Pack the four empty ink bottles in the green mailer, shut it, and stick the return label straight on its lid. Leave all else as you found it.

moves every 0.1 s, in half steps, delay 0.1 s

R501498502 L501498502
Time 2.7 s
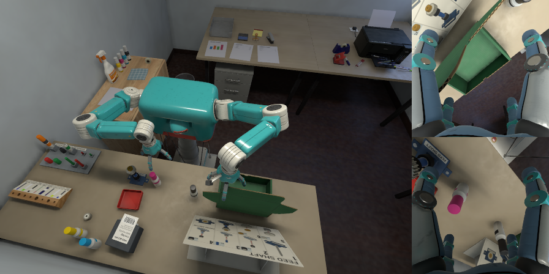C556 R437709360500600500598500478126t500427623i572500623m500572623r428500623e368668378 L519686319500600499402500521126t500573623i573500623m500427623r427500623e570647371

R501492502e501506497 L499490503e505508493
R499476503e503506494 L499476503e507516480
R501460502e505500493 L501460502e509514475
R501450502e508490493 L501450502e504506475
R501450502e508484493 L501448502e500500475
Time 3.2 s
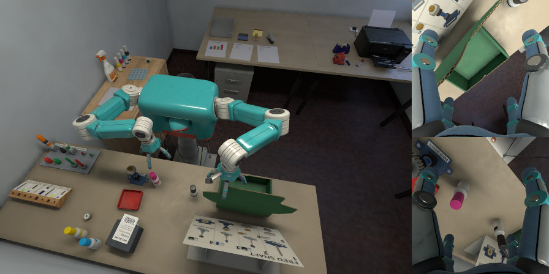C556 R437705361501600500598500479126t500427623i572500623m500572623r428500623e369668377 L519682319499600499402500521126t500573623i573500623m500427623r427500623e571650367

R498456501e506484494 L501456502499500498500e499498478
R500468500e503486496 L498470501e501498481
Re503500496 L498486501e501512486
Le500516491
L501498502
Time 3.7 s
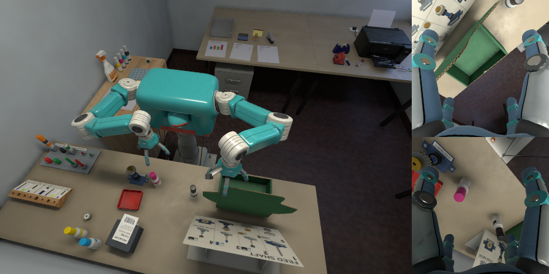C556 R437696361500600501598500479126t500427623i572500623m500572623r428500623e370665376 L519673319500600499402500521126t500573623i573500623m500427623r427500623e571650362

R499494503
hold
R497496504t500504500i496500500m500496500r504500500 L496498505t500496500i496500500m500504500r504500500
R481494504497508499500t500512500i488500500m500488500r512500500e478488510 L476510511t500488500i488500500m500512500r512500500e495496498
R462492505497516499500e455474523 L452520520t500488500i488500500m500512500r512500500e486496492
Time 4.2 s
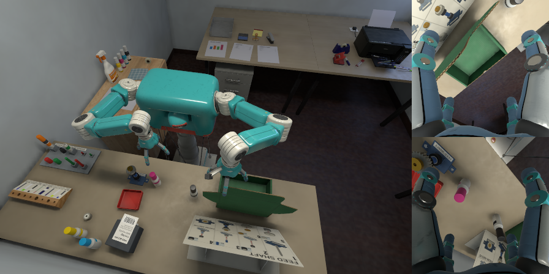C556 R436695361500600500598500478126t500430623i570500624m500570624r430500624e370665376 L519673320500600499402500521126t500570623i570500623m500430623r430500623e570651361

R451490507495526498500t500510499i490500499m500490499r510500499e448466529 L436520525t500490500i489500500m500511500r511500500
R451490507493532499500t500507499i490500499m500490499r510500499e446462535 L433516524498502501500t500493500i489500500m500511500r511500500
R455492505495536498500t500506500i496500500m500496500r504500500e450462537 L448512518493510508500t500495500i496500500m500504500r504500500
R455490505495536498500t500505500i495500500m500495500r505500500e454462540 L467506514488518516500t500495500i496500500m500504500r504500500
R454490508493536499500t500501501i494500500m500494500r506500500 L477504513484522520500t500498500i499500500m500501500r501500500
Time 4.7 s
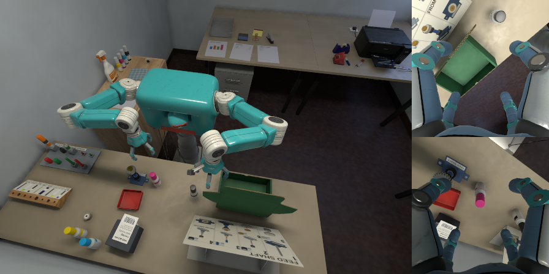C556 R423694361501600495588497452097t500444623i555500623m500555623r445500623e357656384 L503678324496600496403497526097t500556624i555500624m500445624r445500624e565651358

R454490508493536499500t500509501i475500498m500475498r525500498 L481502511482524521500t500496501i484500500m500516500r516500500
R452494504495536498500t500502500i498500500m500498500r502500500 L480502509482526521500t500501500i498500500m500502500r502500500
R450496505495534498500t500504500i496500500m500496500r504500500 L479504507482526521500t500496500i493500500m500507500r507500500
R451496507493534499500t500498499i511500500m500511500r489500500 L480504509482526521500t500499499i505500499m500495499r495500499
R452496509493536499500i507500500m500507500r493500500 L481502511481526520500
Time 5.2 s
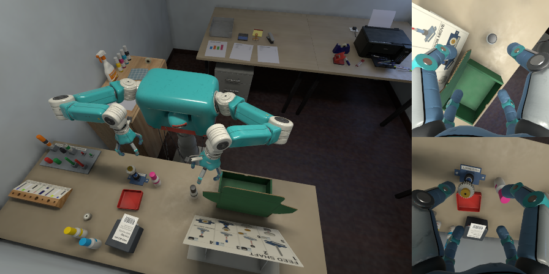C556 R410692362499599489567492426082t500450624i545500623m500545623r455500623e345653393 L497680326474595483414486549086t500552624i548500624m500452624r452500624e572655361

R451498507493536499500 L483504510481526520500
R453498506493536499500 L480506509482526521500i502500500m500498500r498500500
R453496506495536498500 L480506509482524521500
R453496506495536498500 L481506511481524520500
R453496506493536499500 L481506511481526520500
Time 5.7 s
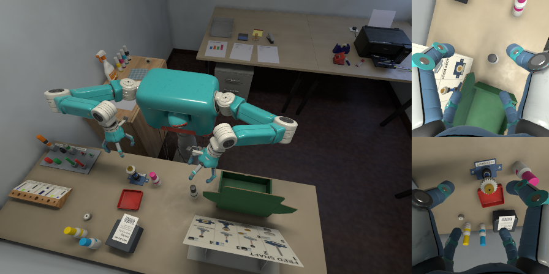C556 R396692363496599484538486409090t500448623i551500623m500551623r449500623e336652403 L491681328452584475432482571090t500552623i552500623m500448623r448500623e580660365

R453496506494534501500 L481508511481526520500
R453496506496534500500 L481510511481524520500
R454494503495536498500 L481510511481524520500
R454494503493536499500 L480510514480524521500
R455496505494536501500 L478514514479524519500
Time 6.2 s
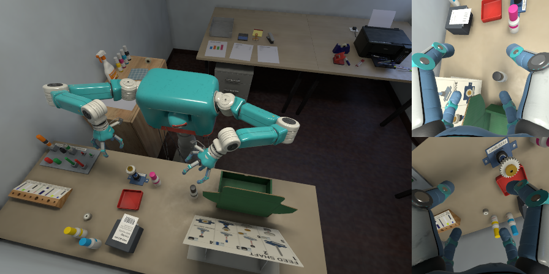C556 R383692364490598481506481402090t500448623i551500623m500551623r449500623e330652412 L485684330432569475453486587090t500552623i552500623m500448623r448500623e586666369

R456496507496536500500e486494533 L480514514479524519500
R455496505496536500500 L480516514479524519500
R456496504493536499500 L479518516479524519500e512526509
R458498503493534499500 L480522518479524519500
R459498505496534500500 L481524520477524520500
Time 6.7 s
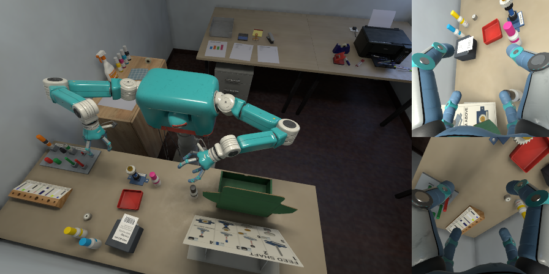C556 R371691365484597480473476407090t500448623i551500623m500552623r448500623e325652421 L479689334416551479476499597090t500552623i552500623m500448623r448500623e589674372

R464498504496530500500 L481528520477522520500
R479498503497518499500 L482532521476522518500
L482536526474520519500
L484542529474518519500
L488548532471518518500
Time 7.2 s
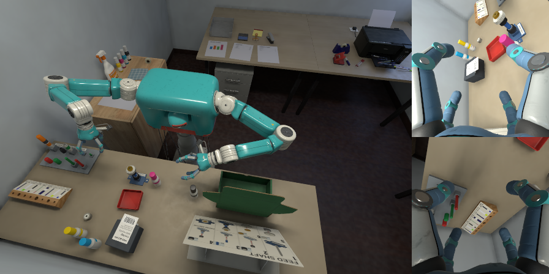C556 R364692366480596481456474414090t500448623i551500623m500552623r448500623e324652425 L474698340406531488494520598090t500552623i552500623m500448623r448500623e591688373

L491556537469514518500
L496566541468508516500
L502576545467500514500
L508582546467492511500e512568562
L513578536473484508500e519534554
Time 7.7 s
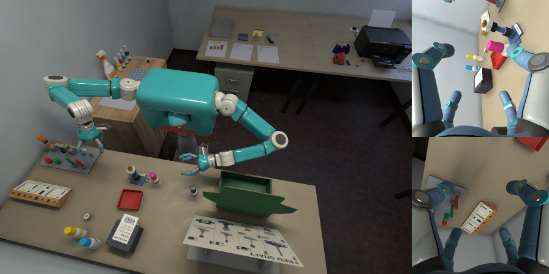C556 R364692366480596481457474414090t500448623i551500623m500552623r448500623e324652425 L472716350402513487495547588090t500552623i552500623m500448623r448500623e592710383

L519568526478480506500e514534558
L525558516480476502500e505564587
L531550503485472502500e492588612
L538538490487468501500e482586623
L539528480487464498500e467580622
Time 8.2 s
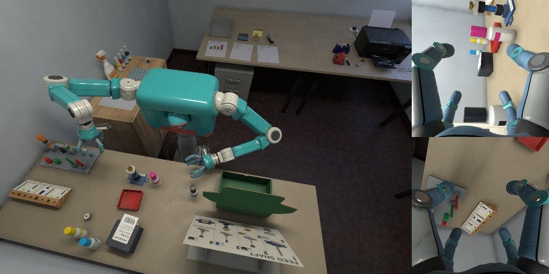C556 R364692366480596481457474414090t500448623i551500623m500552623r448500623e324652425 L479733354407506464475562574090t500552623i552500623m500448623r448500623e593726404

L538518474487462498500e452574614
L535512473490462499500e436570607
L532510475493464499500e422564599
L527508475495464498500e410558589
L521510477495462498500
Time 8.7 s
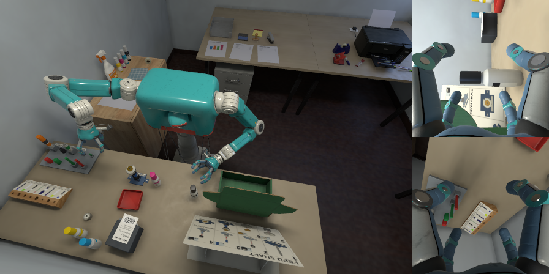C556 R364692366480596481457474414090t500448623i551500623m500552623r448500623e324652425 L490738346425503434453568556090t500552623i552500623m500448623r448500623e579746434

L517512477495462498500
L510510481496470497500
hold
hold
hold
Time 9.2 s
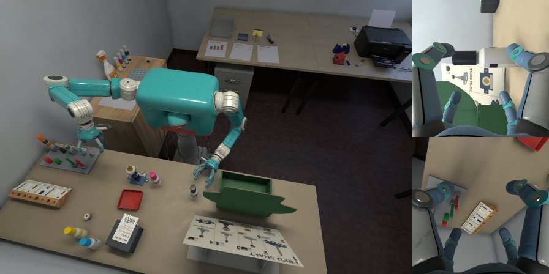C556 R364692366480596481457474414090t500448623i551500623m500552623r448500623e324652425 L493741342443502418443571541090t500552623i552500623m500448623r448500623e556755449

hold
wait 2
R500496500 L499494503
hold
R501496502
hold
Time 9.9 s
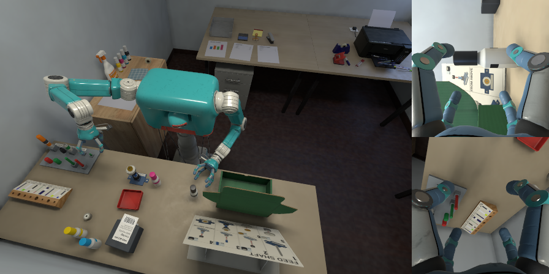C556 R364691366480596481457474414090t500448623i551500623m500552623r448500623e324652425 L493740342443502418443571542090t500552623i552500623m500448623r448500623e556755449

hold
L490500478t500495500i496500500m500504500r504500500
L480504456t500496500i495500500m500505500r505500500
L474502450500498500500t500492500i490500500m500510500r510500500
L473500456t500498500i496500500m500504500r504500500
L471498461t500499500
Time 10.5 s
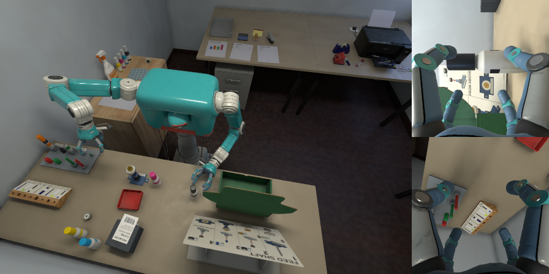C556 R364691366480596481457474414090t500448623i551500623m500552623r448500623e324652425 L490741334443502418443571541081t500547623i547500623m500453623r453500623e551758441

L474498466i501500500m500499500r499500500
L486498480
hold
hold
Lt500496500i496500500m500504500r504500500
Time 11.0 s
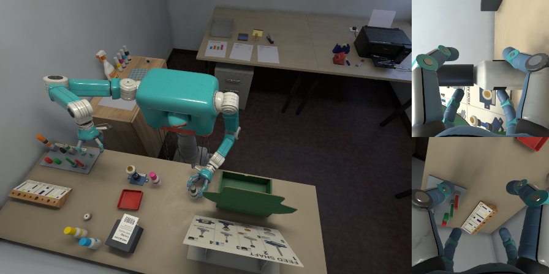C556 R364691366480596481457474414090t500448623i551500623m500552623r448500623e324652425 L485741327443502418442571541078t500546623i545500623m500455623r455500623e545761434

Lt500488500i488500500m500512500r512500500
Lt500488500i488500500m500512500r512500500
Lt500488500i488500500m500512500r512500500
Lt500488500i488500500m500512500r512500500
Lt500501500i488500500m500512500r499500500
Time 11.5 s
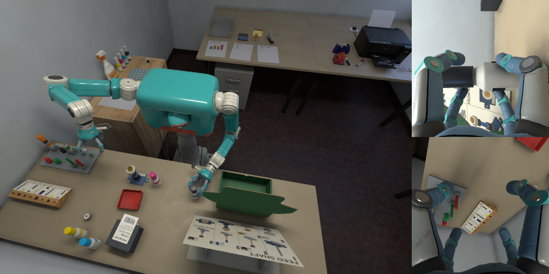C556 R364691366480596481457474414090t500448623i551500623m500552623r448500623e324652425 L485741327443502418443571541056t500535623i534500623m500466623r465500623e545761434

Lt500497499i498500499m500503499r506500498
Lt500492497i496500497m500505497r511500496
Lt500487496i492500496m500508496r517500495
hold
Lr515501496
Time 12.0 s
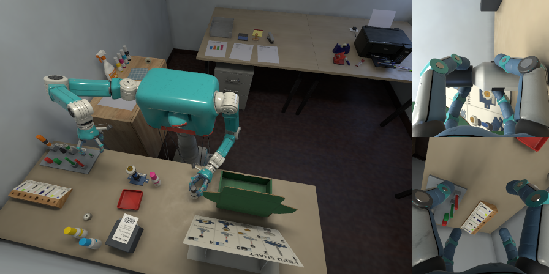C556 R364691366480596481457474414090t500448623i551500623m500552623r448500623e324652425 L485741327443502418443571541049t500534623i527500622m500472622r466500623e545761434

Lt500490497i493501498r514501496
Li493501498r514501496
hold
Li493501498m499508497r514501496
Li493502498m499508497r514502496
Li493502498m499508498r514502496
Li493502498m499507498r514502496
Li493502498m499507498r514502496
Li493502498m499508498r514502496
Li494502498m499508498r514503496
Li494503498m499508498r514503496
Li494503498m499507498r514503496
L503486501503506498500i494503498m499507498r514503496
L507466501511516491500t500489497i494503498m499507498r515503496
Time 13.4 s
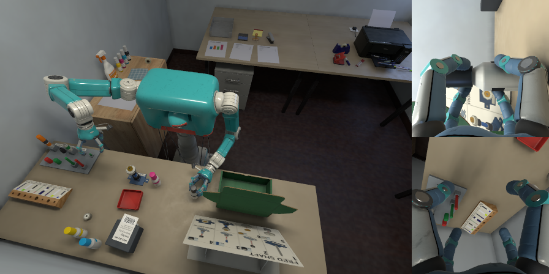C556 R364691366480596481457474414090t500448623i551500623m500552623r448500623e324652425 L485741327443502418443571541048t500534623i527500622m500472622r466500623e545761434

L514452501517524486500i494503498m499507498r515503496
L521448504521526481500i494503498m498507498r515503496
L529450507521524481500i494503498m498507498r515503496
L538452506521522481500i494503498m498507498r515503496e570460420
L545454507523520480500i494503498m498507498r515503496
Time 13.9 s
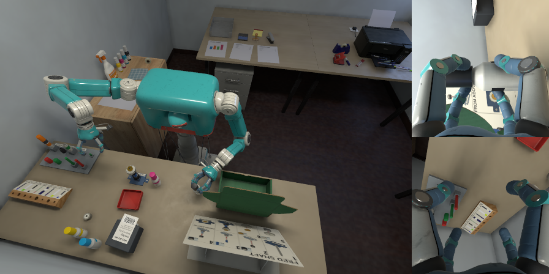C556 R364691366480596481457474414090t500448623i551500623m500552623r448500623e324652425 L489731328430522432461568562048t500534623i527500622m500472622r466500623e561756416

L551456508525518479500i494504499m498506498r515504496
L556458510527516478500i494504499m498506498r515504496
L560460510527514478500i494504499m498506498r515504496
L566462507527510478500i494504498m498506498r515504496
L571466504526506476500i494504498m498506498r515504496e547428462
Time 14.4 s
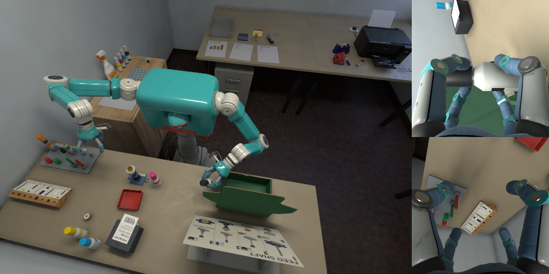C556 R364691366480596481457474414090t500448623i551500623m500552623r448500623e324652425 L503720331427550453485556581048t500534623i527500623m500472622r467500623e580739398

L574474502527502475500i494504498m498506498r515504496e541432470
L575482499527498475500i495504498m498506498r515504496
L573488496525494475500i495504498m498506498r515504496
L573496491524490473500i495504498m498506498r515504496
L568504487522486474500i495504498m498506498r515504495
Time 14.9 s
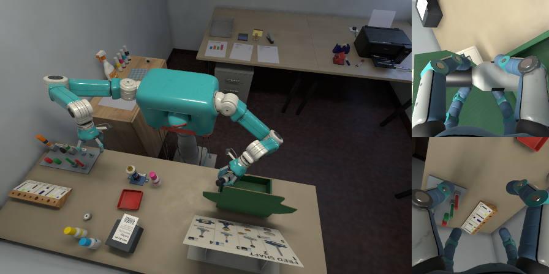C556 R364691366480596481457474414090t500448623i551500623m500552623r448500623e324652425 L524715332441574469496536593048t500534623i527500622m500472622r467500623e592720391

L564510487520484475500i495504499m498505499r515504496
L559512487519482476500i495504499m498505499r515504496
L556512485518480474500i495504499m498505499r515505496e522438499
L553514484518478474500i495504498m498505498r515505495e520438498
L548514484516478475500i495504498m498505498r515505495e510448494
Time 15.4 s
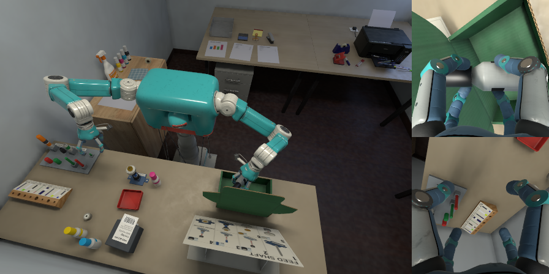C556 R364691366480596481457474414090t500448623i551500623m500552623r448500623e324652425 L541718328464591478488518598048t500534623i527500622m500472623r467500623e598705390

L544516484513478474500i495504498m498505498r515505495e508450493
L544518484511476475500i495504499m498505499r514505496e504456491
L540518485510474476500i495504499m498505499r514505496e500464488
L535518485510474476500i495504499m498505499r514505496e495468482
L532520484510474476500i495504499m498505499r514505496e490474478
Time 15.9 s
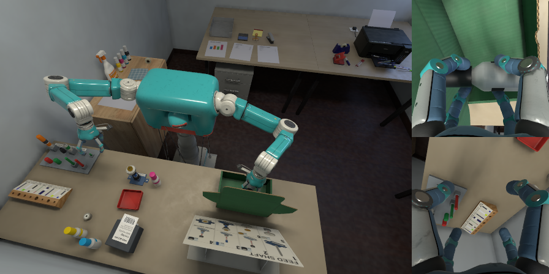C556 R364691366480596481457474414090t500448623i551500623m500552623r448500623e324652425 L554724324490599486469510595048t500534623i527500622m500472622r467500623e599693387

L531522485510474476500i495504499m498505499r514505496e489476476
L529524486508474477500i495504499m498505499r514505496e485484474
L524526489507474475500i495504499m498505499r514505496e486492476
L517520493504480482500i495504498m498505498r514505496e489494481
L508508498502490492500i495504498m498505498r514505496
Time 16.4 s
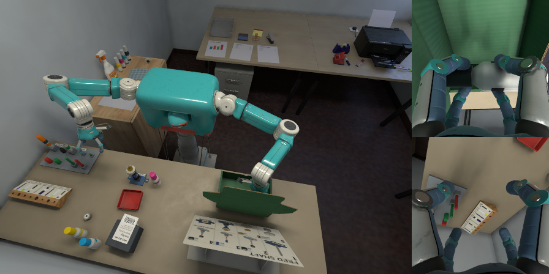C556 R364691366480596481457474414090t500448623i551500623m500552623r448500623e324652425 L562730320515599496449511585048t500534623i527500623m500472623r467500623e596687381

Li495504498m498505498r514505496
L499498503i495504499m497505499r514505496
Li495504499m497505499r514505496
Li495504499m497505499r514505496
L501502502i495504499m497505499r514505496
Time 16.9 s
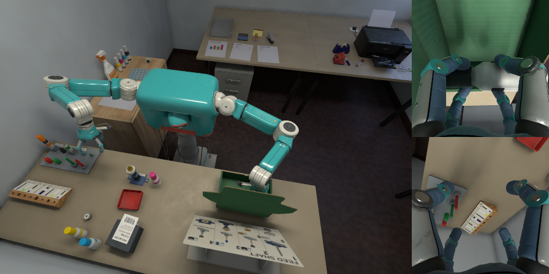C556 R364691366480596481457474414090t500448623i551500623m500552623r448500623e324652425 L563732319519598498446512583048t500534623i527500622m500472622r467500623e595687380

L503522496i495504498m497505499r514505496
L506542490i495504498m497505499r514505496
L508554489i495504498m497505498r514505496
L508554493500502500500i495504499m497505499r514505496
L508550498i495504499m497505499r514505496
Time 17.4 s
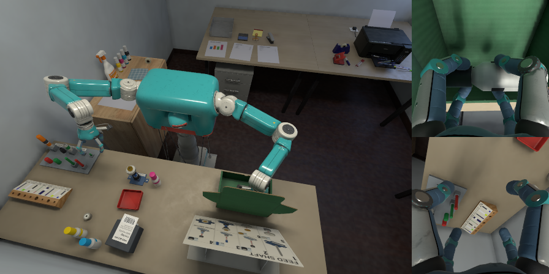C556 R364691366480596481457474414090t500448623i551500623m500552623r448500623e324652425 L565740318519598498446512583048t500534623i527500622m500472623r467500623e595691379

L508548498i495504499m497505499r514505496
L511546499i495504498m497505498r514505496
L509538500t500491498i496503499m498504499r511503498
L504522500t500497499i499501499m499501499r504501499
Lt500501500i501500500m500499500r499500500
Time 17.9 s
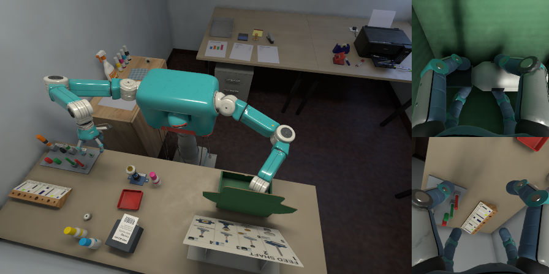C556 R364691366480596481457474414090t500448623i551500623m500552623r448500623e324652425 L567754317519598498446512584048t500534623i527500622m500472622r467500623e595696380

L501502502t500502500i503500500m500498500r498500500
Lt500503500i504500501m500496501r497500500
Lt500504500i505500500m500495500r496500500
Lt500508500i512500501m500489501r492500500
Lt500506500
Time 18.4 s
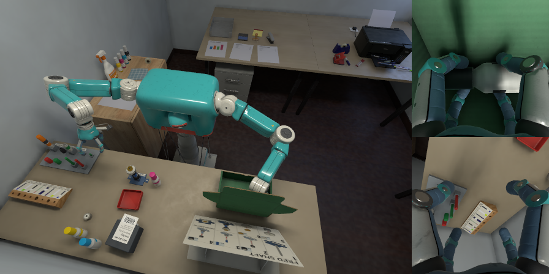C556 R364691366480596481457474414090t500448623i551500623m500552623r448500623e324652425 L567755317519598498447512584056t500537623i531500623m500468623r463500623e595697380

Lt500503500r497500500
hold
Lt500499500
hold
hold
L495472503
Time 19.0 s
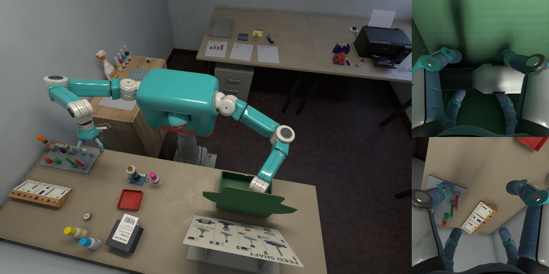C556 R364691366480596481457474414090t500448623i551500623m500552623r448500623e324652425 L567755317519598498446512584070t500542623i541500623m500459623r458500623e595697380

L489444504500498500500
L475426509500492504500
L460426518501486511500t500504500i505500500m500495500r496500500
L443434530504478516500t500510500i511500500m500489500r491500500
L429448537506472519500r491500500
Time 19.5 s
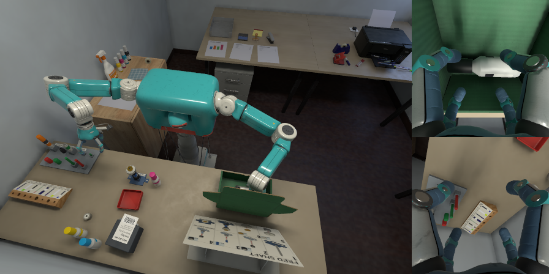C556 R364691366480596481457474414090t500448623i551500623m500552623r448500623e324652425 L560740320514599499440509579073t500544623i543500623m500457624r456500623e595691379

L422456541506470522500e496488493
L422462541507472521500e495486491
L423464539507472521500
L420468538508472523500
L422470537511472524500
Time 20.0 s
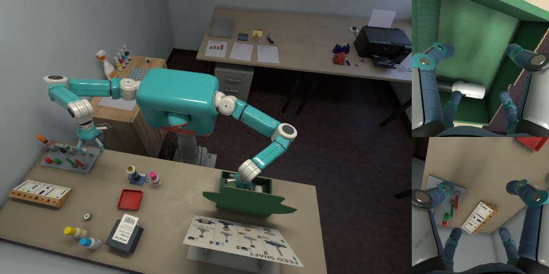C556 R364691366480596481457474414090t500448623i551500623m500552623r448500623e324652425 L538729330493600506421490560090t500552623i552500623m500448624r449500623e593689377

L425474533513472523500
L425478530511474524500
L426482528511474524500
L429486524513474523500
L431488520513474523500
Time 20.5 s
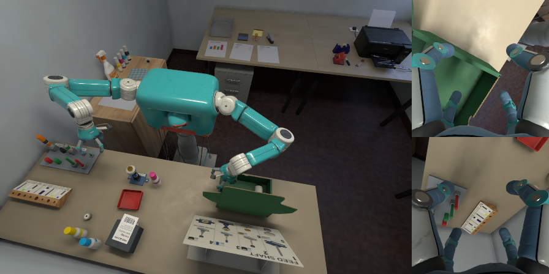C556 R364691366480596481457474414090t500448623i551500623m500552623r448500623e324652425 L517723338469594512413467537090t500552623i552500623m500448623r449500623e590693373

L433492519514476524500
L436496520514476524500
L439500518514476524500
L440502515514476524500
L443504516514476524500
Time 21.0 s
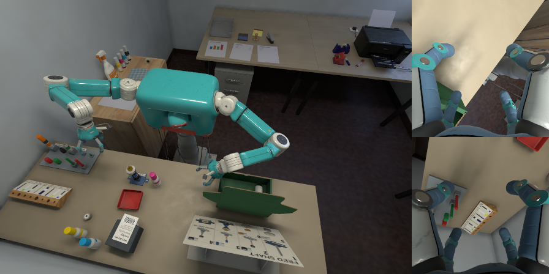C556 R364691366480596481457474414090t500448623i551500623m500552623r448500623e324652425 L498722343446583514418444511090t500552623i552500623m500448623r449500623e587700371

L443504516514476524500
L447508516514478524500
L449510515514478524500
L451510514515478523500
L452510516515478523500
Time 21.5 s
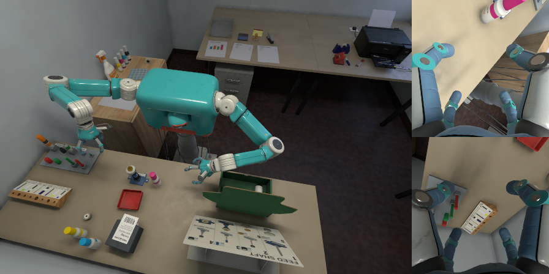C556 R364691366480596481457474414090t500448623i551500623m500552623r448500623e324652425 L483724346426566510433427486090t500552623i552500623m500448623r449500623e584710372

L453512515514478524500e484564525
L456514516515478526500e478570531
L458516515516478525500
L458514512516478525500
L458514512515478526500
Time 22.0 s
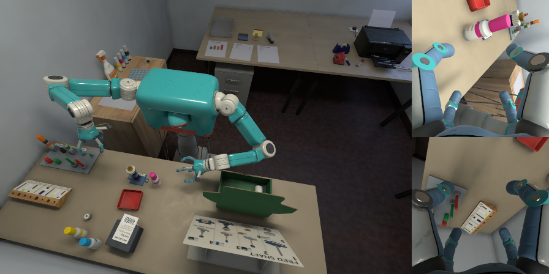C556 R364691366480596481457474414090t500448623i551500623m500552623r448500623e324652425 L470728349411546501457418463090t500552623i552500623m500448623r449500623e579726379

L458516512514478524500
L460516511514478524500
L462516510516478525500
L463518507516480525500
L462518505515480526500
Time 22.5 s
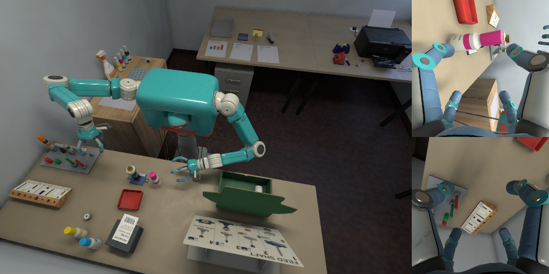C556 R364691366480596481457474414090t500448623i551500623m500552623r448500623e324652425 L459732351404525487486418444090t500552623i552500623m500448623r449500623e571741390

L463520503515478526500
L464522502515478523500
L466522501515480523500
L471520498513482523500
L483512498508488514500
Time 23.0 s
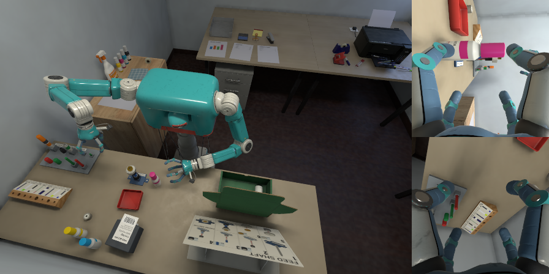C556 R364691366480596481457474414090t500448623i551500623m500552623r448500623e324652425 L449738351404505471517427434090t500552623i552500623m500448623r449500623e558755406

hold
hold
hold
L477504492500498500500t500495500i496500500m500503500r504500500
L453508483500494500500t500494500i495500500m500504500r505500500
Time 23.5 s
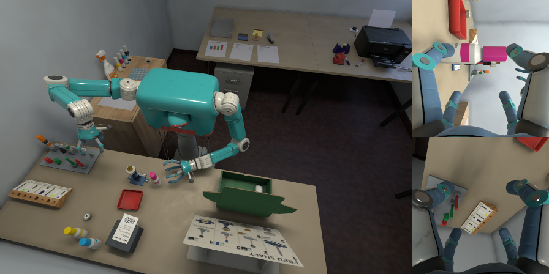C556 R364691366480596481457474414090t500448623i551500623m500552623r448500623e324652425 L447740350406502467522429433090t500552623i552500623m500448623r449500623e554757410

L445506480r505500500
L449502483i496500500m500504500
L454498484t500503500i499500500m500500499r501500500
L460498486t500499500i494500500m500506500r506500500
L475498493t500499500i499500500m500502500r501500500
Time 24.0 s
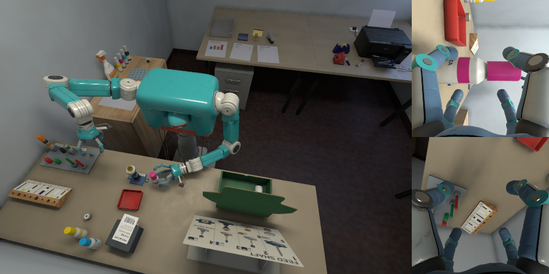C556 R364691366480596481457474414090t500448623i551500623m500552623r448500623e324652425 L434741345406502465523429433081t500547623i546500623m500453623r454500623e540760407

Lt500496500i495500500m500505500r505500500
Lt500499500i502500500m500499500r498500500
Lt500496500i496500500m500504500r504500500
Lt500489500i488500500m500512500r512500500
Lt500488500i488500500r512500500
Lt500488500i488500500m500512500r512500500
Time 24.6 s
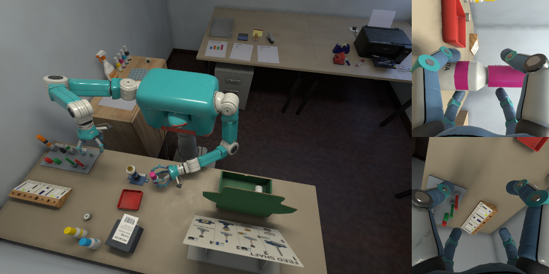C556 R364691366480596481457474414090t500448623i551500623m500552623r448500623e324652425 L432741344406502465523429433069t500541623i541500623m500459623r459500623e537760406

Lt500487500i494500500m500506500r512500500
Lt500494500i497500499m500502499r504500500
Lt500499498i492500497m500508497r504500498
Lt500497497i486500495m500514495r508500496
Lt500495497i484500495m500516496r511500496
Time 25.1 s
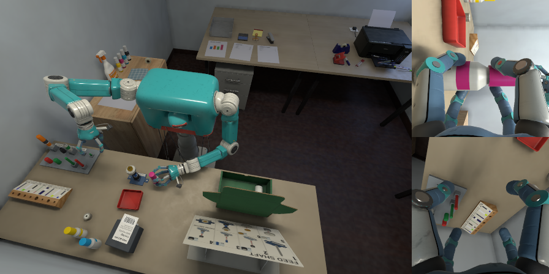C556 R364691366480596481457474414090t500448623i551500623m500552623r448500623e324652425 L432741344406502465523429433050t500528623i535500624m500465623r471500623e537760406

Lm500514496r509500497
Li485500496r508500498
hold
hold
R496504489500490512500 L520478498508502493500
R492510474502480524500 L545460495515504487500
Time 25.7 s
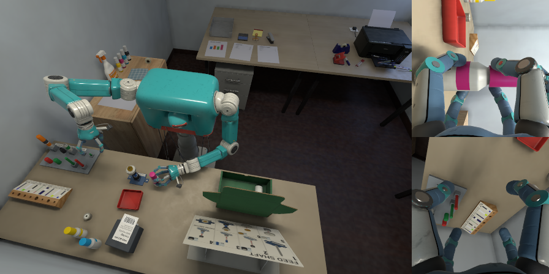C556 R364691365480596481458473413090t500448623i551500623m500552623r448500623e324652425 L432741345406503465523430432048t500528622i534500623m500466623r473500622e537760406

R492514465504476528500 L574458493523504480500
R492514465503476526500 L593462494527504478500e556482464
R491514468501476527500 L602468493528504477500m501514497e571474455
R491514468501474527500 L605472491527504475500m501514497
R490514466501474527500 L605474491527500475500m501514497
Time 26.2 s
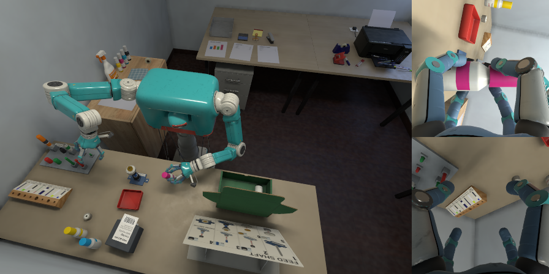C556 R361696356461589476486469406090t500448623i551500623m500552623r448500623e327654416 L455732343408528472508445417048t500528622i534500623m500466623r473500622e547757400

R489514467501476527500 L604472492527498475500m501514496
R489514467501476527500 L604472492527496475500m501514496
R489514465501476527500 L604470490526494474500m501514496
R489516465501476527500 L602470489524490473500m501514496
R488516466501476527500 L597468489524488473500m501514496
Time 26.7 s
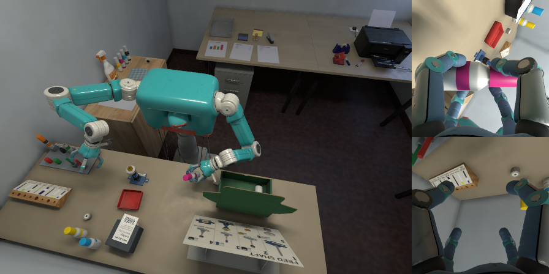C556 R358700346446578467516471406090t500448623i551500623m500552623r448500623e330656409 L484725341418554480502467406048t500528622i534500623m500466623r473500622e567744390

R488516466501476527500 L594466488524488473500m501514496
R489516465500476528500e508504486 L591466486522486474500m502514496e544438473
R489516465500474528500 L587472483522484474500m502514496e538442478
R487516464499474526500 L585480480521482472500m502514496e549430489
R487516464500476525500 L581488477519482473500m502514496e556420498
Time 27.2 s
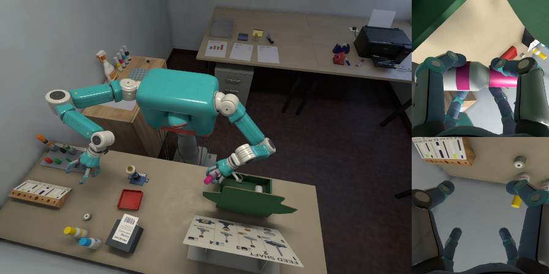C556 R354705336437563453544480413090t500448623i552500623m500552623r448500623e332658405 L510718337437576484509487401048t500528622i534500623m500466623r473500622e581728383

R487516464501476527500 L579496476517482472500t500496499m502514496e553418505
R487518464500474528500 L578504475517480472500m502514496e545422507
R485518465499474526500 L573508475517480472500m502514496e535424505
R485518465499476526500 L569510475517478472500m502514496e528430505
R487516464499476526500 L567512476514478472500m502514496e515444498
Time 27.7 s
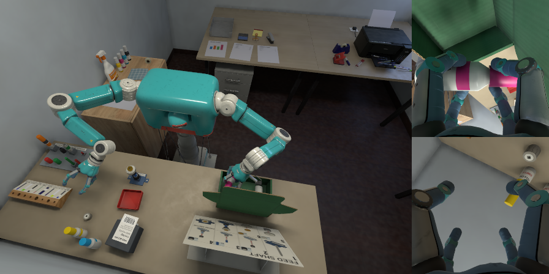C556 R350710325436547439567494426090t500448623i552500623m500552623r448500623e332662403 L531719330461592490526500403048t500528622i534500623m500466623r473500622e594706384

R485518465499474526500 L564514475512478473500m502514496e513444499
R482518464499474526500 L562516476512478473500m502514496e506450494
R480518465499476526500 L561518477512478473500m502514496e502454492
R485518465499476526500 L556522478512478473500m502514496r507500497e499464489
R486520467499476526500 L545528482510478474500m502514496
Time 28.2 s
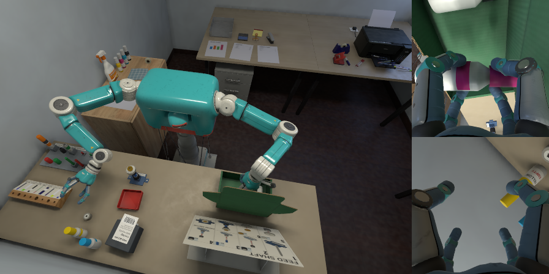C556 R346716315443531424582512444090t500448623i552500623m500552623r448500623e332666402 L549725324487599497546503411048t500528622i534500623m500466623r473500622e597692383

R484520468498474524500 L533530489508482477500m502514496e492494486
R484524472498474524500 L518520495505490488500m502514496
R487524473497474527500 Lm503514496
R491528475497474527500 L499496503499500498500m503514496r507500498
R494532478498476524500 Lm503514496
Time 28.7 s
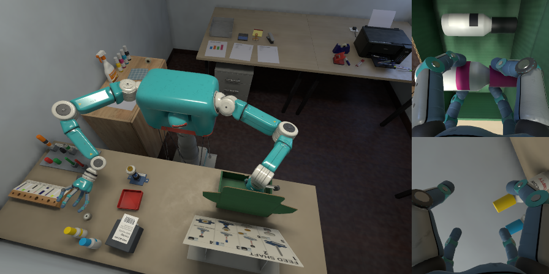C556 R342722305457517411587533464090t500448623i552500623m500552623r448500623e331671402 L555730322500600502555501417048t500528622i534500623m500466623r473500622e595689380

R496534481498476524500 L499498503500500500500m503514496
R500534484496474525500 L501498502m503514496
R500534488496474525500 Lm503514496
R501536490499474526500e505526493 Lm503514496
R503534489498474524500e507526492 Lm503514496
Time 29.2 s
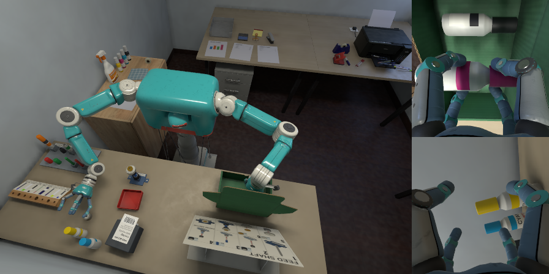C556 R342732300477507403583553484090t500448623i552500623m500552623r448500623e331679401 L555730322501600501555501417048t500528622i534500623m500466623r473500622e595689380

R505532488496474525500e509528491 Lm503514496
R502532487496474525500 Lm503514496r506500498
R501526486497476523500 L500496500m503514496
R501514490499484514500 Lm503514496
R501502497 Lm503514496
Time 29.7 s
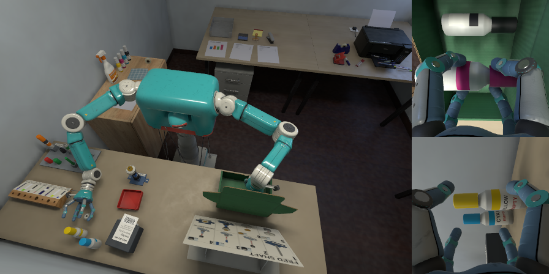C556 R343741297499502400571570501090t500448623i552500623m500552623r448500623e334687399 L555730321501600501555501417048t500528622i534500623m500466623r473500622e595689380

Lm503514496
Lm503514496
Lm503514496
Lm503514496
Lm503514496
R501494502 Lm503514496
Lm503514496
Lm503514496
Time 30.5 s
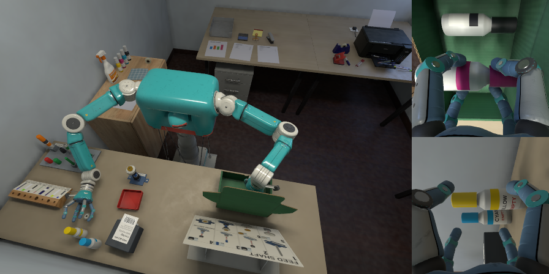C556 R343741296500502400570571501090t500448623i552500623m500552623r448500623e334687398 L555730322501600501555501417048t500528622i534500623m500466623r473500622e595689380

Lm503514496
Lm503514496
L498510501m503514496
L494534497m504514496
L493554495501502502500m504514496r505501499
L495558496m504514496
L497556499m504514496
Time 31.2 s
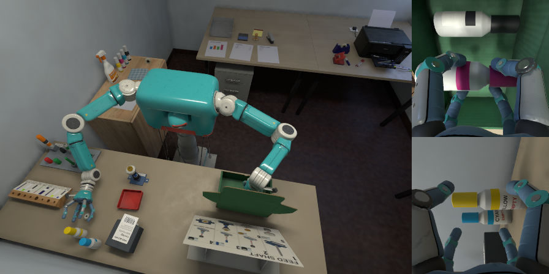C556 R343741296500502400570571501090t500448623i552500623m500552623r448500623e334687398 L554737321500600502555501416048t500528622i534500623m500466623r473500622e595693379

L498552501m504514495
L501548502i485501496m504514495r506501498
L501544502m504514495r506501498
L501532502t500498499i492500498m502507498r503500499
L499514503t500499500i499500500m500500501r500500501
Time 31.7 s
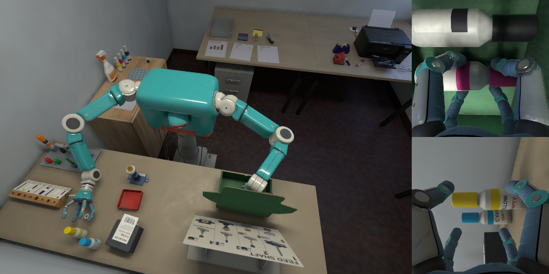C556 R343741296500502400570571501090t500448623i552500623m500552623r448500623e334687398 L554752320500600502555502416048t500528622i534500623m500466623r473500622e594699380

L499502503t500502500i501500500m500499500r498500500
R499498503 Lt500503500i503500500m500498500r497500500
Lt500504500i504500500m500497500r496500500
Lt500510500i508500500m500492500r489500500
Lt500510501i509500500m500490500r489500501
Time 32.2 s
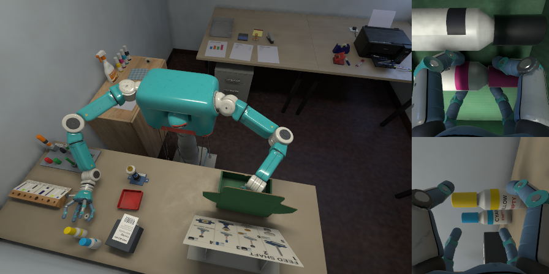C556 R343741296500502400570571501090t500448623i552500623m500552623r448500623e334687398 L554754320500600502555502416054t500531622i537500623m500464623r470500622e594700380

R501496502 Lt500508501i505500500m500494500
Li501500500m500499500
Lt500502500i498500500m500502500
hold
Lr499500500
hold
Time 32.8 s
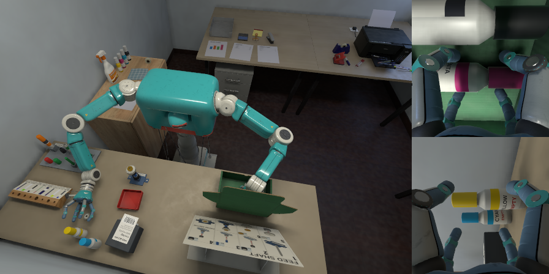C556 R343741296500502400570571501090t500448623i552500623m500552623r448500623e334687398 L554754320500600502555502416070t500542623i542500623m500458623r459500623e594700380

hold
R506502483500496500500t500503500i498500500m500498500r502500500
R512506464500490500500t500507500i492500500m500492500r508500500
R511506455t500505500i497500500m500497500r503500500
R506502458500496500500t500501500
R503498461t500504500i494500500m500494500r506500500
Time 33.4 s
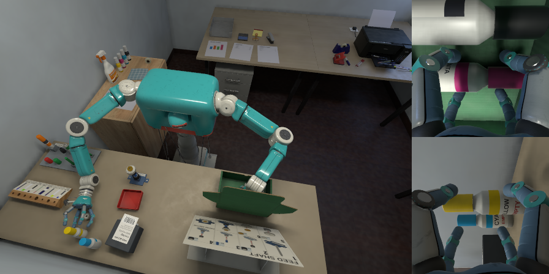C556 R345743288505502400570571505080t500454623i547500623m500547623r453500623e338691395 L554754320500600502555502416070t500542623i542500623m500458623r459500623e594700380

R504496466t500501500i498500500m500498500r502500500
R502496478t500502500i495500500m500495500r505500500
Rt500499500i501500500m500501500r499500500
hold
Rt500504500i496500500m500496500r504500500
R501498502t500512500i488500500m500488500r512500500
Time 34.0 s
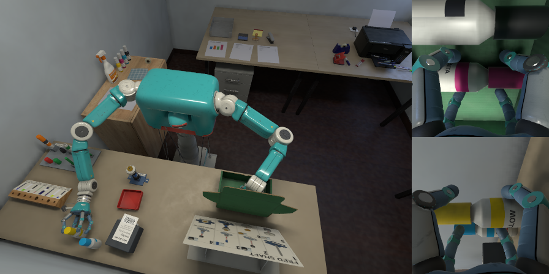C556 R346743282506502400570571505076t500455623i544500623m500544623r456500623e343694391 L554754320500600502555502416070t500542623i542500623m500458623r459500623e594700380

Rt500512500
Rt500512500i488500500m500488500r512500500
Rt500512500i491500500m500487500r512500500
Rt500512500i501500500m500500499r512500500
Rt500500499i494500498m500494498r503500498
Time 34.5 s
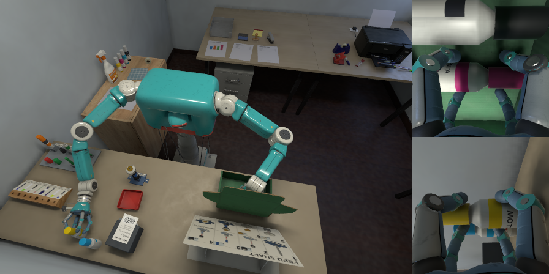C556 R346743282506502400570571505050t500470623i535500624m500534624r469500623e343695391 L554754320500600502555502416070t500542623i542500623m500458623r459500623e594700380

Rt500501498i487500496m500488496r506500497
Rt500504497i482500495m500483495r510500495
Ri484500495m500485495r509500496
Rt500505498m500486496r508500497
hold
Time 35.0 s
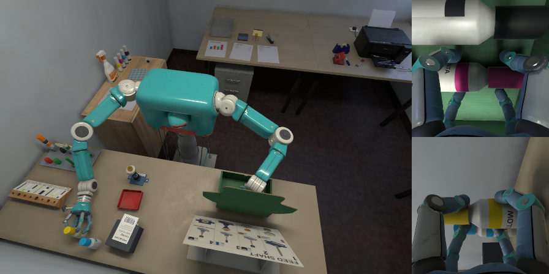C556 R346743282506502400570571505047t500472622i534500623m500533623r473500622e343695391 L554754320500600502555502416070t500542623i542500623m500458623r459500623e594700380

Ri485500496m501486496
R501492502501502497500 L500494500
R507476508508510489500m501486496e489466504 L500470500
R517460514515516482500e482438508 L501446502
R527460524520520479500e483432507 L502436503498502501500
R535470533522522478500e490434506 L500440504497506502500
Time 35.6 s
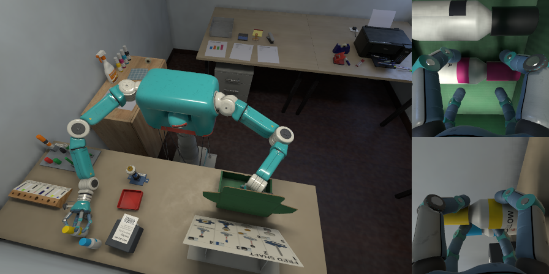C556 R347739283499507400576565504047t500473622i534500623m500533623r473500622e341688391 L554749320500600502555502416070t500542623i542500623m500458623r459500623e594697380

R538478536524522477500m501486497e498436501 L498452505490514506500
R538480536525522479500m501486497 L499462510484524509500
R535476538523522480500i485501496m502486496r507501498 L497468515483530510500
R533474539526522481500i485501496m502486496r507501498 L495472519482530513500t500504500i504500500m500496500r495500500
R532470537528522480500i485501496m502486496r507501498 L495472519482530513500t500505500i505500500e526472547
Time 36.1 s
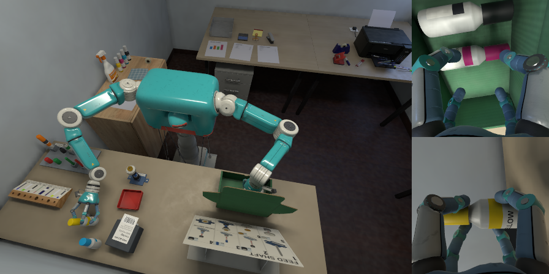C556 R356733293483530406588548499047t500473622i534500623m500533623r473500622e340670392 L553737322494599492540495409070t500542623i542500623m500458623r459500623e598690385

R532464537527520483500i485501496m502486496r508501498 L494472522482530513500m500496500r495500500e525472548
R530462536528520484500i485501496m502486496r508501498e528428500 L491472521482530513500e520472544
R526458534530520483500i485501496m502486496r508501498e520456498 L487470519481528511500e517472543
R526454529530520483500i485501496m502486496r508501498e531432506 L486468517479528512500e514474541
R523458533532518484500i485501496m502486496r507501498e530452499 L483472519482530513500e513490539
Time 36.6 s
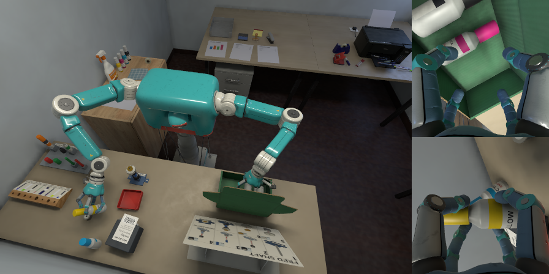C556 R365724302472555421593535492047t500473622i534500623m500533623r473500622e345653393 L551729326479595477515480403079t500546623i546500623m500454623r454500623e604682397

R524448530531518485500i485501496m502486496r507501498e535436510 L485468518482530513500e511508535
R519454530532518484500i485501496m502486496r507501498 L485468518481530511500
R520450528533516486500i485501496m502486496r507501498 L485468518479528512500
R523454528536514487500i485501496m502486496r507501498 L487466519479528512500
R525456527534514488500i485501496m502486496r507501498 L487466521481530511500
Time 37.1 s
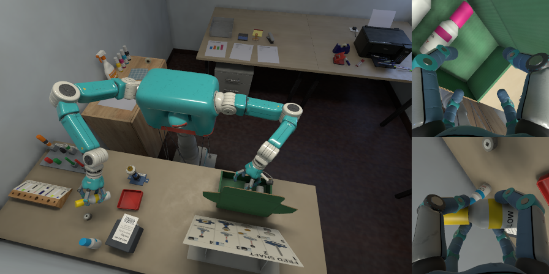C556 R370712310471579446596525485047t500473622i534500623m500533623r473500622e353638395 L546721331462587468491462408079t500546623i547500623m500454623r453500623e607685407

R525458527534514488500i485501496m503486496r507501498 L488466523481530511500
R527466528534512488500i485501496m503486496r507501498 L488466523479528512500
R531474526531508490500t500504499i485501496m503486496r507501498 L488464523479528512500
R519486517518504495500i485501496m503486496r507501498 L488466523483526510500
R506496506506502499500i485501496m503486496r507501498 L486468519486522508500
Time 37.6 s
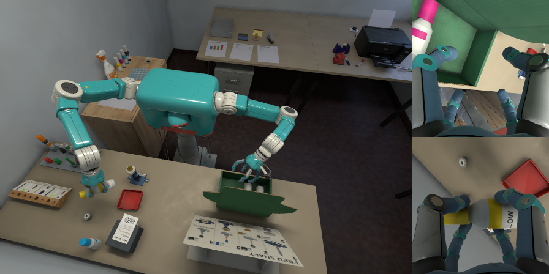C556 R378703318476594476596519481047t500473622i534500623m500533623r473500622e358636393 L542712337445575465473444422079t500546623i547500623m500454623r453500623e607698413

R499498503i485501496m503486496r507501498 L491480512491512505500
Ri485501496m503486496r507501498 L497492506497504502500
Ri485501496m503486496r507501498
Ri485501496m503486496r507501498
Ri485501496m503486496r507501498 L500498500
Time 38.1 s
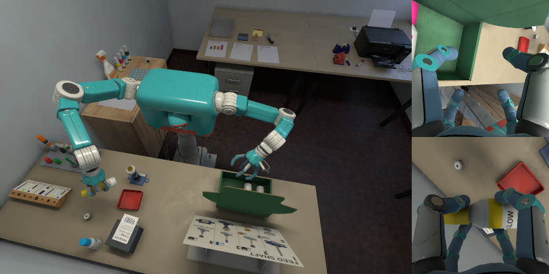C556 R379703319477595479596519481047t500472622i534500623m500533623r473500622e359636393 L540708339438571465467437430079t500546623i547500623m500454623r453500623e607701414

Ri485501496m503486496r507501498
R500498500i485501496m503486496r507501498
R500500500i485501496m503486496r506501498
Ri485501496m503486496r506501498
Ri485501496m503486496r506501498
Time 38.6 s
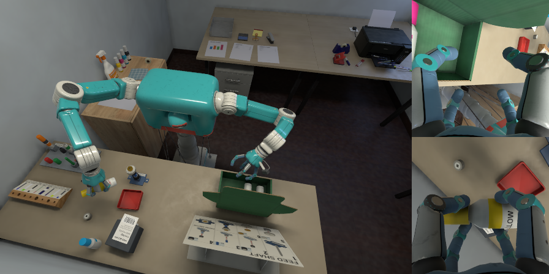C556 R378703319477595479596519481047t500472622i534500623m500533623r473500622e359636393 L540708339438571465467437430079t500546623i547500623m500454623r453500623e607701413

Ri485501496m503486496r506501498
Ri485501496m503486496r506501498
Ri485501496m503486496r506501498 B497500500
Ri485501496m503486496r506501498 B488500500
Ri485501496m503486496r506501498 B475500500
Ri485501496m504486496r506501498 B463500500
Ri485501496m504486496r506502498 B452500500
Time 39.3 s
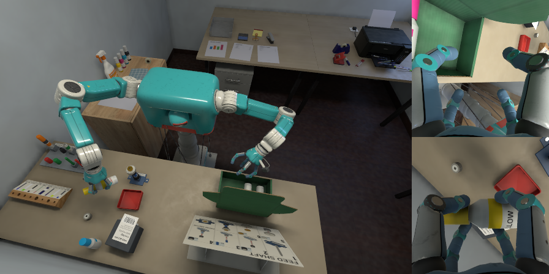C556 R379704323477595480596519481047t500472622i534500623m500533623r473500622e360636398 L541708344438571466467437429079t500546623i547500623m500454623r453500623e608701419

Ri485502496m504486496r506502498 B445500500
Ri485502496m504486496r506502498 B440500500
Ri485502496m504486496r506502498 B438500500
Ri485502496m504486496r506502498 B440500500
Ri485502495m504486495r506502498 B445500500
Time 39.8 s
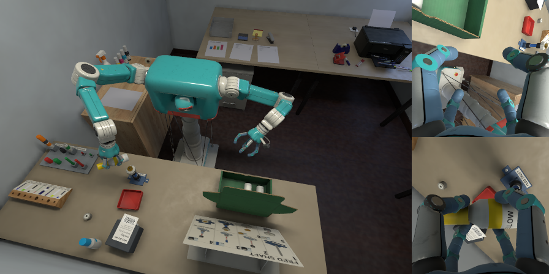C556 R386703353477595479596519481047t500472622i534500623m500533623r473500622e366636428 L547708374438571466467437430079t500546623i547500623m500454623r453500623e614701448

Ri485502495m504486495r506502498 B452500500
Ri485502495m504486495r506502498 B463500500
Ri485502496m504486496r506502498 B475500501
Ri485502496m504486496r506502498 B488500501
Ri485502496m504486496r505502498 B498500505
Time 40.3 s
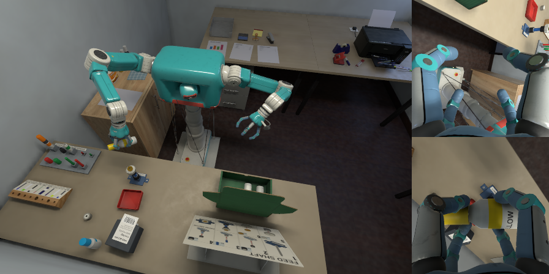C556 R391703376477595479596519481047t500472622i534500623m500533623r473500622e371636450 L552707397438571465467437430079t500546623i547500623m500454623r453500623e619701471

Ri485502496m504486496r505502498 B502500512
Ri485502496m504486496r505502498 B504500523
Ri485502496m504486496r505502499 L504496507 B507501532
R504496503i485502496m504486496r505502499 B509502539
Ri485502496m504486496r505502499 B510503547
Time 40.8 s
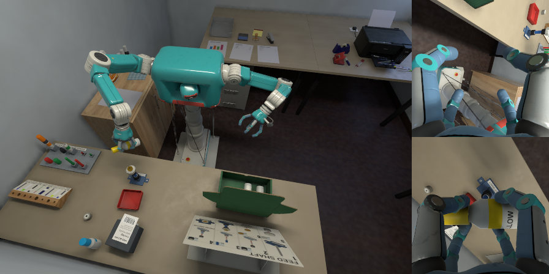C556 R397703371478595478597519486047t500472622i534500623m500533623r472500622e374636443 L558707401440571462471437428079t500546623i547500623m500454623r453500623e619701478

Ri485502496m504486497r506502499 B511503554
R501496502i485502496m504486497r506502499 L500496504 B512505557
Rt500503499i485502496m504486496r506502498 L501498502 B513507559
R502498499i485502496m504486496r505502498 B514509562
Ri485502496m504486496r505502498 B515511564
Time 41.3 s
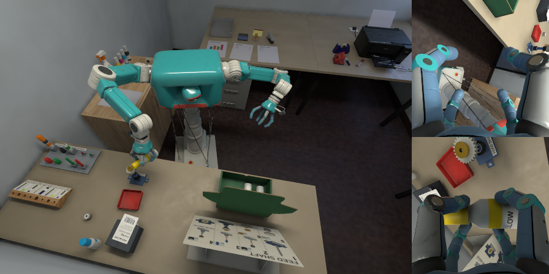C556 R427703350484595473598519508047t500472622i534500623m500533623r472500623e388637416 L577708416451571449488437423079t500546623i547500623m500454623r453500623e619701506

Ri485502496m504486496r505502499 B516513563
Ri485502496m504486496r505502499 B517516561
R502498499i485502496m504486496r505502499 B517518561
Ri485502496m504486496r505502498 B518520561
Ri485502496m505486496r505502498 B519522558
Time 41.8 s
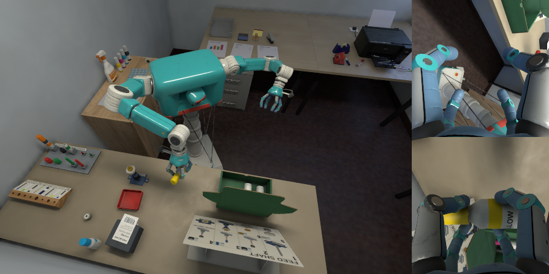C556 R473703334492595470591519538047t500472622i534500623m500533623r472500622e415637385 L595708442468571437512437423079t500546623i547500623m500454623r453500623e608701541

Ri485502496m505486496r505502498 B519524556
Ri485502496m505486496r505502499 L502498499 B518526554
Ri485502496m505486496r505502499 B516528548
Ri485502496m505486496r505502499 B515530541
R498498501i485502496m505486496r505502499 B513532534
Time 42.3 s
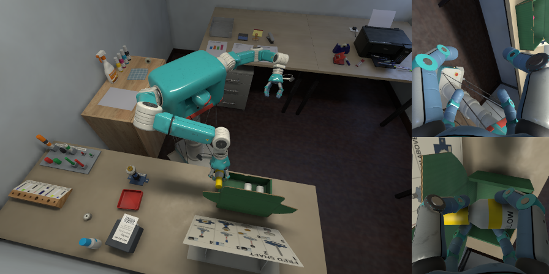C556 R517703331501595469577519561047t500472622i534500623m500533623r472500622e448637363 L605708468487571431533437430079t500546623i547500623m500454623r453500623e591701566

Ri485502496m505486496r505502499 B511533528
Ri485502496m505486496r505502499 B509534519
Ri485502496m505486496r505502498 B507536510
Ri485502496m505486496r505502498 B505537501
R497496499i485502496m505486496r505502498 L499498498 B503538493
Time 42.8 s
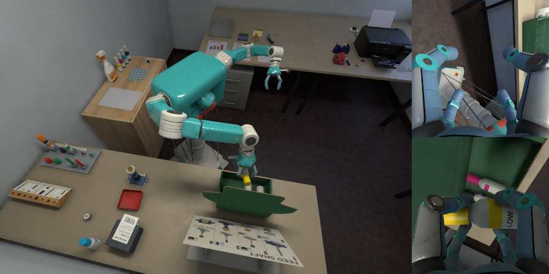C556 R545703334506595469565519573047t500472622i534500623m500533623r472500622e471636355 L608708484499571429544437436079t500546623i547500623m500454623r453500623e577701579

Ri485502496m505486496r505502499
Ri485502496m505486496r505502499
Ri485502496m505486496r505502499
R499498503i485502496m505486496r505502499
Ri485502496m505486496r505502499
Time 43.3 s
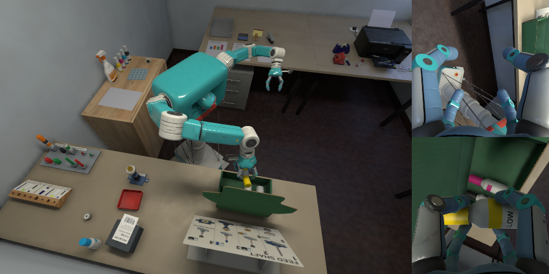C556 R543703332506595469567519572047t500472622i534500623m500533623r472500622e470636354 L610708481497571429543437435079t500546623i547500623m500454623r453500623e580701576

Ri485502496m505486496r505502499
Ri485502496m505486496r505502498
Ri485502496m505486496r505502498
Ri485502496m505486496r505502498
Ri485502496m505486496r505502499
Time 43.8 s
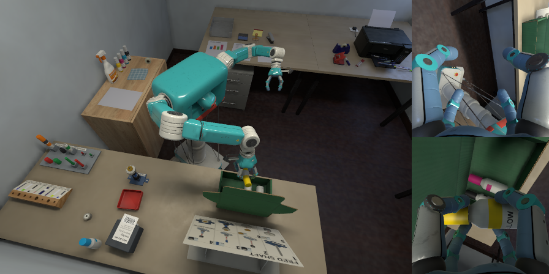C556 R544703332506595469566519572047t500472622i534500623m500533623r472500622e470636354 L610708481498571429543437435079t500546623i547500623m500454623r453500623e580701576

R496502500503502501500i485502496m505486496r505502499 B500500500
R487520493506508503500i485502496m505486496r505502499
R481540486513514507500i485502496m505486496r505502499
R473552481519518510500i485502496m505486496r505502498
R472554479520520512500i485502496m505486496r505502498
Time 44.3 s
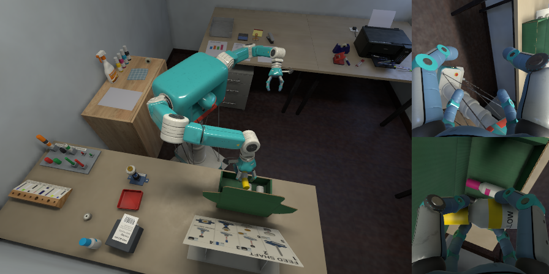C556 R542708330502597474570517569047t500472622i534500623m500533623r472500622e471639352 L610708481498571429544437435079t500546623i547500623m500454623r453500623e580701576

R476554474521520513500i485502496m505486496r505503498
R482554476521518513500i485502496m505486496r505503499
R484556488523516512500i485503496m505486496r505503499e523548492
R485554497520516512500i485503496m505486496r505503499e527546494
R490544499517512509500i485503496m505486496r505503499e520542495
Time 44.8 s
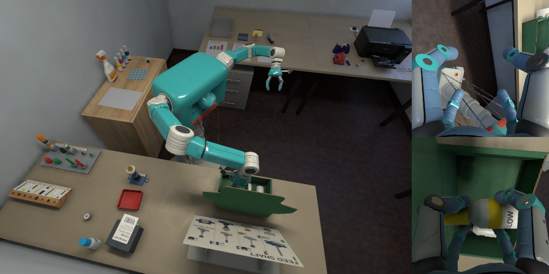C556 R535724325487599495579513559047t500472622i534500623m500533623r472500622e475652348 L610708481498571429543437436079t500546623i547500623m500454623r453500623e580701576

R494530501511508508500i485503496m505486496r505503499
R497514502506504503500i485503496m505486496r505503498
Ri485503496m505486496r505503498
Ri485503496m505486496r505503498
Ri485503496m505486496r505503499
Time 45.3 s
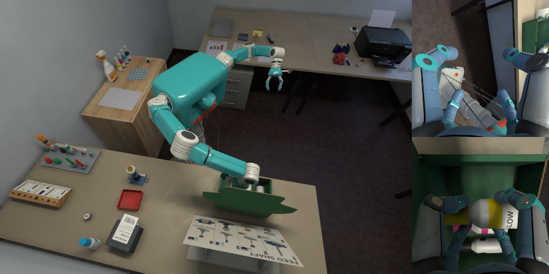C556 R534732326482598506583512555047t500472622i534500623m500533623r472500622e478659347 L610708481498571429543437436079t500546623i547500623m500454623r453500623e580701576

R497504499i485503496m505486496r505503499
R492526493i485503496m505486496r505503499
R485548490i485503496m505486496r505503499
R485556490i485503496m505486496r505503499
R485554494i485503496m505486496r505503498
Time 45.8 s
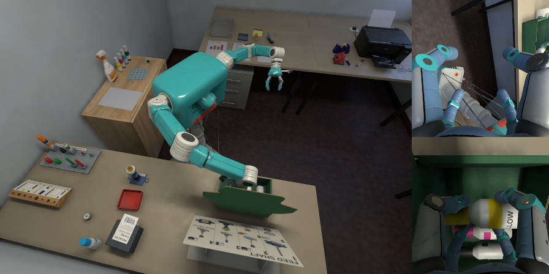C556 R532736325482598506583512555047t500472622i534500623m500533623r472500622e477662346 L610708481498571429543437436079t500546623i547500623m500454623r453500623e580701576

R488552500i485503496m505486496r505503498e503522496
R489548501i485503496m505486496r505503498
R490546503i485503496m505486496r505503499
R490538503t500502499i490502497m503491497r503502499
R495520503t500501500i498500500m501498500r501500500
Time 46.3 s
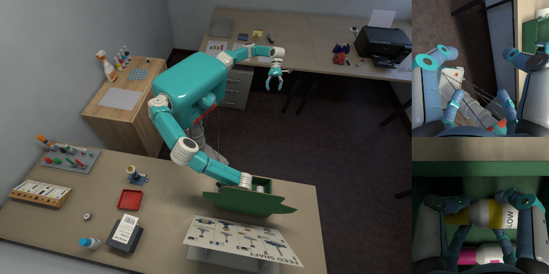C556 R529752324482598506583512555047t500472622i534500623m500533623r472500622e477669345 L610708481498571429543437436079t500546623i547500623m500454623r453500623e580701577

Rt500499500i501500500m500501500r499500500
Rt500497500i502500500m500502500r497500500
R498498501t500496500i503500500m500503500r496500500
Rt500493500i505500500m500505500r492500500
Rt500490501i509500500m500509500r489500501
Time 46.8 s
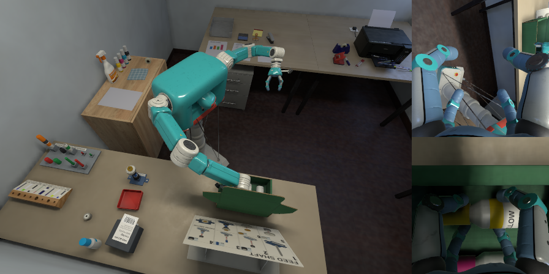C556 R528755324482598505582512555053t500470622i537500623m500536623r470500622e477671344 L610708481498571429543437436079t500546623i547500623m500454623r453500623e580701577

Rt500491501i507500500m500506500
Ri502500500m500503500
Rr497500500
Ri498500500m500499500
hold
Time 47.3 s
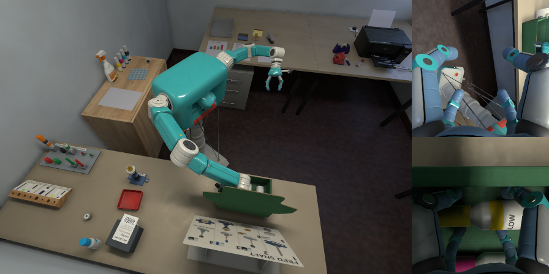C556 R528755324482598506582512555070t500459623i543500623m500542623r459500623e477671344 L610708481498571429543437436079t500546623i547500623m500454623r453500623e580701577

hold
R505470502
R511438503
R515412506e500454509
R507404508498498501500t500495500i503500500m500504500r496500500e496446509
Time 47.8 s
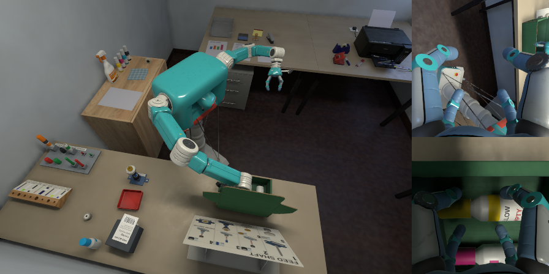C556 R530749324482598506583512555069t500459623i542500623m500542623r459500623e477668345 L610708481498571429543437436079t500546623i547500623m500454623r453500623e580701577

R480406514496494497500t500489500i510500500m500510500r490500500e462432498
R449418519495490496500t500490500e428426490
R419444523494488494500e405432487
R402468525493486492500
R397478528493484492500
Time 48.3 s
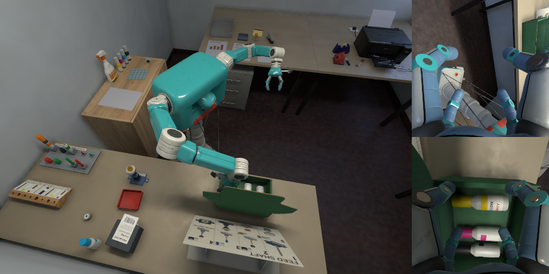C556 R521727328485599501579512560088t500449623i551500623m500550623r450500623e463650344 L609708481498571429543437436079t500546623i547500623m500454623r453500623e580701576

R396482527492484493500
R395480518486486496500
R394480507482488496500e387482515
R398480493474490499500
R402480481468492500500
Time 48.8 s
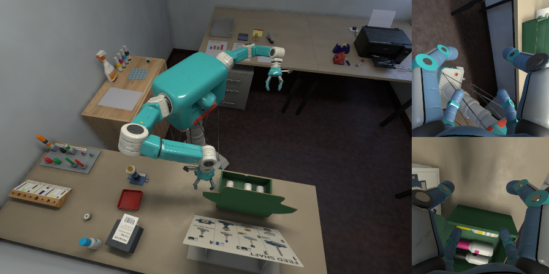C556 R493722332492599488571514569090t500448623i552500623m500551623r449500623e431642344 L610708481498571429543437436079t500546623i547500623m500454623r453500623e580701576

R413482471466496501500e404526517
R424484462464498502500e419534516
R434484457463500503500
R442484454462500505500
R448486452462502505500
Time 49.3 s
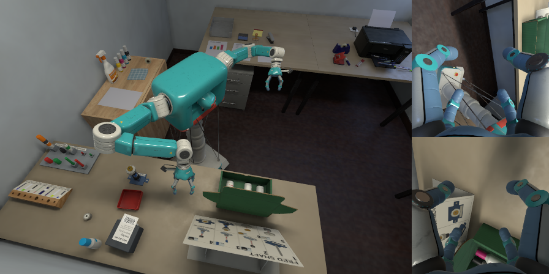C556 R470718323492590457568536563090t500448623i552500623m500551623r449500623e406648348 L609708481498571429543437436079t500546623i547500623m500454623r453500623e580701576

R452488451464502504500
R454488450463502503500
R455488449463502503500
R455490449463504503500
R455490449463504503500
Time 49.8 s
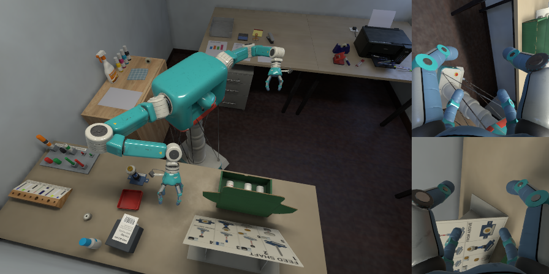C556 R457715309488570429567558546090t500448623i552500623m500551623r449500623e395655352 L609708481498571429543437436079t500546623i547500623m500454623r453500623e580701576

R455490449463502503500
R455488449464502504500
R455488449464502504500
R457490448463502503500
R457490448463504503500
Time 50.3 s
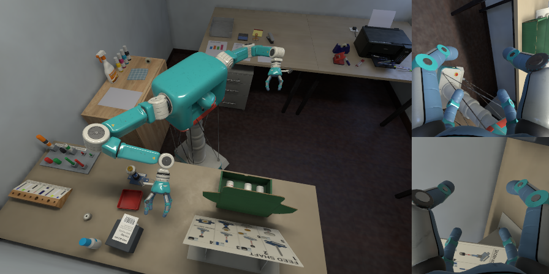C556 R445712295484541410566572522090t500448623i552500623m500551623r449500623e389659356 L609708481498571429543437436079t500546623i547500623m500454623r453500623e580701576

R455490449463504503500
R455490449461502504500
R454490448463502503500
R453490449463502503500
R449492451463502503500e517512481
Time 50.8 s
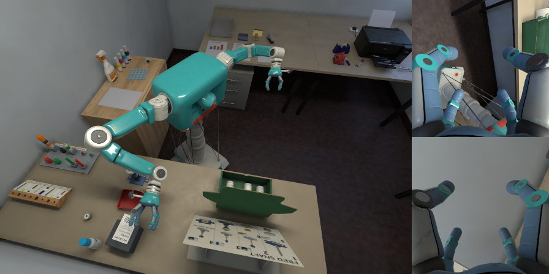C556 R432709280481507402564577493090t500448623i552500623m500551623r449500623e390660354 L609708481498571429543437436079t500546623i547500623m500454623r453500623e580701576

R442492450463502503500e513522481
R431494454464502502500e512520484
R415496463466500501500
R404494472469498499500
R396500490480496497500
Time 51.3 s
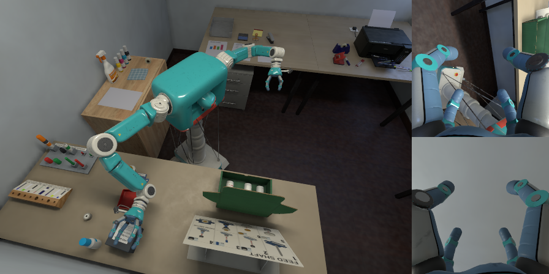C556 R415706267481473406562571467090t500448623i552500623m500551623r449500623e394664350 L609708481498571429543437436079t500546623i547500623m500454623r453500623e580701576

R395502509489492497500
R397504528499490494500
R399506541508490493500
R403506548512490493500
R407510550515488494500
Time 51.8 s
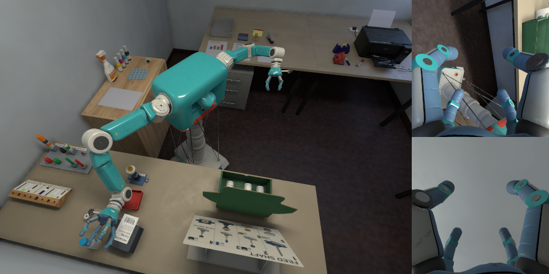C556 R387707270487466407567566466090t500448623i552500623m500551623r449500623e386663356 L609708481498571429543437436079t500546623i547500623m500454623r453500623e580701576

R414526551518490495500
R424546549520492495500e497494506
R451570539522494499500e512516480
R478590531523496501500
R496596525523500501500
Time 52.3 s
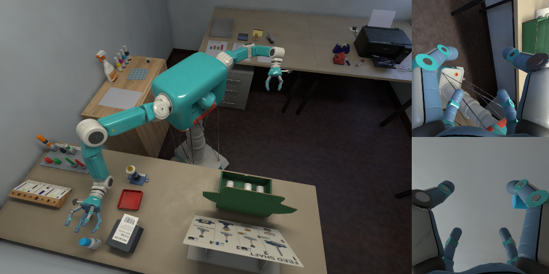C556 R366717283494483402572568484090t500448623i552500623m500551623r449500623e382660361 L609708482498571429543437436079t500546623i547500623m500454623r453500623e580701576

R504592519520502503500
R506576515518502504500
R504556511513500502500
R502528508507500501500
hold
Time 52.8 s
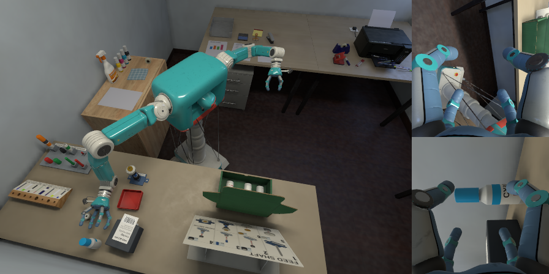C556 R367740288494500400571571496090t500448623i552500623m500551623r449500623e386671354 L609708481498571429543437436079t500546623i547500623m500454623r453500623e580701576

hold
hold
R501496474t500505500i496500500m500496500r504500500
R503494448t500506500i495500500r505500500
R503496441m500496500
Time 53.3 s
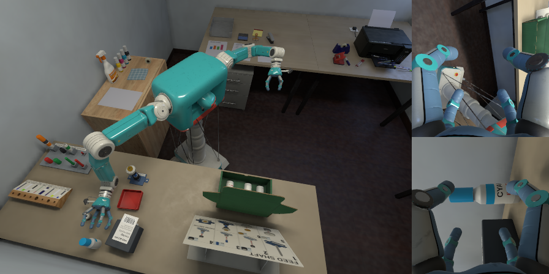C556 R367741286494502400571571497089t500449623i551500623m500551623r449500623e386671354 L609708482498571429543437436079t500546623i547500623m500454623r453500623e580701576

R499498445t500500499i498500500
R498498451t500504500i492500500m500492500r508500500
R496496456t500499500i497500500m500498500r503500500
R499498473t500504500i492500499m500492499r507500499
Rt500499500i502500500m500502500r497500500
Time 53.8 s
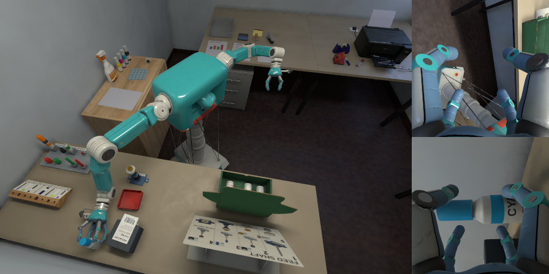C556 R367741272494502400571571497076t500455623i544500623m500544623r457500623e389675351 L609708481498571429543437436079t500546623i547500623m500454623r453500623e580701576

hold
Rt500504500i496500500m500496500r504500500
Rt500512500i488500500m500488500r512500500
Rt500512500
Rt500512500i488500500m500488500r512500500
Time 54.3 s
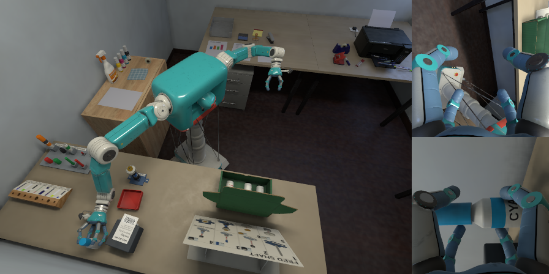C556 R367741270494502400571571497068t500459623i540500623m500540623r460500623e389676351 L609708481498571429543437436079t500546623i547500623m500454623r453500623e580701576

Rt500512500i498500500m500497500r512500500
Rt500512500i501500499m500501499r511500500
Rt500500499i493500498m500494498r503500499
Rt500501498i485500496m500486496r507500496
Rt500504496i482500495m500482495r511500494
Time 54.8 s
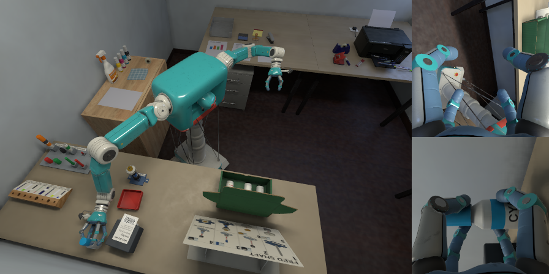C556 R367741271494502400571571497049t500473624i536500623m500535623r472500624e389676351 L609708481498571429543437436079t500546623i547500623m500454623r453500623e580701576

Ri484500496m500485496r510500496
Rt500505498r508500497
hold
hold
R501472502503502498500
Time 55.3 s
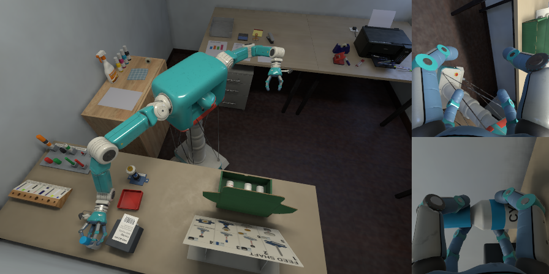C556 R367741271494502400571571497047t500472621i534500623m500533623r473500622e389676351 L609708481498571429543437436079t500546623i547500623m500454623r453500623e580701576

R505446502509504495500m501486496
R517422506512506493500
R531410510516506491500
R548410516517506490500
R568422524520506491500
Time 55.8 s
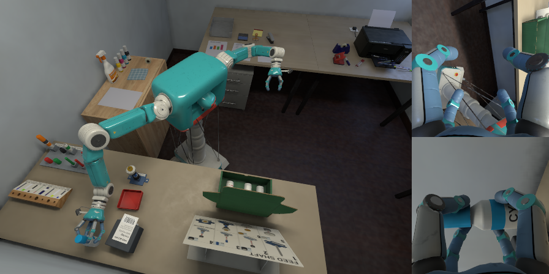C556 R370727272489511401574567499047t500472621i534500623m500533623r473500622e383659361 L609708481498571429543437436079t500546623i547500623m500454623r453500623e580701576

R586444530522504490500
R596464531522504490500
R599482534523504492500
R598496536523504492500t500504499m501486496
R598502539523504492500m501486496
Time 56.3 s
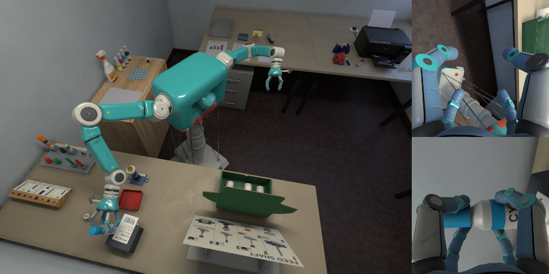C556 R393714280486531406580559508047t500472621i534500623m500533623r473500622e379645375 L609708481498571429543437436079t500546623i547500623m500454623r453500623e580701576

R594504541524504493500m501486496
R595502543524504493500m502486496
R594498546524504493500m502486496
R594496548526502492500m502486496
R590496550526502492500m502486496
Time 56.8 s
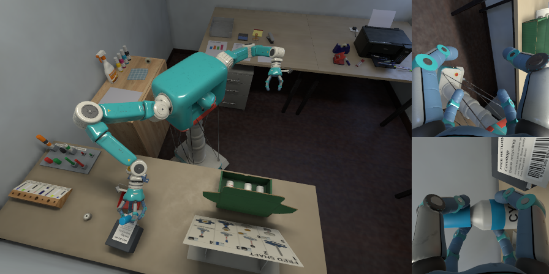C556 R420716292486552416585551517047t500472622i534500623m500533623r473500622e382645372 L609708481498571429543437436079t500546623i547500623m500454623r453500623e580701576

R589500553527500494500m502486496
R590502555527500494500m502486496
R589502556527500494500m502486496
R585502558528500496500m502486496r507500498
R583502559528498496500m502486496
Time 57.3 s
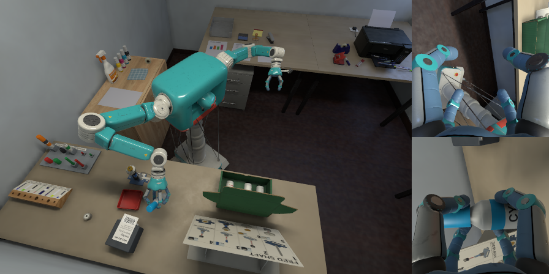C556 R445717306489572431587540527047t500472622i534500623m500533623r473500622e386652361 L609708481498571429543437436079t500546623i547500623m500454623r453500623e580701576

R585504558527498494500m502486496
R587506557528498496500m502486496
R588506554529496495500m502486496
R589506549530496497500m502486496e578538447
R593506544530496497500m502486496e585534452
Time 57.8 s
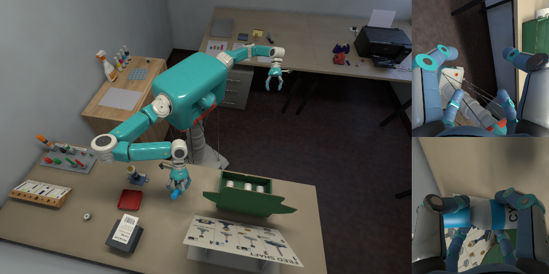C556 R469719323493588452588528538047t500472622i534500623m500533623r473500622e401666345 L609708481498571429543437436079t500546623i547500623m500454623r453500623e580701576

R598508536532494496500m502486496e591542458
R599510529532494496500m502486496e589542466
R602510518532492496500m503486496
R603508508532492496500m503486496
R604508497533492498500m503486496
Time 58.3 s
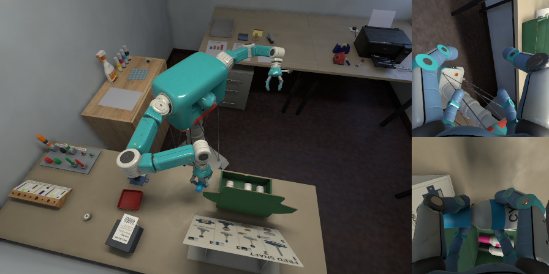C556 R496722332498598480586512549047t500472622i534500623m500533623r473500622e426676335 L609708481498571429543437436079t500546623i547500623m500454623r453500623e580701577

R602510486530492497500m503486496
R602512477520494495500m503486496
R600512469508498498500m503486496
R598512466i484500495m503486496
R593514469m503486496
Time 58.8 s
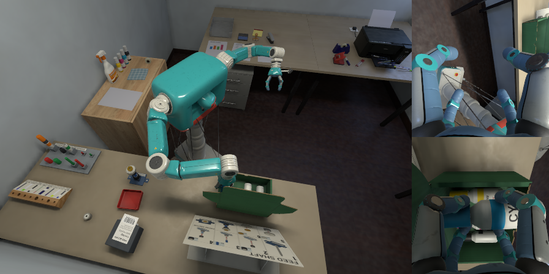C556 R524726329500600503584499555047t500472622i534500623m500533623r473500622e454683335 L609708481498571429543437436079t500546623i547500623m500454623r453500623e580701577

R573518475m503486496
R551520481m503485496
R524512489m503485496r507500498
R507500496499500498500m503485496
Rm503485496
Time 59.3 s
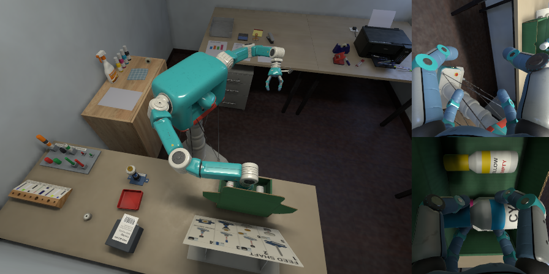C556 R542731323500600502584499555047t500472622i534500623m500533623r473500622e473684342 L610708481498571429543437436079t500546623i547500623m500454623r453500623e580701577

Rm503485496
R497502499m503485496
R494524497m503485496
R491548496m503485496
R493558495m503485496
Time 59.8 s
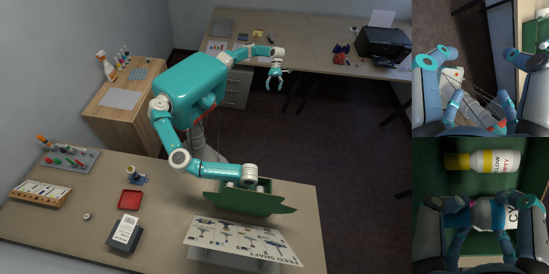C556 R542733322500600502584499555047t500472622i534500623m500533623r473500622e472685341 L610708481498571429543437436079t500546623i547500623m500454623r453500623e580701576

R496558497m503485496
R497556499m503485496r506500498
R498552501m503485496e499520503
R498548501m503485496
R500540500t500503499i488500497m502489497r505500499
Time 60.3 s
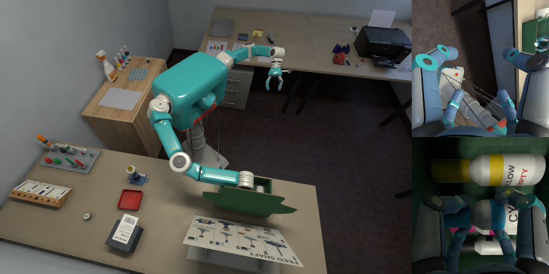C556 R540749322500600502583499555047t500472622i534500623m500533623r473500622e472693342 L609708481498571429543437436079t500546623i547500623m500454623r453500623e580701576

R500524500t500501499i496500499m501496499r502500499
R498508501t500499500i501500500m500501500r499500500
Rt500498500i502500500m500502500r498500500
Rt500497500i503500500m500503500r497500500
Rt500496500i504500500m500504500r496500500
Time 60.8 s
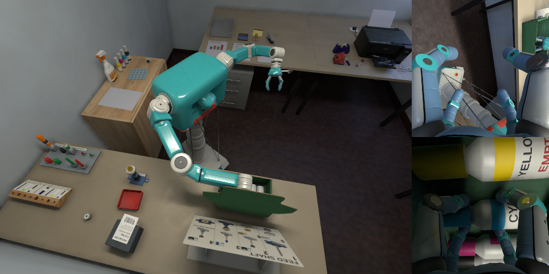C556 R540756322500600502583499555050t500471622i536500623m500535623r472500622e472696343 L610708481498571429543437436079t500546623i547500623m500454623r453500623e580701576

Rt500489501i509500500m500509500r488500500
Ri507500500r489500501
Ri503500500m500503500
Ri499500500
Rt500498500r498500500
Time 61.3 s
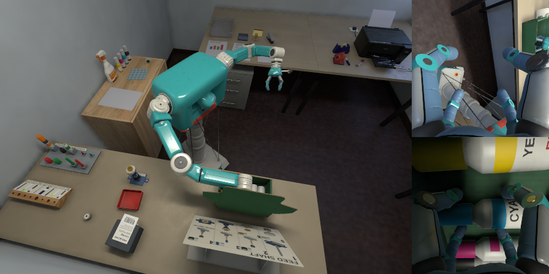C556 R540756321500600502583499555068t500461623i543500623m500543623r461500623e472696343 L610708481498571429543437436079t500546623i547500623m500454623r453500623e580701576

hold
hold
R498472501 L489498476
R498444501499500498500 L481500449
R499430503494496497500 L474502430498500501500
R499430507490490494500 L470504418497502504500
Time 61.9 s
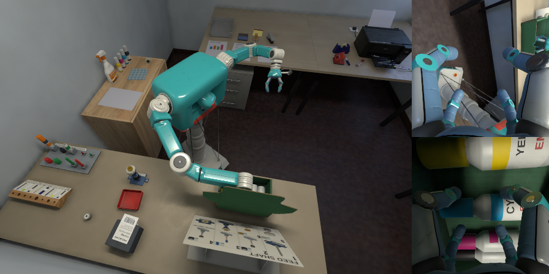C556 R540750321501600501583499555070t500458623i542500623m500542623r458500623e471693342 L608708476498571429543437435079t500546623i547500623m500454623r453500623e583698575

R501432518483484491500 L462504416
R501438527477480488500t500504500i496500500m500496500r504500500 L456502414498500501500e550468447
R502442533474478487500i495500500m500495500r505500500 L452500415e554492428
R504444536474478487500t500504500 L455498415e555514414
R506446536477478488500t500503500i494500499m500494499r506500499 L461498419501498497500e552528404
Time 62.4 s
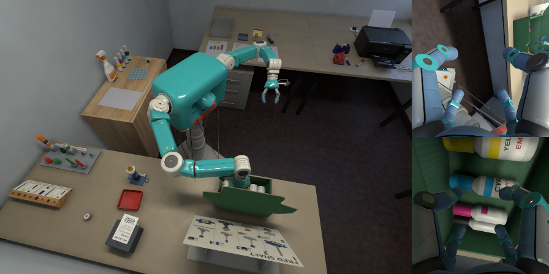C556 R541733326511598485574502567065t500461623i540500623m500539623r461500623e464686338 L598709452496570429544437436079t500546623i547500623m500454623r453500623e596689561

R506446536477478488500i498500500m500499500r501500500 L464500424e543532405
R506444536474478487500t500503500i495500499m500495499r505500499 L470502439501498497500
R507444537474478487500t500500501i501500500m500501500r499500500 L478502457
R509444536474478487500 L488500479
R509444536474478487500m500502501
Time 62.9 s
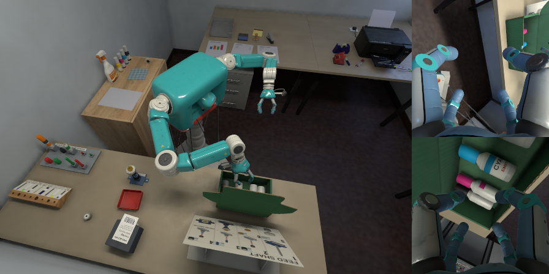C556 R544718335527590467559511580057t500464623i534500623m500535622r466500623e460679337 L589710433498571429544437436079t500546623i547500623m500454623r453500623e607696538

R508444535477478488500
R506444536477478488500
R506446536474478487500e497470502
R506448536474478487500e497472502 L498498501
R505448534474478487500
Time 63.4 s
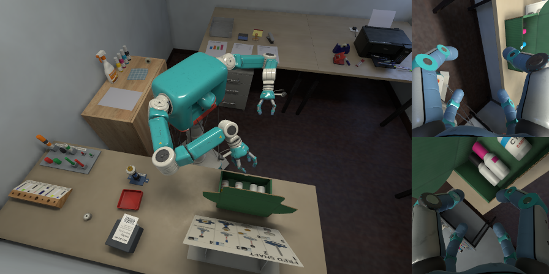C556 R547703345546576455544525587060t500463624i536500623m500537623r464500623e459673337 L589710433498571429544437436079t500546623i547500623m500454623r453500623e607697537

R504448532474478487500
R504448532475478489500
R505448534475478489500
R507450533474478487500
R506450531474478487500
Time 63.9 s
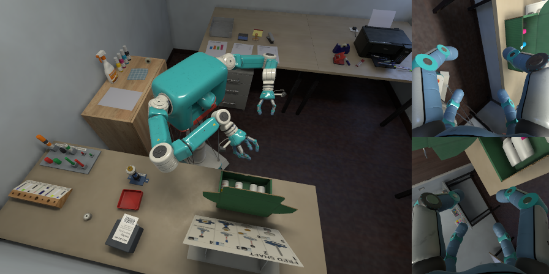C556 R549691352562560450530540587060t500463624i536500623m500537623r464500623e458667337 L589711433498571429544437436079t500546623i547500623m500454623r453500623e607697537

R504452532474478487500
R504452532474478487500
R506454531474478487500
R505454529475480489500
R504458528478482489500
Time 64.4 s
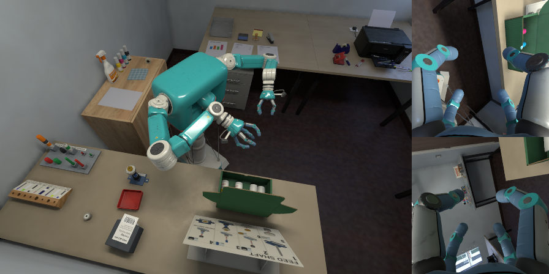C556 R552676362580538454518559579060t500463624i536500623m500537623r464500623e457663338 L589711433498571429544437436079t500546623i547500623m500454623r453500623e607697537

R504464523481484490500
R502480512487490493500
R499492503496496497500
hold
hold
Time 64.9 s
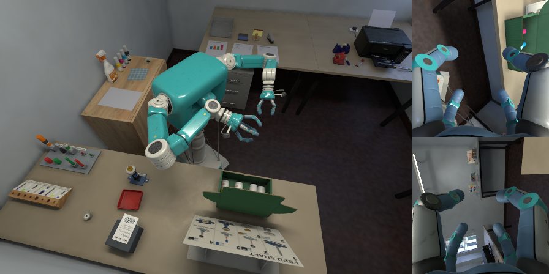C556 R553669366588526459513568572060t500463624i536500623m500537623r464500623e455662338 L589711433498571429544437436079t500546623i547500623m500454623r453500623e607697537

hold
B500500507
B499500519
R499498503 B498500535
R498496505 L498496505 B498501547
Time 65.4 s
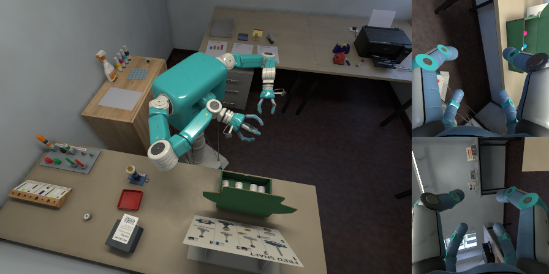C556 R556669368589526462511568572060t500463624i536500623m500537623r464500623e458662337 L590711436500571429546437437079t500546623i547500623m500454623r453500623e605697539

R500498504 B497503557
B497504566
R501498502 L498498501 B497505573
L499498503 B497508575
B496510575
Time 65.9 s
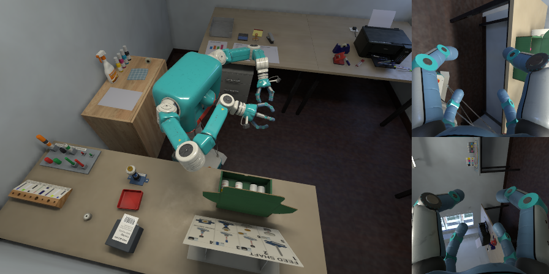C556 R575669388595526483494568573060t500463624i536500623m500537623r464500623e485662335 L592710461516571431559437449079t500546623i547500623m500454623r453500623e585696564

B496512571
B495515564
B495517554
B495519545
B495521533
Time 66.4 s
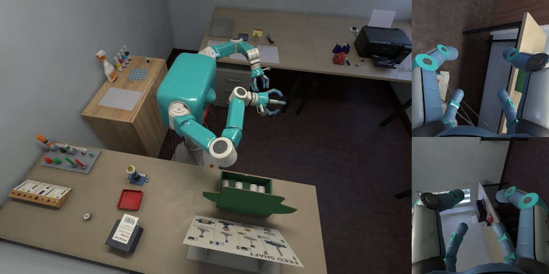C556 R590669412596526506477568569060t500463624i536500623m500537623r464500623e516662339 L590710487532571437569437465079t500546623i547500623m500454623r453500623e558696586

R499498498 B496522519
R496496497 B499523509
L497496499 B506524503
B518525495
R504500500 B530524483
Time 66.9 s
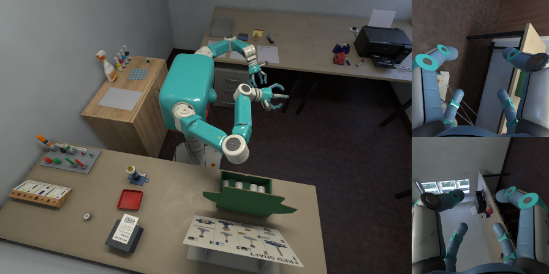C556 R596669421596526514472568567060t500463624i536500623m500537623r464500623e529662342 L589710496537570440572437471079t500546623i547500623m500454623r453500623e547696592

B539523480
R503500496 L503498496 B548522480
B556521480
B562520481
B565519481
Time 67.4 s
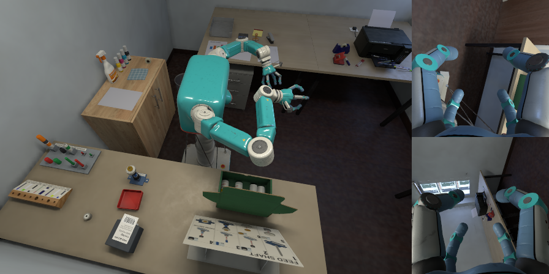C556 R621669417595526515471568567060t500463624i536500623m500537623r464500623e554662339 L615710492538571440572437471079t500546623i547500623m500454623r453500623e569696589

B566518481
L494496501 B566517481
B563517480
B558516480
B551515479
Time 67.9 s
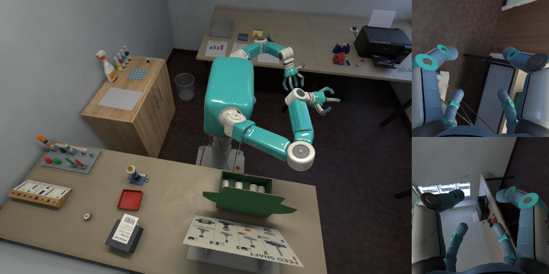C556 R657669413595526516470568567060t500463624i536500623m500537623r464500623e589662334 L649711488538571440573437472079t500546623i547500623m500454623r453500623e601696584

B542515479
B532514478
B521514478
B510514477
B503514476
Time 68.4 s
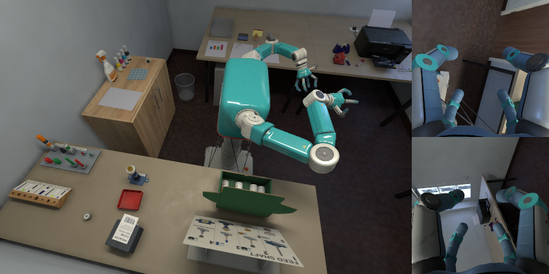C556 R674669410595526516470568567060t500463624i536500623m500537623r464500623e610662332 L667711485538571440572437472079t500546623i547500623m500454623r453500623e621696582

B500513482
B500512484
B501511479
B501510471
R496498497 B501509463
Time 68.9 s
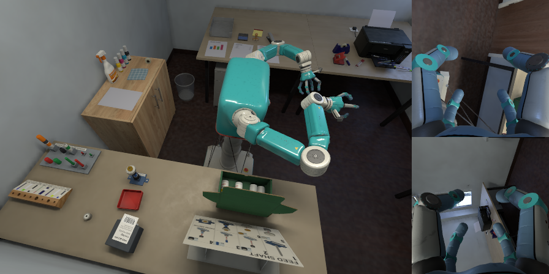C556 R670669402596526508476568569060t500463624i536500623m500537623r464500623e601662329 L669710477533571437570437466079t500546623i547500623m500454623r453500623e631696577

L499498498 B501508459
B501507453
B501506446
R499496498 B502504441
B503502437
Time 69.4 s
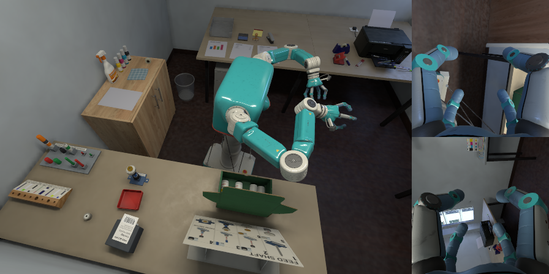C556 R660669384596526491488568572060t500463624i536500623m500537623r464500623e581662324 L671710458522571433563437454079t500546623i547500623m500454623r453500623e651697564

B503501432
L499498498500502500500 B502499426
R497498499 B503496424
B504494423
L501498497 B504492421
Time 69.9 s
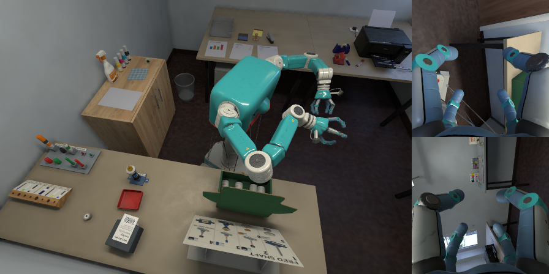C556 R640669360591526467507568573060t500463624i536500623m500537623r464500623e549662323 L670710429503571429548437439079t500546623i547500623m500454623r453500623e677697538

B503490419
B503487421
B504484422
B504481421
R499498498500502500500 B505479425
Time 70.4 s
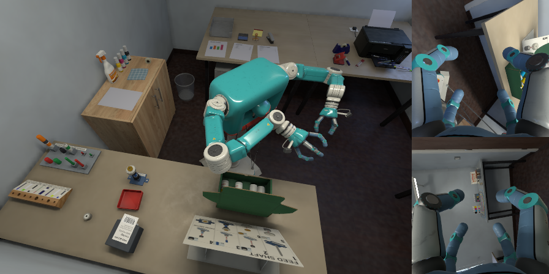C556 R608669339575526440530568567060t500463624i536500623m500537623r464500623e511662333 L659710395480571432526437427079t500546623i547500623m500454623r453500623e700697496

B504477428
B504474432
B504471433
B504469437
B503466445
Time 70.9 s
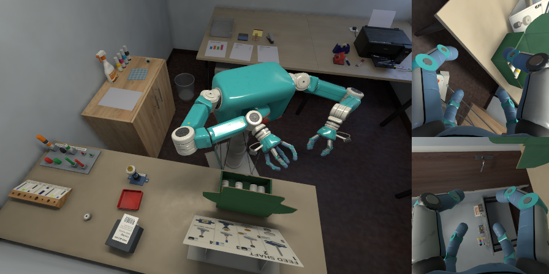C556 R577669329554526420548568555060t500463624i536500623m500537623r464500623e478662353 L641710368462571440505437422079t500546623i547500623m500454623r453500623e710697448

B502464451
B502461456
B501459461
B501457465
B500455467
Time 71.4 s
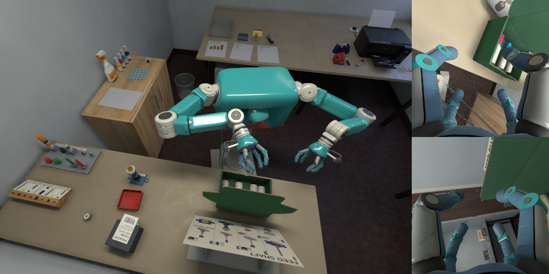C556 R545669326531526408561568540060t500463624i536500623m500537623r464500623e459662374 L618711346447571453483437424079t500546623i547500623m500454623r453500623e706697408

B499453474
R500498500500498500500 B499452479
L502496503 B498451481
L499498503499498498500 B498449492
L501498502 B497448494
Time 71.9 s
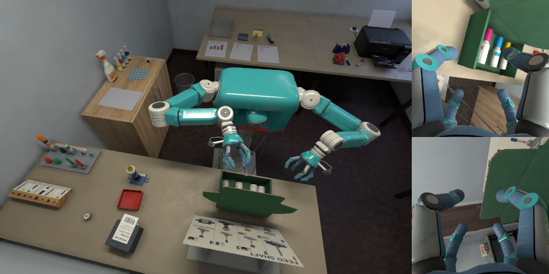C556 R530669327519526405566568532060t500463624i536500623m500537623r464500623e449662389 L604711337441571461473437427079t500546623i547500623m500454623r453500623e700697384

R502496503 B496447498
L502496503 B495447503
hold
hold
hold
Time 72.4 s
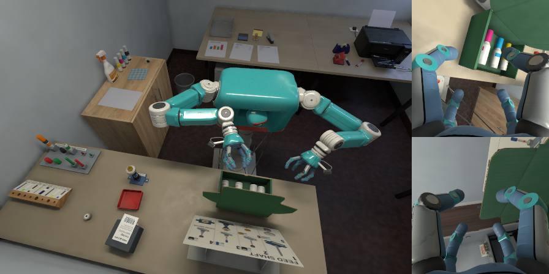C556 R530669327519526405566568532060t500463624i536500623m500537623r464500623e449662389 L605710338442571460474437427079t500546623i547500623m500454623r453500623e700696384

hold
hold
hold
hold
hold
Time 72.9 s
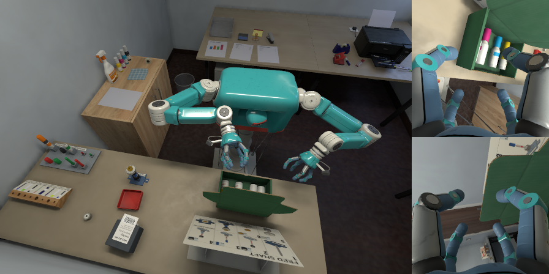C556 R528669328517526405566568530060t500463624i536500623m500537623r464500623e448662392 L603710337441571461472437428079t500546623i547500623m500454623r453500623e698696381

hold
R513492486 L473502501504488507500 B500500500
R524486468498502501500 L448508502511478515500
R525486447501504502500 L437514499514474517500
R519482448500506500500 L432514497514472517500
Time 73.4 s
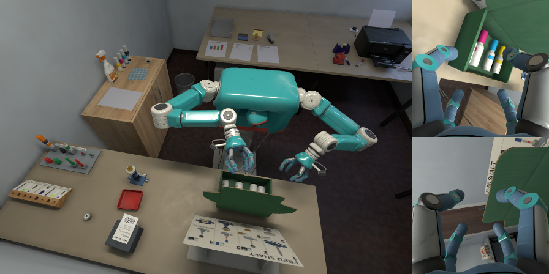C556 R532668321517526405566569530060t500463624i536500623m500537623r464500623e452662387 L596712335441569458485440422079t500546623i547500623m500454623r453500623e695700378

R515478462499504498500 L432512506517472518500
R516484468 L443514505519472517500
R513490479 L448514502520472516500
R505496493 L450514501521472518500
L451512502521472518500
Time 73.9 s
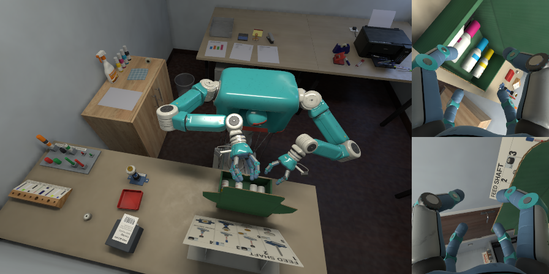C556 R535665313514526404567568528060t500463624i536500623m500537623r464500623e459661384 L579717336441567455515454412079t500546623i547500623m500454623r453500623e677711367

R502496503500498500500 L454508503522474515500
L456506499522474515500
L457506497522474515500
L457504497522476515500
L460502497525476516500
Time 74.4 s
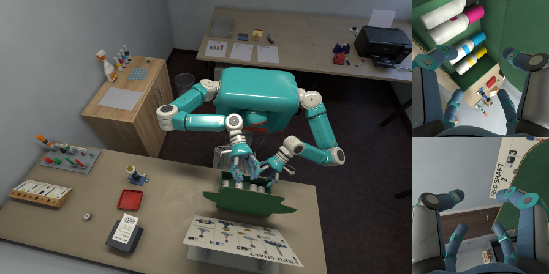C556 R535665313515526405567568529060t500463624i536500623m500537623r464500623e459661384 L566720335442568455542478412079t500546623i547500623m500454623r453500623e662719364

L460502497525476516500
L461502497524476514500
L464502497524478514500
L465502499525478516500e462510501
L467502498525476516500
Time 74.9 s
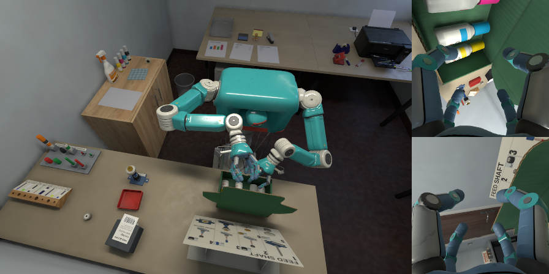C556 R535665313515526405567568529060t500463624i536500623m500537623r464500623e459661384 L556721334441570459562506422079t500546623i547500623m500454623r453500623e648723363

L466502496527476515500
L467506498527478515500
L472508500524480514500
L484504500514488508500
L496498500504496503500
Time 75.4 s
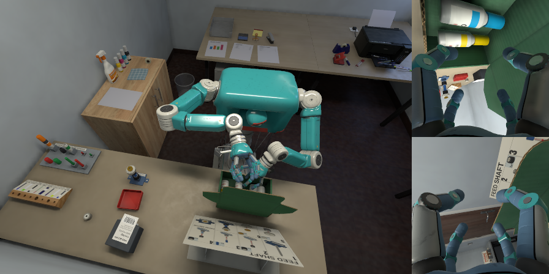C556 R535665313515526405567568529060t500463624i536500623m500537623r464500623e459661384 L547723333440571463574531440079t500546623i547500623m500454623r453500623e638727364

hold
hold
R505500484 L499510503
R510502465 L498524505
R512502456 L498530505
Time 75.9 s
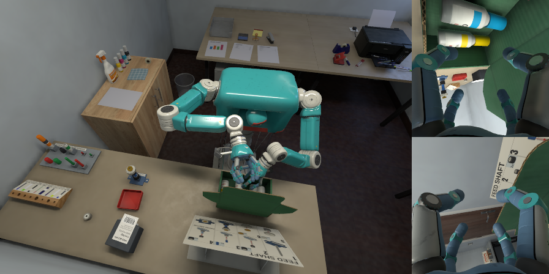C556 R535665312515526405567568529060t500463624i536500623m500537623r464500623e459661383 L547724333440571463574532441079t500546623i547500623m500454623r453500623e637728365

R511502459500502500500 L498530505
R510500460 L496528505
R511502462 L498526505
R510512476 L499514503
R508522498
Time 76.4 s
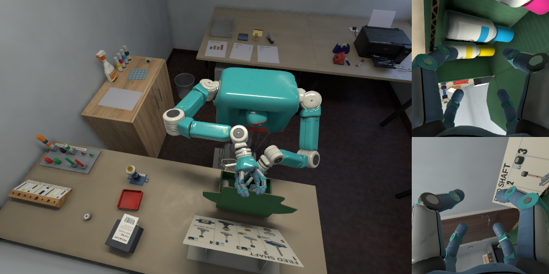C556 R538667299514526404567568528060t500463624i536500623m500537623r464500623e466663379 L546733334440571463574532440079t500546623i546500623m500454623r453500623e639732369

R507518521496500500500 L501500502500500500500
R510512538495500498500
R509512545494500497500m500501500
R509514545492500498500i502500501 L502500499
R511516544489500497500i504500501m500501500 Li502500500
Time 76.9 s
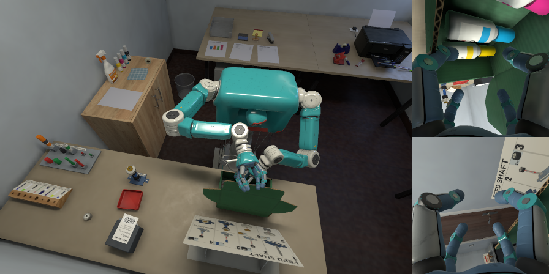C556 R540669305514522403567569526059t500463624i534500623m500536623r464500623e465665379 L546733334440571463574532441079t500546623i546500623m500454623r453500623e639733369

R511518544485500494500
R510520542485500494500i506500501
R510520538487500493500 Li503500499
R507518521492500493500i507500500
Ri507500500
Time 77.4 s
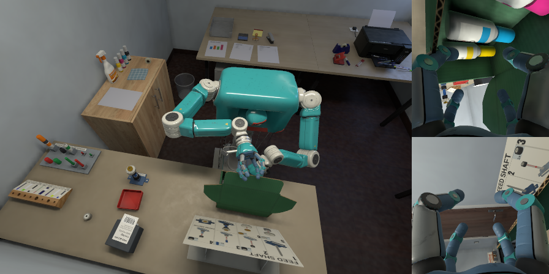C556 R542670317514510402568572517060t500463624i534500624m500537623r464500623e464668379 L546733334440571463574532441079t500546623i545500623m500454623r453500623e639733369

Ri508500500
Ri509500500 Li504500500
R503514498498500497500i509500500
R503522510484500495500i510500500 L503500498i505500500
R504532519470500492500 L503500496
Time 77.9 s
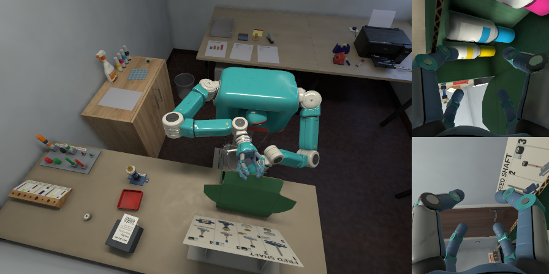C556 R543670319513507401568572514060t500463624i535500623m500537623r464500623e464669379 L546733334440571463574532441079t500546623i546500623m500454623r453500623e639733369

R503544517471498489500
R502552508475498491500i511500500e501560497
R501550502480498493500e502550499
R500548500485500494500e502544499
R498546497491500496500 L503500501498502501500
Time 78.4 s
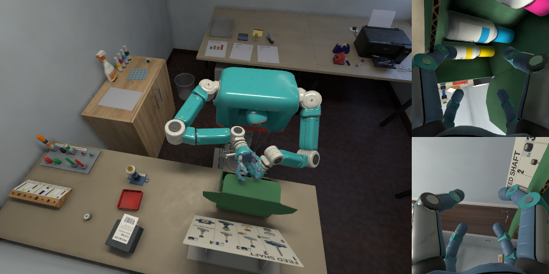C556 R543680322514484402571571499060t500463624i540500623m500537623r464500623e464681378 L546733334440571463574532441079t500546623i548500623m500454623r453500623e639732369

R497546490495500496500i503500500
R495544487i501500500
R496540489i500500499
R498524492i499500500 Li502500500
Ri499500500
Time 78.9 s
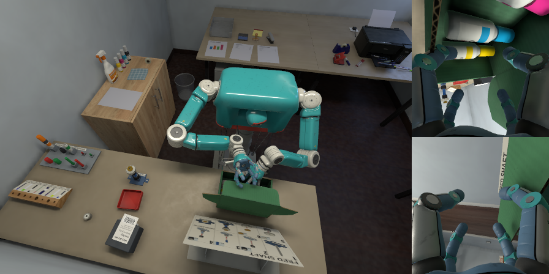C556 R543691320514481403572570497060t500463624i540500623m500537623r464500623e464690378 L546733334439571463574533441079t500546623i547500623m500454623r453500623e639733369

Ri499500500
Ri499500500
R500500500i499500500
R501490506i499500500
R504468519i499500500
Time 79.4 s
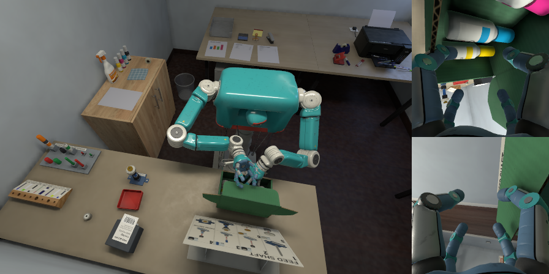C556 R542692320514481403572570497060t500463624i538500623m500537623r464500623e464690378 L546733334439571463574532441079t500546623i547500623m500454623r453500623e639733369

R508448530 Li501500500
R509438536498498501500e503464496
R499440535497490502500e480458509
R479454528495478503500e439458534
R460468523494468506500t500493499i507500500m500507500r492500500e411468562
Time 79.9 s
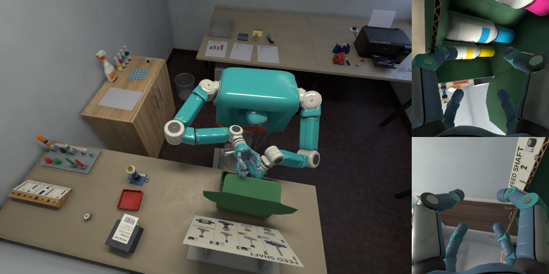C556 R543678328519480404571570500060t500463624i537500623m500537623r464500623e463683379 L547733334439571464574533441079t500546623i547500623m500454623r453500623e639733369

R448478518496466509500t500485499i515500500m500516500r484500500e399470582 Le504502503
R444484515495466512500t500481500i519500500m500519500r480500501e402472594
R443490513496466514500r485500500e416472600
R441492510497466515500t500493500
R441494510496466518500
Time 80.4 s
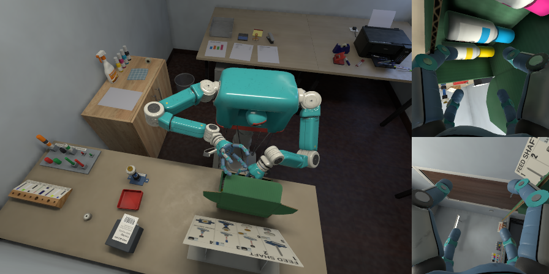C556 R529674332550481415561577518097t500444624i555500623m500555624r445500623e438674400 L546734334439571463574532441079t500546623i547500623m500454623r453500623e639733369

R442496512497470520500 L500486500
R447500512498472522500 L501464502
R453504510498474522500 L505448502i500500499
R460510506497482520500 L521456500497506499500i499500500
R465510503498488517500 L536466498496508500500e534482495
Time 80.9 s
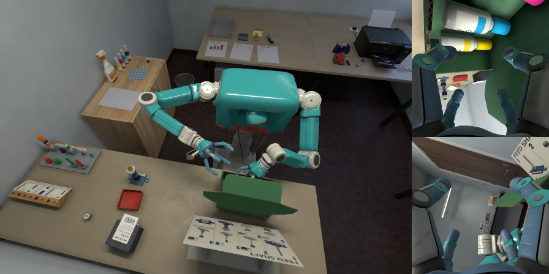C556 R516675334571490431541586530099t500444623i557500623m500556623r443500623e426678422 L547728334439571463573532440079t500546623i548500623m500454623r453500623e638731366

R470508503499490514500 L546472497493510499500
R467510502498488517500 L554472495491514500500t500507500i506500500m500493500r493500500
R462520501498484524500 L574474493490518499500t500510500i510500500m500489500r490500500
R460524495496484530500 L594472488487522498500
R463524487495484532500 L602472489486524496500
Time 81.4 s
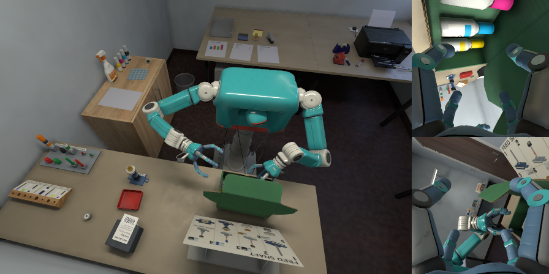C556 R506680335580503440521592533099t500443623i557500623m500556623r443500623e427699425 L561720332436568466566527430089t500552623i551500623m500449623r449500624e651727366

R468520479497484531500 L600470485486524496500m500498500
R473518472498486533500 L595466477485526497500
R478516469496486534500 L587460467484526495500
R480512468496488534500 L577450454483528494500
R480512465497490536500 L561444441483528494500
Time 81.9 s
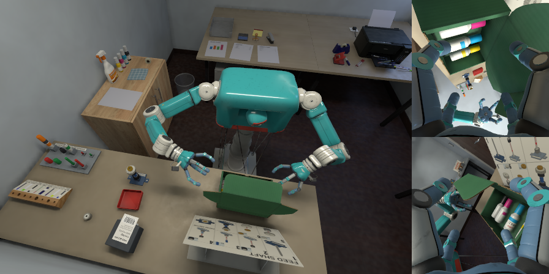C556 R497687328583529453485594530099t500443623i557500623m500556623r443500623e429698417 L589710325430566472546512412100t500556623i557500623m500443623r444500623e673721371

R485510465496492537500 L539440427483528494500
R489510465495492535500 L523440418482528492500
R490512466495492535500 L512442415481530490500
R494514469495494535500 L500450418479530491500
R502514471495494535500 L487466420480528493500e437446457
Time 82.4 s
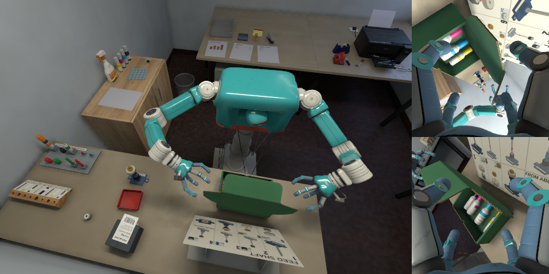C556 R493691318573553458452585524099t500443623i557500623m500556623r443500623e434690406 L598695305429567481520494402100t500556623i557500623m500443623r444500623e672705362

R507516475494496533500 L475486431482524492500
R513518479494496531500 L468508456484520493500
R512516484496496525500 L473516481488514495500
L486510496
R503498501
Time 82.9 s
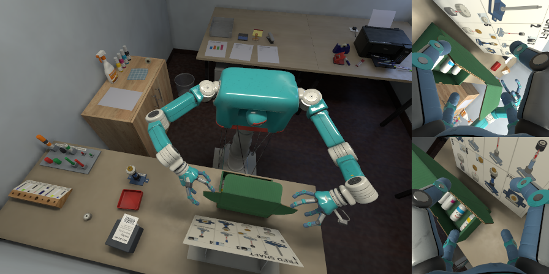C556 R495697312558570458430569517099t500443623i557500623m500556623r443500623e439685398 L591695292429569486501481402100t500556623i557500623m500443623r444500623e658695354

hold
hold
R514512492503504498500 L487512498504496500500
R527528483507508496500 L472526495509492500500
R531536478510510494500 L467532494512492500500
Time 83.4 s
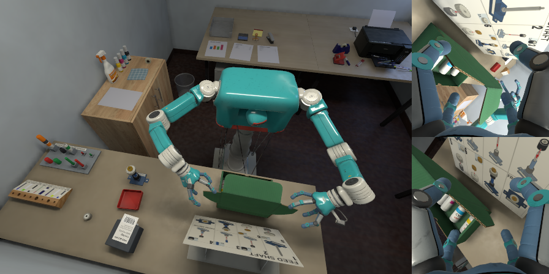C556 R496699311558570458431570520099t500443623i557500623m500556623r443500623e440685397 L589697291430570486503483402100t500556623i557500623m500443623r444500623e658696354

R529534479510510494500 L467532494512490500500
R529532482510512494500 L470530496512486500500
R525528484511518491500 L474526499513482502500
R517518490513524490500 L481518499515476503500
R511508499513530490500 L489508501515470503500
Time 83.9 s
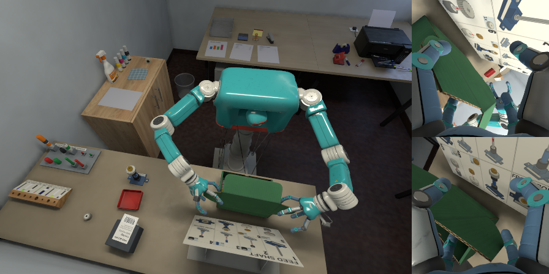C556 R504709305557570458439571536099t500443623i557500623m500556623r443500623e446689392 L581706289431571485516495401100t500556623i557500623m500443623r444500623e652699354

R503498505512534493500 L498500505514466501500
R499494510512534493500 L505494509514466501500
R499492510512534493500 L508492509513466502500
R499494510514534492500 L507494508513466502500
R500496512512534489500 L506496510514466504500
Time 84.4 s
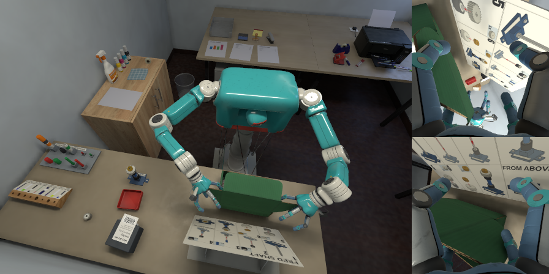C556 R504709306547573450459568561100t500443623i557500623m500557623r443500623e444687393 L581706290436572474546508411100t500556623i557500623m500443623r444500623e654702355

R500498512511534487500r501500500 L504500511515464506500i499500500e506518506
R501502513511534487500 L504502511516464507500
R501502513511534487500 L504502511516466507500m500501500
R501502513510534485500 L504502511516466507500i498500501
R499502514510536485500r502500501 L505502513516466507500
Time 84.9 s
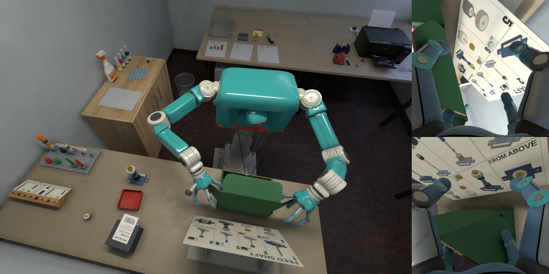C556 R503710308538573444488564576100t500444623i557500623m500557623r443500623e442686396 L583708292442574464570522432100t500556623i557500623m500443623r444500623e657705356

R497504520510536485500m500499500 L510504517514464508500
R498504524510532485500 L513504523512466509500
R509506525507524487500 L504506528510474510500
R523504521501514490500 L489506529506486510500i502500499m500502500
R540502514496500493500m500503499 L470502528498500508500i503500499m500502500
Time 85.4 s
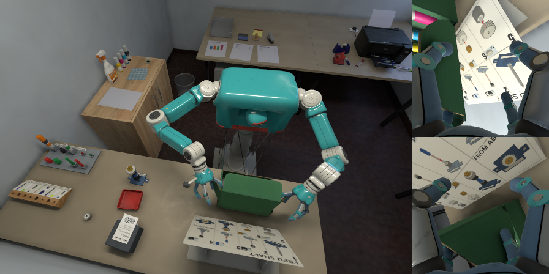C556 R503712314531573439517559579098t500444623i557500623m500555623r443500623e439686398 L585709297447573458583535456100t500556623i554500624m500443623r444500623e659710359

R548498508491488496500 L457498526492514507500m500501500
R544494505485478497500m500502500r499500500 L458494524488524507500i502500499
R539492503481472499500 L465492520484528509500m500499500
R536490503479470500500 L470490517483530510500i501500500
R531490503479472500500 L474490515483530510500
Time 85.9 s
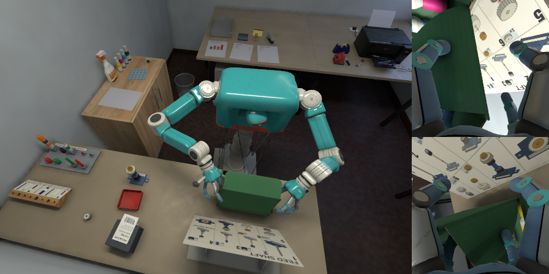C556 R514711315543565438505567574100t500443623i557500623m500557623r444500624e441690397 L575709303435565461571535439099t500556623i558500622m500444623r444500623e658714360

R517492502486482499500 L483492510488518507500
hold
R501496502m500499500 Li498500501
L499498503501500502500
Li497500501
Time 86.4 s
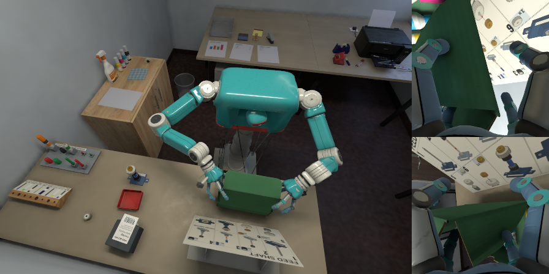C556 R518710315551560438497573568101t500443623i557500623m500559623r443500624e440692398 L572708304429560464563532429100t500556623i559500623m500443623r444500623e657716361

Rm500498501
Rm500497501 Li497500500
R504498507493500499500 L500498509495500503500
R507498517480496502500 L503498521481502506500
R508498527470492503500 L504498532471506509500
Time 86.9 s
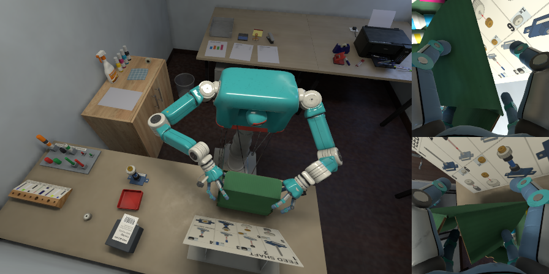C556 R518710316551558436496576565100t500444623i557500623m500557623r443500624e440692398 L572708305427558463562531428100t500556623i556500623m500443623r444500623e658717361

R510498531465492503500 L503500535467506511500
R510502531465490503500 L503504535467508511500
R509508532466488505500 L503506535466512510500
R509510532467486507500m500498500 L503510535467514507500
R510512534467486507500 L503514535468516504500
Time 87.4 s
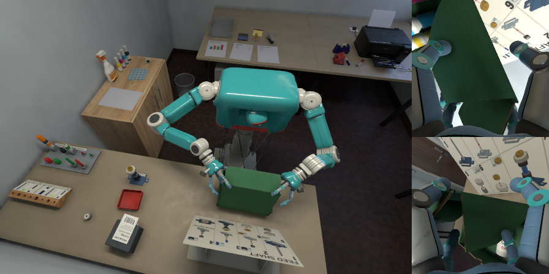C556 R521711323556539427487591538100t500443623i557500623m500557623r443500624e436700406 L573709314420538454553512416100t500556623i557500623m500443623r443500623e665728371

R509516532468486509500 L503516535468516504500i499500501
R510518531468484509500 L503518535468516504500
R509520532469482510500 L503522535468518504500
R508522530472482511500t500501500m500497500e495528532 L504524532470520503500
R503524530475480512500e493516529 L508524530472522500500i498500500r502500500
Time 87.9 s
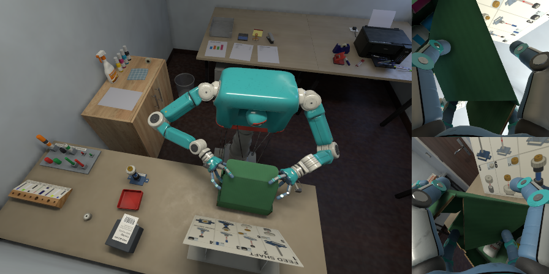C556 R523717332565523427474596508101t500443623i557500623m500558623r443500624e433708415 L574714323412523458540487409100t500556623i557500623m500443623r442500623e673735382

R494524531477478513500e485490527 L516524525475522496500r503500500
R484522529485480513500t500502500 L527522519481522495500
R474516526492482511500 L536516514487520493500i497500500
R472510520498486508500 L533510509493514492500r504500500
R483504510 L518502504
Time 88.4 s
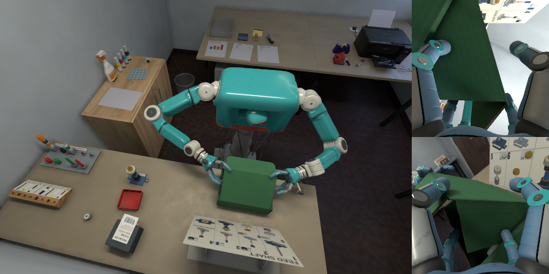C556 R519722339575521437465593488099t500443623i557500623m500556623r443500624e428702422 L580720328406521472521469407100t500556623i556500623m500443623r442500623e683731387

Rm500501500 Li501500500
hold
Lr503500501
R494492510m500501500
R481478527 L499498503498502501500
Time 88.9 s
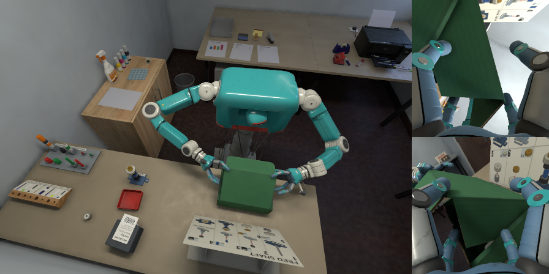C556 R518723340576521438464593488099t500443623i557500623m500556623r443500624e427696422 L582720328406522473520468407100t500556623i556500623m500443623r443500623e685730387

R469466543 Lr504500501
R461458554 L501498502500500500500
R469452547506502506500t500499500 L501498502
R492446523517506514500 Lr503500500
R514444501524512519500t500504500i495500500m500495500r503500499
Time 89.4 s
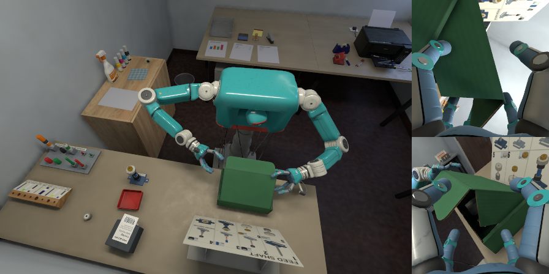C556 R510713351574526438461592492099t500444623i557500623m500556623r443500624e423682434 L582720329406521473519468407100t500556623i556500623m500443623r444500624e685730388

R527446487526516522500
R533450481526516522500m500496500r504500500e519468444
R540448477524516523500i496500500m500496500r503500500e525478426
R546448479523518521500t500505500i491500500m500491500r509500500e536476413 Lr502500500
R550448483523520521500t500498500i499500500m500499500r501500500e548466406
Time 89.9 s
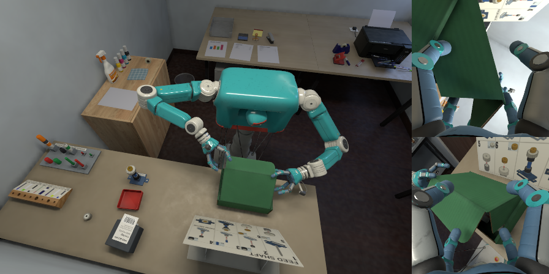C556 R518699346557553437445581519089t500448623i551500623m500551623r448500623e427667422 L582720328406521473519468407100t500556623i556500623m500443623r444500623e685731387

R556458489523520521500t500499500i502500500m500502500e562458403
R569476496523520524500
R577494498520520523500
R579506497520522523500 Lr502500500
R580516496519524521500
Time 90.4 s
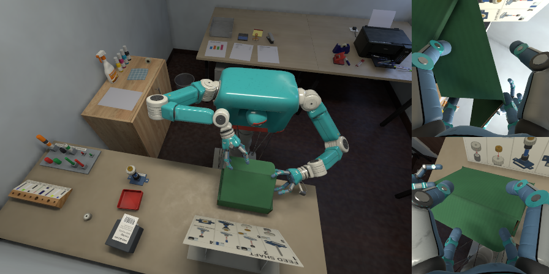C556 R536693344532575443436562546090t500448623i551500623m500551623r449500623e446657396 L582720328406521473519468407100t500556623i556500623m500443623r443500623e685730388

R584522494517524522500
R586526493515524523500 L507492505
R587530492514526524500e643480452 L526478513
R580532496510524522500e634486468 L544462521
R565530498507520517500 L555452529r501500500
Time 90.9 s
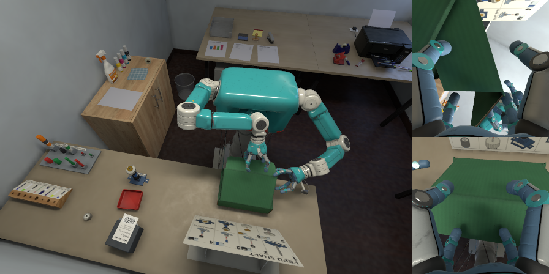C556 R555700342504587450438542567090t500448623i551500623m500551623r449500623e482650377 L584719329406521473519468407100t500556623i556500623m500443623r444500623e687729389

R541526500504514511500 L549460518502500495500r499500500
R518512499501506506500 L530484488506496483500
L510506460508494473500
L496520447507492468500r499500500
L491528448509490467500
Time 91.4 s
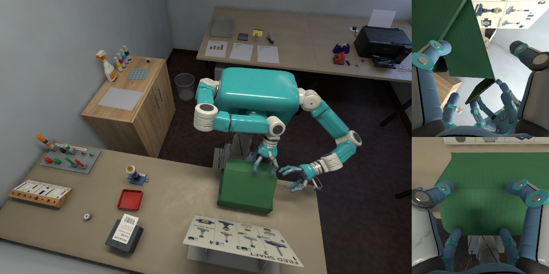C556 R565705341490588454442533575090t500448623i551500623m500552623r449500623e499650374 L594714327411536472518470406100t500556623i556500623m500443623r444500623e694719388

L489530449509490467500
L489532451506490467500
L493536456504488466500
L498540460505488468500
L498544464505488468500
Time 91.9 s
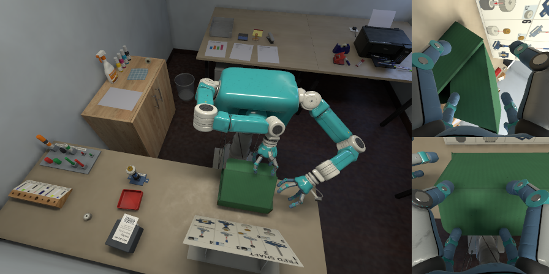C556 R565705341491588454442533575090t500448623i551500623m500552623r449500623e499650374 L592723315427561468518471406100t500556623i556500623m500443623r444500623e687711374

L495544466502488467500
L488540463500488468500
L485536460500488468500
L483538461499486466500
L482540471500486468500
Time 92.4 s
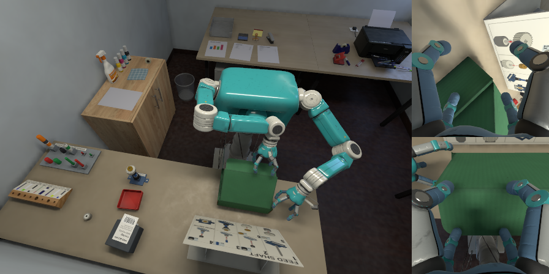C556 R565705341491588454442533575090t500448623i551500623m500552623r449500623e499650374 L590737303456582463519468407100t500556623i556500623m500443623r444500623e674707364

L482540485498488471500
Rm500501501 L488532495497492479500
L496514500499496489500
L499500503
hold
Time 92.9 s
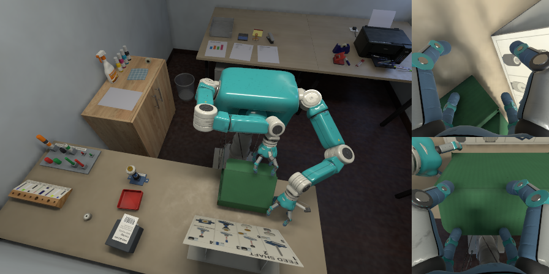C556 R565705341491588454442533575090t500448623i551500623m500552624r449500623e499650374 L587745300475588460520464409100t500556623i556500623m500443623r444500623e663706358

Rm500501500
hold
R499500503m500501499
R500514500 L501500506
R502528499502500499500m500501499 L504502511500498500500
R502536499 L503502510
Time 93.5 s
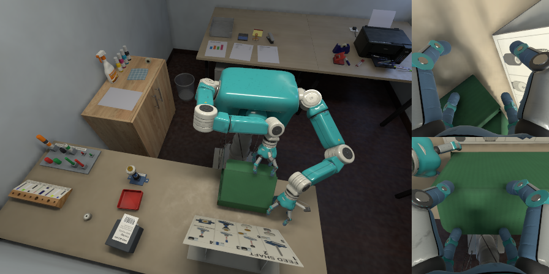C556 R565707341491588454442533575090t500448623i551500623m500551623r449500623e499651374 L587746300475588460520464409100t500556623i556500623m500443623r444500623e663706359

R500536496
R499536489 L499498503
R497534483t500501500
R496534481497500499500
R495534480m500498500
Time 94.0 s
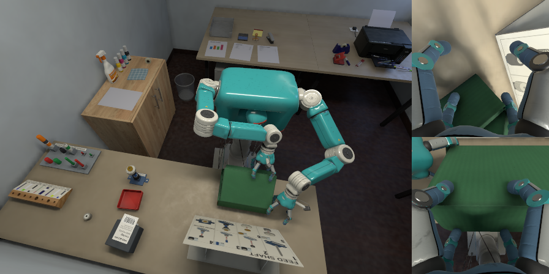C556 R565717339491588454442533575092t500448623i553500623m500553623r448500623e499656372 L588746301476588459521464409100t500556623i556500623m500443623r444500623e663707359

R497534483497500499500i498500500
R498534488m500498501r501500500 Lr499500500
R500536496502500499500m500497501
R500536500506500499500
R501534506511500499500i498500501
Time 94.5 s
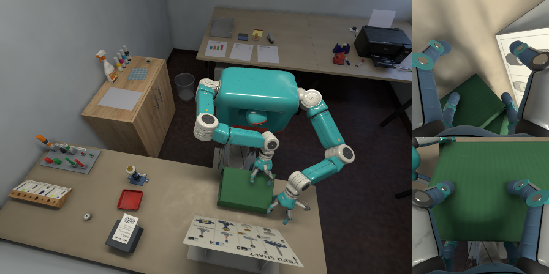C556 R564726336492589454442533575092t500448623i552500623m500554623r448500623e499662371 L588746301476588459521464409100t500556623i556500623m500443623r443500623e663707359

R500528509514500497500t500497500i502500501m500500501r498500500
R501516511519500496500t500491500i506500501m500505500r493500500
R500504512520500495500t500490500i506500501m500506500r492500500
R501496513522500494500t500492500i505500501m500505500r493500500
R500492516522500494500m500502500r497500500
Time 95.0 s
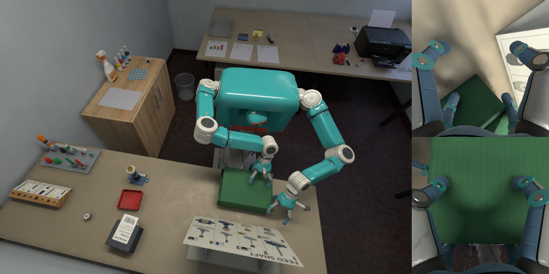C556 R565731339494594466442524578104t500441623i560500623m500558623r442500623e499667370 L588746301476588460521464409100t500556623i556500623m500443623r443500623e663707359

R501494513514500497500t500501500r501500500
R499496507506502499500t500503500
Ri497500500 Lr501500500
Rt500505501i497500501m500497501r504500501
R500500504502500499500t500507501i493500501m500493501r507500501
R500508512510500497500t500505501i494500501m500495501r505500501
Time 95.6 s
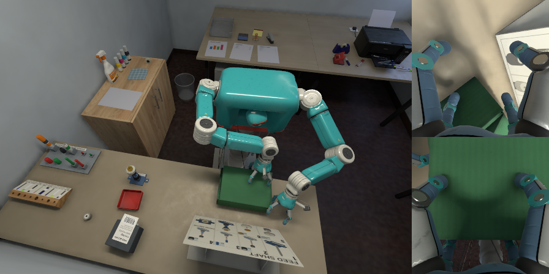C556 R565730341495597476443517580107t500439623i563500623m500560623r441500623e498667370 L588746301476588459521464409100t500556623i556500623m500443623r443500623e664707359

R497520520519500496500t500501500i497500500m500501500r499500500
R498522517517500497500t500496500i499500500m500506499r494500499
R500520512511500499500
R500518509t500496499r495500499
R499518507i499500500
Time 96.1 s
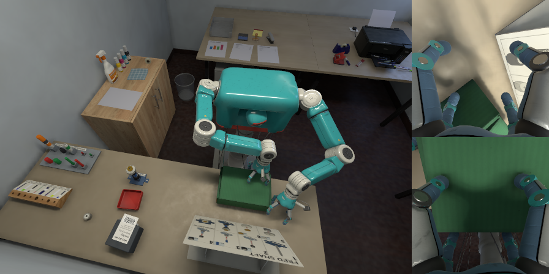C556 R565734344497599486443510582107t500439624i563500623m500560624r441500623e498671369 L588746301476588459521464409100t500556623i556500623m500443623r443500623e664707359

R500518504t500499500i498500500
R499516503
R499510503t500501500i497500501
Rt500501500i497500501
R499500503501500497500i496500501
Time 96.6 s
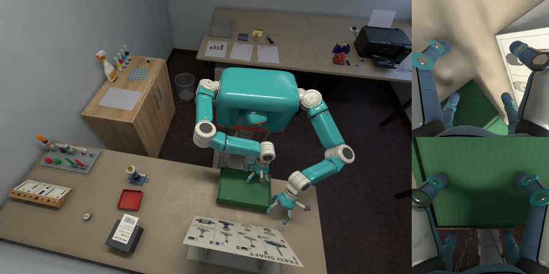C556 R565739345497599486443509582110t500438623i563500622m500561623r438500623e498674369 L588746301476588459521464409100t500556623i556500623m500443623r443500623e664707359

hold
hold
Ri495500501
R501504502
R501508502i495500502
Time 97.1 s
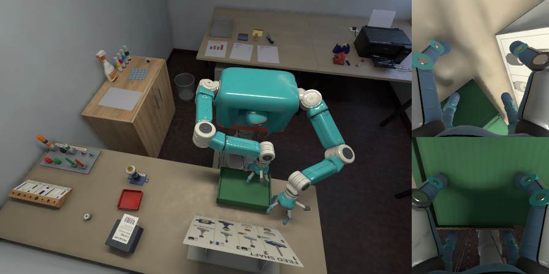C556 R565739345497599486443510582109t500438623i563500622m500561623r438500623e497674369 L588746301476588459521464409100t500556623i556500623m500443623r443500623e664707359

R501512502i494500502
R500498500500500500500i493500502
R497496499502500499500i492500502
Ri493500502
Ri494500502
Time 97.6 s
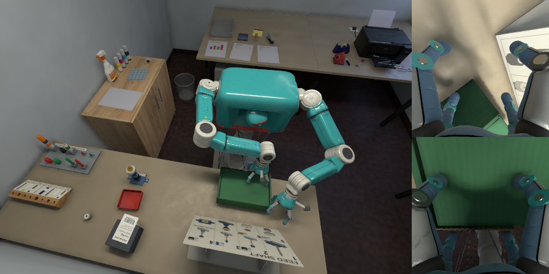C556 R565739344496599486443510582109t500438623i562500623m500561623r438500623e498673369 L588746301476588459521464409100t500556623i556500623m500443623r443500623e664707359

hold
R501500502i494500501
R501496502 L502494499
R501472502503500496500 L514476492
R494446501 L526452485
R465438499i502500499 L528428484503496498500
R436450500t500504500i499500499m500496500r505500500 L518416492509492495500t500496500i496500500m500505500r504500500
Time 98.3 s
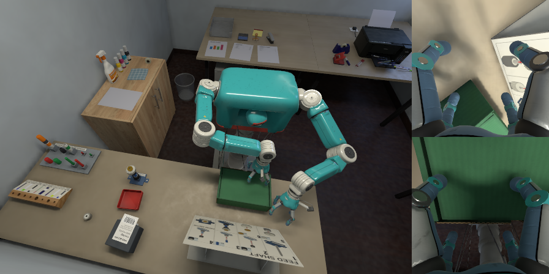C556 R564734344498599487443510582109t500438623i557500624m500561623r438500623e496671370 L591741299476588459521464409100t500556623i556500623m500443623r443500623e665704359

R410472500t500512500i491500499m500488500r513500500 L479424516516484491500t500488500i488500500m500512500r512500500
R397490501t500512500r513500500 L442440540520476491500m500512500r512500500
R393498501t500510500i489500500m500489500r513500500 L425450551520472491500i488500500m500512500r512500500
R394500500497500499500t500506500i488500500m500488500r513500500 L426452548520470491500t500496500i488500500m500512500r512500500
R409502501490494494500t500504500i488500500m500488500r512500500 L429454542518468495500t500497500i488500500m500512500r512500500
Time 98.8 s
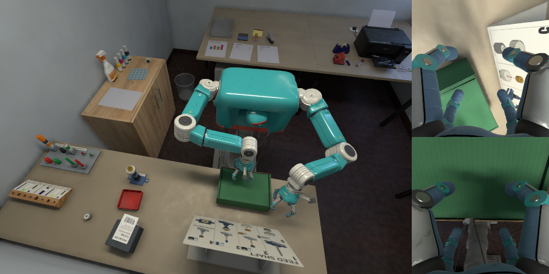C556 R541727344499599487443510582086t500450623i548500623m500550623r451500623e474667375 L583724305487594470534476409077t500545623i545500623m500455623r455500623e653693352

R421502503481486487500t500505500i488500500m500488500r512500500 L432458538515468498500t500495500i488500500m500512500r512500500e423450490
R429502503475482484500t500506500i488500500m500488500r512500500 L442468532511474499500t500489500i488500500m500512500r512500500e441456497
R430502502473482481500t500510500i495500500m500489500r506500500 L459476525506480499500t500488500i495500500m500505500r505500500e456468499
R428504502473482481500t500512500i494500500m500494500r505500500 L478490514504490500500t500488500i495500500m500505500r505500500e478486501
R425504501471482482500t500512500m500496500r504500500 L494496506t500498500i495500499m500505499r505500499e496494500
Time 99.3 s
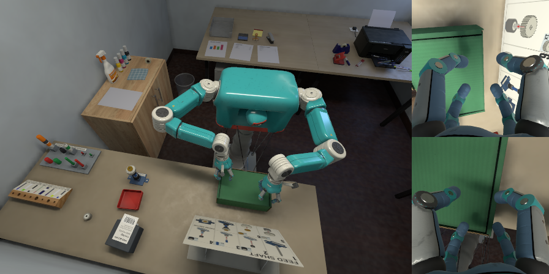C556 R519729344513595471436530571061t500459623i533500623m500533623r467500623e448670390 L567715314497598480556485418051t500535623i530500623m500470623r470500623e634682350

R420502501471482484500t500502499i492500498m500494498r507500499 Lt500496499i488500497m500512497r512500497
R414504502469484485500t500502500i499500500m500499500r502500500 L501496502t500499500i498500500m500501500r501500500
R404504501467488486500t500503499i496500499m500496499r503500499 Lt500494499i496500499m500504499r504500499
R399506500467490486500t500508499i493500498m500493498r506500498e461486609 Lt500498500i505500501m500495501r495500501
R395506497468492488500t500501500i500500499m500499500r501500500 Lm500497501
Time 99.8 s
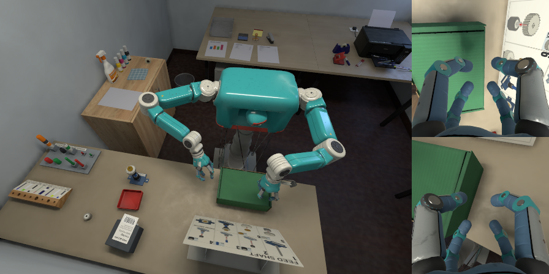C556 R496730343532580450433557548046t500468623i528500623m500528623r472500623e428673419 L566715315497598481557486419038t500528623i523500622m500477622r477500622e633681350

R394508495470496492500t500500501i503500501m500503501r497500501
R396508494470502496500 Lt500500501
R398508493471506498500r497500501
R403508490475510500500
R406508488479512503500i501500500
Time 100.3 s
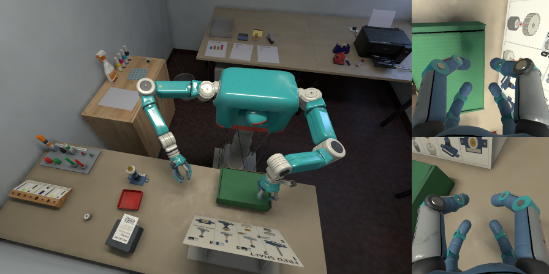C556 R468733342538561431437572529044t500471623i528500623m500528623r471500623e423669439 L566715315497598481557486419039t500527623i527500623m500474623r473500623e633681350

R406508484481516506500
R402510477482522508500
R413508471483524510500
R432506469487522510500
R444502470491522508500e503490473
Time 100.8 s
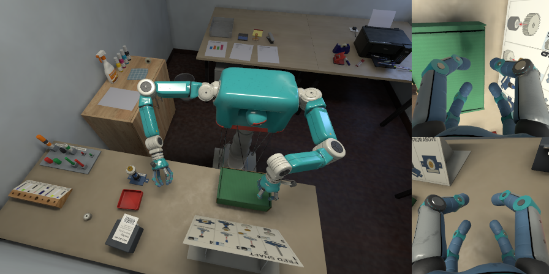C556 R442736336522549416437573526044t500471623i529500623m500529623r471500623e422675443 L566715315497598481557486419039t500527623i527500623m500474623r473500623e633681350

R446502469491524508500e504498466
R443508463490528510500e506496458
R444504453491532512500e510496444
R448504452494536515500e512502440
R450502452494536515500e514508439
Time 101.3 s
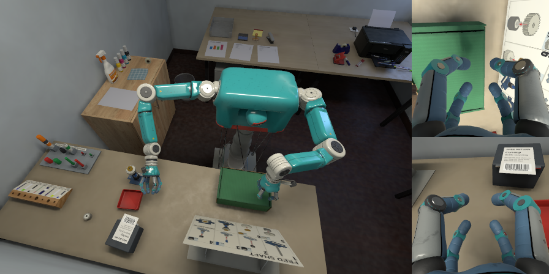C556 R426737325496541409438571534044t500471623i529500623m500529623r471500623e424673432 L566715315497598481557486419039t500527623i527500623m500474623r473500623e633681350

R455506457493536513500e518510437
R460508458495536512500e521514435
R468510459497534511500
R475510468496528509500
R488504486
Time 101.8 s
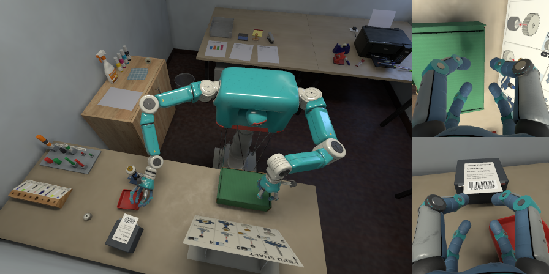C556 R413739312462534414443565551044t500471623i529500623m500529623r471500623e429676415 L566715315497598481557486419039t500527623i527500623m500474623r473500623e633681350

hold
R500496504500500500500
hold
R500498496501500502500t500506500i495500500m500495500r505500500
R496500481499500503500
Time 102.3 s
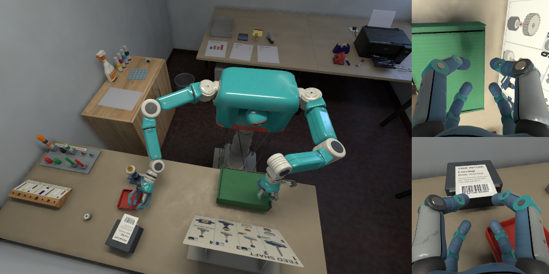C556 R411740310456532416445564553044t500471623i529500623m500529623r471500623e430678412 L566715315497598481557486419039t500527623i527500623m500474623r473500623e633681350

R493502472497500504500t500506500i495500500m500495500r505500500
R492502470497500504500t500501500i499500500m500499500r501500500
R490502474t500505498i493500498m500493498r507500498
R490504478499500503500t500505500i495500500m500495500r505500500
R489504481
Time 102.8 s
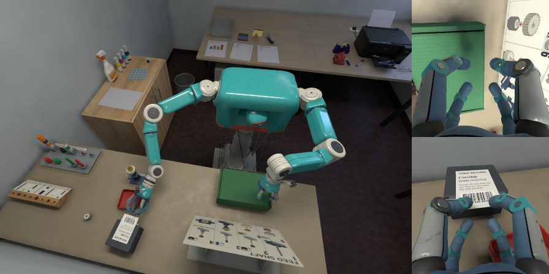C556 R409741303455530416443563553033t500477623i524500623m500524623r476500623e433682406 L566715315497598481557486419039t500527623i527500623m500474623r473500623e633681350

R489504481i497500501m500497501r503500501
R491504484t500503498i495500498m500495498r505500498
Rt500501500i498500500m500498500r502500500
hold
Rt500500501i500500501m500500501r500500501
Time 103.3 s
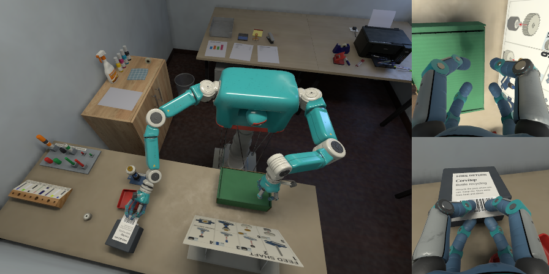C556 R407743299455530416443563553020t500483622i517500622m500517622r483500622e436685403 L566715315497598481557486419039t500526623i527500623m500474623r473500623e633681350

Rt500504500i496500500m500496500r504500500
Rt500505500i495500500m500495500r505500500
Rt500505500i495500500m500495500r505500500
Rt500505500i495500500m500495500r505500500
Rt500505500i495500500m500495500r505500500
Rt500505500i495500500m500495500r505500500
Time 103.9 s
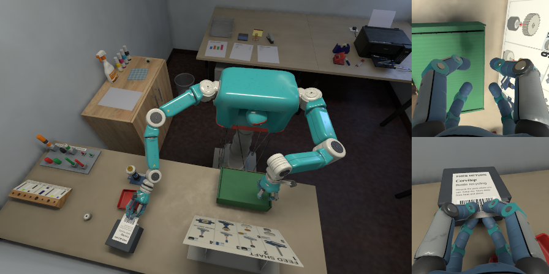C556 R407743299455529416443563553010t500489623i513500623m500513623r487500623e436685403 L566715315497598481557486419039t500527623i527500623m500474623r473500623e633681350

Rt500505500i495500500m500495500r505500500
Rt500500499i495500500m500499500r506500500
Rt500499499i494500499r501500499
Rt500505498i494500497m500493497r506500497
Rt500510496i489500493m500487493r511500493
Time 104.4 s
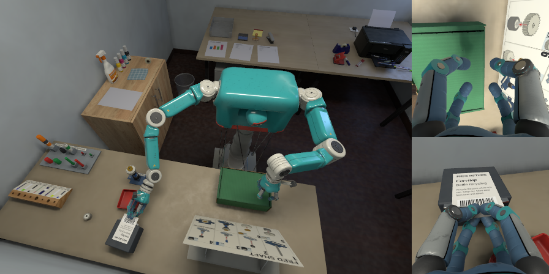C556 R407742299455529416443563553005t500491624i508500624m500510624r492500624e436685403 L566715315497598481557486419039t500527623i527500623m500474623r473500623e633681350

Rt500514493i484500488m500481489r518500489
Ri483500488m500482489
Rt500510494i486500491m500485491r514500491
Rt500511494i485500491m500485491r515500491
hold
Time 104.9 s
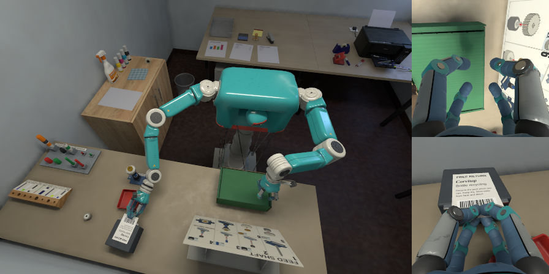C556 R407742299455529416443563552000t500494623i507500623m500507623r493500623e436685403 L566715315497598481557486419039t500527623i527500623m500474623r473500623e633681350

R501496502t500512493i483500490m500483490r516500490
R501478502i483500489
R501450502
R504428503502500499500m500484490
R508414507
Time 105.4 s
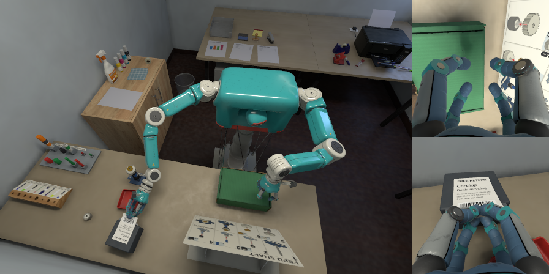C556 R407740298455530416443563553000t500494623i507500623m500507623r493500623e435682404 L566715315497598481557486419039t500527623i527500623m500474623r473500623e633681350

R533430514507500496500
R562454520512500493500
R579470527512500493500
R583476529512500493500
R583480529512502493500
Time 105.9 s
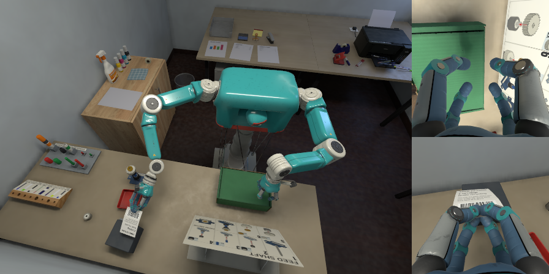C556 R419723302456537418446562557000t500494623i507500623m500507623r493500623e434667408 L566715315497598481557486419039t500527623i527500623m500474623r473500623e633681350

R583482529510502494500e511464499
R583484529509500495500
R583482529509500495500
R583484529509500495500
R583484529507498496500
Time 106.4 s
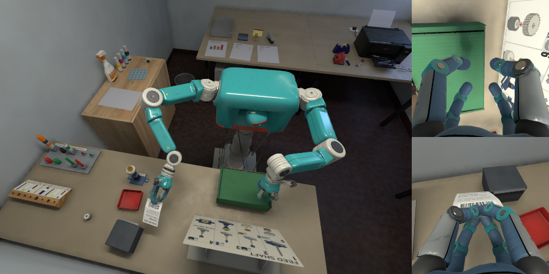C556 R441719310458547423450559563000t500494623i507500623m500507623r493500623e436658408 L566715315497598481557486419039t500527623i527500623m500474623r473500623e633681350

R583486529507498496500t500512492r515500491
R583486529505500497500
R583486529503500498500
R585486528503498498500
R583488529
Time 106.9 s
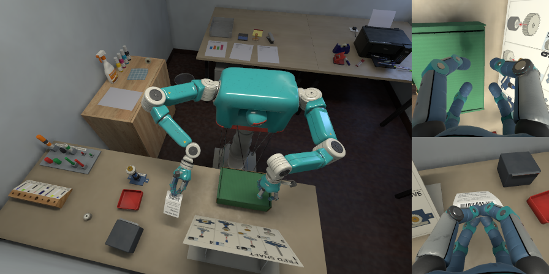C556 R464716318460553425451557566000t500494623i506500623m500507623r493500623e441654403 L566715315497598481557486419039t500527623i527500623m500474623r473500623e633681350

R583488529e536482466
R584488531500498500500
R584488531
R581488530499498498500
R583490529497496499500
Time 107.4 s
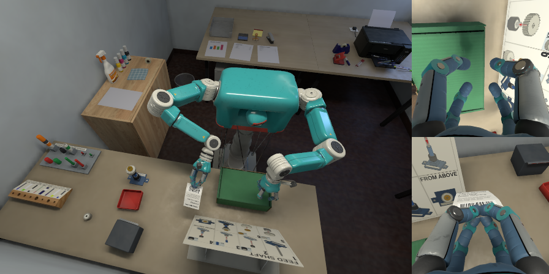C556 R487714325462554425450556566000t500494623i506500623m500507623r493500623e451650394 L566715315497598481557486419039t500526623i527500623m500474623r473500623e633681350

R583492529497496502500m499485491r514500491
R583494529497496502500
R583496529495496503500
R583500529495498503500
R583506529492498502500
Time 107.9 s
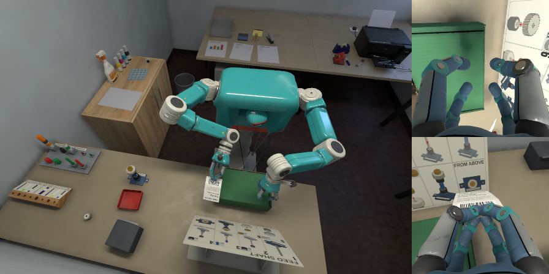C556 R510712333464551422447558562000t500494623i506500623m500507623r493500623e467649383 L566715315497598481557486419039t500527623i527500623m500474623r473500623e633681350

R585512528492496502500i483499489m499485491
R583518529491494505500e608500471
R582520527491494505500e627478486
R584518526490496506500e637474499
R581522526490496506500e633486508
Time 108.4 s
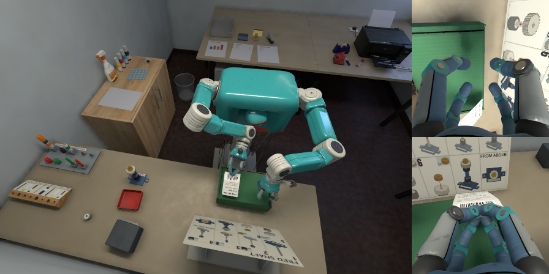C556 R533716340465543417443561555000t500494623i506500623m500507623r493500623e495649375 L566715315497598481557486419039t500527623i527500623m500474623r473500623e633681350

R567524522489496504500e604510506
R552524519490496503500e565534498
R529516511495496503500e528534493
R512506505
Ri482499488m499486491r513499492
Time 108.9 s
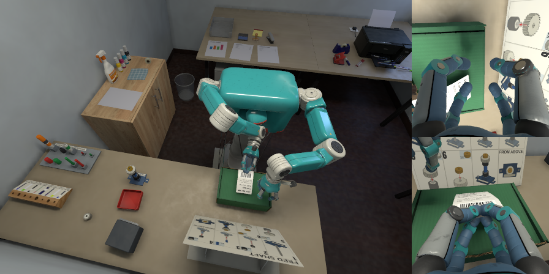C556 R549722345467534412439563548000t500494623i506500623m500507623r493500623e518653375 L566715315497598481557486419039t500527623i527500623m500474623r473500623e633681350

hold
hold
R500508500504502500500 L483506503
R499522498508502498500t500513492i484500490m499486491r513499492 L463514503
R501530497511502499500e500512496 L451520502
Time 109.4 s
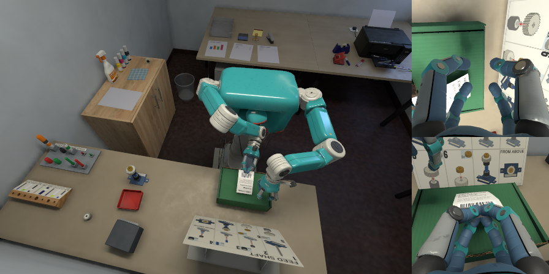C556 R550723345467535413439562549000t500494623i506500623m500507623r493500623e518654375 L565715315497598481557486419039t500527623i527500623m500474623r473500623e632681350

R501530497512502498500e503510498 L446522503500498500500
R501530497512502498500e498510497 L455524505
R501528497512500498500 L462524505
R502518499 L470524503
Rm499486492r513499492 L476522502
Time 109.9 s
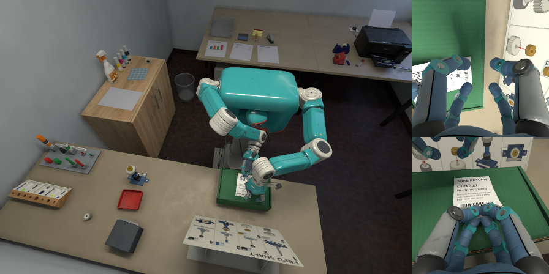C556 R550733344466546418441558556000t500494623i506500623m500507623r493500623e518657374 L552722315497598482557487419039t500526623i527500623m500474623r473500623e620683352

R501498502500500500500 L481524504
L484528504
L487528505
Rm499486492r513499493 L487526505
Rm499486492r513499493 L491516505
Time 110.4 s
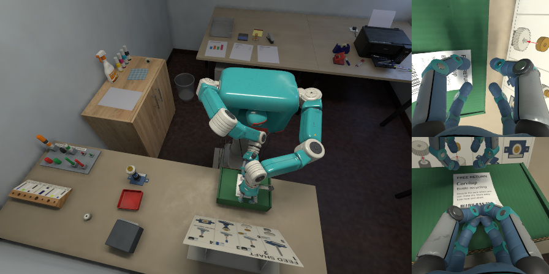C556 R550734343466546418441557557000t500494623i506500623m500507623r493500623e518658374 L547730316497598481558487419039t500526623i527500623m500474623r473500623e615687354

Rm499486492r513499493 L497504502
Rm499486492r513499492
Rm499486492r513499492
Rm499486492r513499492
Rm499486492
Rm499486492 L501500502
Rm498486492 L500506500
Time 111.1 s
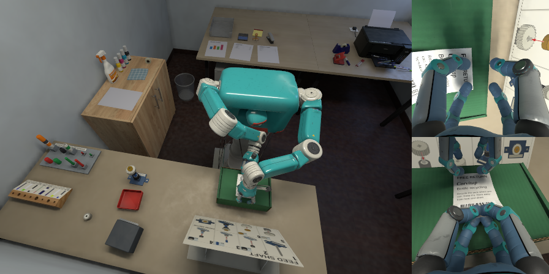C556 R550733343466546418441557557000t500494623i506500623m500507623r493500623e518658374 L545733316497598481558487419039t500526623i527500623m500474623r473500623e614688354

Rm498486492 L500510500
Rm498486492 L500510500
Rm498486492r513499493 L500510500
Rm498486492r513499492 L500512500
Rm498486492r514499492 L501514497m500499501
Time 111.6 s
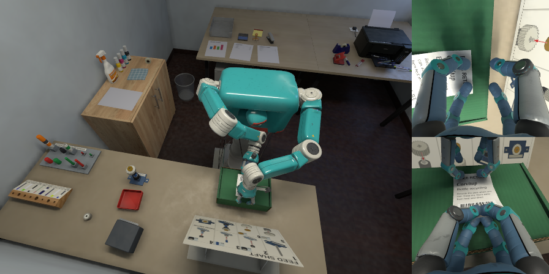C556 R550733343466546418441557557000t500494623i506500623m500507623r493500623e518658374 L545735316497598481557487419039t500526623i527500623m500474623r473500623e614689354

Rm498486492r514499492 Li500500501m500498501
Rm498486492r514499492
Rm498486492r514499492 Lm500498502
Rm498486492r514499492 Li501500502m500497502
Rm498486492r514499492 L501512497498500501500
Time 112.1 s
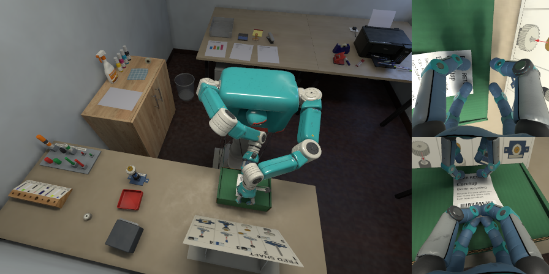C556 R550733343466546418441557557000t500494623i506500623m500507623r493500623e518658374 L545735316497598482557487419038t500527623i526500622m500475622r473500623e613689354

Rm498486492r514499492
Rm498486492r514499492 Li501500502
Rt500508495i490500494m499491495r509500495 L501514497m500496502
R499498503t500501499i498500499m500498499r502500499
Rt500499500i501500500m500501500r499500500 Li501500503
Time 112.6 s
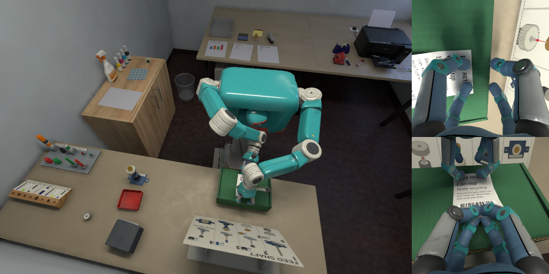C556 R550733344466546418441557557000t500493623i507500623m500507623r493500623e518658374 L545735316496598482557487419038t500527623i526500622m500475622r473500623e613689354

Rt500498500i502500500m500502500r497500500 Lm500495503
Rt500497500i503500500m500503500r496500500
Rt500496499i504500499m500504499r495500499 Li502500502
Rt500496500i504500500m500504500r495500500 Lm500494502
Rm500504499r495500500
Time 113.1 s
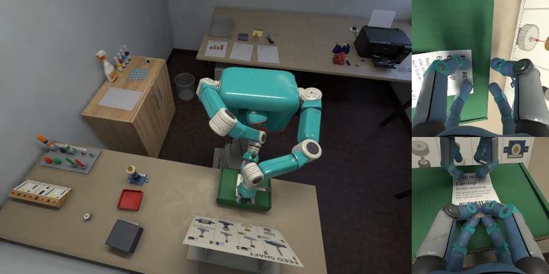C556 R549733344466546418441557557009t500489623i510500623m500511623r489500623e518658374 L545735316496598482557487419038t500527623i526500623m500475623r473500623e613689354

Rr496500500 L501514497
Rr496500500 Lm500494502
Rm500501500 Li503500502
R501498502 Lm500493502
R502498503m500499500 Li504500502
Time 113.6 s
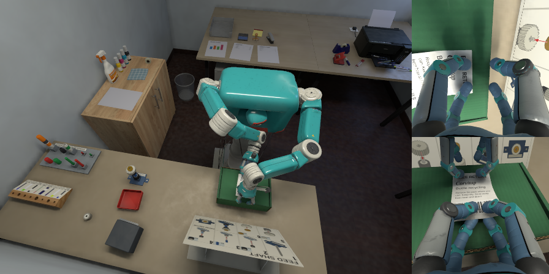C556 R549733344466546418441557557014t500487623i513500623m500515623r486500623e518658374 L545735316496598482557487419039t500527623i526500623m500474623r473500623e614689354

R504498507r499500500
R504498511m500498500r501500500
R501498511r502500500 Li505500501
R501498513t500497500i503500500m500502500r499500500
R499498519r499500500e498510497 Lm500492501
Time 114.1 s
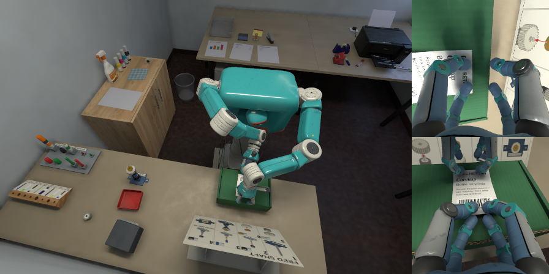C556 R550733346466546418441557557013t500487623i513500623m500514623r485500623e519658374 L545735316496598482557487419039t500527623i526500623m500474623r473500623e614689354

R492496523t500498500e494506497
R474494524e495482503 Li505500502
R454488521t500494500i507500500m500506500r494500500e498456513 L500514500
R432482513e484440516 Li506500503
R414478502t500494500i506500500m500506500r494500500e456448511 Lm500492503
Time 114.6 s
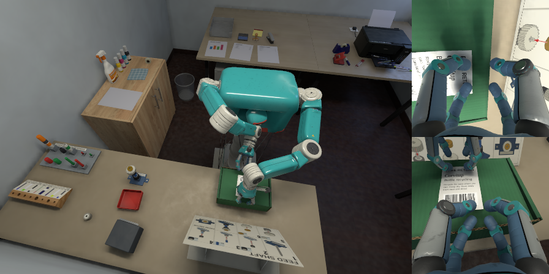C556 R543732352467546418441557556023t500482623i518500623m500518623r482500623e518655375 L545735316496598482557487419039t500527623i526500622m500474622r473500623e614689354

R407480490t500489500i512500500m500512500r488500500e432460506 L499516498
R413482484t500489500i511500500m500511500r489500500
R431486484t500492500
R454490487 Li507500503
R477494492
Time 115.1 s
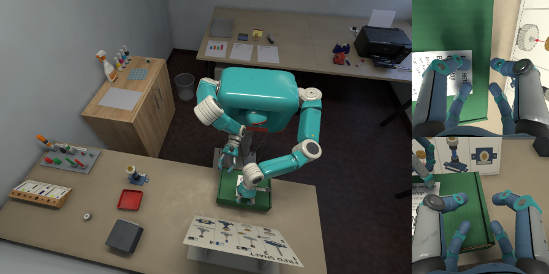C556 R522727350467546418441557557048t500469623i531500623m500530623r470500623e503644377 L545735316496598482557487419039t500527623i526500623m500474622r473500623e613689354

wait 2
Lm500491504
Li508500503
hold
R500500496
L502516499
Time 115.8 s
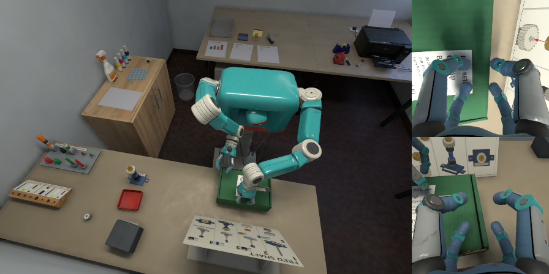C556 R520727349466546418441557557049t500469623i532500623m500531623r469500623e500643378 L545735316496598482557487419039t500527623i526500623m500474623r473500623e613689354

hold
hold
Lm500490503
L503514505i508500503
L503512514
L505512520
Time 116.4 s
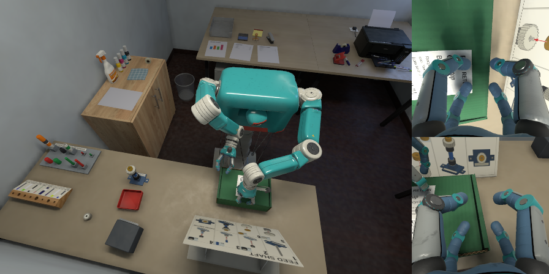C556 R520727349466546418441557557049t500469623i532500623m500531623r469500623e500643378 L545735316496598481557487419039t500527623i526500623m500474623r473500623e614689354

L506512522i509500502
L504512519i510500502
Lm500490502
Lm500489502
hold
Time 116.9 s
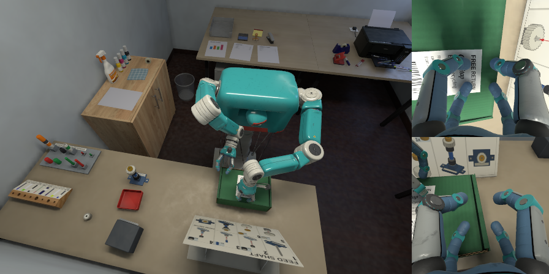C556 R520727349466546418441557557049t500469623i532500623m500531623r469500623e500643378 L546735319496598481557487419039t500527623i526500623m500474623r473500623e616690353

hold
L502512512i510500502
L504512523
L505512529
L508512530m500489502
L507512528
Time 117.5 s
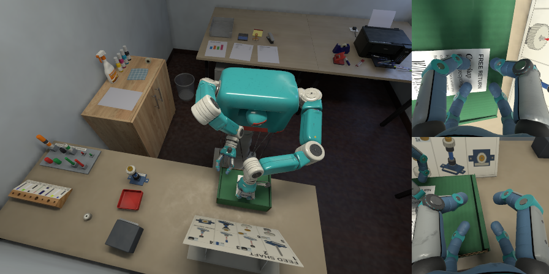C556 R520727349466546418441557557049t500469623i532500623m500531623r469500623e500643378 L546735322496598481557487419040t500527623i527500623m500473623r473500623e618690353

L508514530
L506514531
L506514531m500490503
L508514530
L508512530
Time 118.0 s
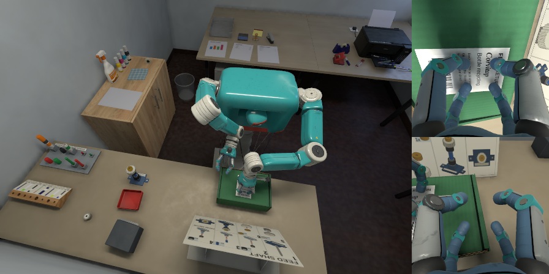C556 R520727349466546418441557557049t500469623i532500623m500531623r469500623e500643378 L547735329496598481557487419041t500527623i527500623m500472623r473500623e620692353

L508512530i508500503m500491503
L507512528
L507514528
L507514528
L506514522
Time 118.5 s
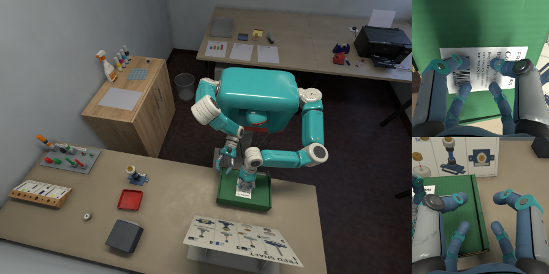C556 R520727349466546418441557557049t500469623i532500623m500531623r469500623e500643378 L549735335496598481558487419040t500527623i527500623m500473623r473500623e623693352

Lm500491503
hold
hold
R497480490t500495500i505500500m500505500r495500500 L503484505
R491460480501502502500 L509458504
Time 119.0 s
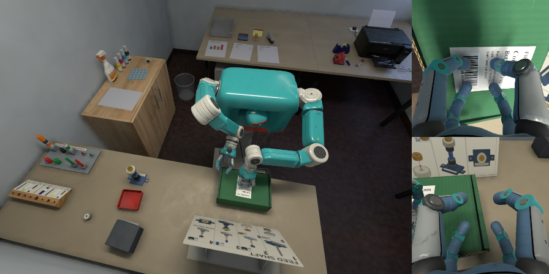C556 R520727349466546418441557557049t500469623i532500623m500531623r469500623e500643378 L549735337496598481558487419040t500527623i527500623m500473623r473500623e623694352

R487442468501504502500 L536442494498498501500i501500500m500499500e534452488
R485436460501504502500 L567444485500496500500t500504500i498500498m500502498r496500501e566452486
R486434459 L589452480500496500500t500510500i503500498m500498498r490500501e584464490
R488436463500498500500 L595460481m500496498e594462495
R491448471499496498500 L595460486m500496499r493500500e598462502
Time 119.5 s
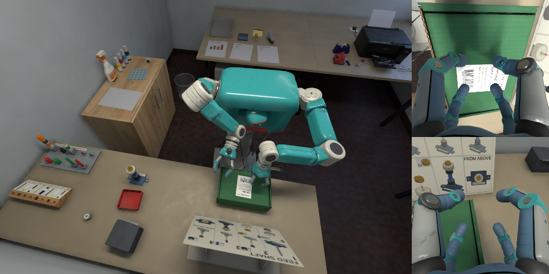C556 R517713339464547419442556559059t500464623i536500623m500536623r464500623e492631385 L562723335496598481559487420050t500530624i532500624m500467624r470500623e635684350

R493460479 L593454489
R496476489497498499500 L588452489502502499500
R498492497e495496503 L584452490501504497500e574466518
Re499500498 L569460491e561458519
L549470493e544468517
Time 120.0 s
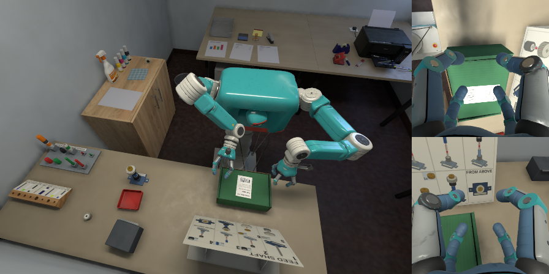C556 R515705334466546418441557557059t500464623i537500623m500536623r464500623e486626390 L588711331496598481558486419060t500536623i537500624m500463623r463500623e658675353

L525484495
L508494498
hold
hold
hold
hold
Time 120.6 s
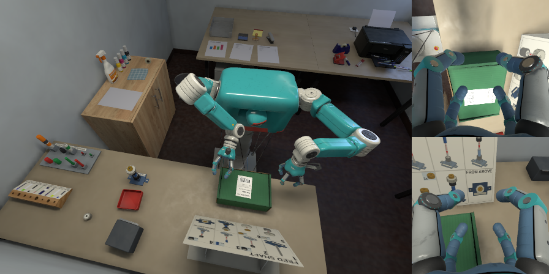C556 R515705334466546418441557557059t500464623i537500623m500536623r464500623e486626390 L593708330497598481557486419060t500536623i537500624m500463623r463500623e664671355

R500498504
hold
R500496504
hold
hold
hold
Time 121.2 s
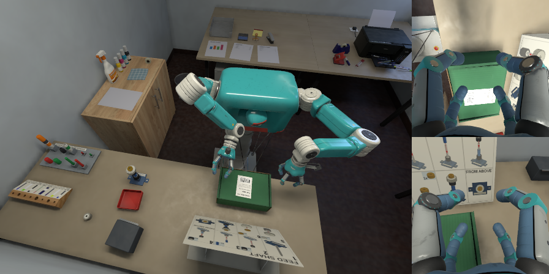C556 R515705335466546418441557557059t500464623i537500623m500536623r464500623e486626390 L593708330497598481557486419060t500536623i537500624m500463623r463500623e664671355

hold
hold
hold
hold
hold
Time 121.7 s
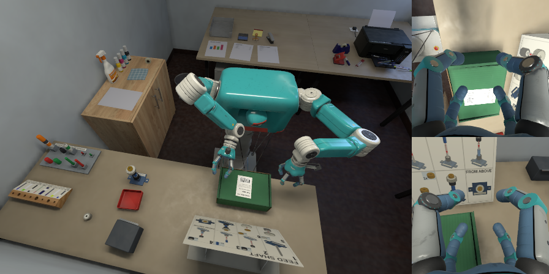C556 R515705335466546418441557557059t500464623i537500623m500536623r464500623e486626390 L593708330497598481557486419060t500536623i537500624m500463623r463500623e664671355

done
